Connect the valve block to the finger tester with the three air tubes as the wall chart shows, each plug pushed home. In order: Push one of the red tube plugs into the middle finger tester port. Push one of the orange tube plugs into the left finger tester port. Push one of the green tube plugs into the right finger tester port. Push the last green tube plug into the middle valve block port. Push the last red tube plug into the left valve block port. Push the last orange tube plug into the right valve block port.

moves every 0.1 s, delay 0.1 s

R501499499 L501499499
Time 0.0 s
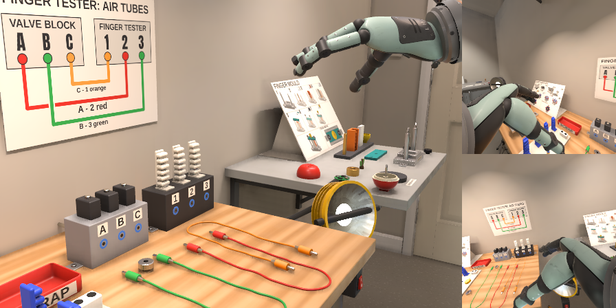C513 R606508471432557454443498582081t513490603i518589604m503589605e685518526 L528508385439561551577530556081t513510603i518411604m503411605e593510307

R502495498 L502494498
R504486497501500501500e504489497 L504486497501500501500e504486499
R504477497e509479495 L504478497e507472498
R504473497e510475494 L504473497e508463499
R502474499e508477495 L503474498e508463501
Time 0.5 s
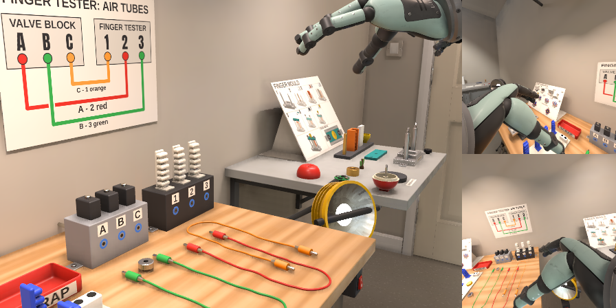C513 R607500470431557455443497582081t513490603i518589604m503589605e687513525 L529501384439560551577530556081t513510603i518411604m503411605e595504306

R499478502e507479496 L500478501e506464502
R497485503e508482497 L497485503e502466502
R497493503499500499500e507488498 L496493503499500499500e499474501
R498499501
R500500500 L500500500
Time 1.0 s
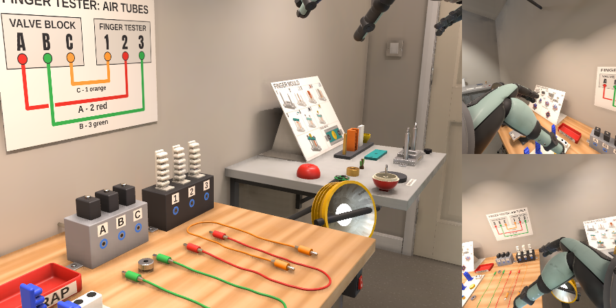C513 R606492471432557454443498582081t513490603i518589604m503589605e691502523 L528493385439562550577530556081t513510603i518411604m503411605e598486307

hold
hold
hold
B502504502
B506514506
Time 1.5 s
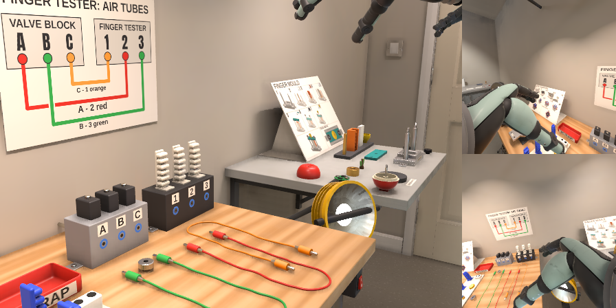C513 R606493471432557454443498582081t513490603i518589604m503589605e691502523 L528494385439562550577530556081t513510603i518411604m503411605e598486307

B512526511
B518538515
B521547519
B523552521
B524552521
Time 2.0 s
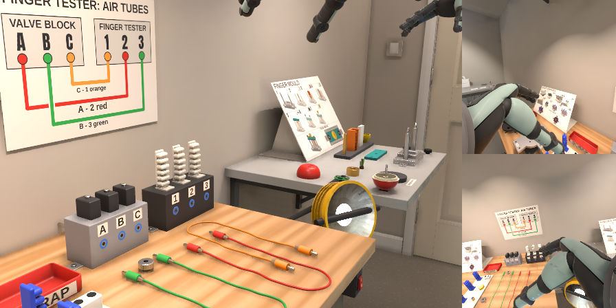C513 R582493459435557450439499579081t513490603i518589604m503589605e668502516 L509494368437562547574530560081t513510603i518411604m503411605e586486296

B522549520
B519542517
B515532513
B509520509
B505508503
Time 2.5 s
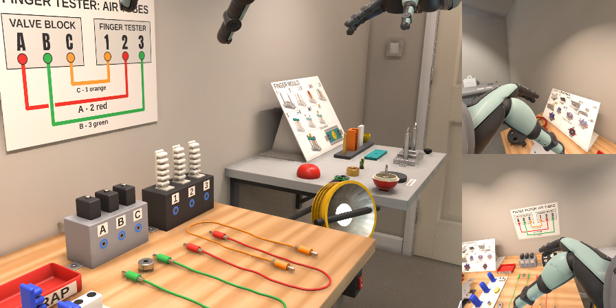C513 R556492441438557447434498575081t513490603i518589604m503589605e637502504 L489494346434562543570530565081t513510603i518411604m503411605e570486279

B511503500
B525504500
B539506500
B549508500
B552509500
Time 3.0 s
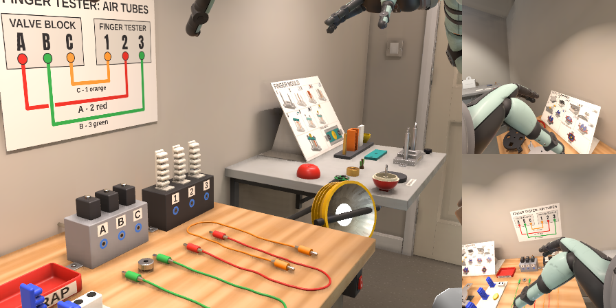C513 R546492446437557446434498575081t513490603i518589604m503589605e625502507 L479493351433561543570531565081t513510603i518411604m503411605e558485281

B549509500
B541507500
B527505500
B511502500
hold
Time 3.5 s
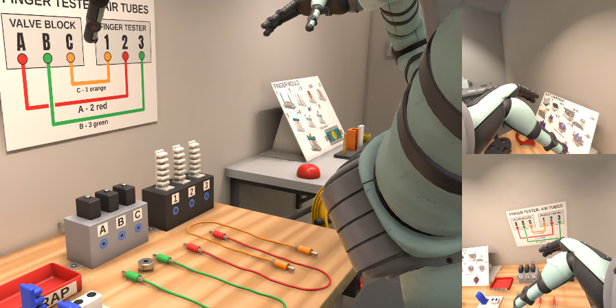C513 R522493455438557446434499575081t513490603i518589604m503589605e603502515 L456494360434562542570530565081t513510603i518411604m503411605e537486290

hold
hold
hold
hold
hold
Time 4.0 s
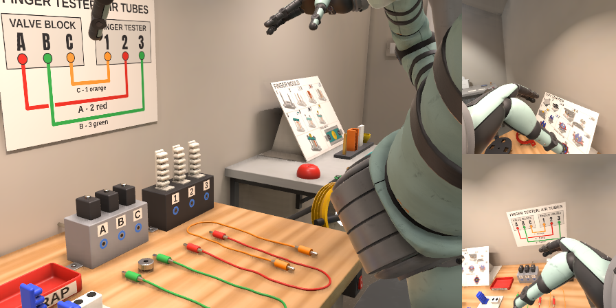C513 R524493455438557446434499575081t513490603i518589604m503589605e602502516 L457494359434562543570530565081t513510603i518411604m503411605e536485290

hold
L504497498
hold
R500501500501500500500t500502501i500498501m500497500
R497509502507499500500t500508501i500492501m500492500
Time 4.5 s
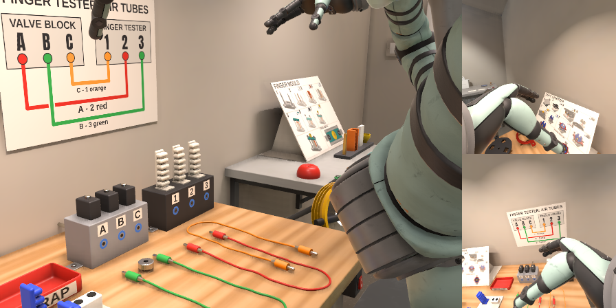C513 R524492454438557446434498575081t513490603i518589604m503589605e602502516 L457493359434562543570530565081t513510603i518411604m503411605e536486290

R494517504514497500500t500511501i500489501m500488500
R490522506521496500500t500512500i500488500m500488500
R486525507526496499500t500512500i500489500m500488500
R483526507528495498500t500512500i500489500m500488500 L501499499
R480526507528494498500t500513500i500488500m500488500
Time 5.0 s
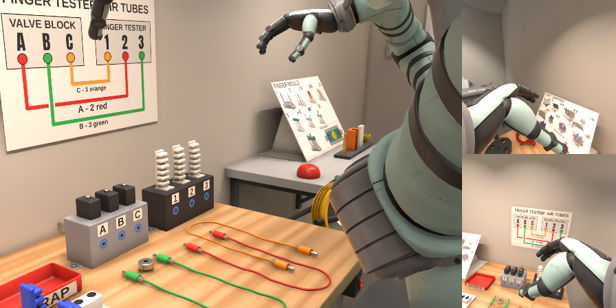C513 R518505458441573466429473565056t513505604i518573605m503574605e601503516 L457493359434562542570530565081t513510603i518411604m503411605e536486290

R480526507528493498500t500513500i500489500m500488500
R481527507528491498500t500511500i500488500m500488500
R483528507527489498500t500510500i500495500m500495500
R485529508525487497500t500503500i500494500m500495500
R487532509524484497500t500503500i500496500m500496500
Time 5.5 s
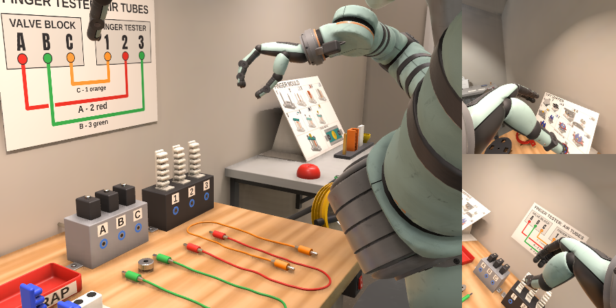C513 R507521463447585499419450531024t513521605i518558606m503558605e593505517 L457494359434562543570530565081t513510603i518411604m503411605e536486290

R490535510522481498500t500503499i500496499m500498499
R493538511518478498500t501513496i500491497m500495498
R496540510516476498500t500502500i500498500m500499500
R501541508514475498500t501507498i500495499m500497500
R505542505512474497500t501511497i499493498m500495499
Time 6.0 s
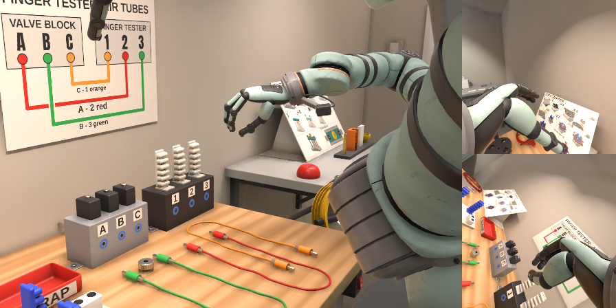C513 R502543469448585511416452477011t513528603i518551604m503554605e598515520 L457494359434562543570530565081t513510603i518411604m503411605e536486290

R505544503511474496500t500496501i500503500m500501500
R502545503512475496500i500506502e500502500 Le499499501
R498540503511479496500m500504501e488489498 Le499499501
R494534504510483495500e477473493
R492531505511486495500i500501500e466462488
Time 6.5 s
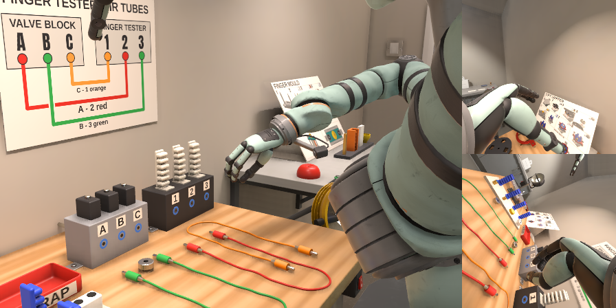C513 R503567471450587507433467433016t513525604i517554606m503554605e601517521 L457493359434562542570530565081t513510603i518411604m503411605e537486290

R493529507511489495500e463464485
R495526507510491495500e466475486
R498517504e479488492
R501505501502499498500e491495496
R502500499e497499499
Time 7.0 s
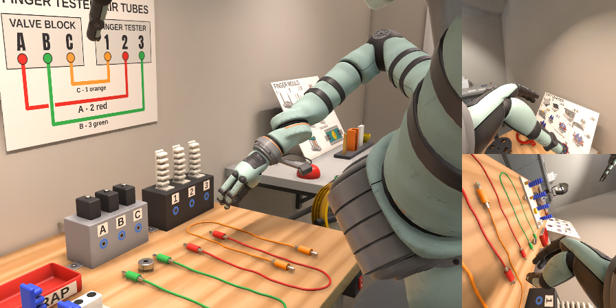C513 R499580474455588512444482419018t513524604i517555605m503555605e585503515 L457494359434562543570530565081t513510603i518411604m503411605e537486290

Re499499500
hold
hold
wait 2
R501498499
hold
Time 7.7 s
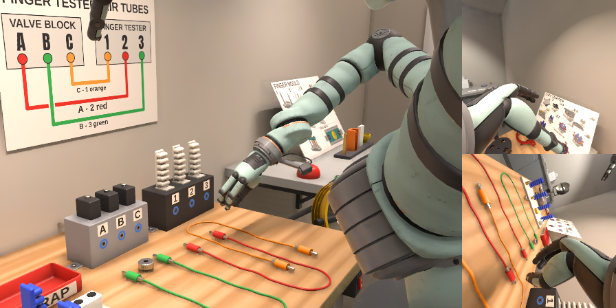C513 R499580474455589512444483419018t513524604i517555605m503555605e585503515 L457494359434562543570530565081t513510603i518411604m503411605e537486290

R501498499
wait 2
R498504500499500497500
R494509500498500494500
R492512500498501491500e466479479
R492513501498501489500e462480474
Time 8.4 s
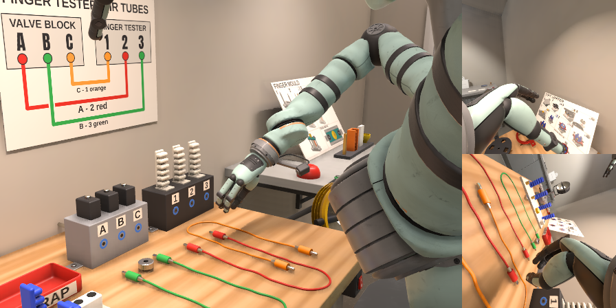C513 R498582474459591511443484419018t513524604i517555605m503555605e579499511 L457493359434562542570530565081t513510603i518411604m503411605e537486290

R493514501498501487500e460484471
R494515501498501487500e462491472
R496516501498501490500
R497516501499500493500
R499514501
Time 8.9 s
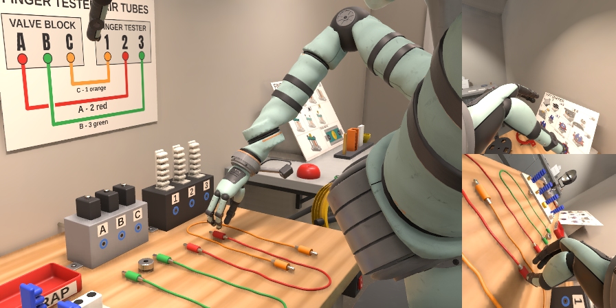C513 R494591474480598507440494420018t513524604i517555605m503555605e561493498 L457494359434562542570530565081t513510603i518411604m503411605e537486290

R501511500
R502506500
hold
hold
hold
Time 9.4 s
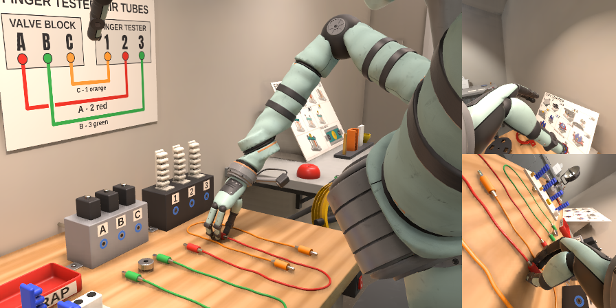C513 R494597475483598507440496420018t513524604i517555605m503555605e557496498 L457493359434562543570530565081t513510603i518411604m503411605e537486290

Rt500504500i500495500m500496500
hold
R501499500t500504500i500494500m500496500
Rt500504500i500494500m500495500
Rt500499500i500499499
Rt500503499i500497499m500500499
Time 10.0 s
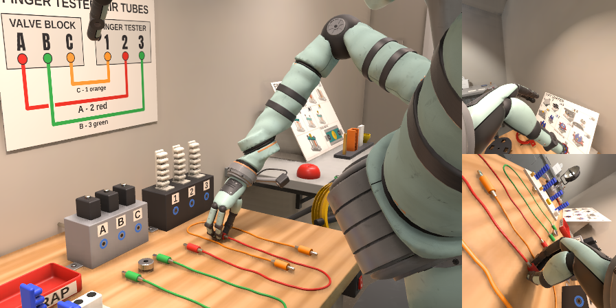C513 R494597475483598507440495420011t513527605i518550606m503551605e557496498 L457494359434562543570530565081t513510603i518411604m503411605e537486290

Rt500510497i500493497m500499499
Rt501516495i500490497m500498499
Rt502517494i499489496m500496498
Ri499489496m500495498
Ri499488496
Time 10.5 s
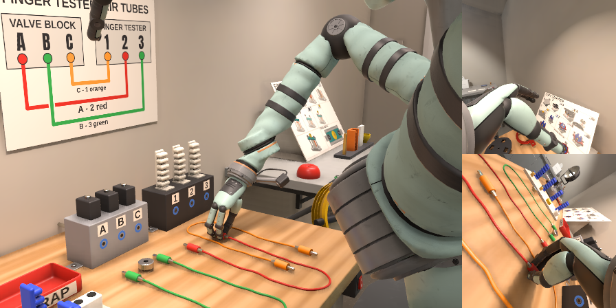C513 R494597475483598507440496420009t513528604i518549606m503550605e557496498 L457494359434562543570530565081t513510603i518411604m503411605e537486290

hold
hold
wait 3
R502499500
hold
hold
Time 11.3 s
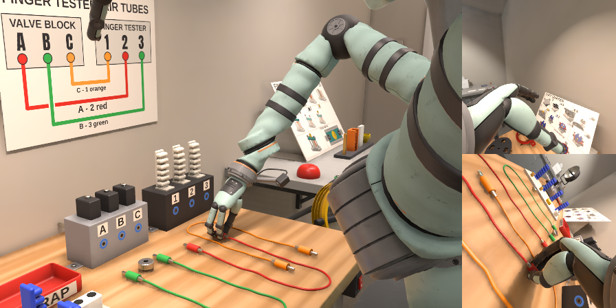C513 R494597475483598507440495420009t513528604i518549606m503550605e557496498 L457494359434562543570530565081t513510603i518411604m503411605e537486290

R501492500
R501485500500500501500
R502479501502499506500
R504475505504498512500
R504476517505497511500
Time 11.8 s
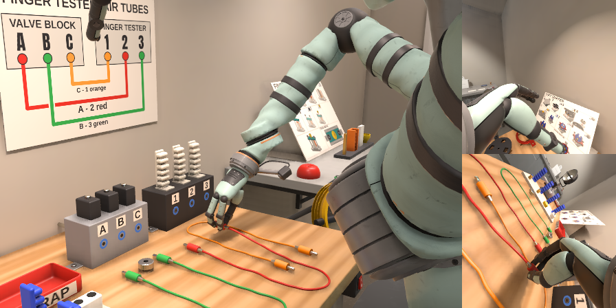C513 R494590475477597509441493420009t513528604i518549606m503550605e561493498 L457494359434562543570530565081t513510603i518411604m503411605e537486290

R503481528504496506500e517496507
R499491529501496496500e502500501
R497500527499497487500e487505496
R494507520499499487500e481509495
R493508513499500492500
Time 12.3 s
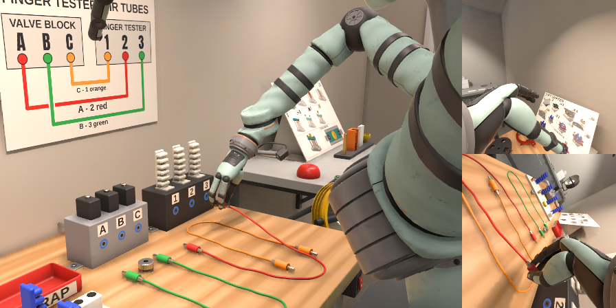C513 R494585489479597510446498416008t513528604i518549606m503550605e567492502 L457494359434562543570530565081t513510603i518411604m503411605e537486290

R496504506
hold
hold
hold
R494500504500501499500
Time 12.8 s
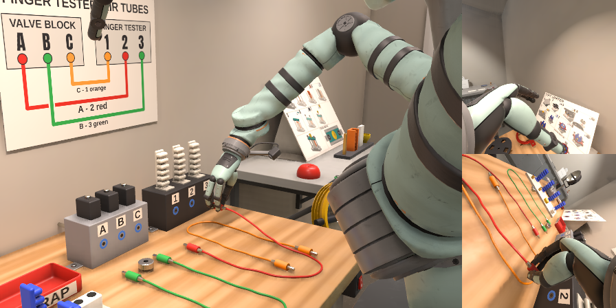C513 R492587492484598509446499416008t513528604i518549606m503550605e563495501 L457493359434562543570530565081t513510603i518411604m503411605e537486290

R488501508500502498500
R486501509500502498500
R486500508499502499500
R489499507
R492499506
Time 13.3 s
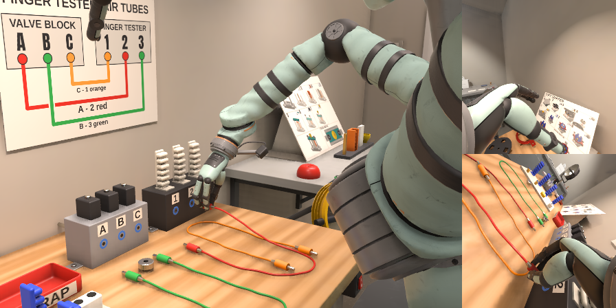C513 R485588496487599509444500417008t513528604i518549606m503550605e558498499 L457494359434562543570530565081t513510603i518411604m503411605e537486290

R495498504
R496498503
R497499503t503516495i498487495
R498499502
R499498501
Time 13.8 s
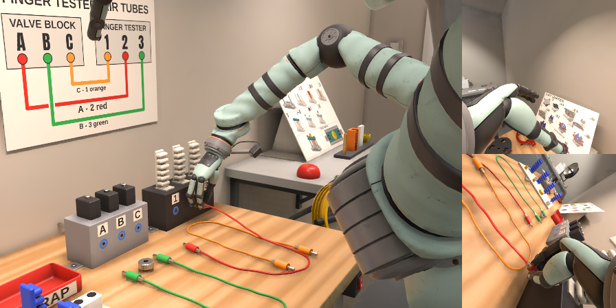C513 R482588498487599509444500417009t513528604i518549606m503550605e555501499 L457494359434562543570530565081t513510603i518411604m503411605e537486290

hold
hold
R498498502
R497498504
R498499503
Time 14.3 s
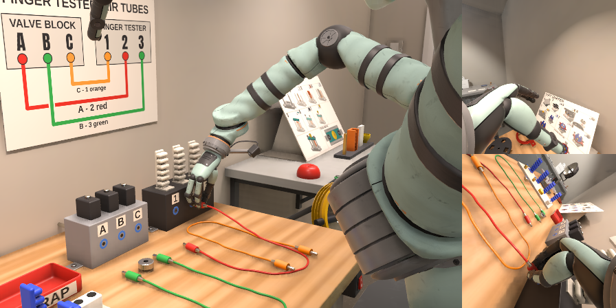C513 R481588498487599509444500417008t514528604i517549606m503550605e554501499 L457493359434562543570530565081t513510603i518411604m503411605e537486290

hold
hold
R501498501500501500500t501512496i500490496m501496498
R502499500t500504499i500497499m500499500
R503500500501499501500t500499500i500501500m500501500
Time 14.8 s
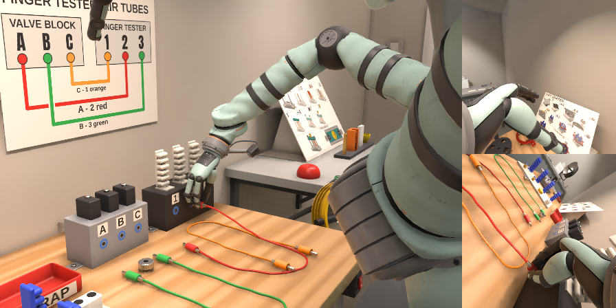C513 R481588498487599509443500418009t513528604i517549606m504550605e554502499 L457494359434562543570530565081t513510603i518411604m503411605e537486290

R503500499501498501500
R503501499501498501500t501498500i500502500m500502500
R504501499501497502500t501498500i500502500m500503500
R503500499t501498500i500503500
hold
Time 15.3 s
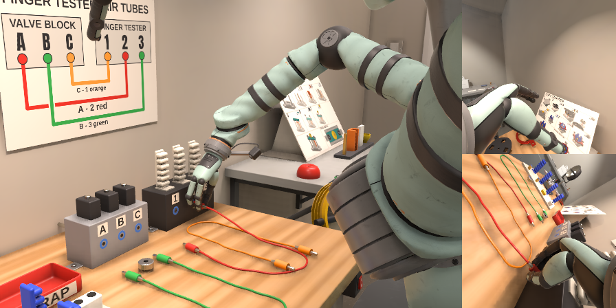C513 R482589498485598510447500415015t514525605i517552606m503553605e555502499 L457494359434562543570530565081t513510603i518411604m503411605e537486290

Ri500502500m500500499
Rt499500500i500501499m500499500
Rt499504500i501494499m500498500
Rt499506500i501493500m500496501
Ri500495500m500496500
Rt500501500i500499500m500495500
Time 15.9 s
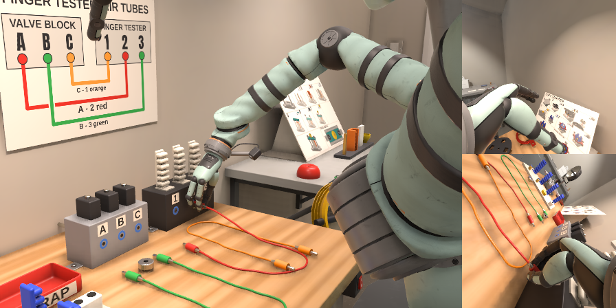C513 R482589498485598510447500415011t513527605i518550606m503551605e555502500 L457494359434562543570530565081t513510603i518411604m503411605e537486290

Rt500508498i499494498m500498499
Rt502519493i499486495m500495498
Rt503530486i499480491m501492495
Rt504531484i499479490m501491495
Rt504531485i499478490m501490495
Rt504530485i501478489
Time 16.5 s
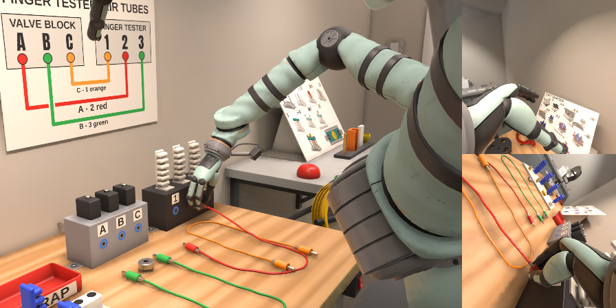C513 R482589498485598510447500415008t513530604i515549606m504550605e555502499 L457494359434562543570530565081t513510603i518411604m503411605e537486290

hold
R500499501500499500500i498478489
R498499502
R497498503500499500500
R496498504500498500500
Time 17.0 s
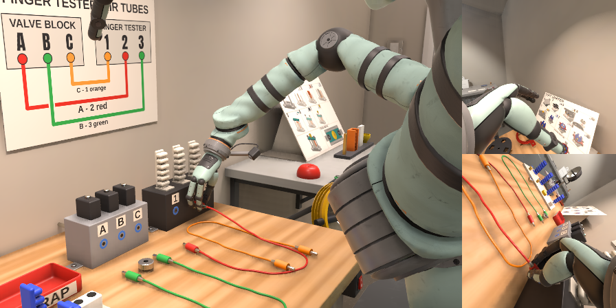C513 R482589498485598510448500415007t514529604i519549606m504550605e555503499 L457493359434561543570530565081t513510603i518411604m503411605e537486290

R496499505
R496499505
R496499506
hold
hold
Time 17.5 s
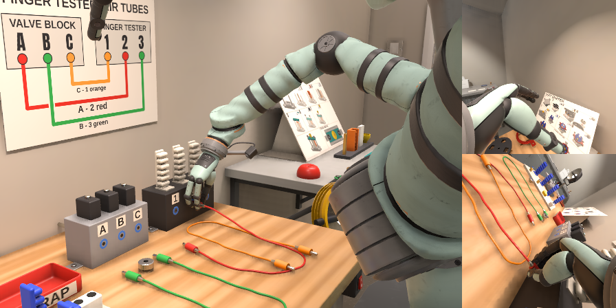C513 R480589499485598509449500414007t515530604i519549606m504550605e553505499 L457494359434561543570530565081t513510603i518411604m503411605e537486290

Rt501529485m500489495
R498499504
hold
R499499504
R501499502
R503499500t500528486
R504499498
R504499497
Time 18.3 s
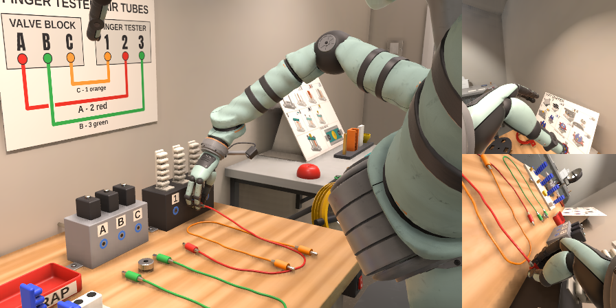C513 R481589499485598509449500414007t514530604i519549606m504551605e554504499 L457494359434562543570530565081t513510603i518411604m503411605e537486290

hold
R503498498
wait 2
Rt502522491i498483493m500492497
R502498499t501508498i499494498m500497499
Rt500499500i501500500m500501500
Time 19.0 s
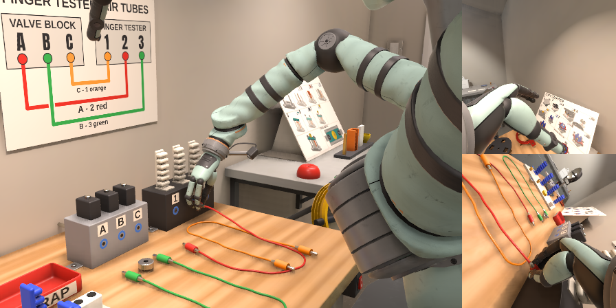C513 R481589499485598510449500414008t512529604i517549606m504550605e554503499 L457494359434562543570530565081t513510603i518411604m503411605e537486290

Rt500499500i502501500m500501500
R501499500t500499500i501502500m500502500
Rt501499500i500502500m500502500
Rt501497499i500504499m500504499
Rt500497499
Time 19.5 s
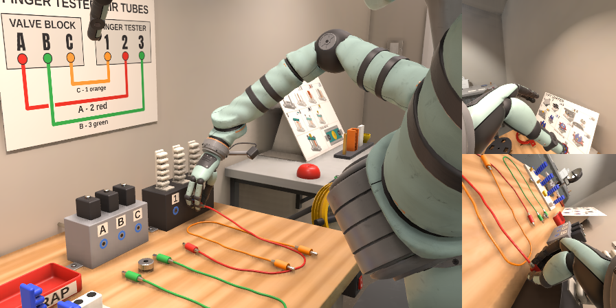C513 R481589499485598509449500414013t512527605i518552606m504553605e554503499 L457494359434562543570530565081t513510603i518411604m503411605e537486290

Ri500503500m500501500
R502497499
R504491498i499500500
R505483496t500500501
R503476489499503500500m499500500
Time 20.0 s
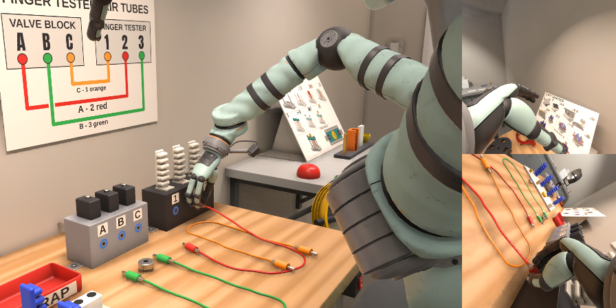C513 R482587498485598510449500414018t512524604i518555606m504555605e555502499 L457494359434562543570530565081t513510603i518411604m503411605e537486290

R500472482496506500500
R501477481491513500500
R503485482487521499500
R503489481485524498500
R502490480484524497500
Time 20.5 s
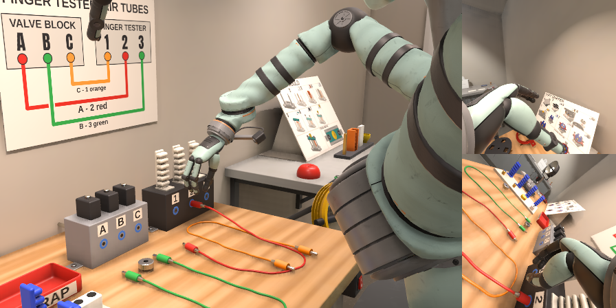C513 R482576489487599498429490430018t512524605i518555605m503555605e560493498 L457494359434562543570530565081t513510603i518411604m503411605e537486290

R502491479484523496500
R502491478485523496500
R502492478485524495500
R504493479484523494500
R505493480485523493500
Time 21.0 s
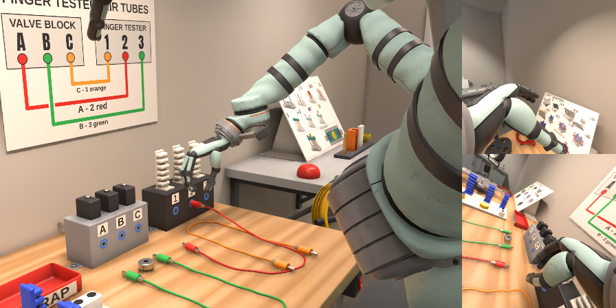C513 R483572476489596475405483474018t512524605i518555605m503555605e565489498 L457494359434562543570530565081t513510603i518411604m503411605e537486290

R506495480485523492500
R507496480486523492500
R508497481487523491500
R509498482487523491500
R510499483487524491500
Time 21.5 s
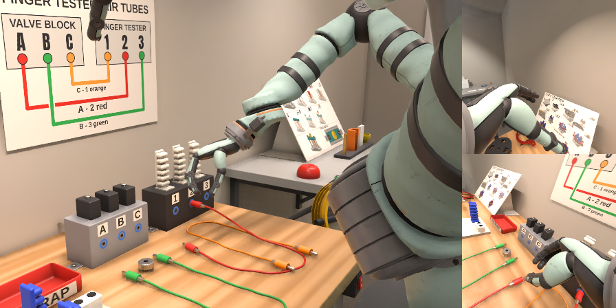C513 R486570465488588455402498521018t512524605i518555605m503555605e569488500 L457494359434562543570530565081t513510603i518411604m503411605e537486290

R512501483489524490500
R513502483490524489500
R514502484490524489500e493498495
R515503484491524489500
R516504484493524488500
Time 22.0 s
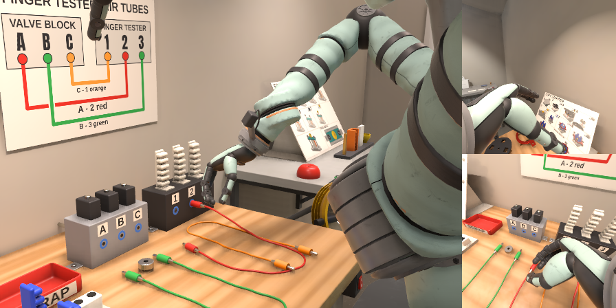C513 R493571456481581444424525561018t512524605i518555605m503555605e570491503 L457493359434562543570530565081t513510603i518411604m503411605e537486290

R518506486495525488500
R520506486496525488500
R521507486497525488500
R522507487499526488500e482491479
R524506488501526487500
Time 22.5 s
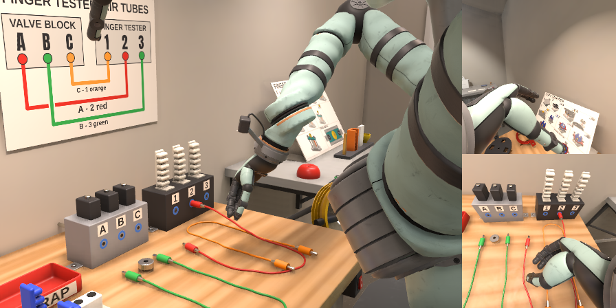C513 R503575448473581448469543585018t512524605i518555605m503555605e563488497 L457494359434562543570530565081t513510603i518411604m503411605e537485290

R525506488503525488500
R526506489504525488500
R527506490506525488500
R527505490508525489500
R528504491510524489500
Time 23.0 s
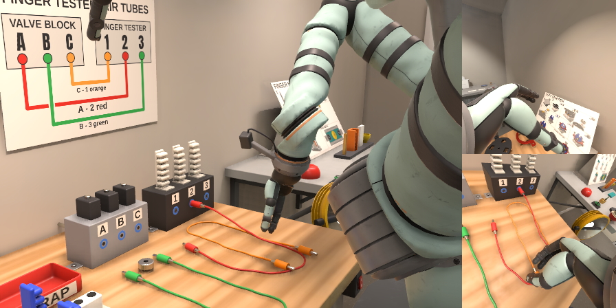C513 R516580443471591470522537590018t512524605i518555605m503555605e553485484 L457494359434562542570530565081t513510603i518411604m503411605e537485290

R527503492511522490500
R523502493510518492500
R518501495508514494500
R510500498505508496500
hold
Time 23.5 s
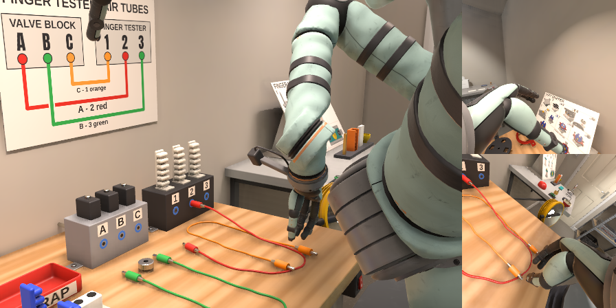C513 R528581440478597496556516581018t512524605i518555605m503555605e545486471 L457494359434562543570530565081t513510603i518411604m503411605e537485290

R502499500
hold
R500499500
R496503501500499497500
R492507503501499494500
R490509504501499492500
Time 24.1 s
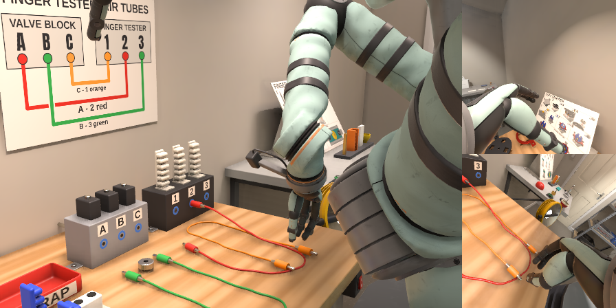C513 R528582440481598497557514581018t512524605i518555605m503555605e543487469 L457494359434562543570530565081t513510603i518411604m503411605e537485290

R489510503502498490500
R490512503502498489500
R491513503502498489500
R494515502501498492500
R496516501501499496500
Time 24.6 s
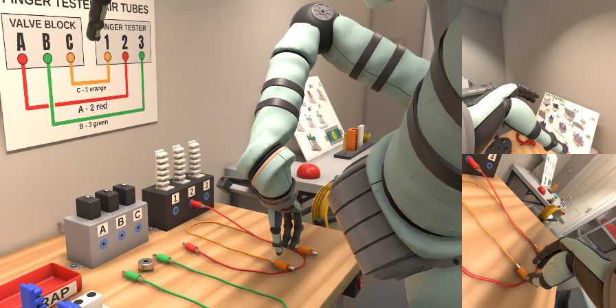C513 R522589442501600500556499583018t512524605i518555605m503555605e537494464 L457494359434562543570530565081t513510603i518411604m503411605e537485290

R499514502501500498500
R501510501
R501505500
hold
hold
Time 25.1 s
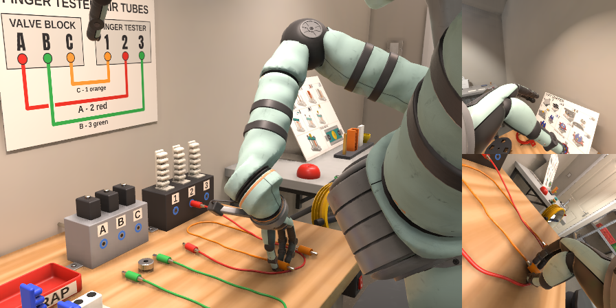C513 R521596443506600502555496583018t512524605i518555605m503555605e533500462 L457494359434562543570530565081t513510603i518411604m503411605e537485290

hold
Rt500506500i500495500m500495500
hold
Rt500506500i500495500m500495500
Rt500501500i500498500m500495500
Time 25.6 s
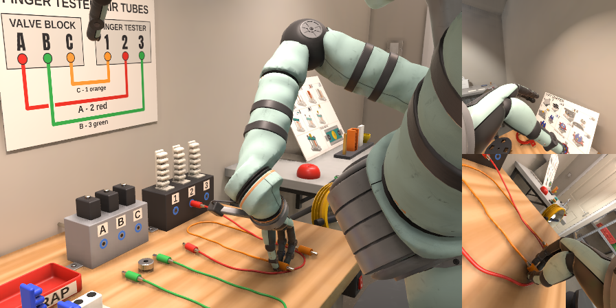C513 R521596443505600502555496583011t512528605i518552606m503551605e533500462 L457494359434562543570530565081t513510603i518411604m503411605e537485290

Rt501504498i500497499m500499499
Rt501511497i500494498m500498499
Rt502517494i500490496m501497498
Rt502518494i499489496m501495498
hold
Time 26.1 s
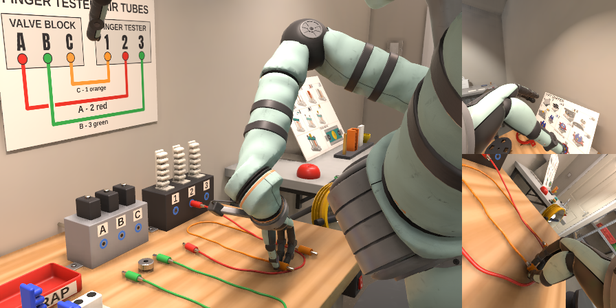C513 R521596442505600502555496583008t513529605i518550605m503550605e533500462 L457494359434562543570530565081t513510603i518411604m503411605e537485290

hold
R502490501500501501500
R502482501500503502500m500494497
R501479501500510505500
R501479501500518509500
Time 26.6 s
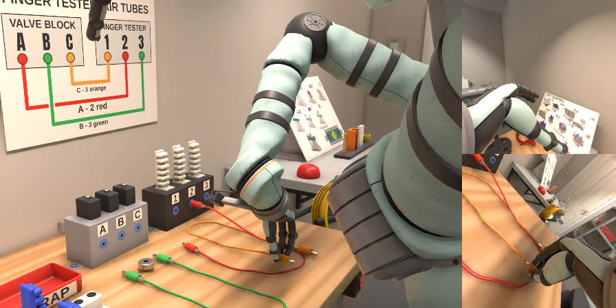C513 R521591443503600501559497581008t513530605i517550605m504550605e534497463 L457494359434562543570530565081t513510603i518411604m503411605e537485290

R500480504499522512500
R497482506498523514500e515489521
R496485508497524515500e516491522
R495488509496524514500
R494492510495524513500
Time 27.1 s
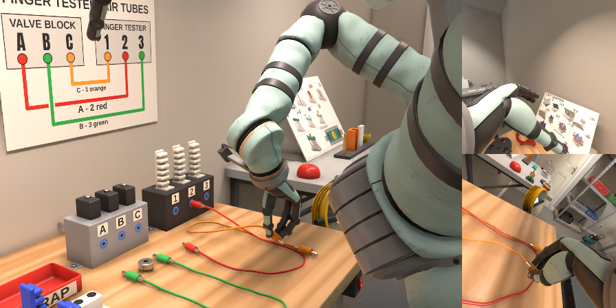C513 R519582445478598501585518549007t513530605i517550605m504550605e542491474 L457494359434562543570530565081t513510603i518411604m503411605e537485290

R492494511494524513500
R492496512493524513500
R492497512492523512500
R492498512490524511500
R492499511489524510500
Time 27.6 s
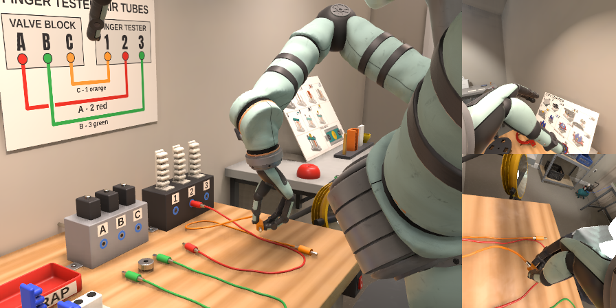C513 R513580452457590504590543503007t513530605i517550605m504550605e552492489 L457494359434562543570530565081t513510603i518411604m503411605e537486290

R491500511489524508500
R491499511489524507500
R491499512488524506500
R491499512487524504500
R490499512487524503500
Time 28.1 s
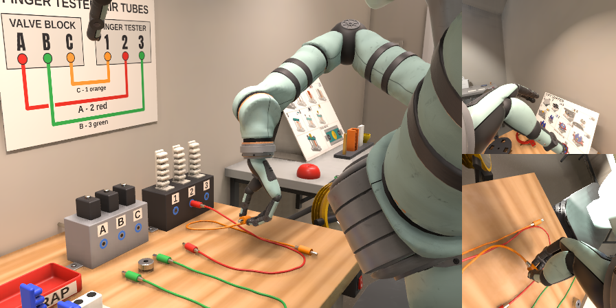C513 R507580458448585507573549453007t513530605i517550605m504550605e561499503 L457494359434562543570530565081t513510603i518411604m503411605e537486290

R490499511487525501500e513511513
R490498511487525500500
R489498511487524499500
R489498512487524498500
R489499512488525497500
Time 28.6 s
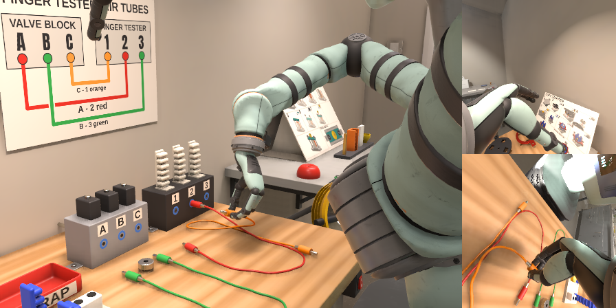C513 R500580464453588509541531414007t513530605i517550605m504550605e568506510 L457494359434562543570530565081t513510603i518411604m503411605e537486290

R489499512489525496500
R489499512489525495500
R488500512490525494500
R487501512491525494500
R487502512492526494500
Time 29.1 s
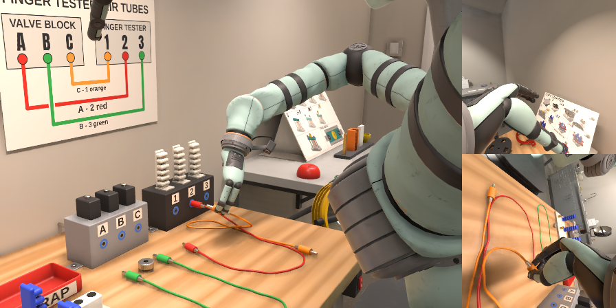C513 R494581471467594510497510401007t513530605i517550605m504550605e570511513 L457493359434562543570530565081t513510603i518411604m503411605e537486290

R486504512492526493500t501516494i500489496m500495498
R486507512493525494500
R486509511495523495500
R488510509497517497500
R490509507498511500500
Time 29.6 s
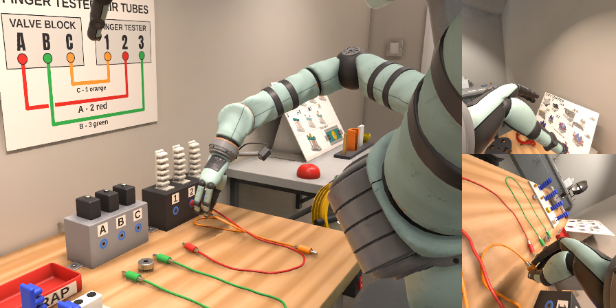C513 R486585478484598509453501412007t512530605i518550605m503550605e567513512 L457494359434562543570530565081t513510603i518411604m503411605e537485290

R495506504499506501500
hold
hold
R501498499
hold
hold
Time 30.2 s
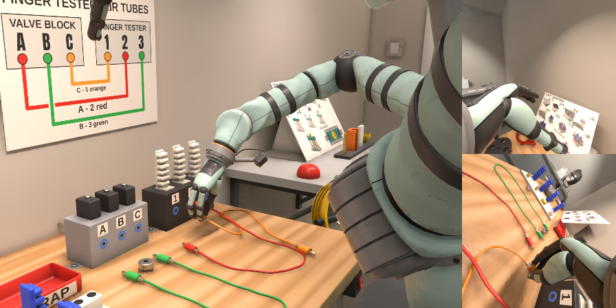C513 R484588479484598509446499416007t512530605i518550605m503550605e566515512 L457493359434562543570530565081t513510603i518411604m503411605e537486290

R495499504499499498500
R488499509498499496500
R486500510498500496500
R486499509499500497500
R489499508500499498500
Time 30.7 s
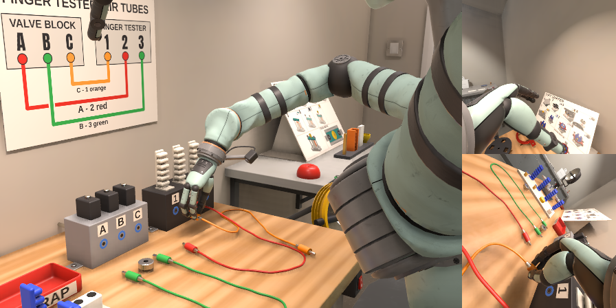C513 R479588482489599507447500415007t512530605i518550605m503550605e561518510 L457494359434562543570530565081t513510603i518411604m503411605e537485290

R492499506500500499500
R494498504
R495498504
R495499504
R495499504
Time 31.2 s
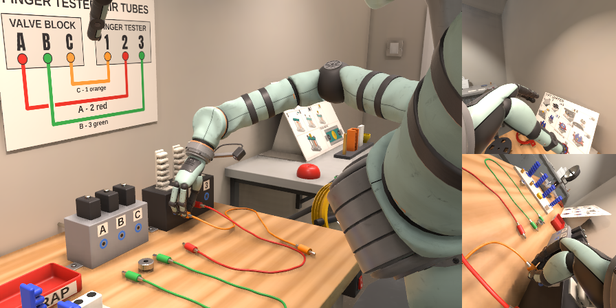C513 R474588485491599506447501415007t512530605i518550605m503550605e557520508 L457494359434562543570530565081t513510603i518411604m503411605e537486290

hold
hold
hold
hold
R501499500t500512496i499492498m500496499
R503499499t500504499i500497500m500499500
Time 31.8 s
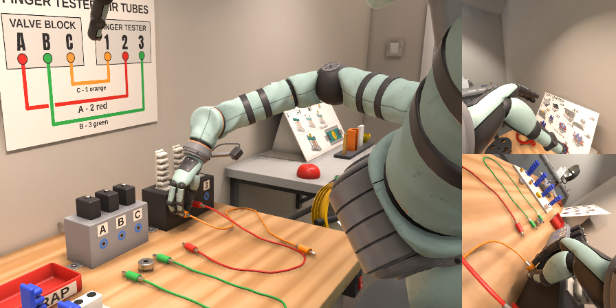C513 R473588486491599506447501415007t514530605i518550605m503550605e556521507 L457493359434562543570530565081t513510603i518411604m503411605e537485290

R504500499501500502500t500499500i500501500m500501500
R504501498502500504500m500501500
R504501498503501504500t501498499i500502499m500502499
R503501498503501504500t501498500i500503500m500503500
R502500499t501498500i500503500
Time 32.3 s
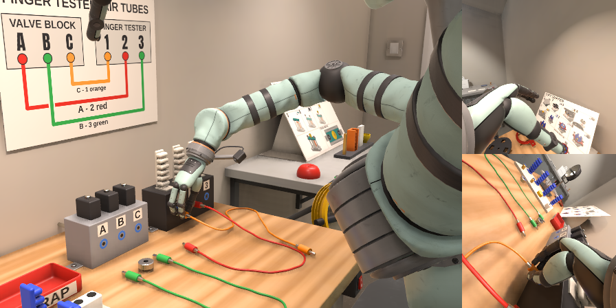C513 R474589486487599509447501415012t513527605i518552605m503551605e558520508 L457494359434562543570530565081t513510603i518411604m503411605e537486290

Rm500502500
Rt500498500i500499500m501500500
Rt499499500i500499500m500499500
Rm500499500
Rm499500500
Rm500501500
R501498499
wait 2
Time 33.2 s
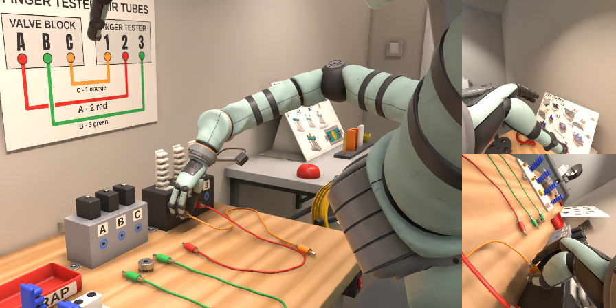C513 R474589485485598510447501416016t513525605i518553605m503554605e559520509 L457494359434562543570530565081t513510603i518411604m503411605e537486290

hold
Rt500506500i500495500m500495500
hold
Rt500506500i500494500m500495500
Rt500502499i500498499m500499500
R501498500t501513495i499491497m500497498
Rt503525489i499485493m500493496
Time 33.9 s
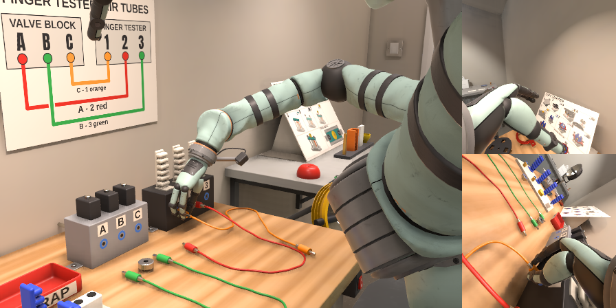C513 R474589485485598510447501415011t513527605i518550606m504550606e559520509 L457494359434562543570530565081t513510603i518411604m503411605e537486290

Rt504532484i498480490m500490495
hold
hold
Rt504528486i495482492m501490495
R500499501t503522490i495487494m501492496
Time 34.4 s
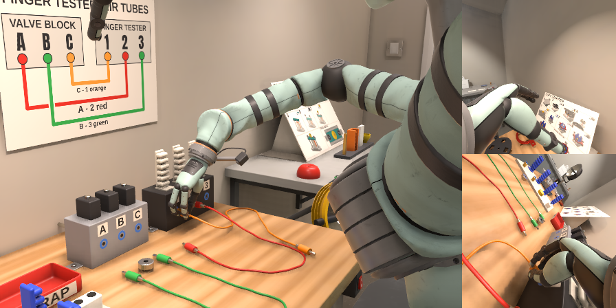C513 R474589485485598510447501416006t513530604i522548605m503550605e559520509 L457493359434562543570530565081t513510603i518411604m503411605e537486290

R498499502500499500500t502520492i495488495m501492497
R497498503t503523490i496485493m501491496
R495499505500499501500t504525488i497482492m501490495
R494499507500499501500t504528486i497480490m501489494
R493499509i497480491m501490496
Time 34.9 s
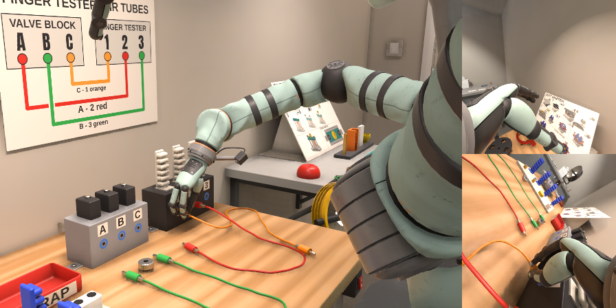C513 R474589485485598509448500414007t513530604i519550605m503550605e558521508 L458493359434561543570530565081t513510603i518411604m503411605e537485290

R492499509
R493499509
hold
hold
R494499508
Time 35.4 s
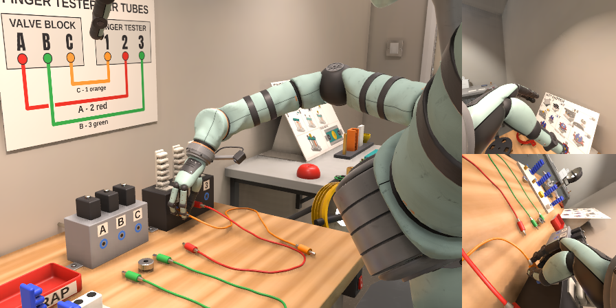C513 R473589486485599509449500414006t516532604i523551606m504551606e557522508 L458493358434561543570530565081t513510603i518411604m503411605e536485290

hold
R493500507
R493501506
R492500506
R492499505
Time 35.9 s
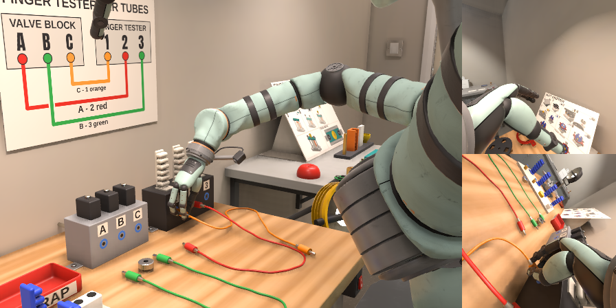C513 R473589486485598509449500414006t517532604i523551606m504551606e557522508 L458493358433561543570530565081t513510603i518411604m503411605e536485290

hold
R493498506
R494498507
R494499507
hold
hold
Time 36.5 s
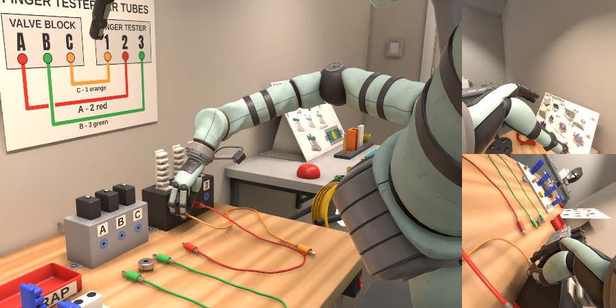C513 R473589486485599509449500414006t517532604i523551606m504551606e557522508 L458493358434561543570530565081t513510603i518411604m503411605e536485290

R498500504t500521490i494483492m500492496
R502499501t500507498i497495499m500497499
R504499500t501499500i500501500m501500500
R505499499t501499500i501502500m500501500
Rt501498500i501502500m500501500
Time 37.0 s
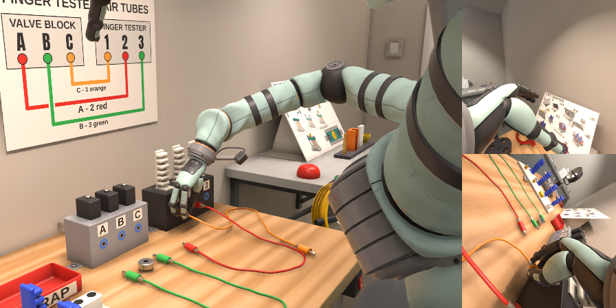C513 R474589486484598509449500414009t516530604i523552606m504553606e558521509 L456494359434562542570530565081t513510603i518411604m503411605e536485290

R504499498t501498500i501503500m500502500
Rt500494500i500506500m500505499
R503498499t498493500i498504500
Rt497495500i496502499m500502499
Ri496500499
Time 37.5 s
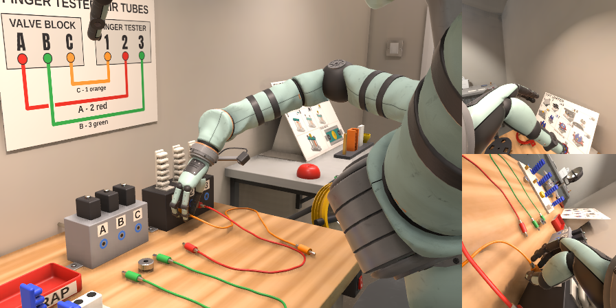C513 R475589485484598510448500414020t515524604i523557606m504557605e560520509 L457493359434562543570530565081t513510603i518411604m503411605e537486290

Ri497500499m499499500
Ri498500500
Rt499500500
R499499499500501500500
R497499499500503500500
hold
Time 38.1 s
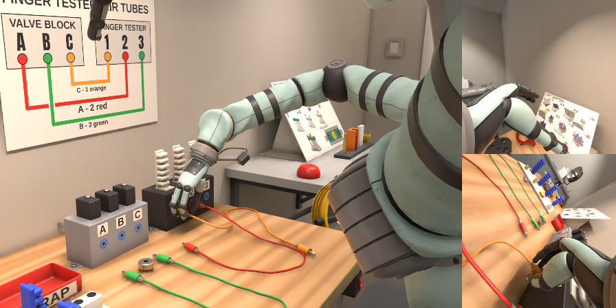C513 R475589485485598510448500415021t513523604i518557605m503557605e559520509 L457493359434562543570530565081t513510603i518411604m503411605e537486290

Ri499500500
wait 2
R501498500t500504500i500495500m500495500
hold
Ri500495500m500495500
Rt500503500i500495500m500495500
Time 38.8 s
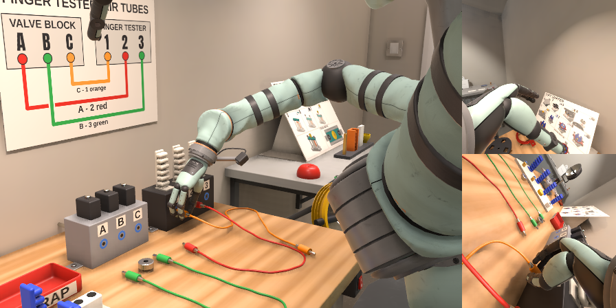C513 R474589485485598510446500416016t513525604i518553605m503553605e559520509 L457494359434562543570530565081t513510603i518411604m503411605e537486290

Rt500503500i500495500m500495500
Rt500499500i500496500m500497500
Rt501510497i500494497m501497498
Rt502522491i499487494m501494496
R500499501t504530486i499483491m501491495
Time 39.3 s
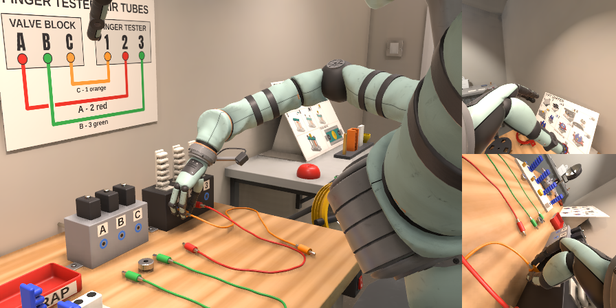C513 R474589485485598510446500416011t513526604i518549606m503549606e559520509 L457494359434562543570530565081t513510603i518411604m503411605e537486290

R499498502500499500500
R498498503500498500500t503528487i499482492m500491496
R497499504
R496499505500499500500t502527487
R495499506i500481491
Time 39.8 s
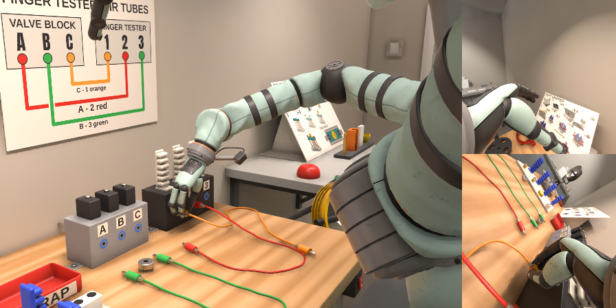C513 R473589486485598509448500415008t514529604i516549605m504549605e558521508 L457493359434561543570530565081t513510603i518411604m503411605e537485290

R495499507
R496499507
hold
R499499504501500501500t499526487m500490495
hold
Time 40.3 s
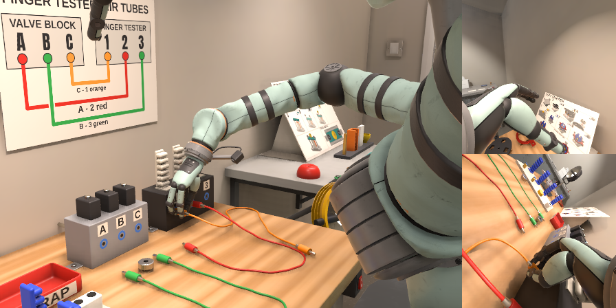C513 R472589487485599509449500414008t516529604i521549605m504550605e557522508 L457494359434562543570530565081t513510603i518411604m503411605e537485290

R499499503
hold
R500499502
R502499500
R503499499
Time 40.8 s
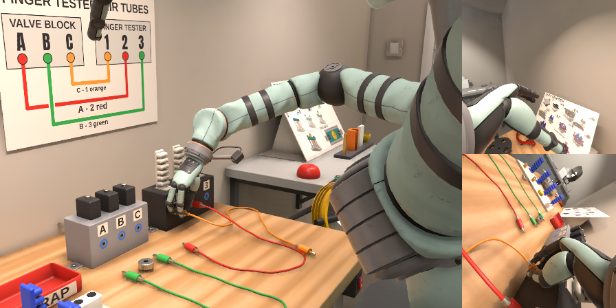C513 R472589487485598510449500414008t516529604i521549605m503550605e557522508 L457494359434562543570530565081t513510603i518411604m503411605e537485290

R504499497
hold
hold
R503499498
hold
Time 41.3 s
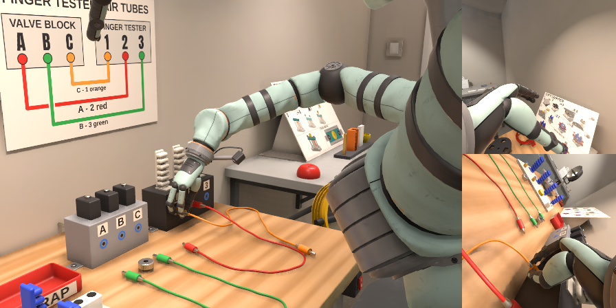C513 R473589487484598510448500414008t514529604i520549605m502549605e558521508 L457494359434562543570530565081t513510603i518411604m503411605e537486290

hold
Rt501520492i496487494m502491496
Rt501514495i497491496m501494497
R500499500t500505499i499497499m500498499
R499499501t501500500i501500500m499500500
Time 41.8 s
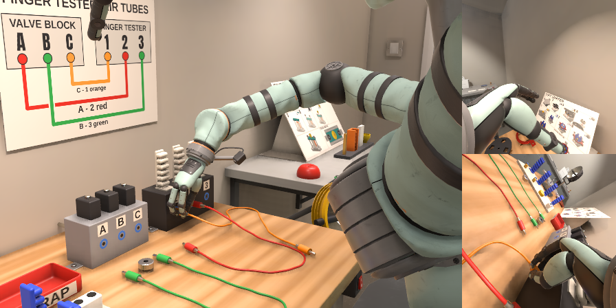C513 R473589486485598510449500414007t511529604i519548605m503550605e558521508 L457493359434562543570530565081t513510603i518411604m503411605e537486290

Rt501499500i501501500m499501500
Rt500499499i501502500m500502500
R500499501t500499500i501502500m500503500
Rt500498500i501502500m500503500
Rt500498500i501502500
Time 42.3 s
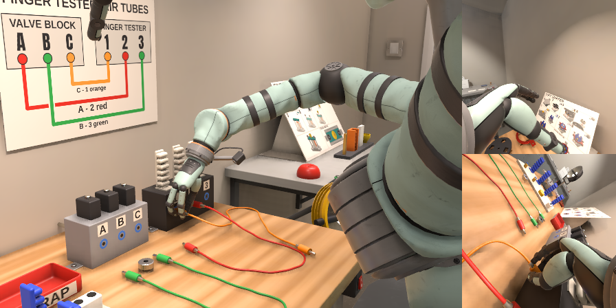C513 R473589486485598510449501414012t512526604i521550605m502552605e558521508 L457494359434562543570530565081t513510603i518411604m503411605e537485290

hold
R502494499i500501500
R504488498i498501500m501500500
R507482493500500503500i497502500
R508477485500500507500
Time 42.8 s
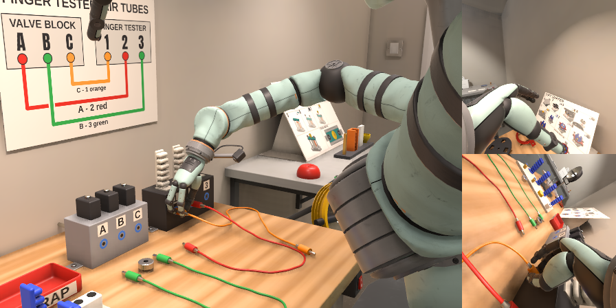C513 R473587486485598510449501414016t512525604i521552605m502554605e558520508 L457494359434562543570530565081t513510603i518411604m503411605e537486290

R507479479501500513500t501499501i498501500
R505486474501500520500e516489506
R503494466499500522500m500501500e510492503
R501498458497500519500i499501500e497492496
R499501455495501511500
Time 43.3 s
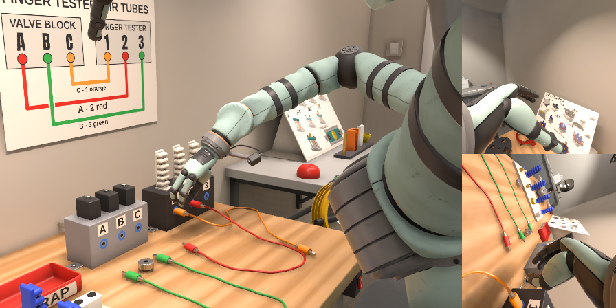C513 R475579473458590510450487414018t513524604i518554605m503554605e566512511 L457493359434562543570530565081t513510603i518411604m503411605e537486290

R497503454494501500500
R497504458495500495500
R498504466496500497500
R500502478498500499500
hold
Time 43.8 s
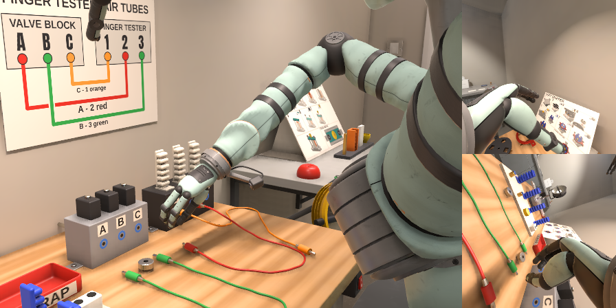C513 R473581451454589503450477417019t513524605i518555605m503555605e555505501 L457494359434562543570530565081t513510603i518411604m503411605e537486290

hold
hold
hold
hold
R498503498500500497500
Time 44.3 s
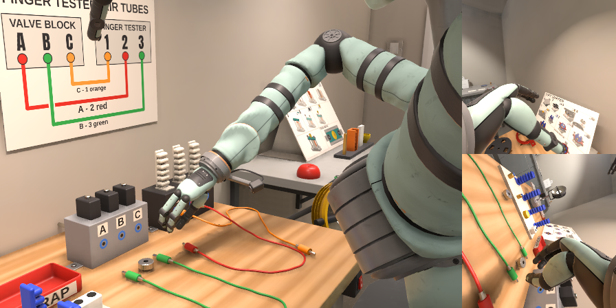C513 R473582448455589503450477417019t513524605i518555605m503555605e553504499 L457494359434562543570530565081t513510603i518411604m503411605e537486290

R495508498500500493500
R494510498501500490500
R494510497501500489500
R494512498502500488500e485515492
R495513498502500487500e485517492
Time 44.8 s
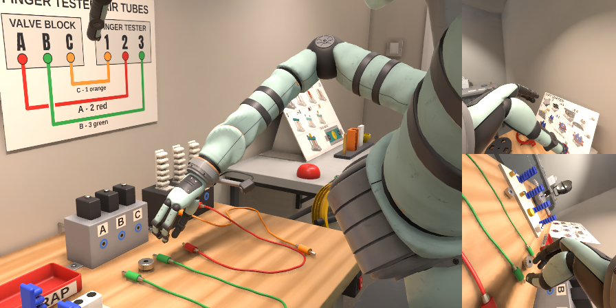C513 R471587447467594504447485417019t513524605i518555605m503555605e548507496 L457494359434562543570530565081t513510603i518411604m503411605e537486290

R496514499501500490500e487515492
R498515499500500494500e490514494
R500513499500500497500e493513497
R501510500
R502505500
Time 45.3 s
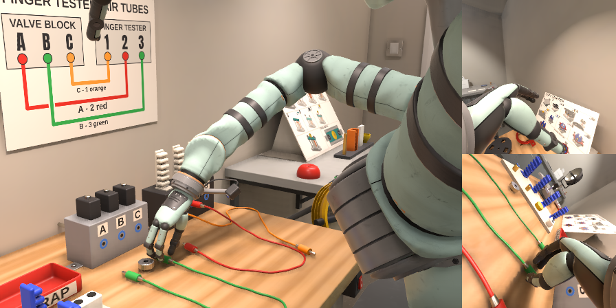C513 R469595447483598505446495416019t513524605i518555605m503555605e543514493 L457494359434562543570530565081t513510603i518411604m503411605e537486290

R501503500m500502502
hold
Rm501501501
Rt500501500
Rt500503500i500498500m500497500
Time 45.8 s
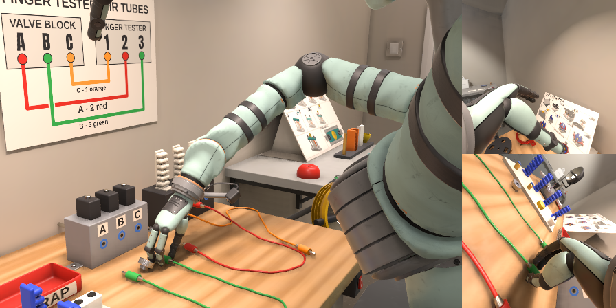C513 R469597447483598505446495416019t513523605i518555605m503554606e542515493 L457494359434562543570530565081t513510603i518411604m503411605e537486290

R501500500t500505500i500496501m500494500
R501499500
Rt500506500i500495500m500494500
Ri500493500
Rt500501499i500493499m500499499
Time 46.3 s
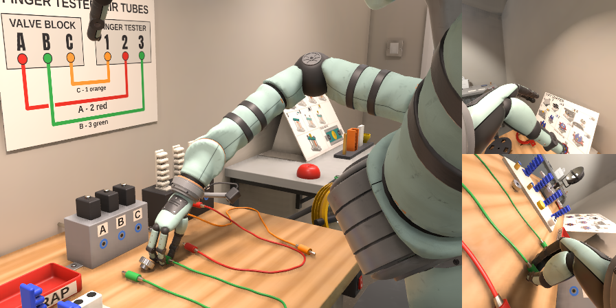C513 R469597447483598506446496416012t513526605i518551606m504549606e542515492 L457494359434562543570530565081t513510603i518411604m503411605e537486290

Rt500506499i500497499m500497499
Rt501512496i500495497m500495498
Rt502519494i499492496m500494497
Rt502521493i499490496m500494497
Rt502519493
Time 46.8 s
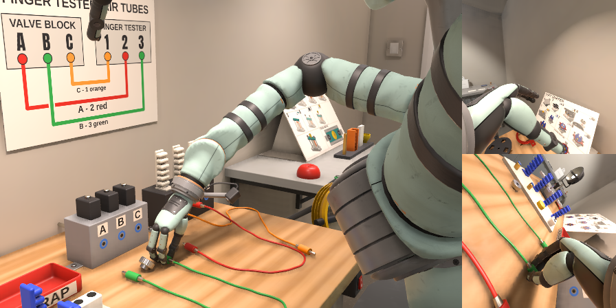C513 R469597447483598505446495416009t513527605i518548605m503548606e542515492 L457494359434562543570530565081t513510603i518411604m503411605e537486290

hold
Rm501493497
R501497500
R501490500
R502482501500500501500
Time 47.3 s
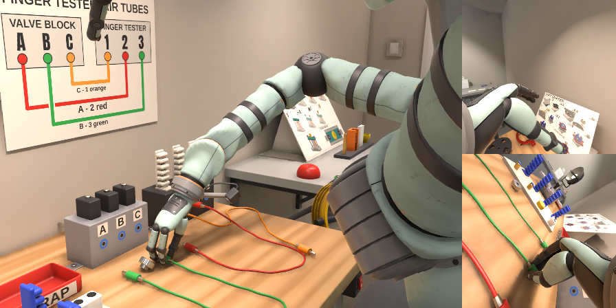C513 R469597447483598505446495416008t513528605i517549605m504548606e542515493 L457494359434562543570530565081t513510603i518411604m503411605e537486290

R505472504500500506500
R510465509500500512500
R519470521500499517500
R527480532501499520500
R531491538503500519500t500517494i500488495
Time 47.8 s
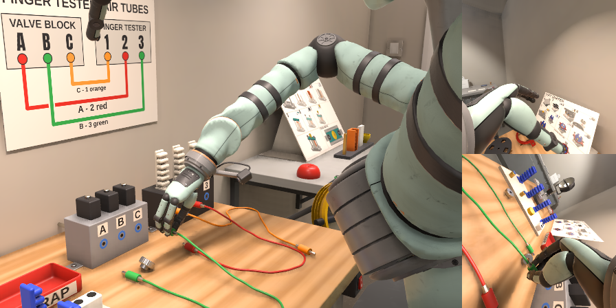C513 R472583451467594506447487416008t513528605i517549606m504548606e552505499 L457494359434561543570530565081t513510603i518411604m503411605e537486290

R532497539504500515500
R531499539505500508500
R530499539506501501500
R529499539505502494500
R528498539503502487500e536512514
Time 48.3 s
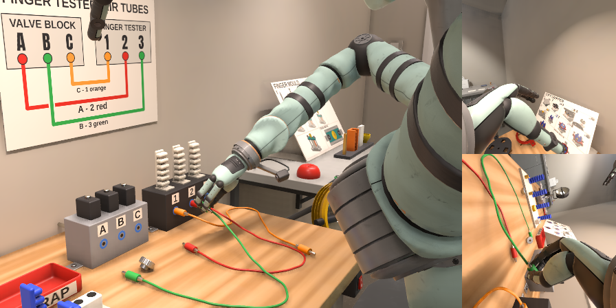C513 R488580474447584513451482415008t513527605i518548605m504548606e577506513 L457493359434562543570530565081t513510603i518411604m503411605e537486290

R527499541500501482500e528516511
R525500542498501479500
R517505540496500480500
R507511536495500483500
R498514525496500489500
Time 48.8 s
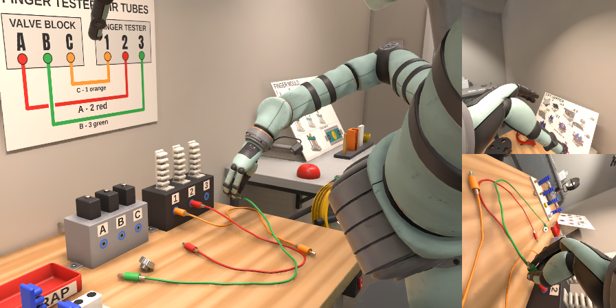C513 R502582496474596513446497416008t513527605i518548605m504548606e590511518 L457493359434562543570530565081t513510603i518411604m503411605e537486290

R492513513498500495500
R493507505
R498501501
Rt502518494i499490496
hold
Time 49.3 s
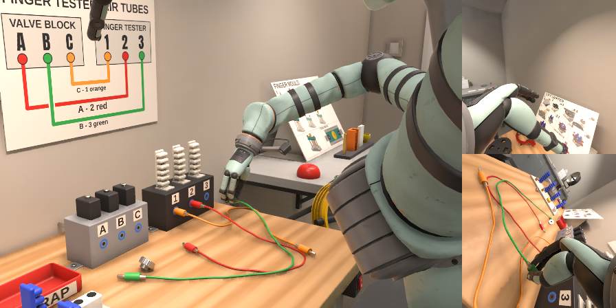C513 R500587503485598509446499416008t513527605i518548605m504548606e584516519 L457494359434562543570530565081t513510603i518411604m503411605e537486290

R500499500
R494500504501501500500
R488500508
R487501509500501500500
R487500509
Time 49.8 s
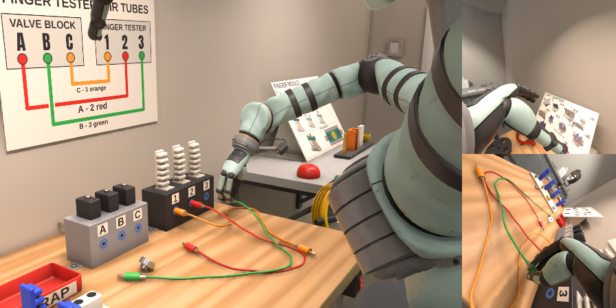C513 R497588505485598510446500416008t513527605i518548605m504548606e581517518 L457493359434562543570530565081t513510603i518411604m503411605e537486290

R489499507501501500500
R492499505
R493498504
R494498504
R495499504
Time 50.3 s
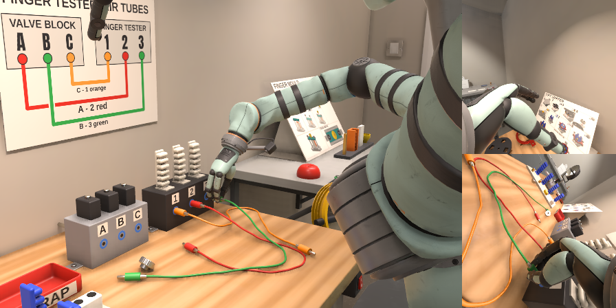C513 R491588509485598511444501417008t513527605i518548605m504548606e576519517 L457493359434562543570530565081t513510603i518411604m503411605e537486290

R495498504
R496499504
hold
Rt496516494i499488495
hold
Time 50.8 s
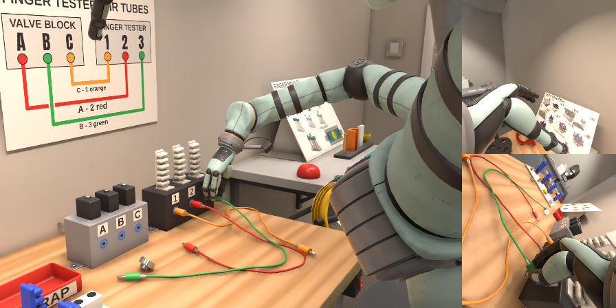C513 R489588510486598510445501417007t518529605i518550605m504548606e573520516 L457493359434561543570530565081t513510603i518411604m503411605e537486290

Rt494516494
R502499501
R504499500
R505500499
R505499498
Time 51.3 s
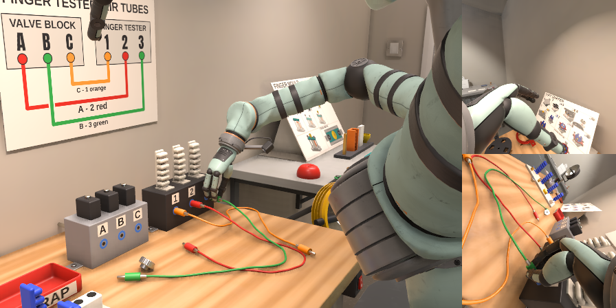C513 R490588510485598511444501417008t516528605i519549605m504548606e574519517 L457494359434562543570530565081t513510603i518411604m503411605e537486290

hold
hold
hold
R501499499
R501499499500500501500
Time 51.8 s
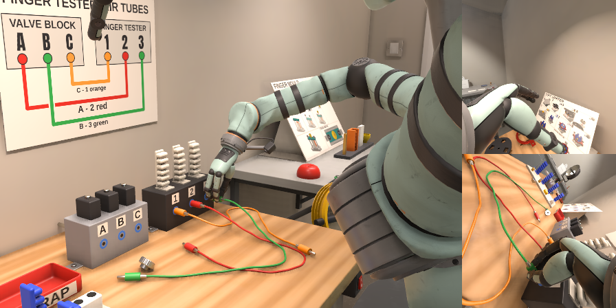C513 R491588510485598511444501417008t514528605i519548605m504548606e576519517 L457493359434562543570530565081t513510603i518411604m503411605e537486290

R501498500502502503500
R500497500503503504500
R500497500502502503500
R500498501
R498499502
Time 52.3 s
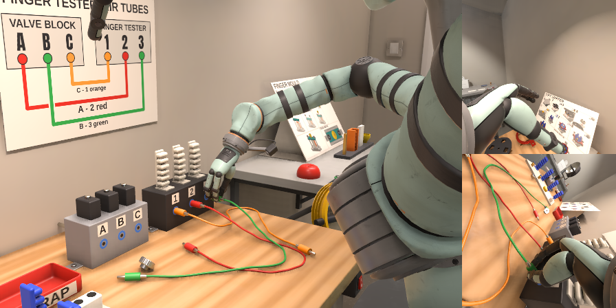C513 R490588510481597514442501419008t513528605i519548605m504549606e578518517 L457493359434562543570530565081t513510603i518411604m503411605e537486290

R497499501
R497498502
R497499503
R497499503
hold
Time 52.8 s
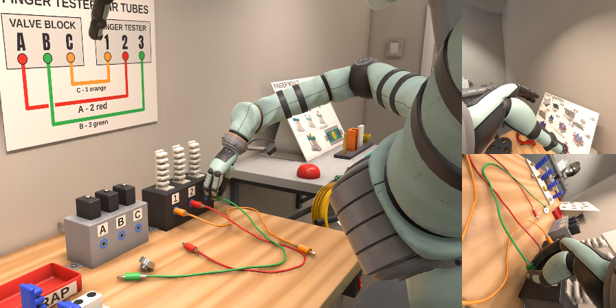C513 R490588510481597514442501419008t515528605i519549605m504548606e576519517 L458493359434561543570530565081t513510603i518411604m503411605e537486290

hold
hold
R501499501
R503499499
R504499498
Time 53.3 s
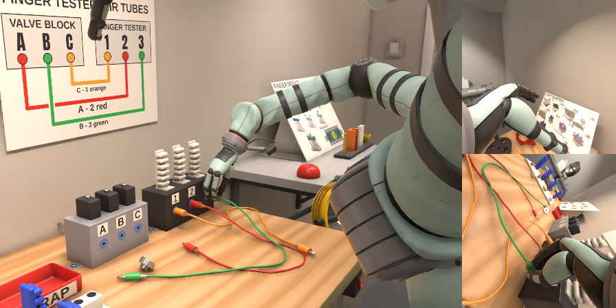C513 R490588510481597514442501419008t514528605i519548605m504548606e577519517 L457494359434562543570530565081t513510603i518411604m503411605e537486290

R505499497
hold
hold
R502498499
hold
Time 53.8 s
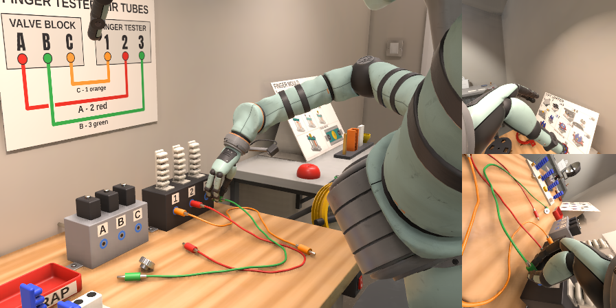C513 R491588509481597514442501419008t513528605i519548605m504548606e578518518 L457493359434562543570530565081t513510603i518411604m503411605e537486290

hold
R500499499
R500500498
R500499499
R499499500
R498499501
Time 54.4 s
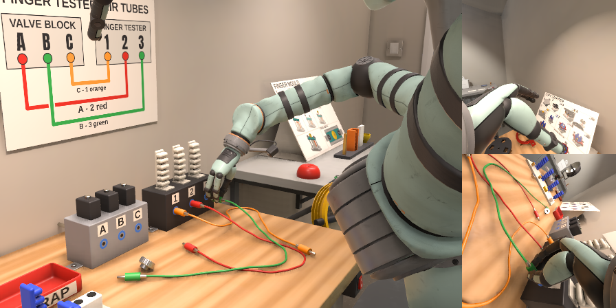C513 R491588509481597514442501419008t513528605i519548605m504548606e578518518 L457493359434562543570530565081t513510603i518411604m503411605e537486290

R498498501
R498498501
R498498501
hold
R499499501
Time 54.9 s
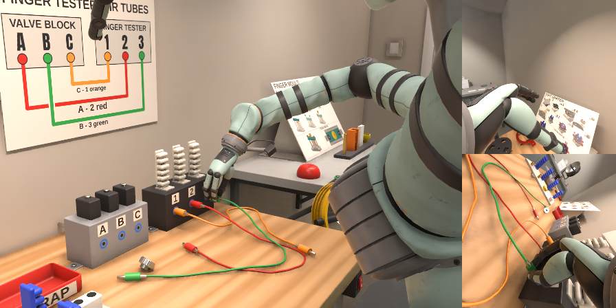C513 R490588510481597514442501419008t513528605i519548605m504548606e577519517 L457493359434561543570530565081t513510603i518411604m503411605e537486290

hold
hold
R501499500
R504499498
R505499497
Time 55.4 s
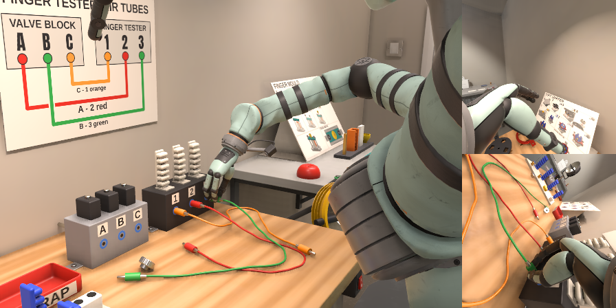C513 R490589510481597514442501419008t513528605i519548605m504548606e577519517 L457493359434562543570530565081t513510603i518411604m503411605e537486290

R505498498
Rt500517494i498490497m500491496
R502498498
hold
hold
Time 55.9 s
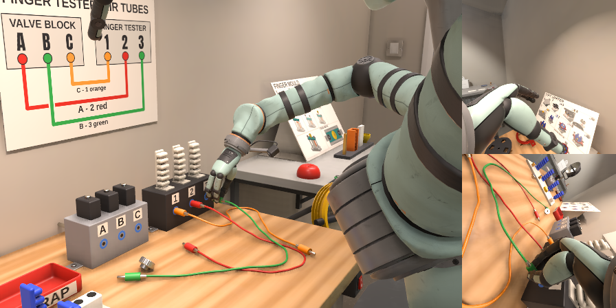C513 R491589509481597514442501419008t513528605i517549606m504548606e578518518 L457493359434562543570530565081t513510603i518411604m503411605e537486290

hold
hold
R501497502498496497500
R501495503496492495500
R500496502497494496500
R499497501
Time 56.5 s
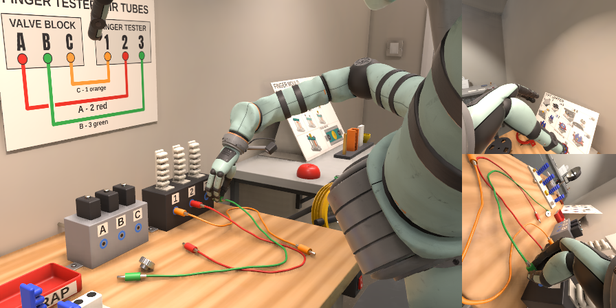C513 R491588510484598510447500415008t513528605i517549606m503548606e576519517 L457493359434562543570530565081t513510603i518411604m503411605e537486290

R498498501
R498498501
R498498501
R498498501
hold
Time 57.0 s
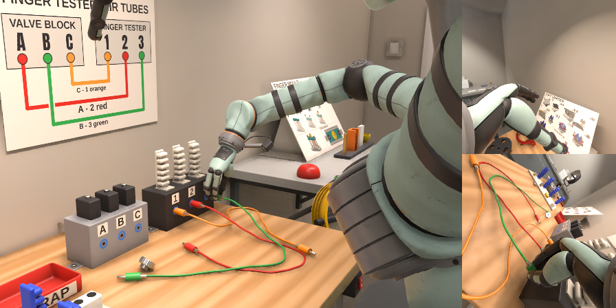C513 R490588510486599509448500414008t513528605i517549606m503548606e574520516 L457493359434562543570530565081t513510603i518411604m503411605e537486290

R499499501
hold
hold
R502499500t497517494i500489495m500493496
R504499499
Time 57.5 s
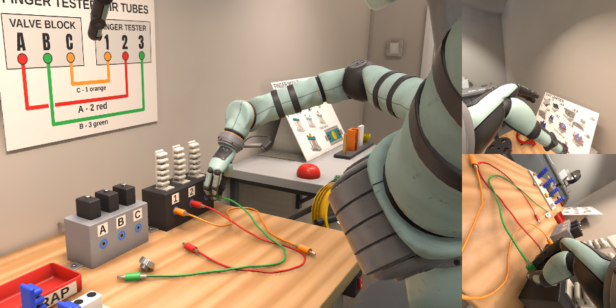C513 R490588510486599509448500414007t514528605i517549606m504547606e573520516 L457493359434562543570530565081t513510603i518411604m503411605e537486290

R504499498
R505498497
hold
hold
hold
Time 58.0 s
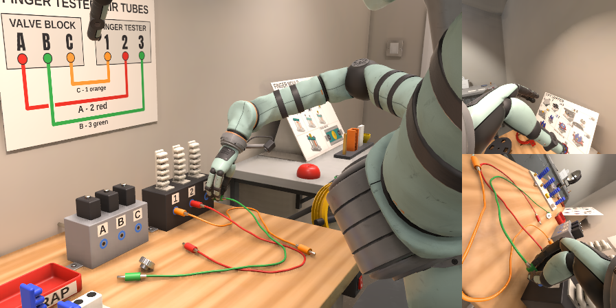C513 R492588510485598509448500414008t512528605i518548605m503548605e575519517 L457493359434562543570530565081t513510603i518411604m503411605e537486290

hold
hold
Rt501517494i499491497
R501498498501503501500
R500498496502508503500
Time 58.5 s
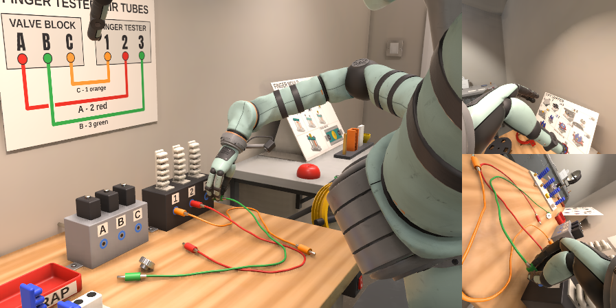C513 R491588510485598509448500415008t512528605i517548605m503548605e575519517 L457494359434562543570530565081t513510603i518411604m503411605e537486290

R499498497501508503500
hold
R499499501
R498499502
R498499501
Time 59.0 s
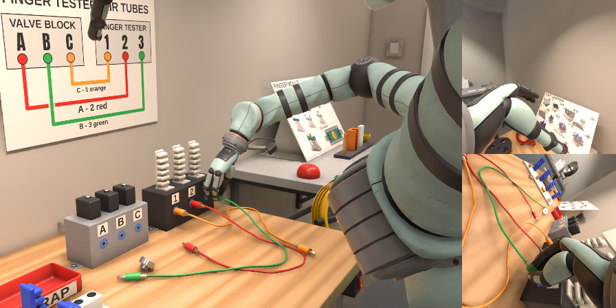C513 R490588509483598512441500419008t512528605i517548605m503548605e577518517 L457493359434562543570530565081t513510603i518411604m503411605e537486290

R498498501
R499498501
hold
hold
hold
R498498501
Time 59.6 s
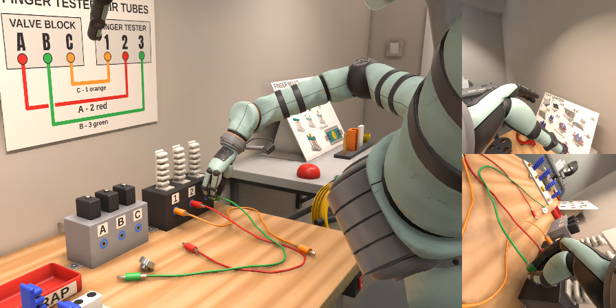C513 R489588510483598512441500419008t512528605i517548605m503548605e576519517 L457493359434562543570530565081t513510603i518411604m503411605e537486290

R496498502
hold
R499499502i500489496
hold
hold
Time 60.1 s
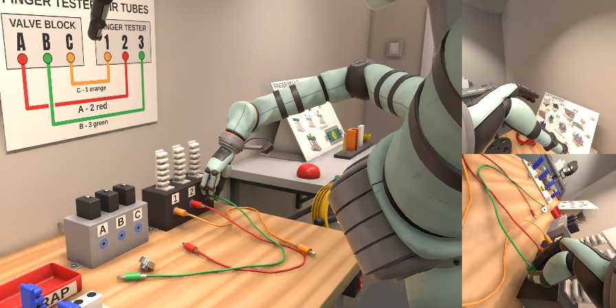C513 R488588510484598512441500419008t513528605i517548605m503548605e575519517 L457493359434562543570530565081t513510603i518411604m503411605e537486290

R501498500t499513496i500492497m501494498
R502498500501500500500t500504499i500497499m500498499
R502499499500499499500t500499500i500501500m500501500
R503501499499497499500t500499500i499502500m500501500
R504502499499496499500t500499500i499502500m500502500
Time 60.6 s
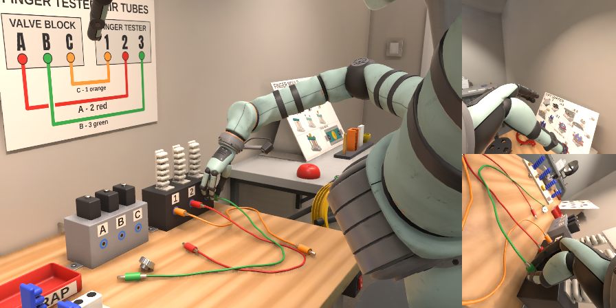C513 R489588510484598512442500419010t512526605i518549606m503549606e575519517 L457494359434562543570530565081t513510603i518411604m503411605e537486290

R504501499500496499500t500498500i500503500m500502500
R502500499t501497500i500503500m500503500
R501499499m500503500
Rt500499500
Rt500501500i500501500
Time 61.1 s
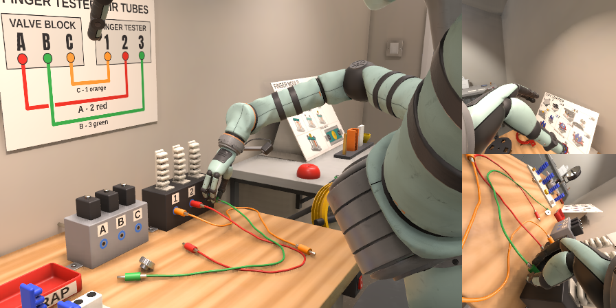C513 R490589510485598511446501416017t513523605i517553606m503552606e574520517 L457493359434562543570530565081t513510603i518411604m503411605e537486290

Rt500506500i500496500m500496500
Rt500508500i500494500m501494500
Rm501494500
Rt500503499i500498499m500498499
Rt501515495i500492497m500495497
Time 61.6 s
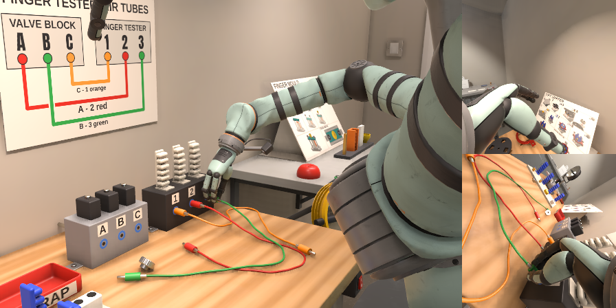C513 R490589510485598511446501416011t513527606i517550606m504550607e574520517 L457493359434562543570530565081t513510603i518411604m503411605e537486290

Rt503526489i499485493m500492495
Rt504532483i499480490m501489494
Rt504531484
Ri500479491m501489495
R499499501
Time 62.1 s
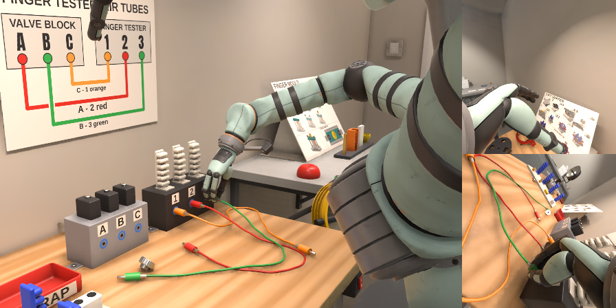C513 R489589510485598511446501416007t513529604i517549605m504550605e574520517 L457494359434562543570530565081t513510603i518411604m503411605e537486290

R498498502500499500500
R496498504500498500500
R495499505t503529485i501478489m499488494
R495500506500499501500
R494500507t500528486
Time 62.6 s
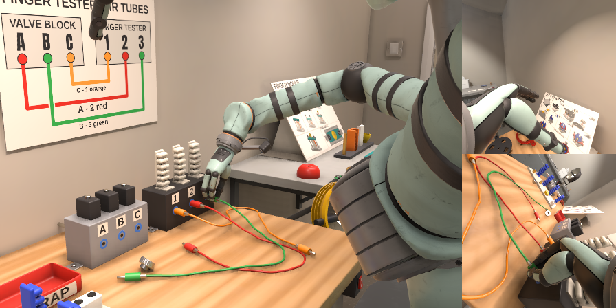C513 R489589511485598510448500415007t516530604i516550606m504550605e572521516 L458493359434561543570530565081t513510603i518411604m503411605e537486290

R495500507
R496500507t500530485i499479490m501490495
hold
R498500505
hold
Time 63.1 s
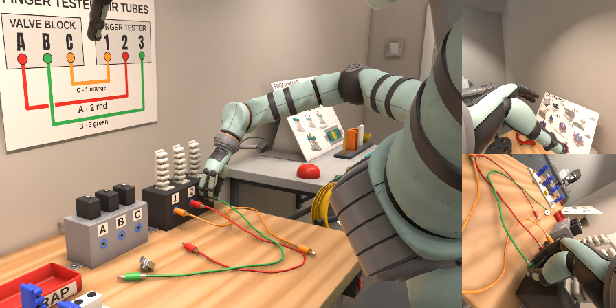C513 R487589512485598509449500414007t517530604i520550606m502549605e571522516 L457494359434562543570530565081t513510603i518411604m503411605e536486290

hold
hold
R501500502
R503500500
R503500499
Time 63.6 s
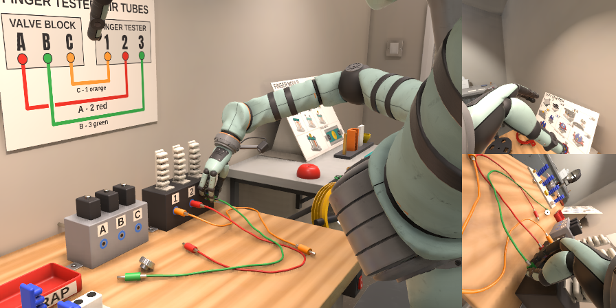C513 R487589512484598510448500414007t517530604i520550606m502549605e571522516 L457494359434562543570530565081t513510603i518411604m503411605e537486290

R504500498
R504500498
Rt502530485i496479490
R503500498
hold
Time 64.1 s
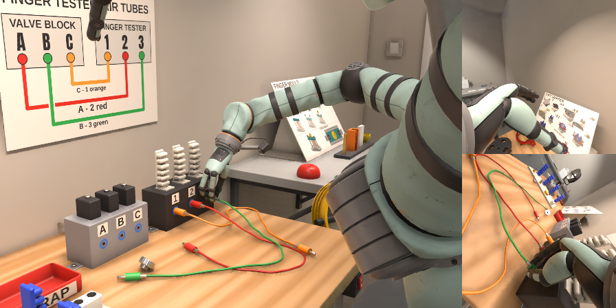C513 R488589511484598510448500414007t516529605i519549606m502549605e572521516 L457494359434562542570530565081t513510603i518411604m503411605e537486290

Rt502524490i498484493m502492497
R502500499t501508497i500494498m501497499
R501500500t500499500i501500500m500501500
Rt500499500i501501500m499501500
Rt500499500i500502500m499502500
Rt500498500i500502500m500502500
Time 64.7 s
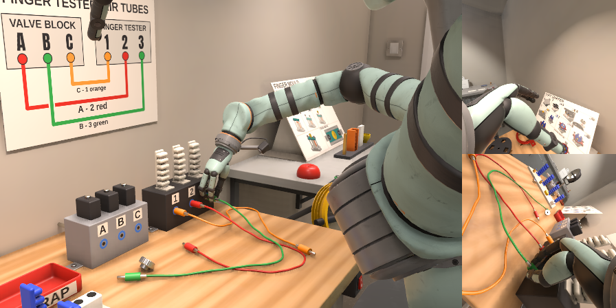C513 R488589511484598510448500414011t516527605i519551606m502550605e572522516 L457494359434562543570530565081t513510603i518411604m503411605e537486290

Rt500496500i500504500m500505500
Rt498496500m501505500
Rt498498500i499502500m501503500
R502494498t498497499i499503499m501504500
R505486496t498492499i499508499m501508500
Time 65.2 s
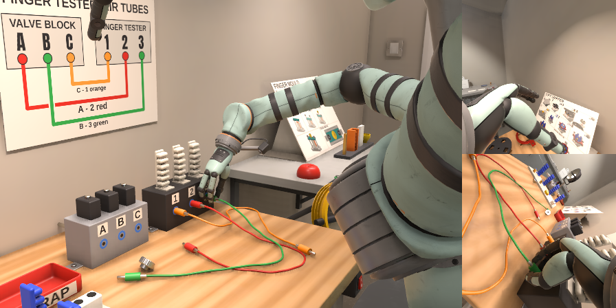C513 R488589511484598510448500414019t514523605i519555606m502556605e572522516 L457493359434562543570530565081t513510603i518411604m503411605e537486290

R505480490500503502500t499490500i499510500m501510500
R502477480498509506500
R499480473497515511500
R496488470497518516500i500502500m500501500e519486502
R493495470496520519500
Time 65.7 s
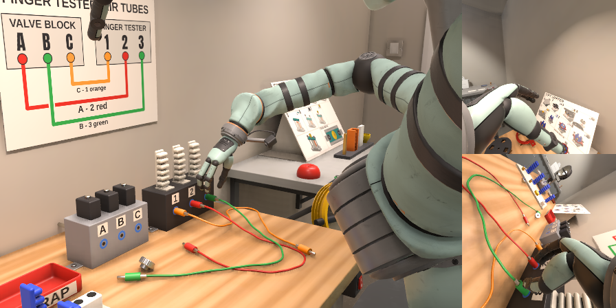C513 R488580504477597510438493422039t513514605i517565606m504566605e580515517 L457493359434562543570530565081t513510603i518411604m503411605e537486290

R492498469494522519500
R492498468492522519500
R492497470491522517500e470476480
R492499473490523514500e476503492
R492502474488524511500e480520501
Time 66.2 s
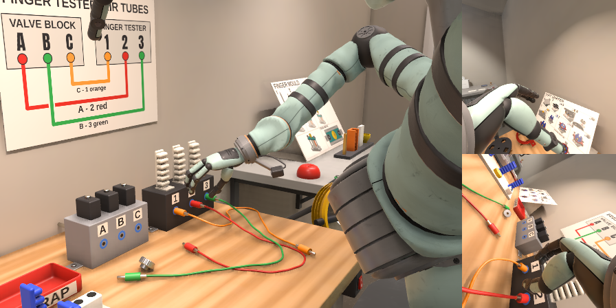C513 R483578487450586514420461455040t513513605i518566606m504566605e575501511 L457494359434562542570530565081t513510603i518411604m503411605e537485290

R493503475485523508500e478525501
R492503475482522505500
R491503475479520502500
R491502476478518500500
R492503477477517498500e480513492
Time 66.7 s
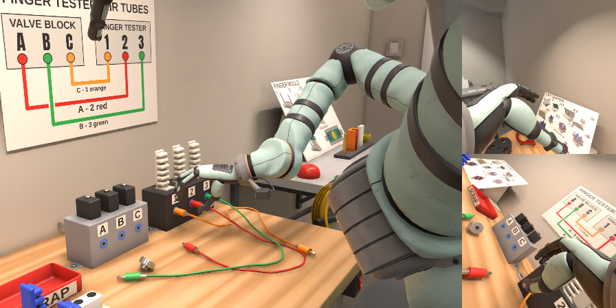C513 R478580473446584510416446507040t513513605i518566606m504566605e563511509 L457494359434562542570530565081t513510603i518411604m503411605e537486290

R493503479476515496500e482508490
R493503480475514495500e486510493
R492503480475513495500e490516497
R492504480475511494500e491520498
R492503479475510493500e493522499
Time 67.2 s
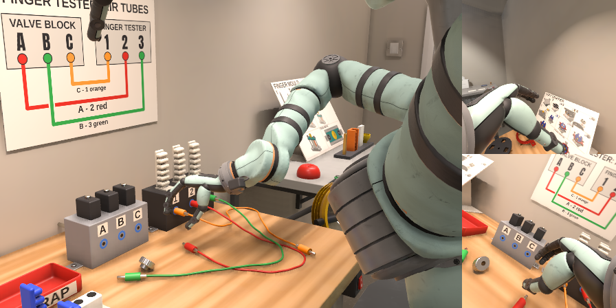C513 R473583460453587484421467552040t513513605i518566606m504566605e555518505 L457494359434562543570530565081t513510603i518411604m503411605e537485290

R493504480478510494500e492520497
R494503481482508495500
R496502485488506497500
R498500493495503499500
R501499499499500500500
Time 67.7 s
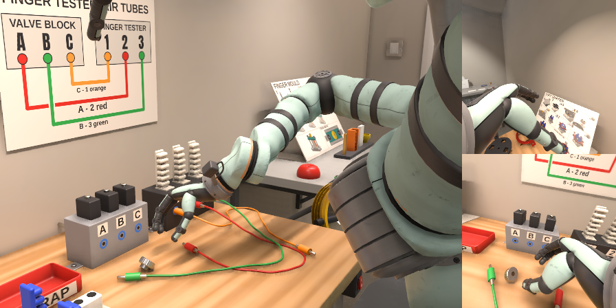C513 R469585449458581460430499572040t513513605i518566606m504566605e550526503 L457494359434562543570530565081t513510603i518411604m503411605e537485290

hold
hold
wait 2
R501499501
hold
hold
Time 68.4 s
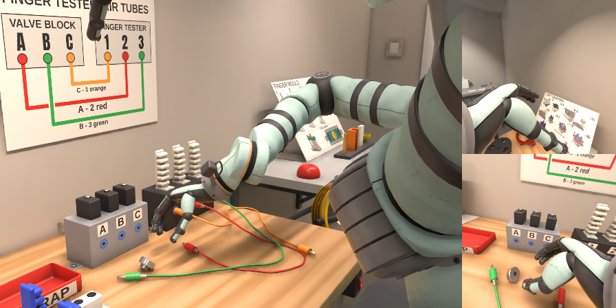C513 R469585449458581459430500572040t513513605i518566606m504566605e550526503 L457494359434562543570530565081t513510603i518411604m503411605e537485290

hold
R497503496500497500500
R492508492499494501500
R490511490498492502500
R490512490498492502500
R491512490498494501500
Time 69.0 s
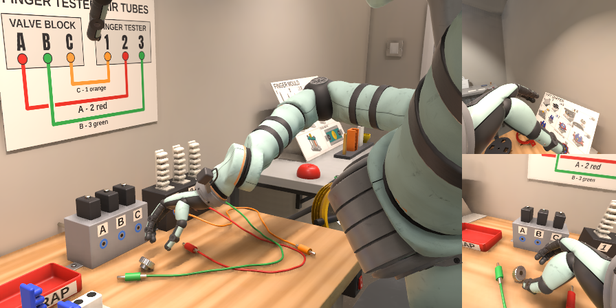C513 R466589446460580455425500566040t513513605i518566606m504566605e548530502 L457494359434562543570530565081t513510603i518411604m503411605e537485290

R492511490499496501500
R495509492
R498506495e494505495
R500503498
hold
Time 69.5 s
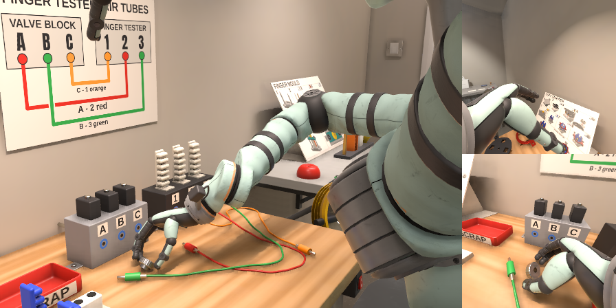C513 R462595441463579451421500561040t513513605i518566606m504566605e545535498 L457494359434562543570530565081t513510603i518411604m503411605e537486290

hold
R501498500
Rt500504500i500497500m500497500
Rt500506500i500494500m500495500
hold
Rt500505500i500494500m500495500
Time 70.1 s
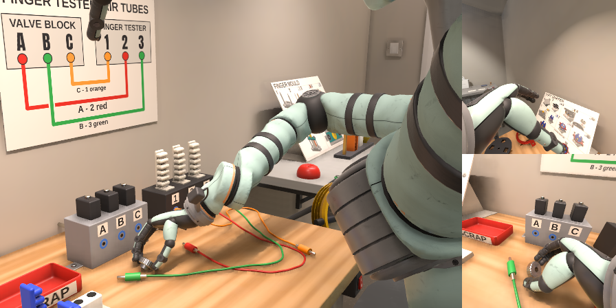C513 R462596441463579451421500561033t513517605i518562606m504562605e544536498 L457494359434562543570530565081t513510603i518411604m503411605e537486290

Rt500505500i500494500m500495500
Rt500505500i500494500m500495500
Rt500505500m500495500
Rt500500499i500499499m500495500
Rt500504499i500496499m500499500
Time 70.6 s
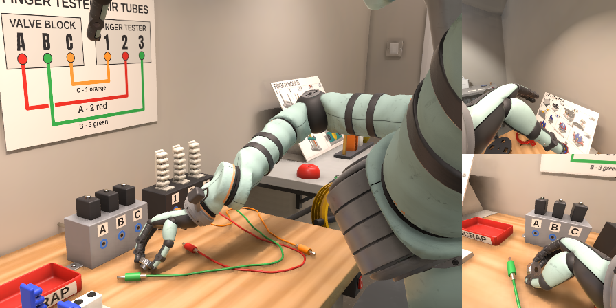C513 R462596441463579451421500561024t513521605i518557606m504557605e545535498 L457494359434562543570530565081t513510603i518411604m503411605e537486290

Rt500510497i500492498m500499499
Rt501516496i500490497m500498498
Rt501516496i499490497m500497498
hold
Rt502513497i499491498m500497499
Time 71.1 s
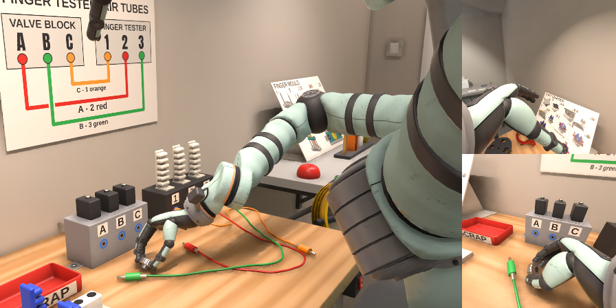C513 R462596441463579451421500561022t512522604i518556605m503556605e544536498 L457494359434562543570530565081t513510603i518411604m503411605e537486290

Rt502510498i500493499
Ri500493498
Ri500492498
hold
hold
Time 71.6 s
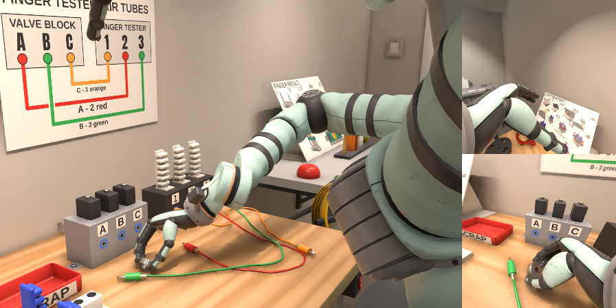C513 R462596441463579451421500561022t513521605i518556606m503556605e544536498 L457494359434562543570530565081t513510603i518411604m503411605e537486290

hold
R501494500501500499500
R501491500503500498500
R501490500507500495500
R500491499510500492500
R499492499513500490500t501512497
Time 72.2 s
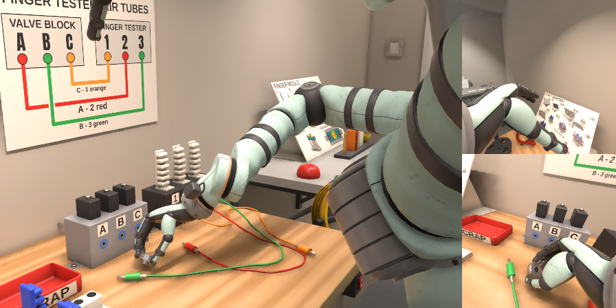C513 R462593441467584458421500561022t513521605i518556606m503556605e543531497 L457494359434562543570530565081t513510603i518411604m503411605e537486290

R498493500515500488500t501514496i499491497
R497494500516500487500t501515496i499490497m500496499e484476471
R497495500516500488500
R497496500516500488500t502514496
R497498501516500488500i499490497
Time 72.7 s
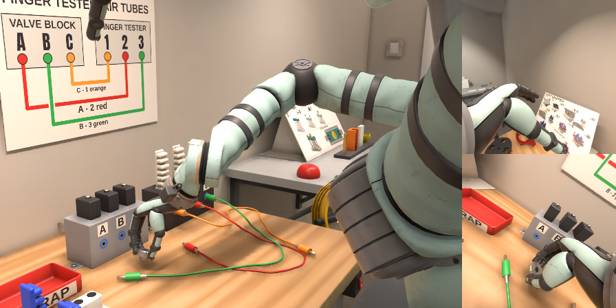C513 R460591442488598484421500561021t513522604i518556605m503556605e535519483 L457494359434562543570530565081t513510603i518411604m503411605e537485290

R496499501515500489500
R496501501514500489500
R498504500511500491500
R499506500508500495500
R500506501504500498500t501509498i499492498m501497499
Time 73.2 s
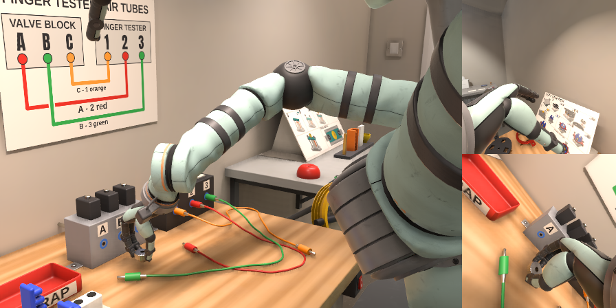C513 R459593443507599509420501561021t513522604i518556605m503556605e529519468 L457494359434562543570530565081t513510603i518411604m503411605e537485290

R501505500
hold
Rt500510498
hold
hold
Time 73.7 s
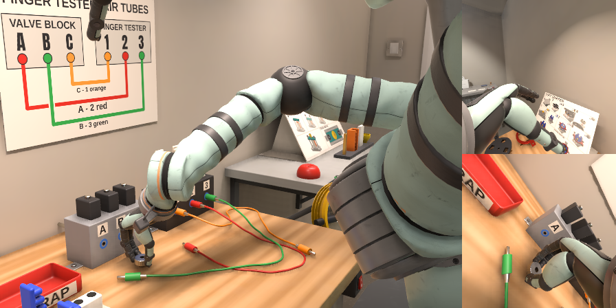C513 R458595443508599511420500561022t513522605i518556605m504556605e528521466 L457494359434562543570530565081t513510603i518411604m503411605e537485290

R501499501t500505499i500496499m500499499
R501500501t501500500i500501500m499500500
Rt500499500m500501500
Rt500499500i500502500m500502500
R502498500t500498500i500502500m501503500
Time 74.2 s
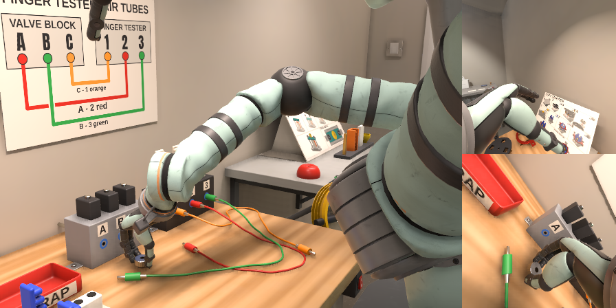C513 R458596443508599511420500561025t513520605i518557606m503557605e528521466 L457494359434562543570530565081t513510603i518411604m503411605e537485290

Rt500497500i500503500m500503500
Rt500493500i500507500m500507500
Rt500494500
Rt500496500
hold
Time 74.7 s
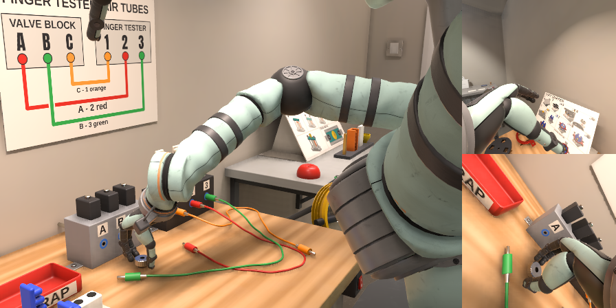C513 R458596443508599511420500561037t513514605i518564606m504564605e528521466 L457494359434562543570530565081t513510603i518411604m503411605e537485290

R501497500
R501491500
R502484500500499501500
R503481501499495504500
R503482501498489508500
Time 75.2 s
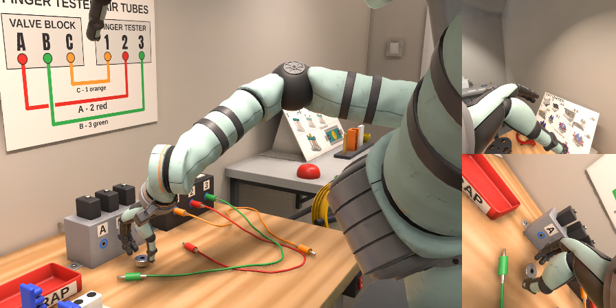C513 R458592443507599511419499559039t513513605i518565606m504565605e528519467 L457494359434562543570530565081t513510603i518411604m503411605e537485290

R503486501498484514500
R504490501498482518500
R504493501499480518500
R504494500501479518500e514506528
R505494499503479518500
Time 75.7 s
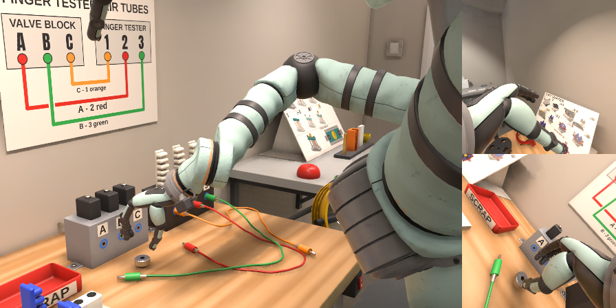C513 R458586443476597506408475531039t513513605i518565606m504565605e535515481 L457494359434562543570530565081t513510603i518411604m503411605e537485290

R505494499505479517500
R504495499507478516500
R504495499509478514500e512511518
R504495498510477511500e511504514
R504495497512477509500e510500511
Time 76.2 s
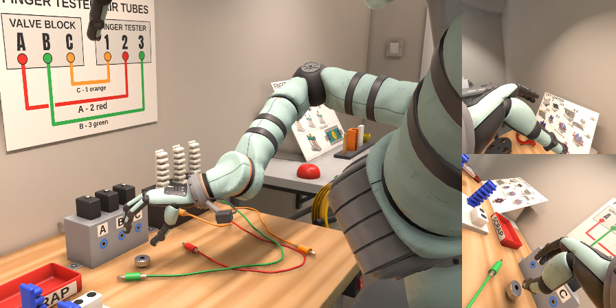C513 R459583442447585501415448488039t513513605i518565606m504565605e542520494 L457494359434562543570530565081t513510603i518411604m503411605e537486290

R504496496514477506500
R504496496515477503500
R504496496515477501500
R504497496515477499500
R504497495515477497500
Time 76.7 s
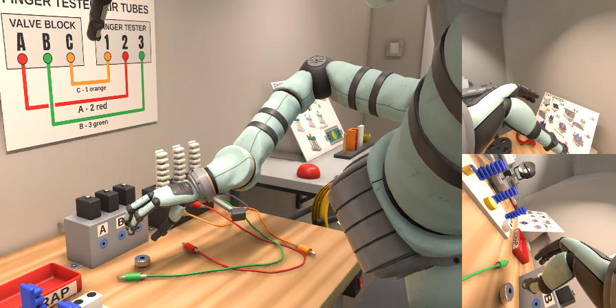C513 R461581439441581498436452440039t513513605i518565606m504565605e546517497 L457494359434562543570530565081t513510603i518411604m503411605e537485290

R503496495515477496500
R503497494515477496500
R503497494514477496500
R503498494513476497500
R503498493513476498500
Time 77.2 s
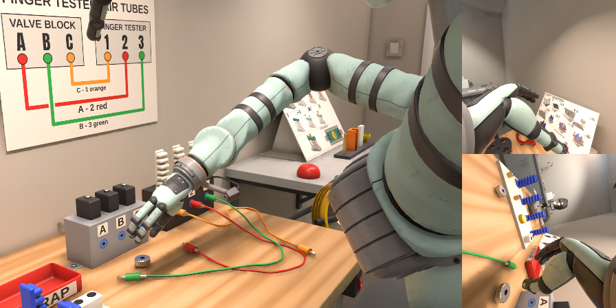C513 R463580436448585497468477408039t513513605i518565606m504565605e545513495 L457494359434562543570530565081t513510603i518411604m503411605e537485290

R503499492513477499500e491512494
R503500492512477500500e490511492
R503501493509481502500
R502500493507486503500
R502500497504492502500
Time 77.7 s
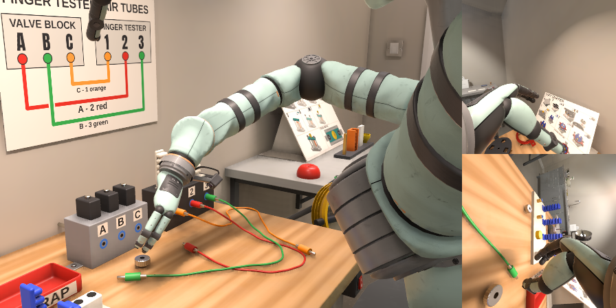C513 R463581432448585495508499400039t513513605i518565606m504565605e541517492 L457494359434562543570530565081t513510603i518411604m503411605e537485290

R502499499
hold
hold
R498502500500500496500t500505500i500496500m500498501
R495506499500500491500t500507500i500494500m500492501
R493508499500500488500i500494500m500490500
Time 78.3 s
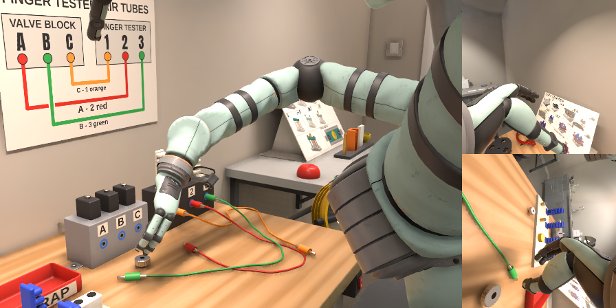C513 R463582431450586494513501401038t513514605i518565606m504565605e539518489 L457494359434562543570530565081t513510603i518411604m503411605e537485290

R492510500500500486500t499506500i500494500m500494500
R493511500500500485500t499505500i500494500m500495500
R494512500500500485500t500503499i500497499m500498499
R496513500500500487500t501507498i500495498m500496498
R497514499500500490500t500501500i500499500m500499500
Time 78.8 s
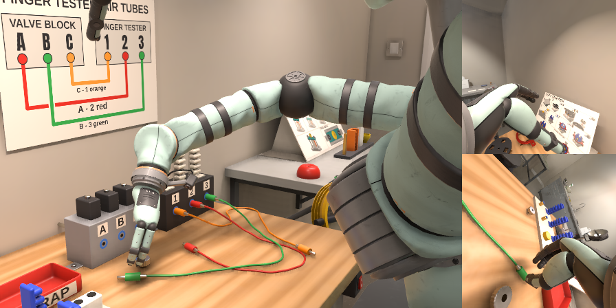C513 R459589431475597494513497401020t513523605i518555606m504555606e531526477 L457494359434562543570530565081t513510603i518411604m503411605e537485290

R499514499
R501512500500501499500m500501501
R502506501
hold
R502499500
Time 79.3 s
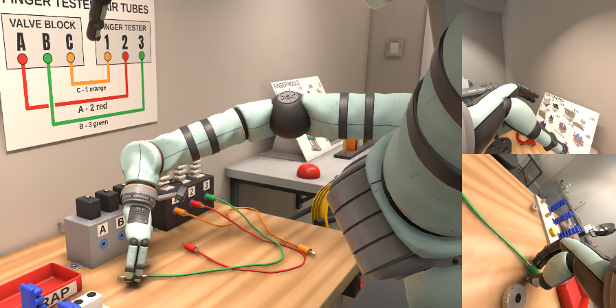C513 R458597431484598494512495401018t513524605i518554606m504554605e528533470 L457494359434562543570530565081t513510603i518411604m503411605e537485290

hold
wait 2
Rt500506500i500494500m500495500
hold
Rt500506500i500494500m500494500
Rt500501500
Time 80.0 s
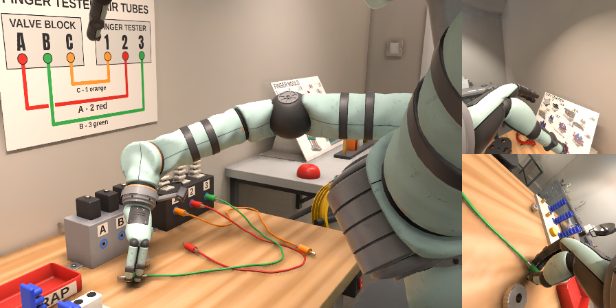C513 R458597431484598494512496401011t513527605i518551606m504551606e528533470 L457494359434562543570530565081t513510603i518411604m503411605e537485290

R502499500t501507498i500495498m500498499
Rt501514495i499492496m500497497
Rt502519493i499489495m500495497
hold
hold
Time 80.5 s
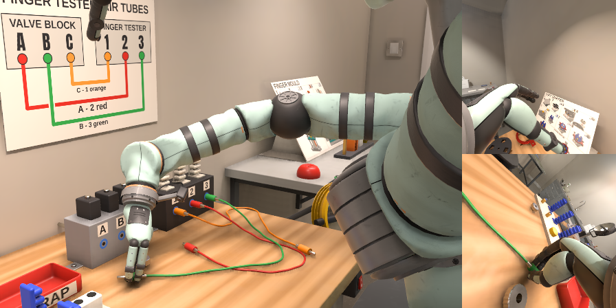C513 R458597431484598494512496401009t512528604i517549605m503550605e528533470 L457494359434562543570530565081t513510603i518411604m503411605e537485290

hold
hold
hold
R503498500
hold
hold
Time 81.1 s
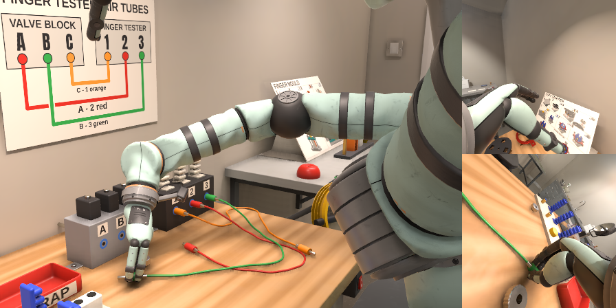C513 R459597430484598494512496401009t512529604i517549605m503550605e528533470 L457494359434562543570530565081t513510603i518411604m503411605e537485290

hold
R502490500
R502482500500502502500
R503479502500508507500
R505479503500514512500
R508480507497519513500
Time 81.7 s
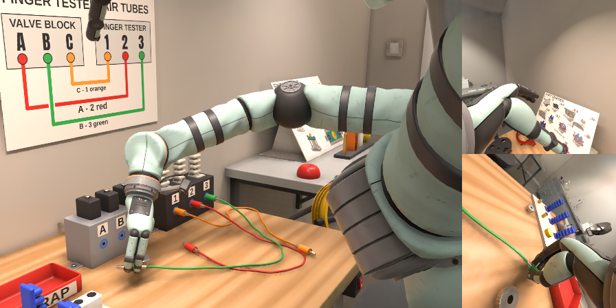C513 R458591431479598495507497400009t512529604i517549605m503550605e530527475 L457494359434562543570530565081t513510603i518411604m503411605e537485290

R510482511495522511500
R510488515496524504500
R510494518497524495500
R508498518499521489500
R505501517501518486500
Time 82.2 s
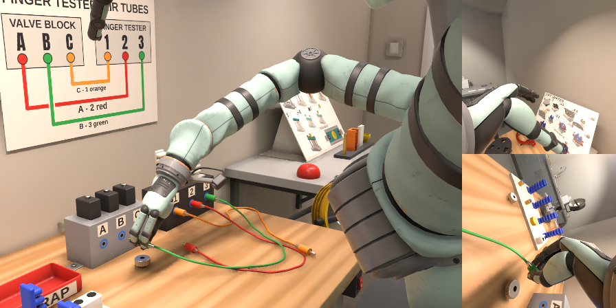C513 R462584438467595503466491406008t512529604i517549605m503550605e540512489 L457494359434562543570530565081t513510603i518411604m503411605e537485290

R500505515502513489500
R497507512502508494500
R498504507501504497500
hold
hold
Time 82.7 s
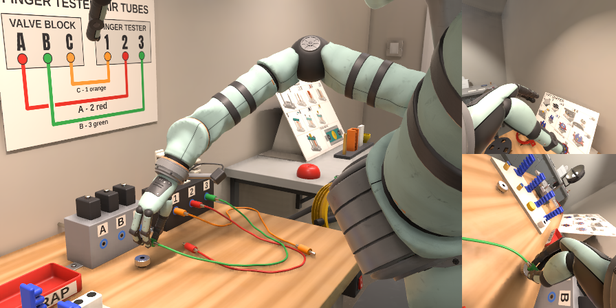C513 R462587445485598510446500416008t512529604i517549605m503550605e539507484 L457494359434562543570530565081t513510603i518411604m503411605e537485290

hold
R495500504500501500500
R489501508
R487501510499501499500
R487500510
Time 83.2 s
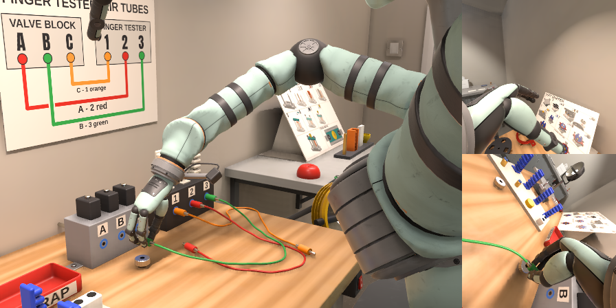C513 R460588446486598510445500416008t512529604i517549605m503550605e538509483 L457494359434562543570530565081t513510603i518411604m503411605e537485290

R490500508500501500500
R492498506
R494498505
R497499504
R497498503
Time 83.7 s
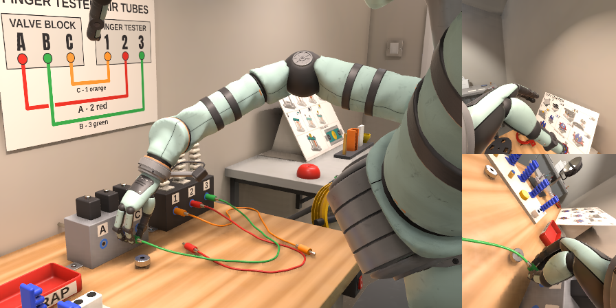C513 R454588450487599509444501417008t512529604i517549605m503550605e535515482 L457494359434562543570530565081t513510603i518411604m503411605e537485290

R498498502
hold
hold
R498498503
R496498504
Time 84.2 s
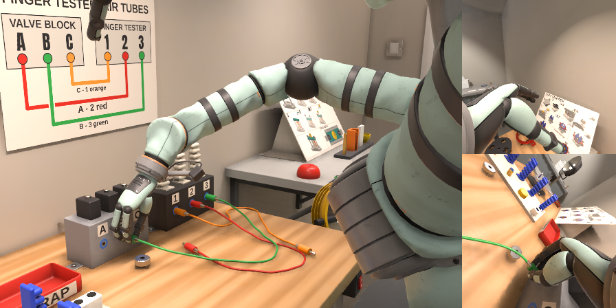C513 R452588451487599510444500417008t513529604i517549605m503550605e535516482 L457494359434562543570530565081t513510603i518411604m503411605e537485290

R498499503t500516494
hold
hold
Rt500513496i500492498m500496499
R501499501t500504499i500497500m500499500
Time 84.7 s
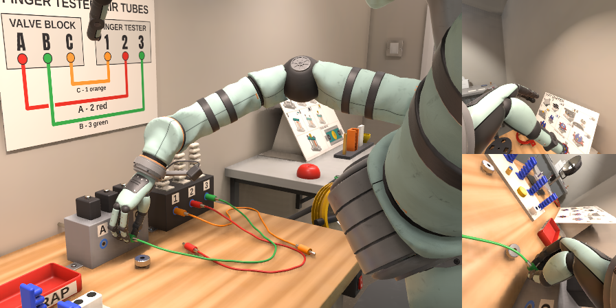C513 R451588452487599509444500417008t513529604i518549605m503550605e534517481 L457494359434562543570530565081t513510603i518411604m503411605e537485290

R502499500500500501500t500499500i500501500m500501500
R504500498500499501500t500499500
R505501498501498501500t500498499i500502499m500502499
R504500498501498501500t500498500m500502500
R504499498i500502500m500502500
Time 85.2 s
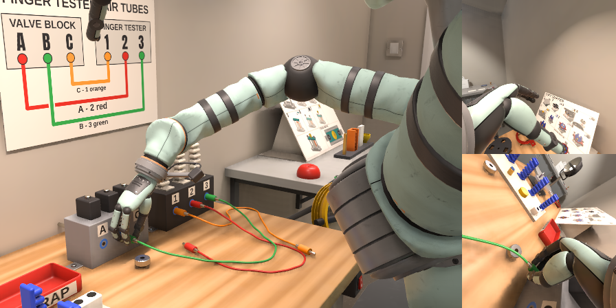C513 R452589452485598510445500416012t513526605i518551605m503551605e535516482 L457494359434562543570530565081t513510603i518411604m503411605e537485290

Rt501499500
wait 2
Rt499500500
Rt499503500i500497500m500497500
Rt499505500i500495500m500495500
Ri500495500
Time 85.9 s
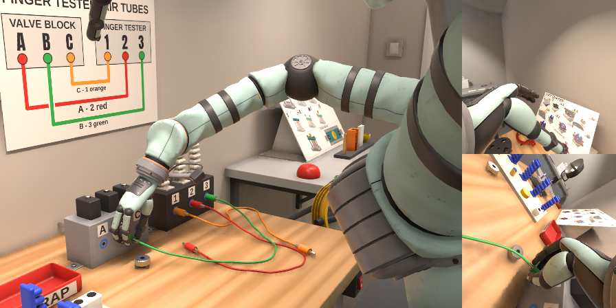C513 R453589451485598510446500416014t513526604i518552605m503552605e535516482 L457494359434562543570530565081t513510603i518411604m503411605e537485290

Rt500499500i500494500m500495500
Rt501507498i500495498m500498499
Rt502519493i499489495m501495497
Rt504530486i499484491m501492495
Rt504531485i498483491m501491495
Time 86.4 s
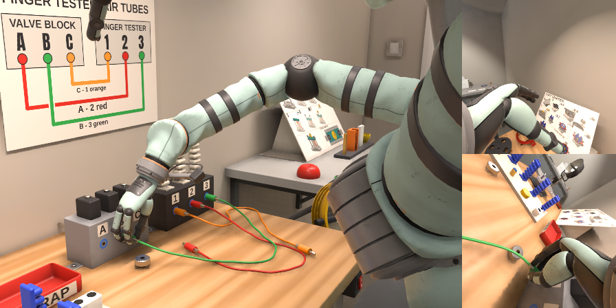C513 R453589451485598510446500416009t513528604i518548605m504549605e535516482 L457494359434562543570530565081t513510603i518411604m503411605e537485290

Rt504529486i497483492m500490495
R501499500i493486493
hold
R499499501500499501500i494484493m501489496
R498499503
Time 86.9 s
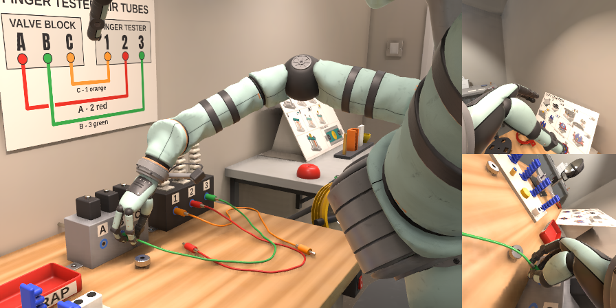C513 R452589451485598510446500416006t513529604i524545604m503550605e535516482 L457494359434562543570530565081t513510603i518411604m503411605e537485290

R497498504500499500500
R495498506500498500500t503528486i497481490
R494498508
R493498509
R493499509
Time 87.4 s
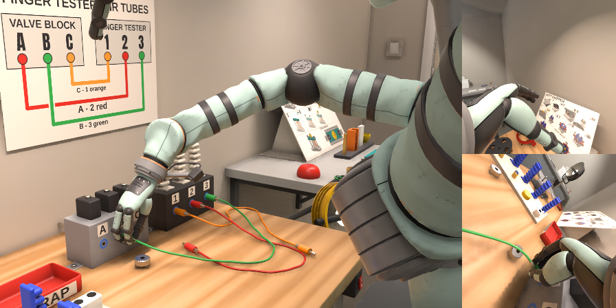C513 R452589451485599509449500414006t514531604i519549606m505551606e534519481 L458493358434561543570530565081t513510603i518411604m503411605e537485290

R493499509
hold
hold
R494498509
hold
R493499508
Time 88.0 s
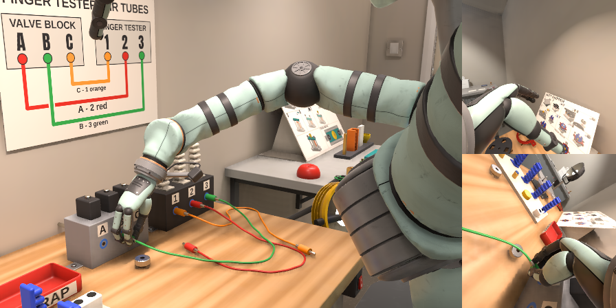C513 R452589452485599509450500414006t515532603i520550606m505551606e534520481 L458493358434561543570530565081t513510603i518411604m503411605e536485290

R493500507
R493499506
R492498505
R493497506
hold
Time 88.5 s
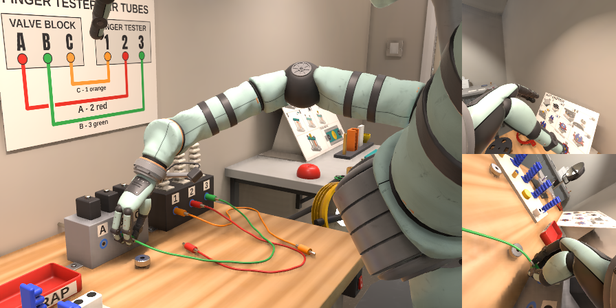C513 R452589452485599509449500414006t515531604i520549605m505551606e534520481 L458493359434561543570530565081t513510603i518411604m503411605e536485290

R494497507
R494498508
hold
hold
hold
R497498505t500514494i498489496m499494497
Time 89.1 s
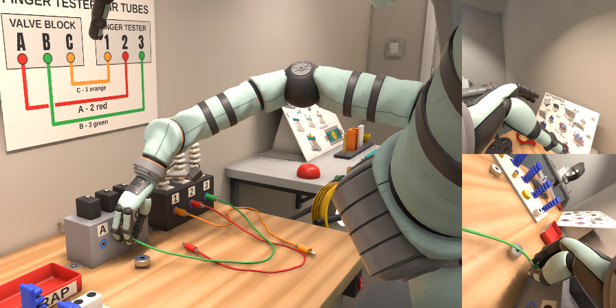C513 R452589452486599509450500414006t515531604i520549605m505551606e534520481 L458493358434561543570530565081t513510603i518411604m503411605e536485290

R501498502t500499500i500499500m500499500
R503498501i500501500m500501500
R504498500t501499500i500502500m501501500
Rt501499500i500503500m501502500
R503497499t501498500i500503500m500502500
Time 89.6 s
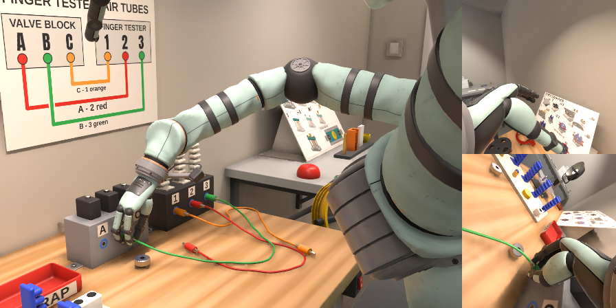C513 R452589452485598509449500414010t515529604i520551606m505553606e535517483 L456494359434562543570530565081t513510603i518411604m503411605e537485290

Rt499493500i499506499m500504499
R503498499i498504500m499503499
Rt498495501m499502499
hold
R502498500m499499500
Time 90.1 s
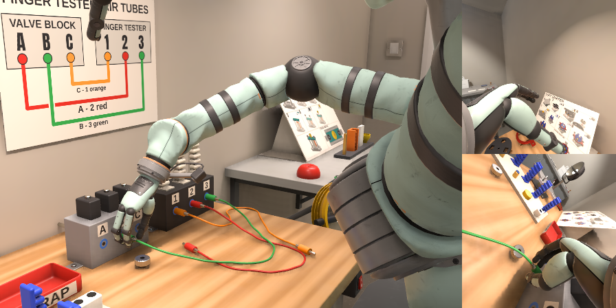C513 R453589452485598509448500414022t514523604i519557606m504557605e535517483 L457494359434562543570530565081t513510603i518411604m503411605e537485290

Ri499499500
hold
R499498499500501501500
R498498499500503501500
R499498500
hold
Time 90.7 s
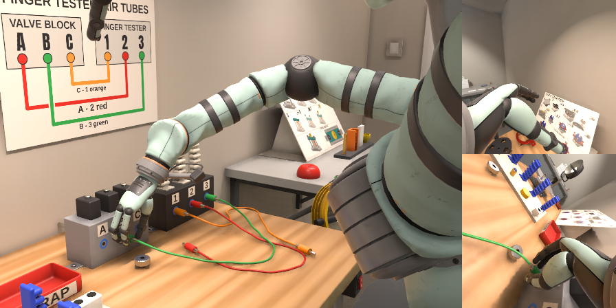C513 R452589451484598510446500416021t513522605i518556606m503556605e535516482 L457494359434562543570530565081t513510603i518411604m503411605e537485290

hold
Rt499504500i500496500m500497500
Rt499506500i500493500m500494500
Rt500506500
Rt500506500i500493500m500494500
Rt500501500i500494500m500494500
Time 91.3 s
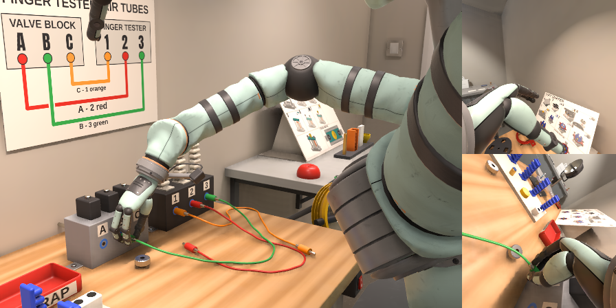C513 R452589451484598510446500416012t513526605i518550606m503551606e535516482 L457494359434562543570530565081t513510603i518411604m503411605e537485290

Rt501507498i500494498m500498499
Rt502519493i499488495m500495497
Rt504530486i499483491m501492495
Rt504532484i498480490m501490495
Ri499479490m501489495
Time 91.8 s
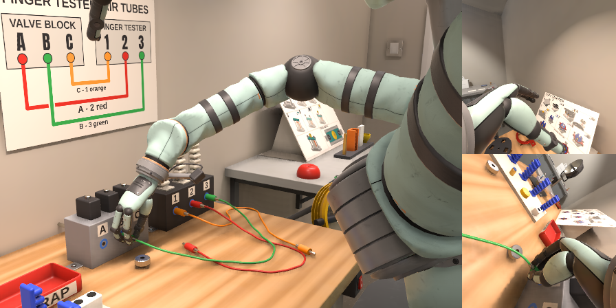C513 R452589451484598510446500416007t513529604i518548606m504549605e535516482 L457494359434562543570530565081t513510603i518411604m503411605e537485290

R500498501
R499498502500499500500t503523490i498484493m500491496
R498498503t503524489i499483492m500490495
R497499504501499500500t504527488i498481491m500489495
R497499505500499500500t503529486i496480490m500488494
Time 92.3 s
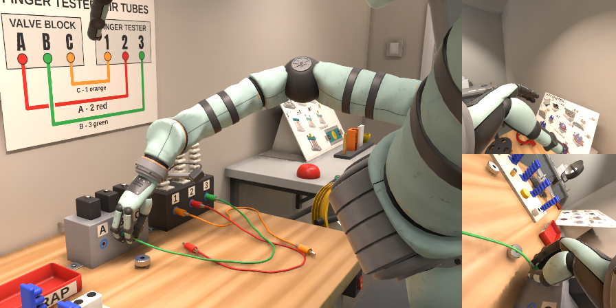C513 R452589451484598510447500415007t514529604i520547606m504550606e535517482 L457493359434561543570530565081t513510603i518411604m503411605e537485290

R496498506500499501500
R496499506
R497499506
hold
hold
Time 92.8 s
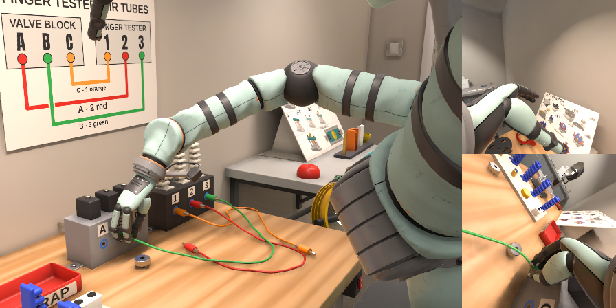C513 R451589452484598509449500414006t514530604i520548606m503550605e534519482 L457493358434561543570530565081t513510603i518411604m503411605e537485290

hold
R500498503
R502498501
R503499499
R504498498
hold
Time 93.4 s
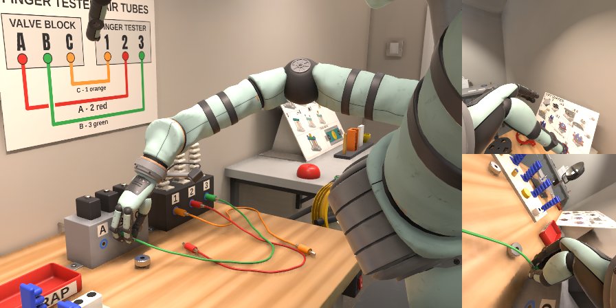C513 R452589452484598509449500414006t513530604i519547606m503550606e535518482 L457494359434562543570530565081t513510603i518411604m503411605e537485290

hold
R502498499t504522490i498485493m501490495
R501498500t501508498i499495498m500497499
Rt500499500i499501500m500501500
Ri499502500m500501500
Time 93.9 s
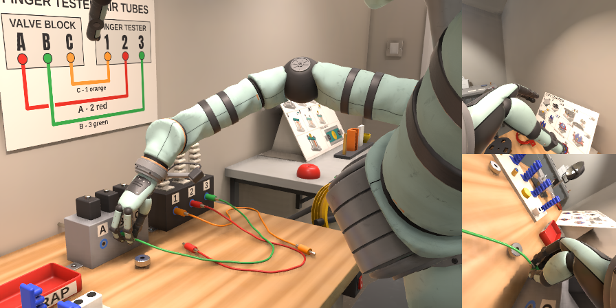C513 R452589452484598510448500414006t512529604i521546605m503550606e535517482 L457494359434562543570530565081t513510603i518411604m503411605e537485290

Rt500499500i499502500m500502500
Rt500499500i500502500m500502500
Rt500496500i500507500m500505500
Rt501496500i499507500m500503500
Ri499505500
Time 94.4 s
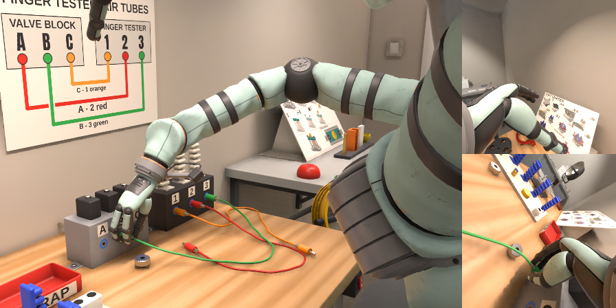C513 R452589452484598510448500414015t511525605i519552606m503555606e535517482 L457494359434562543570530565081t513510603i518411604m503411605e537485290

Rt501499500i499501500
R503495500m500499500
R504489498
R509482498500500502500
R516477499499501506500
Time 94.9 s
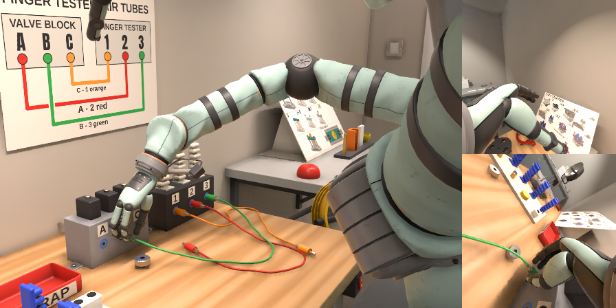C513 R453586451483598510448500414019t512523605i518555606m503555606e535516482 L457494359434562543570530565081t513510603i518411604m503411605e537485290

R522479501498503512500
R526486504496504519500
R531493508495506521500
R537498512494509519500
R540501512494511512500
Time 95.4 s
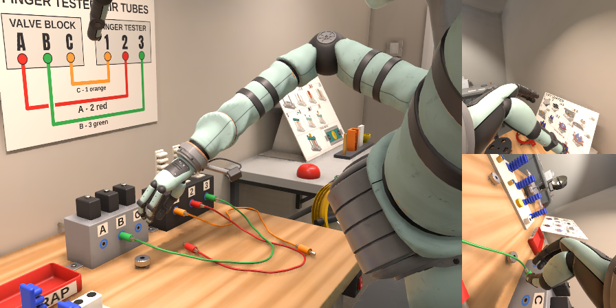C513 R465579454456590507444479420018t512524605i518555606m503555606e549504496 L457494359434562543570530565081t513510603i518411604m503411605e537485290

R541503512495512501500
R538504512496511495500
R531504510497508496500
R520503506498505498500
R509501503
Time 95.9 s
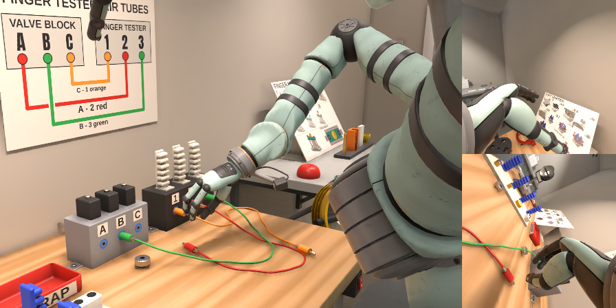C513 R484581460455589508431471434018t512524605i518555606m503555606e563498503 L457494359434562543570530565081t513510603i518411604m503411605e537485290

hold
hold
hold
hold
hold
R500499500
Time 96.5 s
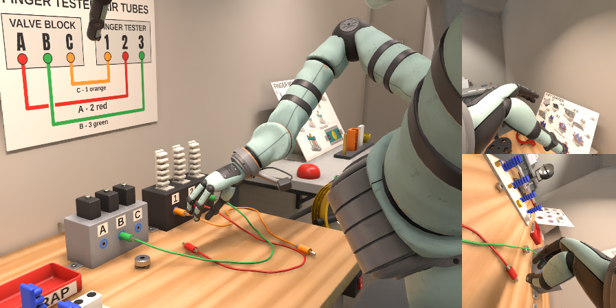C513 R485581460456589508430471435018t512524605i518555606m503555606e564498503 L457494359434562543570530565081t513510603i518411604m503411605e537485290

hold
hold
hold
R498503499500500496500
R495507498500500493500
R494509496501499490500
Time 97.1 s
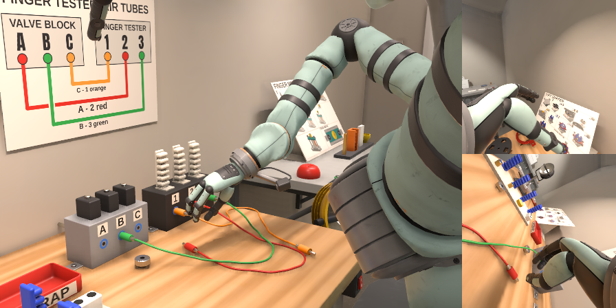C513 R485582460458590508429473435018t512524605i518555606m503555606e563497503 L457493359434562543570530565081t513510603i518411604m503411605e537485290

R493510496501499488500
R493511497501500487500
R495513497501500487500
R496514498501500490500
R497515499501500494500
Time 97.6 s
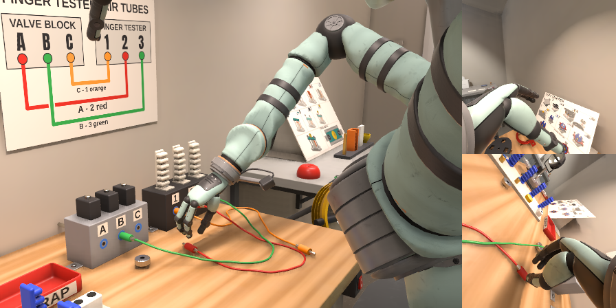C513 R481590459479597509426491434018t512524605i518555606m503555606e553496494 L457494359434562543570530565081t513510603i518411604m503411605e537485290

R500514500500500497500
R501511500
R501505500
hold
hold
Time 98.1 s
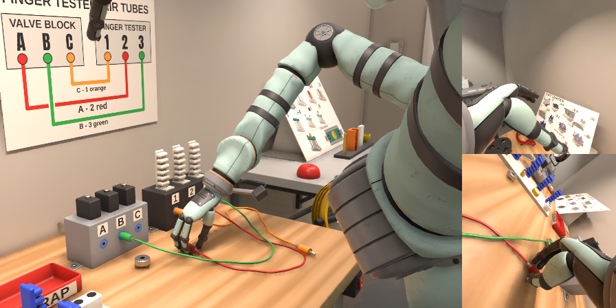C513 R480597458485598510425496434018t512524605i518555606m503555606e548500492 L457494359434562543570530565081t513510603i518411604m503411605e537485290

hold
Rt500503500i500496500m500496500
Rt500505500i500494500m500494500
Rt500505500i500494500m500494500
R501499500t500505500i500494500m500494500
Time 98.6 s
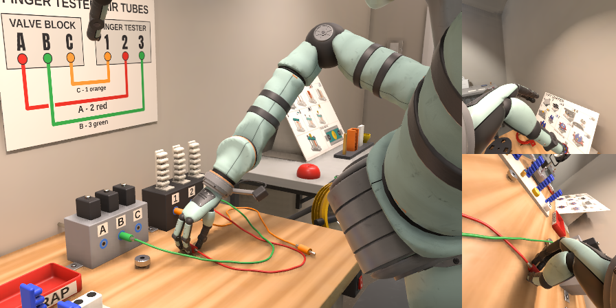C513 R480597458485598510425495433012t512526605i518551606m503551606e548500492 L457494359434562543570530565081t513510603i518411604m503411605e537485290

Rt500503499i500497499m500498499
Rt501510497i499494498m501497498
Rt502516494i499491496m501495497
Rt502518494i499490496
Ri499489496m500493497
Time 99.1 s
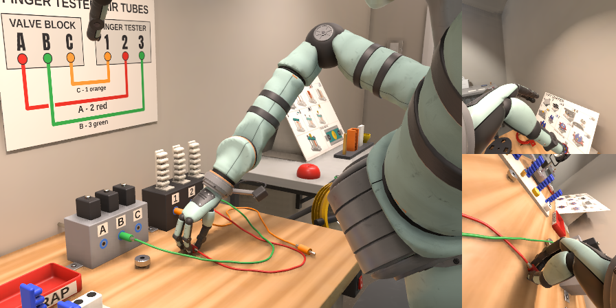C513 R480597458485598510425495433009t513528604i518549606m504549606e548501492 L457494359434562543570530565081t513510603i518411604m503411605e537485290

hold
hold
R501491500
R501482500500499501500
R501474498500497509500
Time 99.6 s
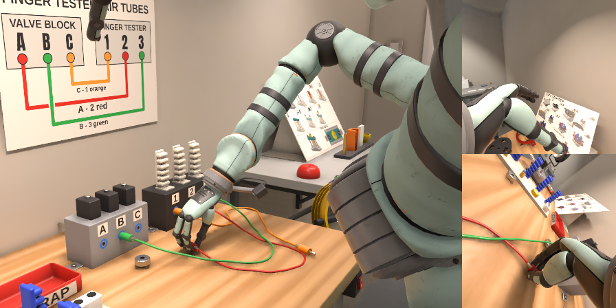C513 R480594458485598510426495433008t513528605i517549606m503549606e549500492 L457494359434562543570530565081t513510603i518411604m503411605e537485290

R499470494500495517500
R495474487499494521500
R489480480498492522500e507521519
R481487472498491517500e493522507
R476494465499490508500
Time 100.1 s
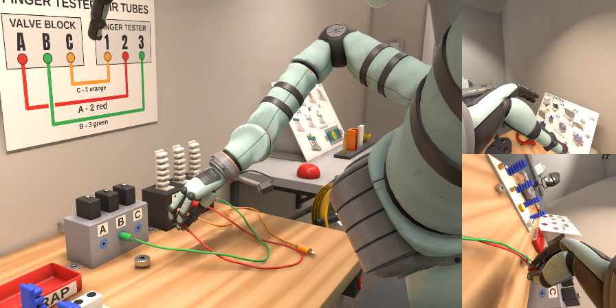C513 R475581451454588505439472426008t513528605i517549606m503549605e555500499 L457493359434561543570530565081t513510603i518411604m503411605e537485290

R474499464502491494500
R473500468505493482500
R474503476507495478500
R477506485507497480500
R482509495505498486500
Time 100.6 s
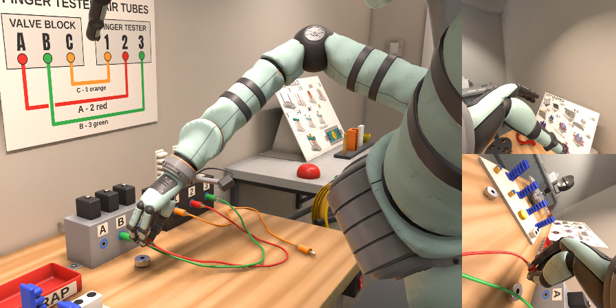C513 R461583435474596506446491417008t513528605i517549606m503549605e540502482 L457494359434562543570530565081t513510603i518411604m503411605e537485290

R487511503502499492500
R493507505501500497500
hold
hold
hold
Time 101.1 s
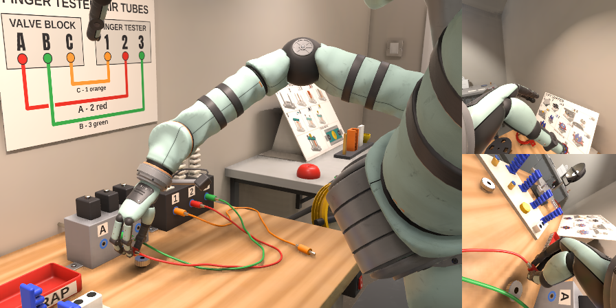C513 R456587435485598510446500416008t513528605i517549606m503549605e533508473 L457494359434562542570530565081t513510603i518411604m503411605e537485290

hold
hold
hold
hold
hold
hold
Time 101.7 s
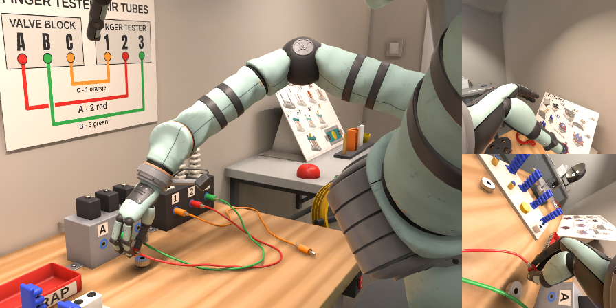C513 R456587435485598510446500416008t513528605i517549606m503549605e533508473 L457494359434562543570530565081t513510603i518411604m503411605e537485290

Rt501517494m501495498
hold
hold
hold
hold
R495499504499500499500
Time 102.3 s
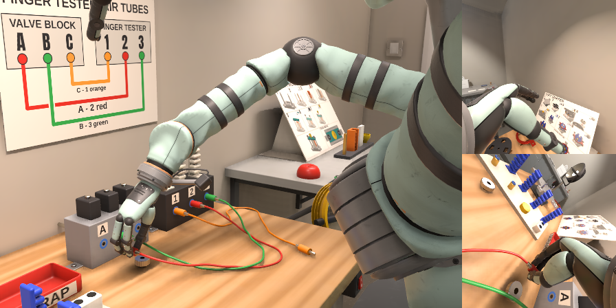C513 R456587435485598510446500416008t512528604i517549606m504549606e533508473 L457494359434562543570530565081t513510603i518411604m503411605e537485290

R489501508499501498500
R487502510499502498500
R487500510499502499500
R490500508499501499500
R493499506
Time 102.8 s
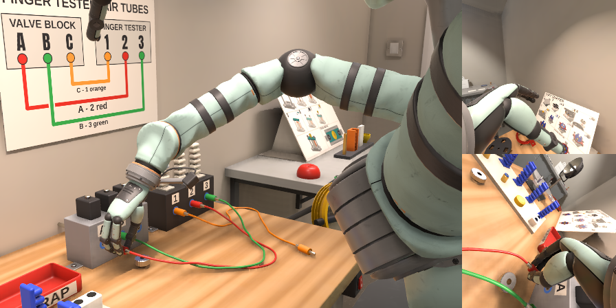C513 R450588439488599508445500417009t512528604i517549606m504549606e531514472 L457494359434562543570530565081t513510603i518411604m503411605e537485290

R495498504
R495498504
R495498504
R496499504
R498499503
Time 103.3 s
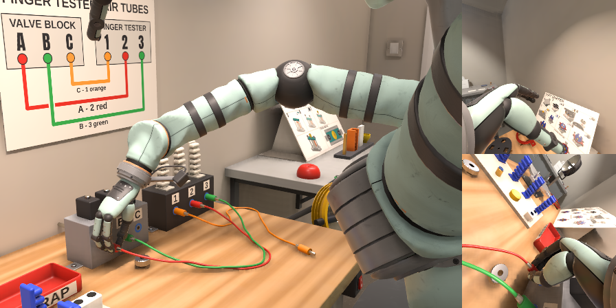C513 R446588441489599508444500417009t512528604i517549606m504549606e529519470 L457494359434562543570530565081t513510603i518411604m503411605e537485290

hold
hold
hold
R502498501t501513496i500492497m500495498
Rt500504499i500497499m500498499
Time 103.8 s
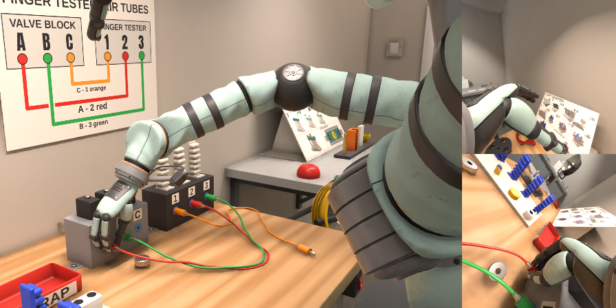C513 R446589442489599508444500417009t513528604i517549606m504549606e529520470 L457494359434562543570530565081t513510603i518411604m503411605e537485290

R503499500500500501500t500499500i500501500m500501500
R503500499501499502500t500499500m500501500
R503500499502498502500t500498500i500502500m500502500
R504500499502498502500t500498500i500503500m500503500
Rt501497500i500503500m500503500
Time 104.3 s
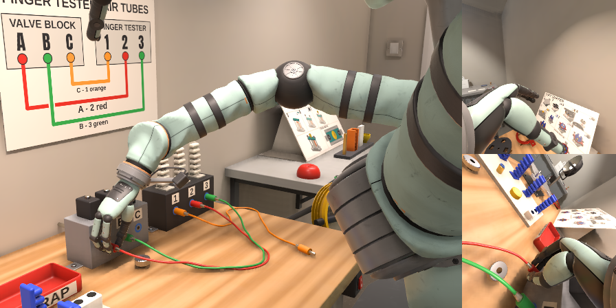C513 R446589442486599509446500416012t512525605i518550606m504551606e530518471 L457494359434562543570530565081t513510603i518411604m503411605e537485290

R502498500500500501500
Rt500501500i500502500m500502500
hold
Rt500502500
Rm500500499
R502499500
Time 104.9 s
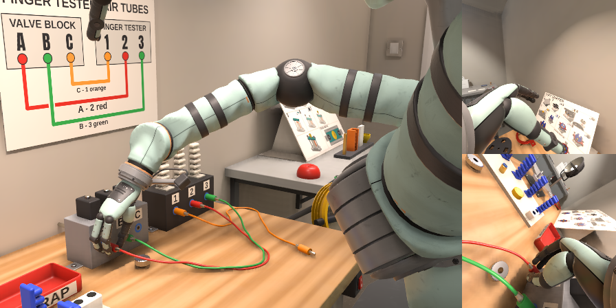C513 R446589442485598510446500416017t513525605i518554606m504554605e530518471 L457494359434562543570530565081t513510603i518411604m503411605e537485290

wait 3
Rt500506500i500493500m500496501
hold
Rt500504500i500493500m500495500
R502498500t500500499i500497499m500494499
Rt501508498i500493498m500497499
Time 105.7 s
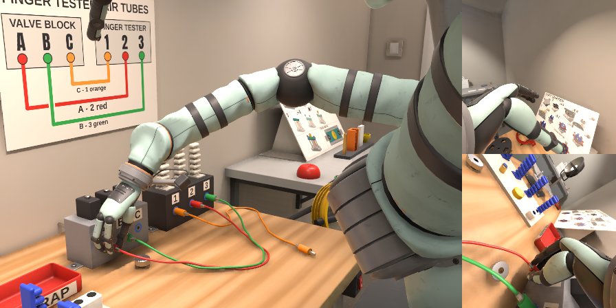C513 R446589442485598510446500416011t512527605i518550607m504551606e530518471 L457494359434562543570530565081t513510603i518411604m503411605e537485290

Rt502521493i499487495m500495498
R501498502t504532486i499481491m500492495
R500498503500499500500t504534484i498479490m500490495
R498498503500498500500
R497498505i500478489m500489495
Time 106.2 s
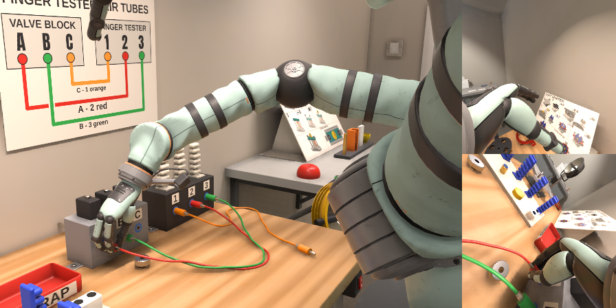C513 R446589442485598509447500415007t513529605i517548606m504549605e530518471 L457493359434561543570530565081t513510603i518411604m503411605e537485290

R496498505500499501500
R496499505t503531484
R496499506
R497498506
R498498505
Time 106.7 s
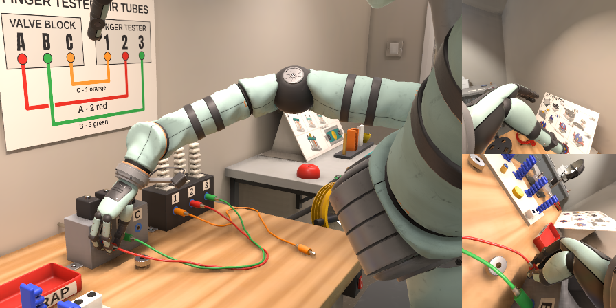C513 R445589443485598509449500414007t515529605i519549606m503549605e529521471 L457494359434561543570530565081t513510603i518411604m503411605e537485290

hold
hold
R501499502t501530485
R503499500
R504499499
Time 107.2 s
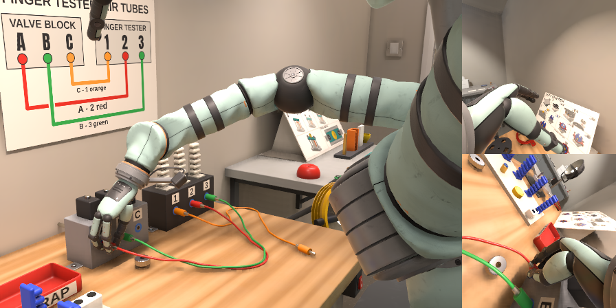C513 R445589443485598509448500414007t514530605i519549606m503550606e529521471 L457494359434562543570530565081t513510603i518411604m503411605e537485290

R505499498
hold
R503498498
Rt503523490i498484493m502489495
Rt504521491i498486494m502490495
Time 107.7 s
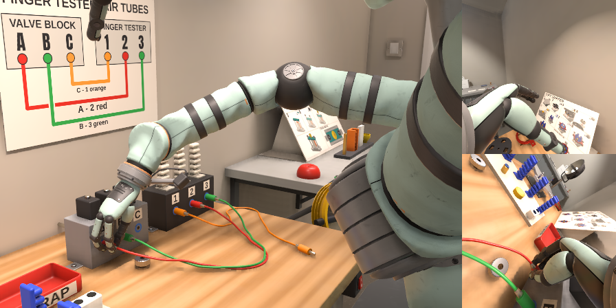C513 R446589442484598509448500414006t511530604i519546605m502550606e530519472 L457494359434562543570530565081t513510603i518411604m503411605e537485290

Rt503518493i498488495m501492496
R501498500t501506499i499496499m500497499
R501498501t499500500i500501500m499501500
Rt500499500i500501500m499502500
Rt500499500i500502500m499502500
Rt500498499i500502499m500502499
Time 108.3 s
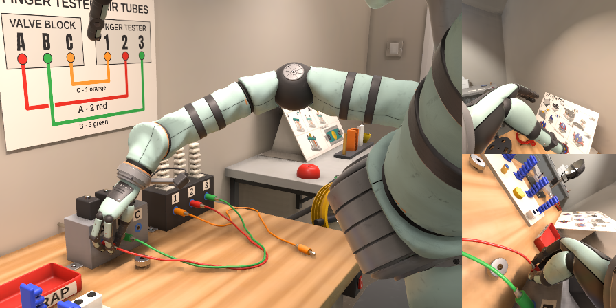C513 R446589442484598509448500414010t510528605i519549606m502552606e530520471 L457494359434562543570530565081t513510603i518411604m503411605e537485290

Rt501495499i500506499m500505499
R501498500i499507499m501503499
Rt502497500m501501500
R502497500i499502500
R504491499t501501500
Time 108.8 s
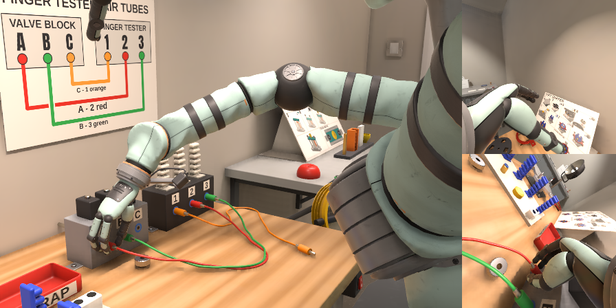C513 R445589443484598509448500414020t512523604i518556605m503556605e530520471 L457494359434562543570530565081t513510603i518411604m503411605e537485290

R508483497500499500500t501501500
R518477498501493502500i500499500
R529475499501487504500
R536481502502481507500
R539488504503477510500
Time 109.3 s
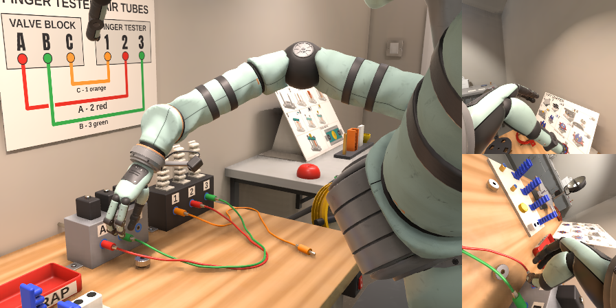C513 R454580442478597508460499408018t513524604i518555605m503555605e534510477 L457494359434562543570530565081t513510603i518411604m503411605e537485290

R538493505504475511500
R536495506505474510500
R535497505507474510500
R534497504509475509500
R533496504511475507500
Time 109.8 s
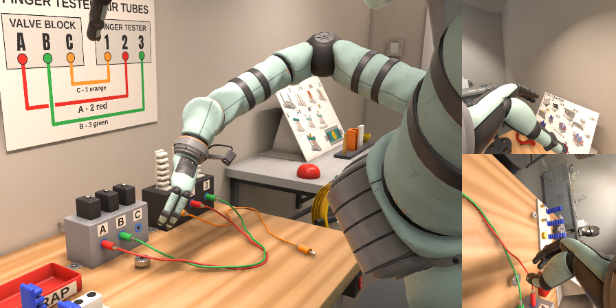C513 R473577444456590503506506400018t513524604i518555605m503555605e547505494 L457494359434562543570530565081t513510603i518411604m503411605e537486290

R532496505513475506500
R531497505514475505500
R531498504514475503500
R530498504515476501500
R530498505516476499500
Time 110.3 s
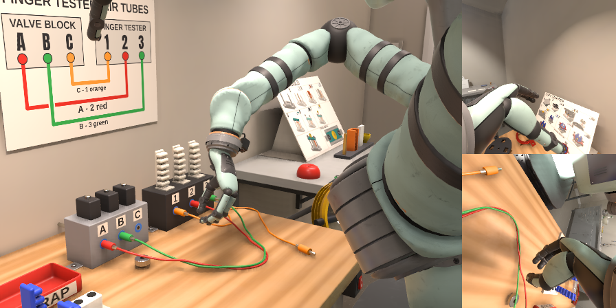C513 R489575447445584501548532418018t513524604i518555605m503555605e555498497 L457494359434562543570530565081t513510603i518411604m503411605e537485290

R530499505516476497500
R529500504516477496500
R529501504516477495500
R529502504516476493500
R529502504515476492500
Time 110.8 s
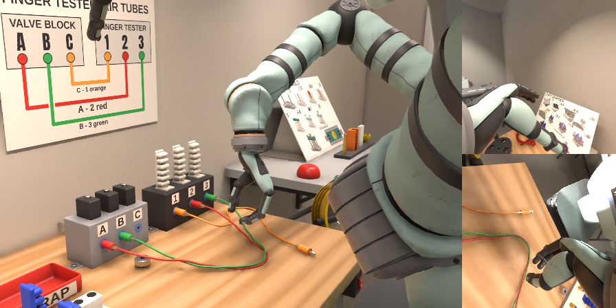C513 R505576449449586502578547459018t513524604i518555605m503555605e557489492 L457494359434562543570530565081t513510603i518411604m503411605e537485290

R529502504514476491500
R529503505513476490500
R530503505511476490500
R532503505510476489500
R533503505509475489500
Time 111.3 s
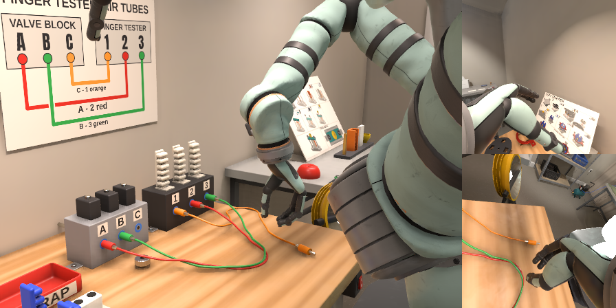C513 R521578452462593502592537509018t513524604i518555605m503555605e556483484 L457494359434562543570530565081t513510603i518411604m503411605e537485290

R535504505508475490500
R536504506507476491500
R534503505505479493500
R529503504503484495500e502493492
R517501503502492497500
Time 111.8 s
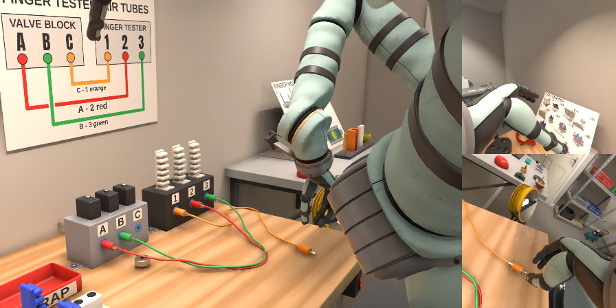C513 R539581454476597501583520552018t513524604i518555605m503555605e556478478 L457494359434562543570530565081t513510603i518411604m503411605e537485290

R506499501501498499500
hold
hold
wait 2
R497503503499499496500
R493508506498498492500
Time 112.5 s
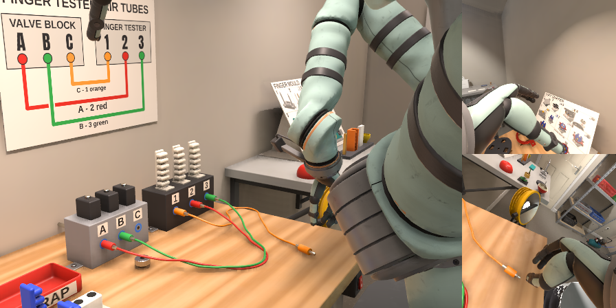C513 R542581455478597501581518556018t513524604i518555605m503555605e556477477 L457494359434562543570530565081t513510603i518411604m503411605e537486290

R491510508496497489500
R490510508496496487500
R490512507495496486500
R491514507495496486500
R493516506496496488500
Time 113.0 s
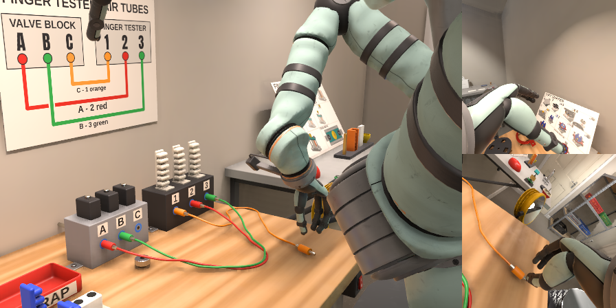C513 R537587458500600493580504560018t513524604i518555605m503555605e549486478 L457494359434562543570530565081t513510603i518411604m503411605e537486290

R495517504497497492500
R498515502499498496500
R500513501
R502507500
R502501500
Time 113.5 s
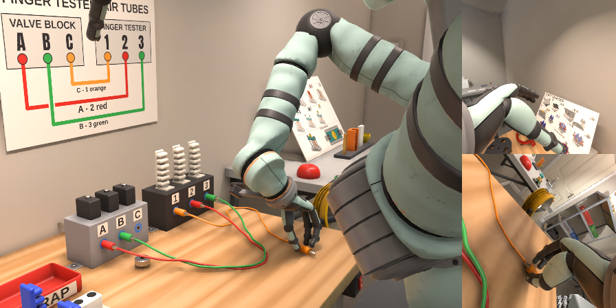C513 R534596460515598490577495564018t513524604i518555605m503555605e541495478 L457494359434562543570530565081t513510603i518411604m503411605e537486290

hold
hold
Rt500501501i500499501m500497500
Rt500504501i500497501m500495500
Rt500504500i500496500m500495500
Rt500506500i500494500m500495500
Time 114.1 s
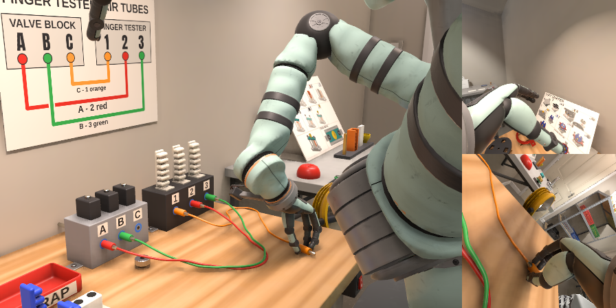C513 R534597460514598490577496564015t513525605i518553606m503552605e541496478 L457494359434562543570530565081t513510603i518411604m503411605e537486290

Rt500507500i500493500m500495500
Rt500502500i500499500m500499500
R501500500t501508497i499496498m500498498
Rt501514494i499492496m501496497
Rt502518493i499489495m501494497
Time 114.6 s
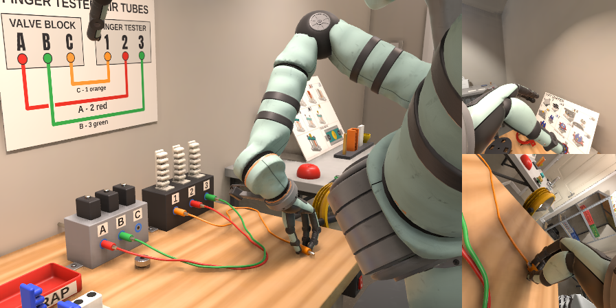C513 R534597460514598490577496564010t513527605i518550606m503550605e541496478 L457494359434562543570530565081t513510603i518411604m503411605e537486290

hold
hold
hold
R502491501500501500500
R502482500501503501500
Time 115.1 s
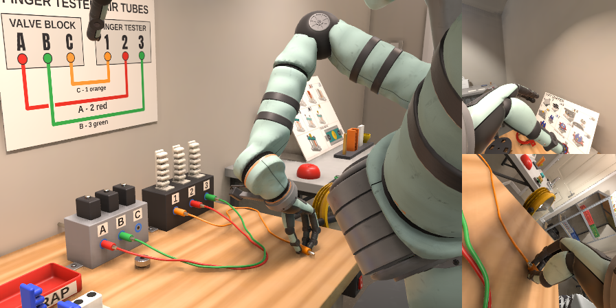C513 R534596460514598490577495564008t513528604i518549605m504549605e541496478 L457494359434562543570530565081t513510603i518411604m503411605e537486290

R500476499503510505500
R498474499505517510500
R495476499506521513500
R491480498505522515500e517484505
R486485497503523516500
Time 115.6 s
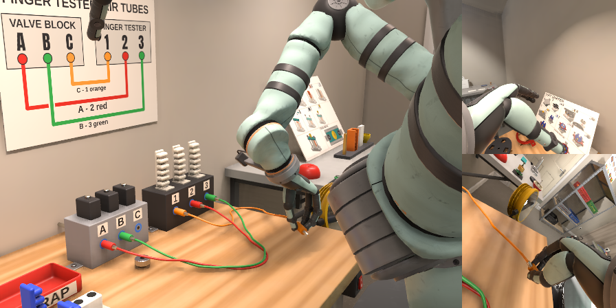C513 R532584459496600496591506541008t513528604i518549605m504549605e549487481 L457494359434562543570530565081t513510603i518411604m503411605e537486290

R484490497501523516500
R483494497499523515500
R483497497498523515500
R483498497495523515500
R482498497493524515500
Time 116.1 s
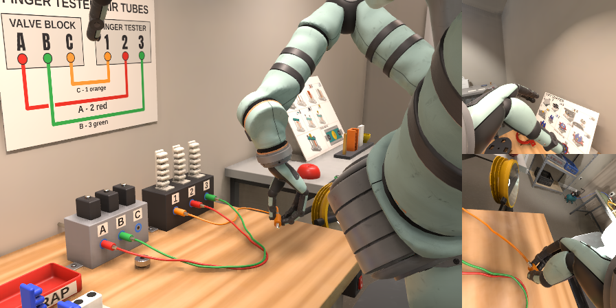C513 R521581458467594504594533498008t513528604i518549605m504549605e556484485 L457494359434562543570530565081t513510603i518411604m503411605e537485290

R482499497491524513500
R482499497489523511500
R481499497488523510500
R481499497487524508500
R481499498485523506500e505514515
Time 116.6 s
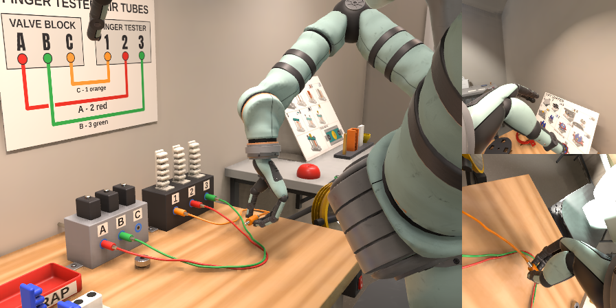C513 R509580456450586506573546450008t513528604i518549605m504549605e561488494 L457494359434562543570530565081t513510603i518411604m503411605e537485290

R480499497484523504500
R480498497485523502500
R480498497485523500500
R479499497485524498500
R479499497485524496500
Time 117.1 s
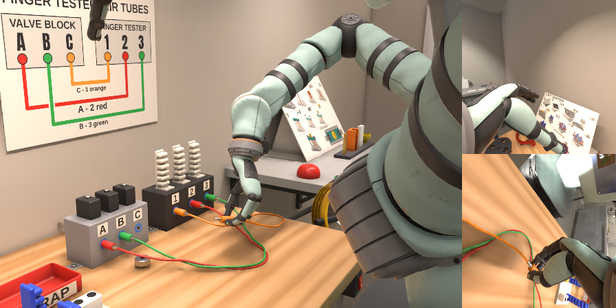C513 R498580454450587505540528413008t513528604i518549605m504549605e562496501 L457494359434562543570530565081t513510603i518411604m503411605e537485290

R479498497486524494500
R478498497488524493500
R477499496490524493500
R476499496491525492500
R475500497492526491500
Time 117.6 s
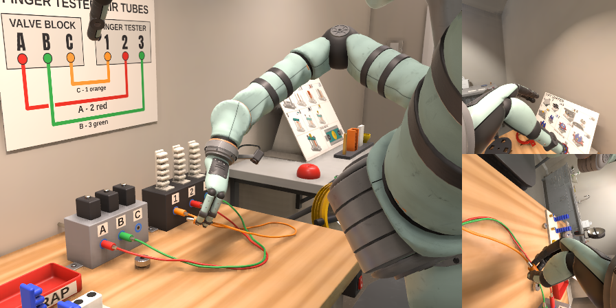C513 R485580452465594505497504400008t513528604i518549605m504549605e557501501 L457494359434562543570530565081t513510603i518411604m503411605e537485290

R475503499494526491500
R475507501496525492500
R475510503498523494500
R480512506499518496500
R487512507500511499500
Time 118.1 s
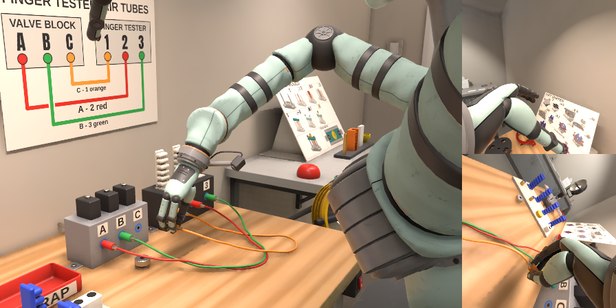C513 R471584453483598508453500412008t513528604i518549605m504549605e547502491 L457494359434562543570530565081t513510603i518411604m503411605e537485290

R494507504500505500500
hold
R502499500501500501500
R502499500501500501500
hold
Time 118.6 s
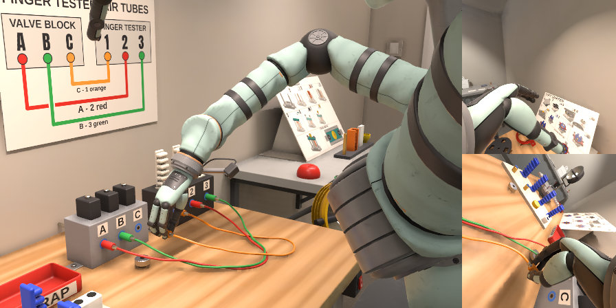C513 R469587454484598510446500416008t513528604i518549605m504549605e544504489 L457494359434562543570530565081t513510603i518411604m503411605e537485290

R501499500
hold
R498499502
R492500506500499501500
R488501509
R487501510501499501500
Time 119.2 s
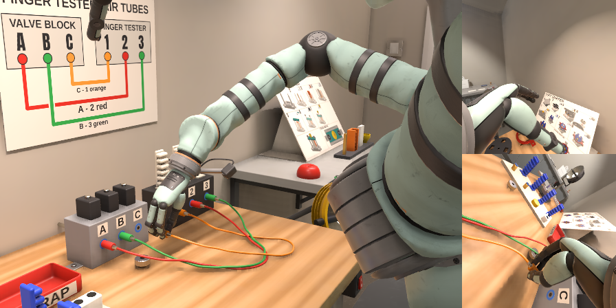C513 R467588456484598510447500415008t513528604i518549605m504549605e543505489 L457494359434562543570530565081t513510603i518411604m503411605e537485290

R489500509
R491499507
R493499506500500501500
R495498505
R496498504
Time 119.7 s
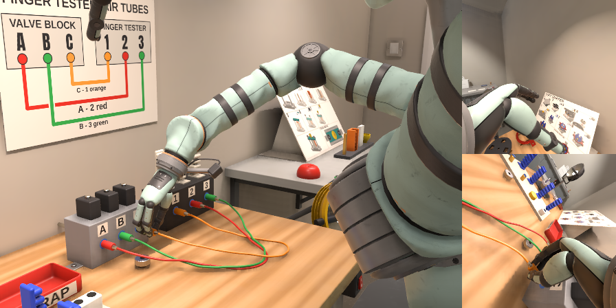C513 R460589460483598510448500415008t513528604i518549605m504549605e541511488 L457494359434562543570530565081t513510603i518411604m503411605e537485290

R496498504
R496498503
R498499502
hold
hold
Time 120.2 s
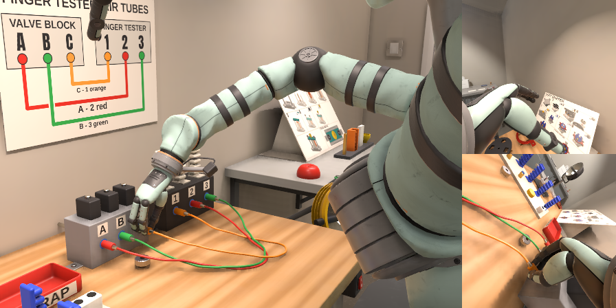C513 R458588461483598510448500415008t513528604i518550605m504549605e540513488 L457494359434562543570530565081t513510603i518411604m503411605e537485290

R502498501t502513496i499493498m500495498
R502499500t501504499i500498500m500498500
R502499500t500499500i500501500m500501500
R503500499499501499500t500499500m500501500
R503500499t500498500i500502500m500502500
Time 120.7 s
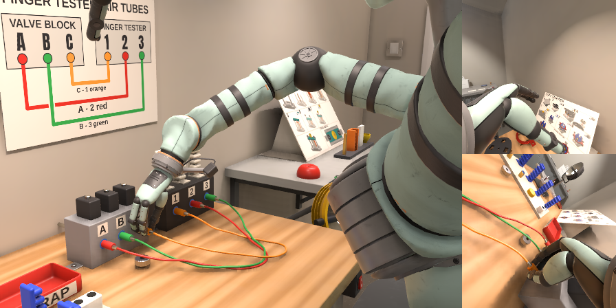C513 R458589461483598510448500415010t513527605i518551606m504550606e540512488 L457494359434562543570530565081t513510603i518411604m503411605e537485290

R503500499499501499500i500502500m500502500
R502499499500501499500t500499500
Ri500500499
hold
hold
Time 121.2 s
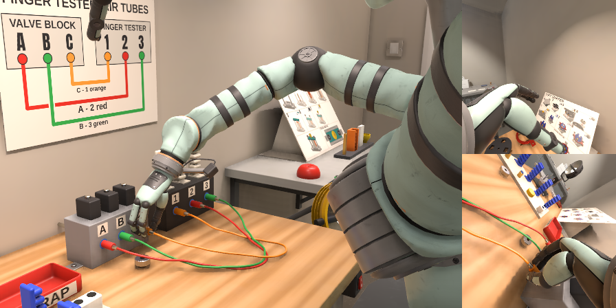C513 R458589461485598510446500416015t513525605i518553605m504552605e540512488 L457494359434562543570530565081t513510603i518411604m503411605e537485290

Rt500504500i500499501m500497500
Rt500506500i500498501m500495500
Rt500506500i500497501m500494500
Rt500500499i500495500m500499500
Rt500504499i500498500m500498499
Rt501516495i499492497m500494497
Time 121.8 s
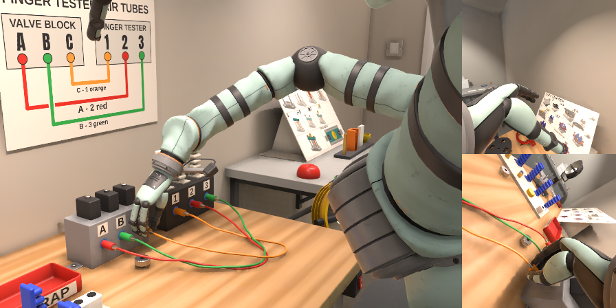C513 R458589461485598510446500416011t513527605i518550606m504550607e540512487 L457494359434562543570530565081t513510603i518411604m503411605e537485290

Rt503527489i499486493m500491495
R500499502t504533484i498481491m500488494
R499499503500499500500
R498498504500498500500
R496498505t503529485i494484492m501487494
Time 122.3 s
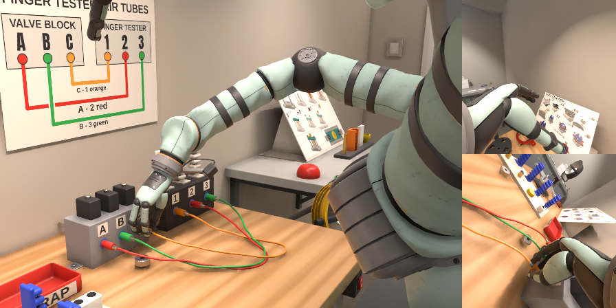C513 R458589461485598510447500415006t514530604i523547605m503550606e539513487 L457494359434562543570530565081t513510603i518411604m503411605e537485290

R495499506500499501500t503530485
R495498506
R495499507i501479490
R496499507
hold
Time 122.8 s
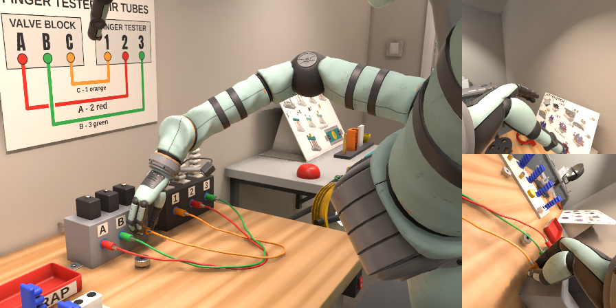C513 R457589462485598509449500414007t516531604i514550605m503550605e538515487 L457494358434561543570530565081t513510603i518411604m503411605e537485290

R499498505
hold
hold
R498498505
R497498505
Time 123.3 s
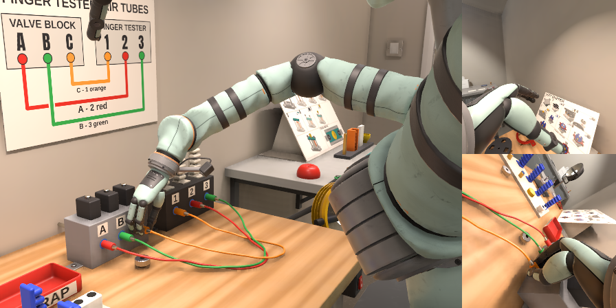C513 R456589462485598509449500414007t516531604i516550605m503550606e538515487 L457494359434562543570530565081t513510603i518411604m503411605e537485290

hold
hold
R499498502
R502498500
R503498499
R503498498
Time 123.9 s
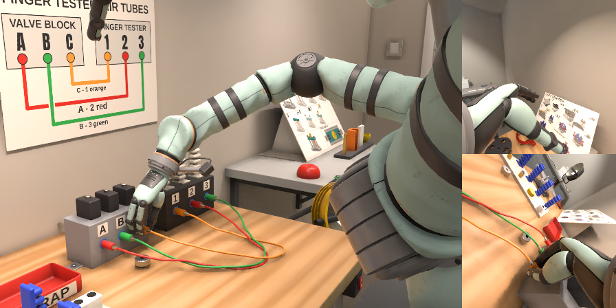C513 R457589462484598509449500414007t516531604i516550605m503550606e539515487 L457494359434562543570530565081t513510603i518411604m503411605e537485290

R503498498
hold
Rt503530485i501480491
hold
Rt502523490i501485494m501490496
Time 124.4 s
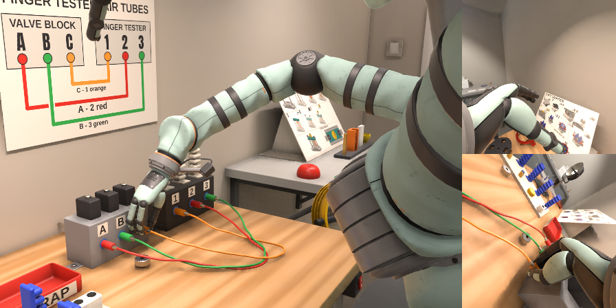C513 R457589462484598510448500414007t515531604i517550605m503550606e539514487 L457494359434562543570530565081t513510603i518411604m503411605e537485290

R502498499t500508497i499494498m500497499
Rt499500500i497501500m500501500
Rt499499500i498502500m500501500
R501499500t500499500i499502500m500502500
Rt500499500i499502500m500502500
Rt500496500i500504500m500504500
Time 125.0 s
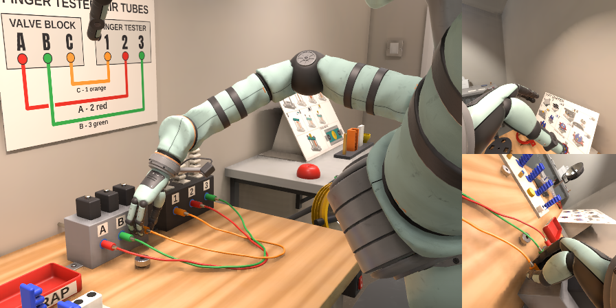C513 R457589462484598509448500414012t515528605i516552606m503552606e539514487 L457494359434562543570530565081t513510603i518411604m503411605e537485290

Rt499496499i501503499
Rt498496499i502501499m500502499
R502497500t498498500i502500500
R504492499t499494500i501506500m500506499
R506485497t499489500i501512500m500511500
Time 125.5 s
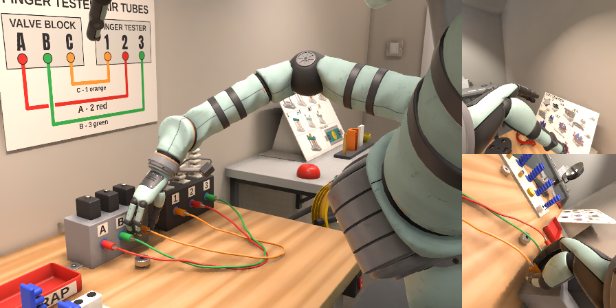C513 R457589462484598509448500414019t513523604i517555605m503555605e539514487 L457494359434562543570530565081t513510603i518411604m503411605e537485290

R511477494500500501500t500484500i500516500m500516500
R516472491499500503500t500482500i500518500m500518500
R523469487498499508500t500481500i500518500m500518500
R530469484497499513500t500482499i500518499m500518500
R533472482496499515500t500486499i500513499m500514500
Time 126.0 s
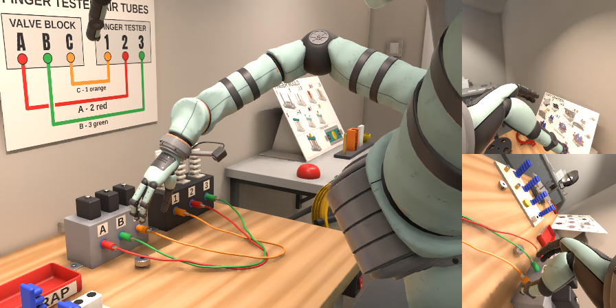C513 R463577458478597508449496414060t513503605i518576605m503576605e546502491 L457494359434562543570530565081t513510603i518411604m503411605e537485290

R533475482496499516500
R531477482497498516500
R530478482497498514500
R526481485497499511500
R520485488498499508500
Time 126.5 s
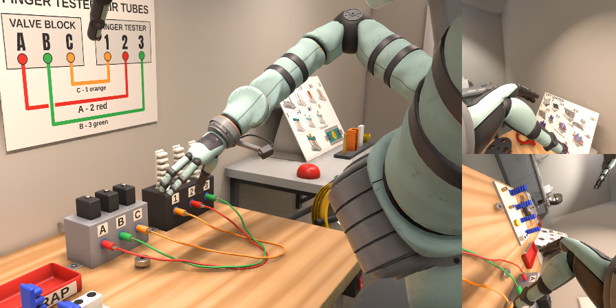C513 R479564448450587502455476414081t513490603i518589604m503590605e564493500 L457494359434562543570530565081t513510603i518411604m503411605e537485290

R511491493
hold
R501499500
hold
hold
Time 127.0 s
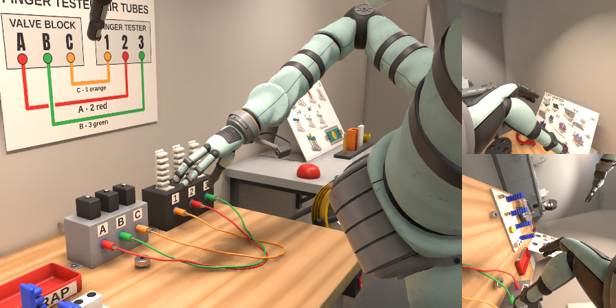C513 R484560445444583500457471414081t513490603i518589604m503590605e568491502 L457494359434562543570530565081t513510603i518411604m503411605e537485290

hold
hold
hold
hold
hold
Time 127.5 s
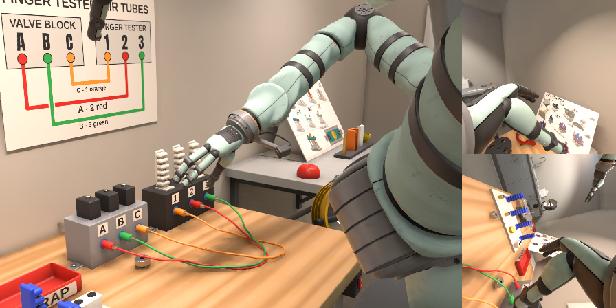C513 R484560445445583500457471414081t513490603i518589604m503590605e568491502 L457494359434562543570530565081t513510603i518411604m503411605e537485290

hold
hold
hold
hold
hold
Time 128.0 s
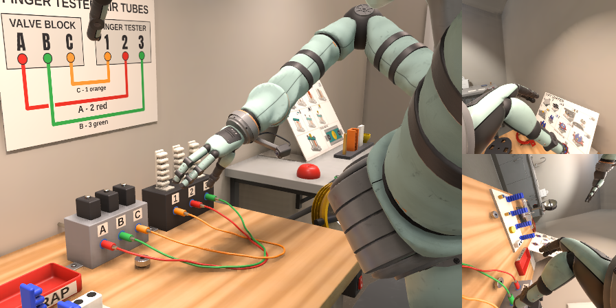C513 R484560445445583500457471414081t513490603i518589604m503590605e568491502 L457494359434562543570530565081t513510603i518411604m503411605e537485290

done
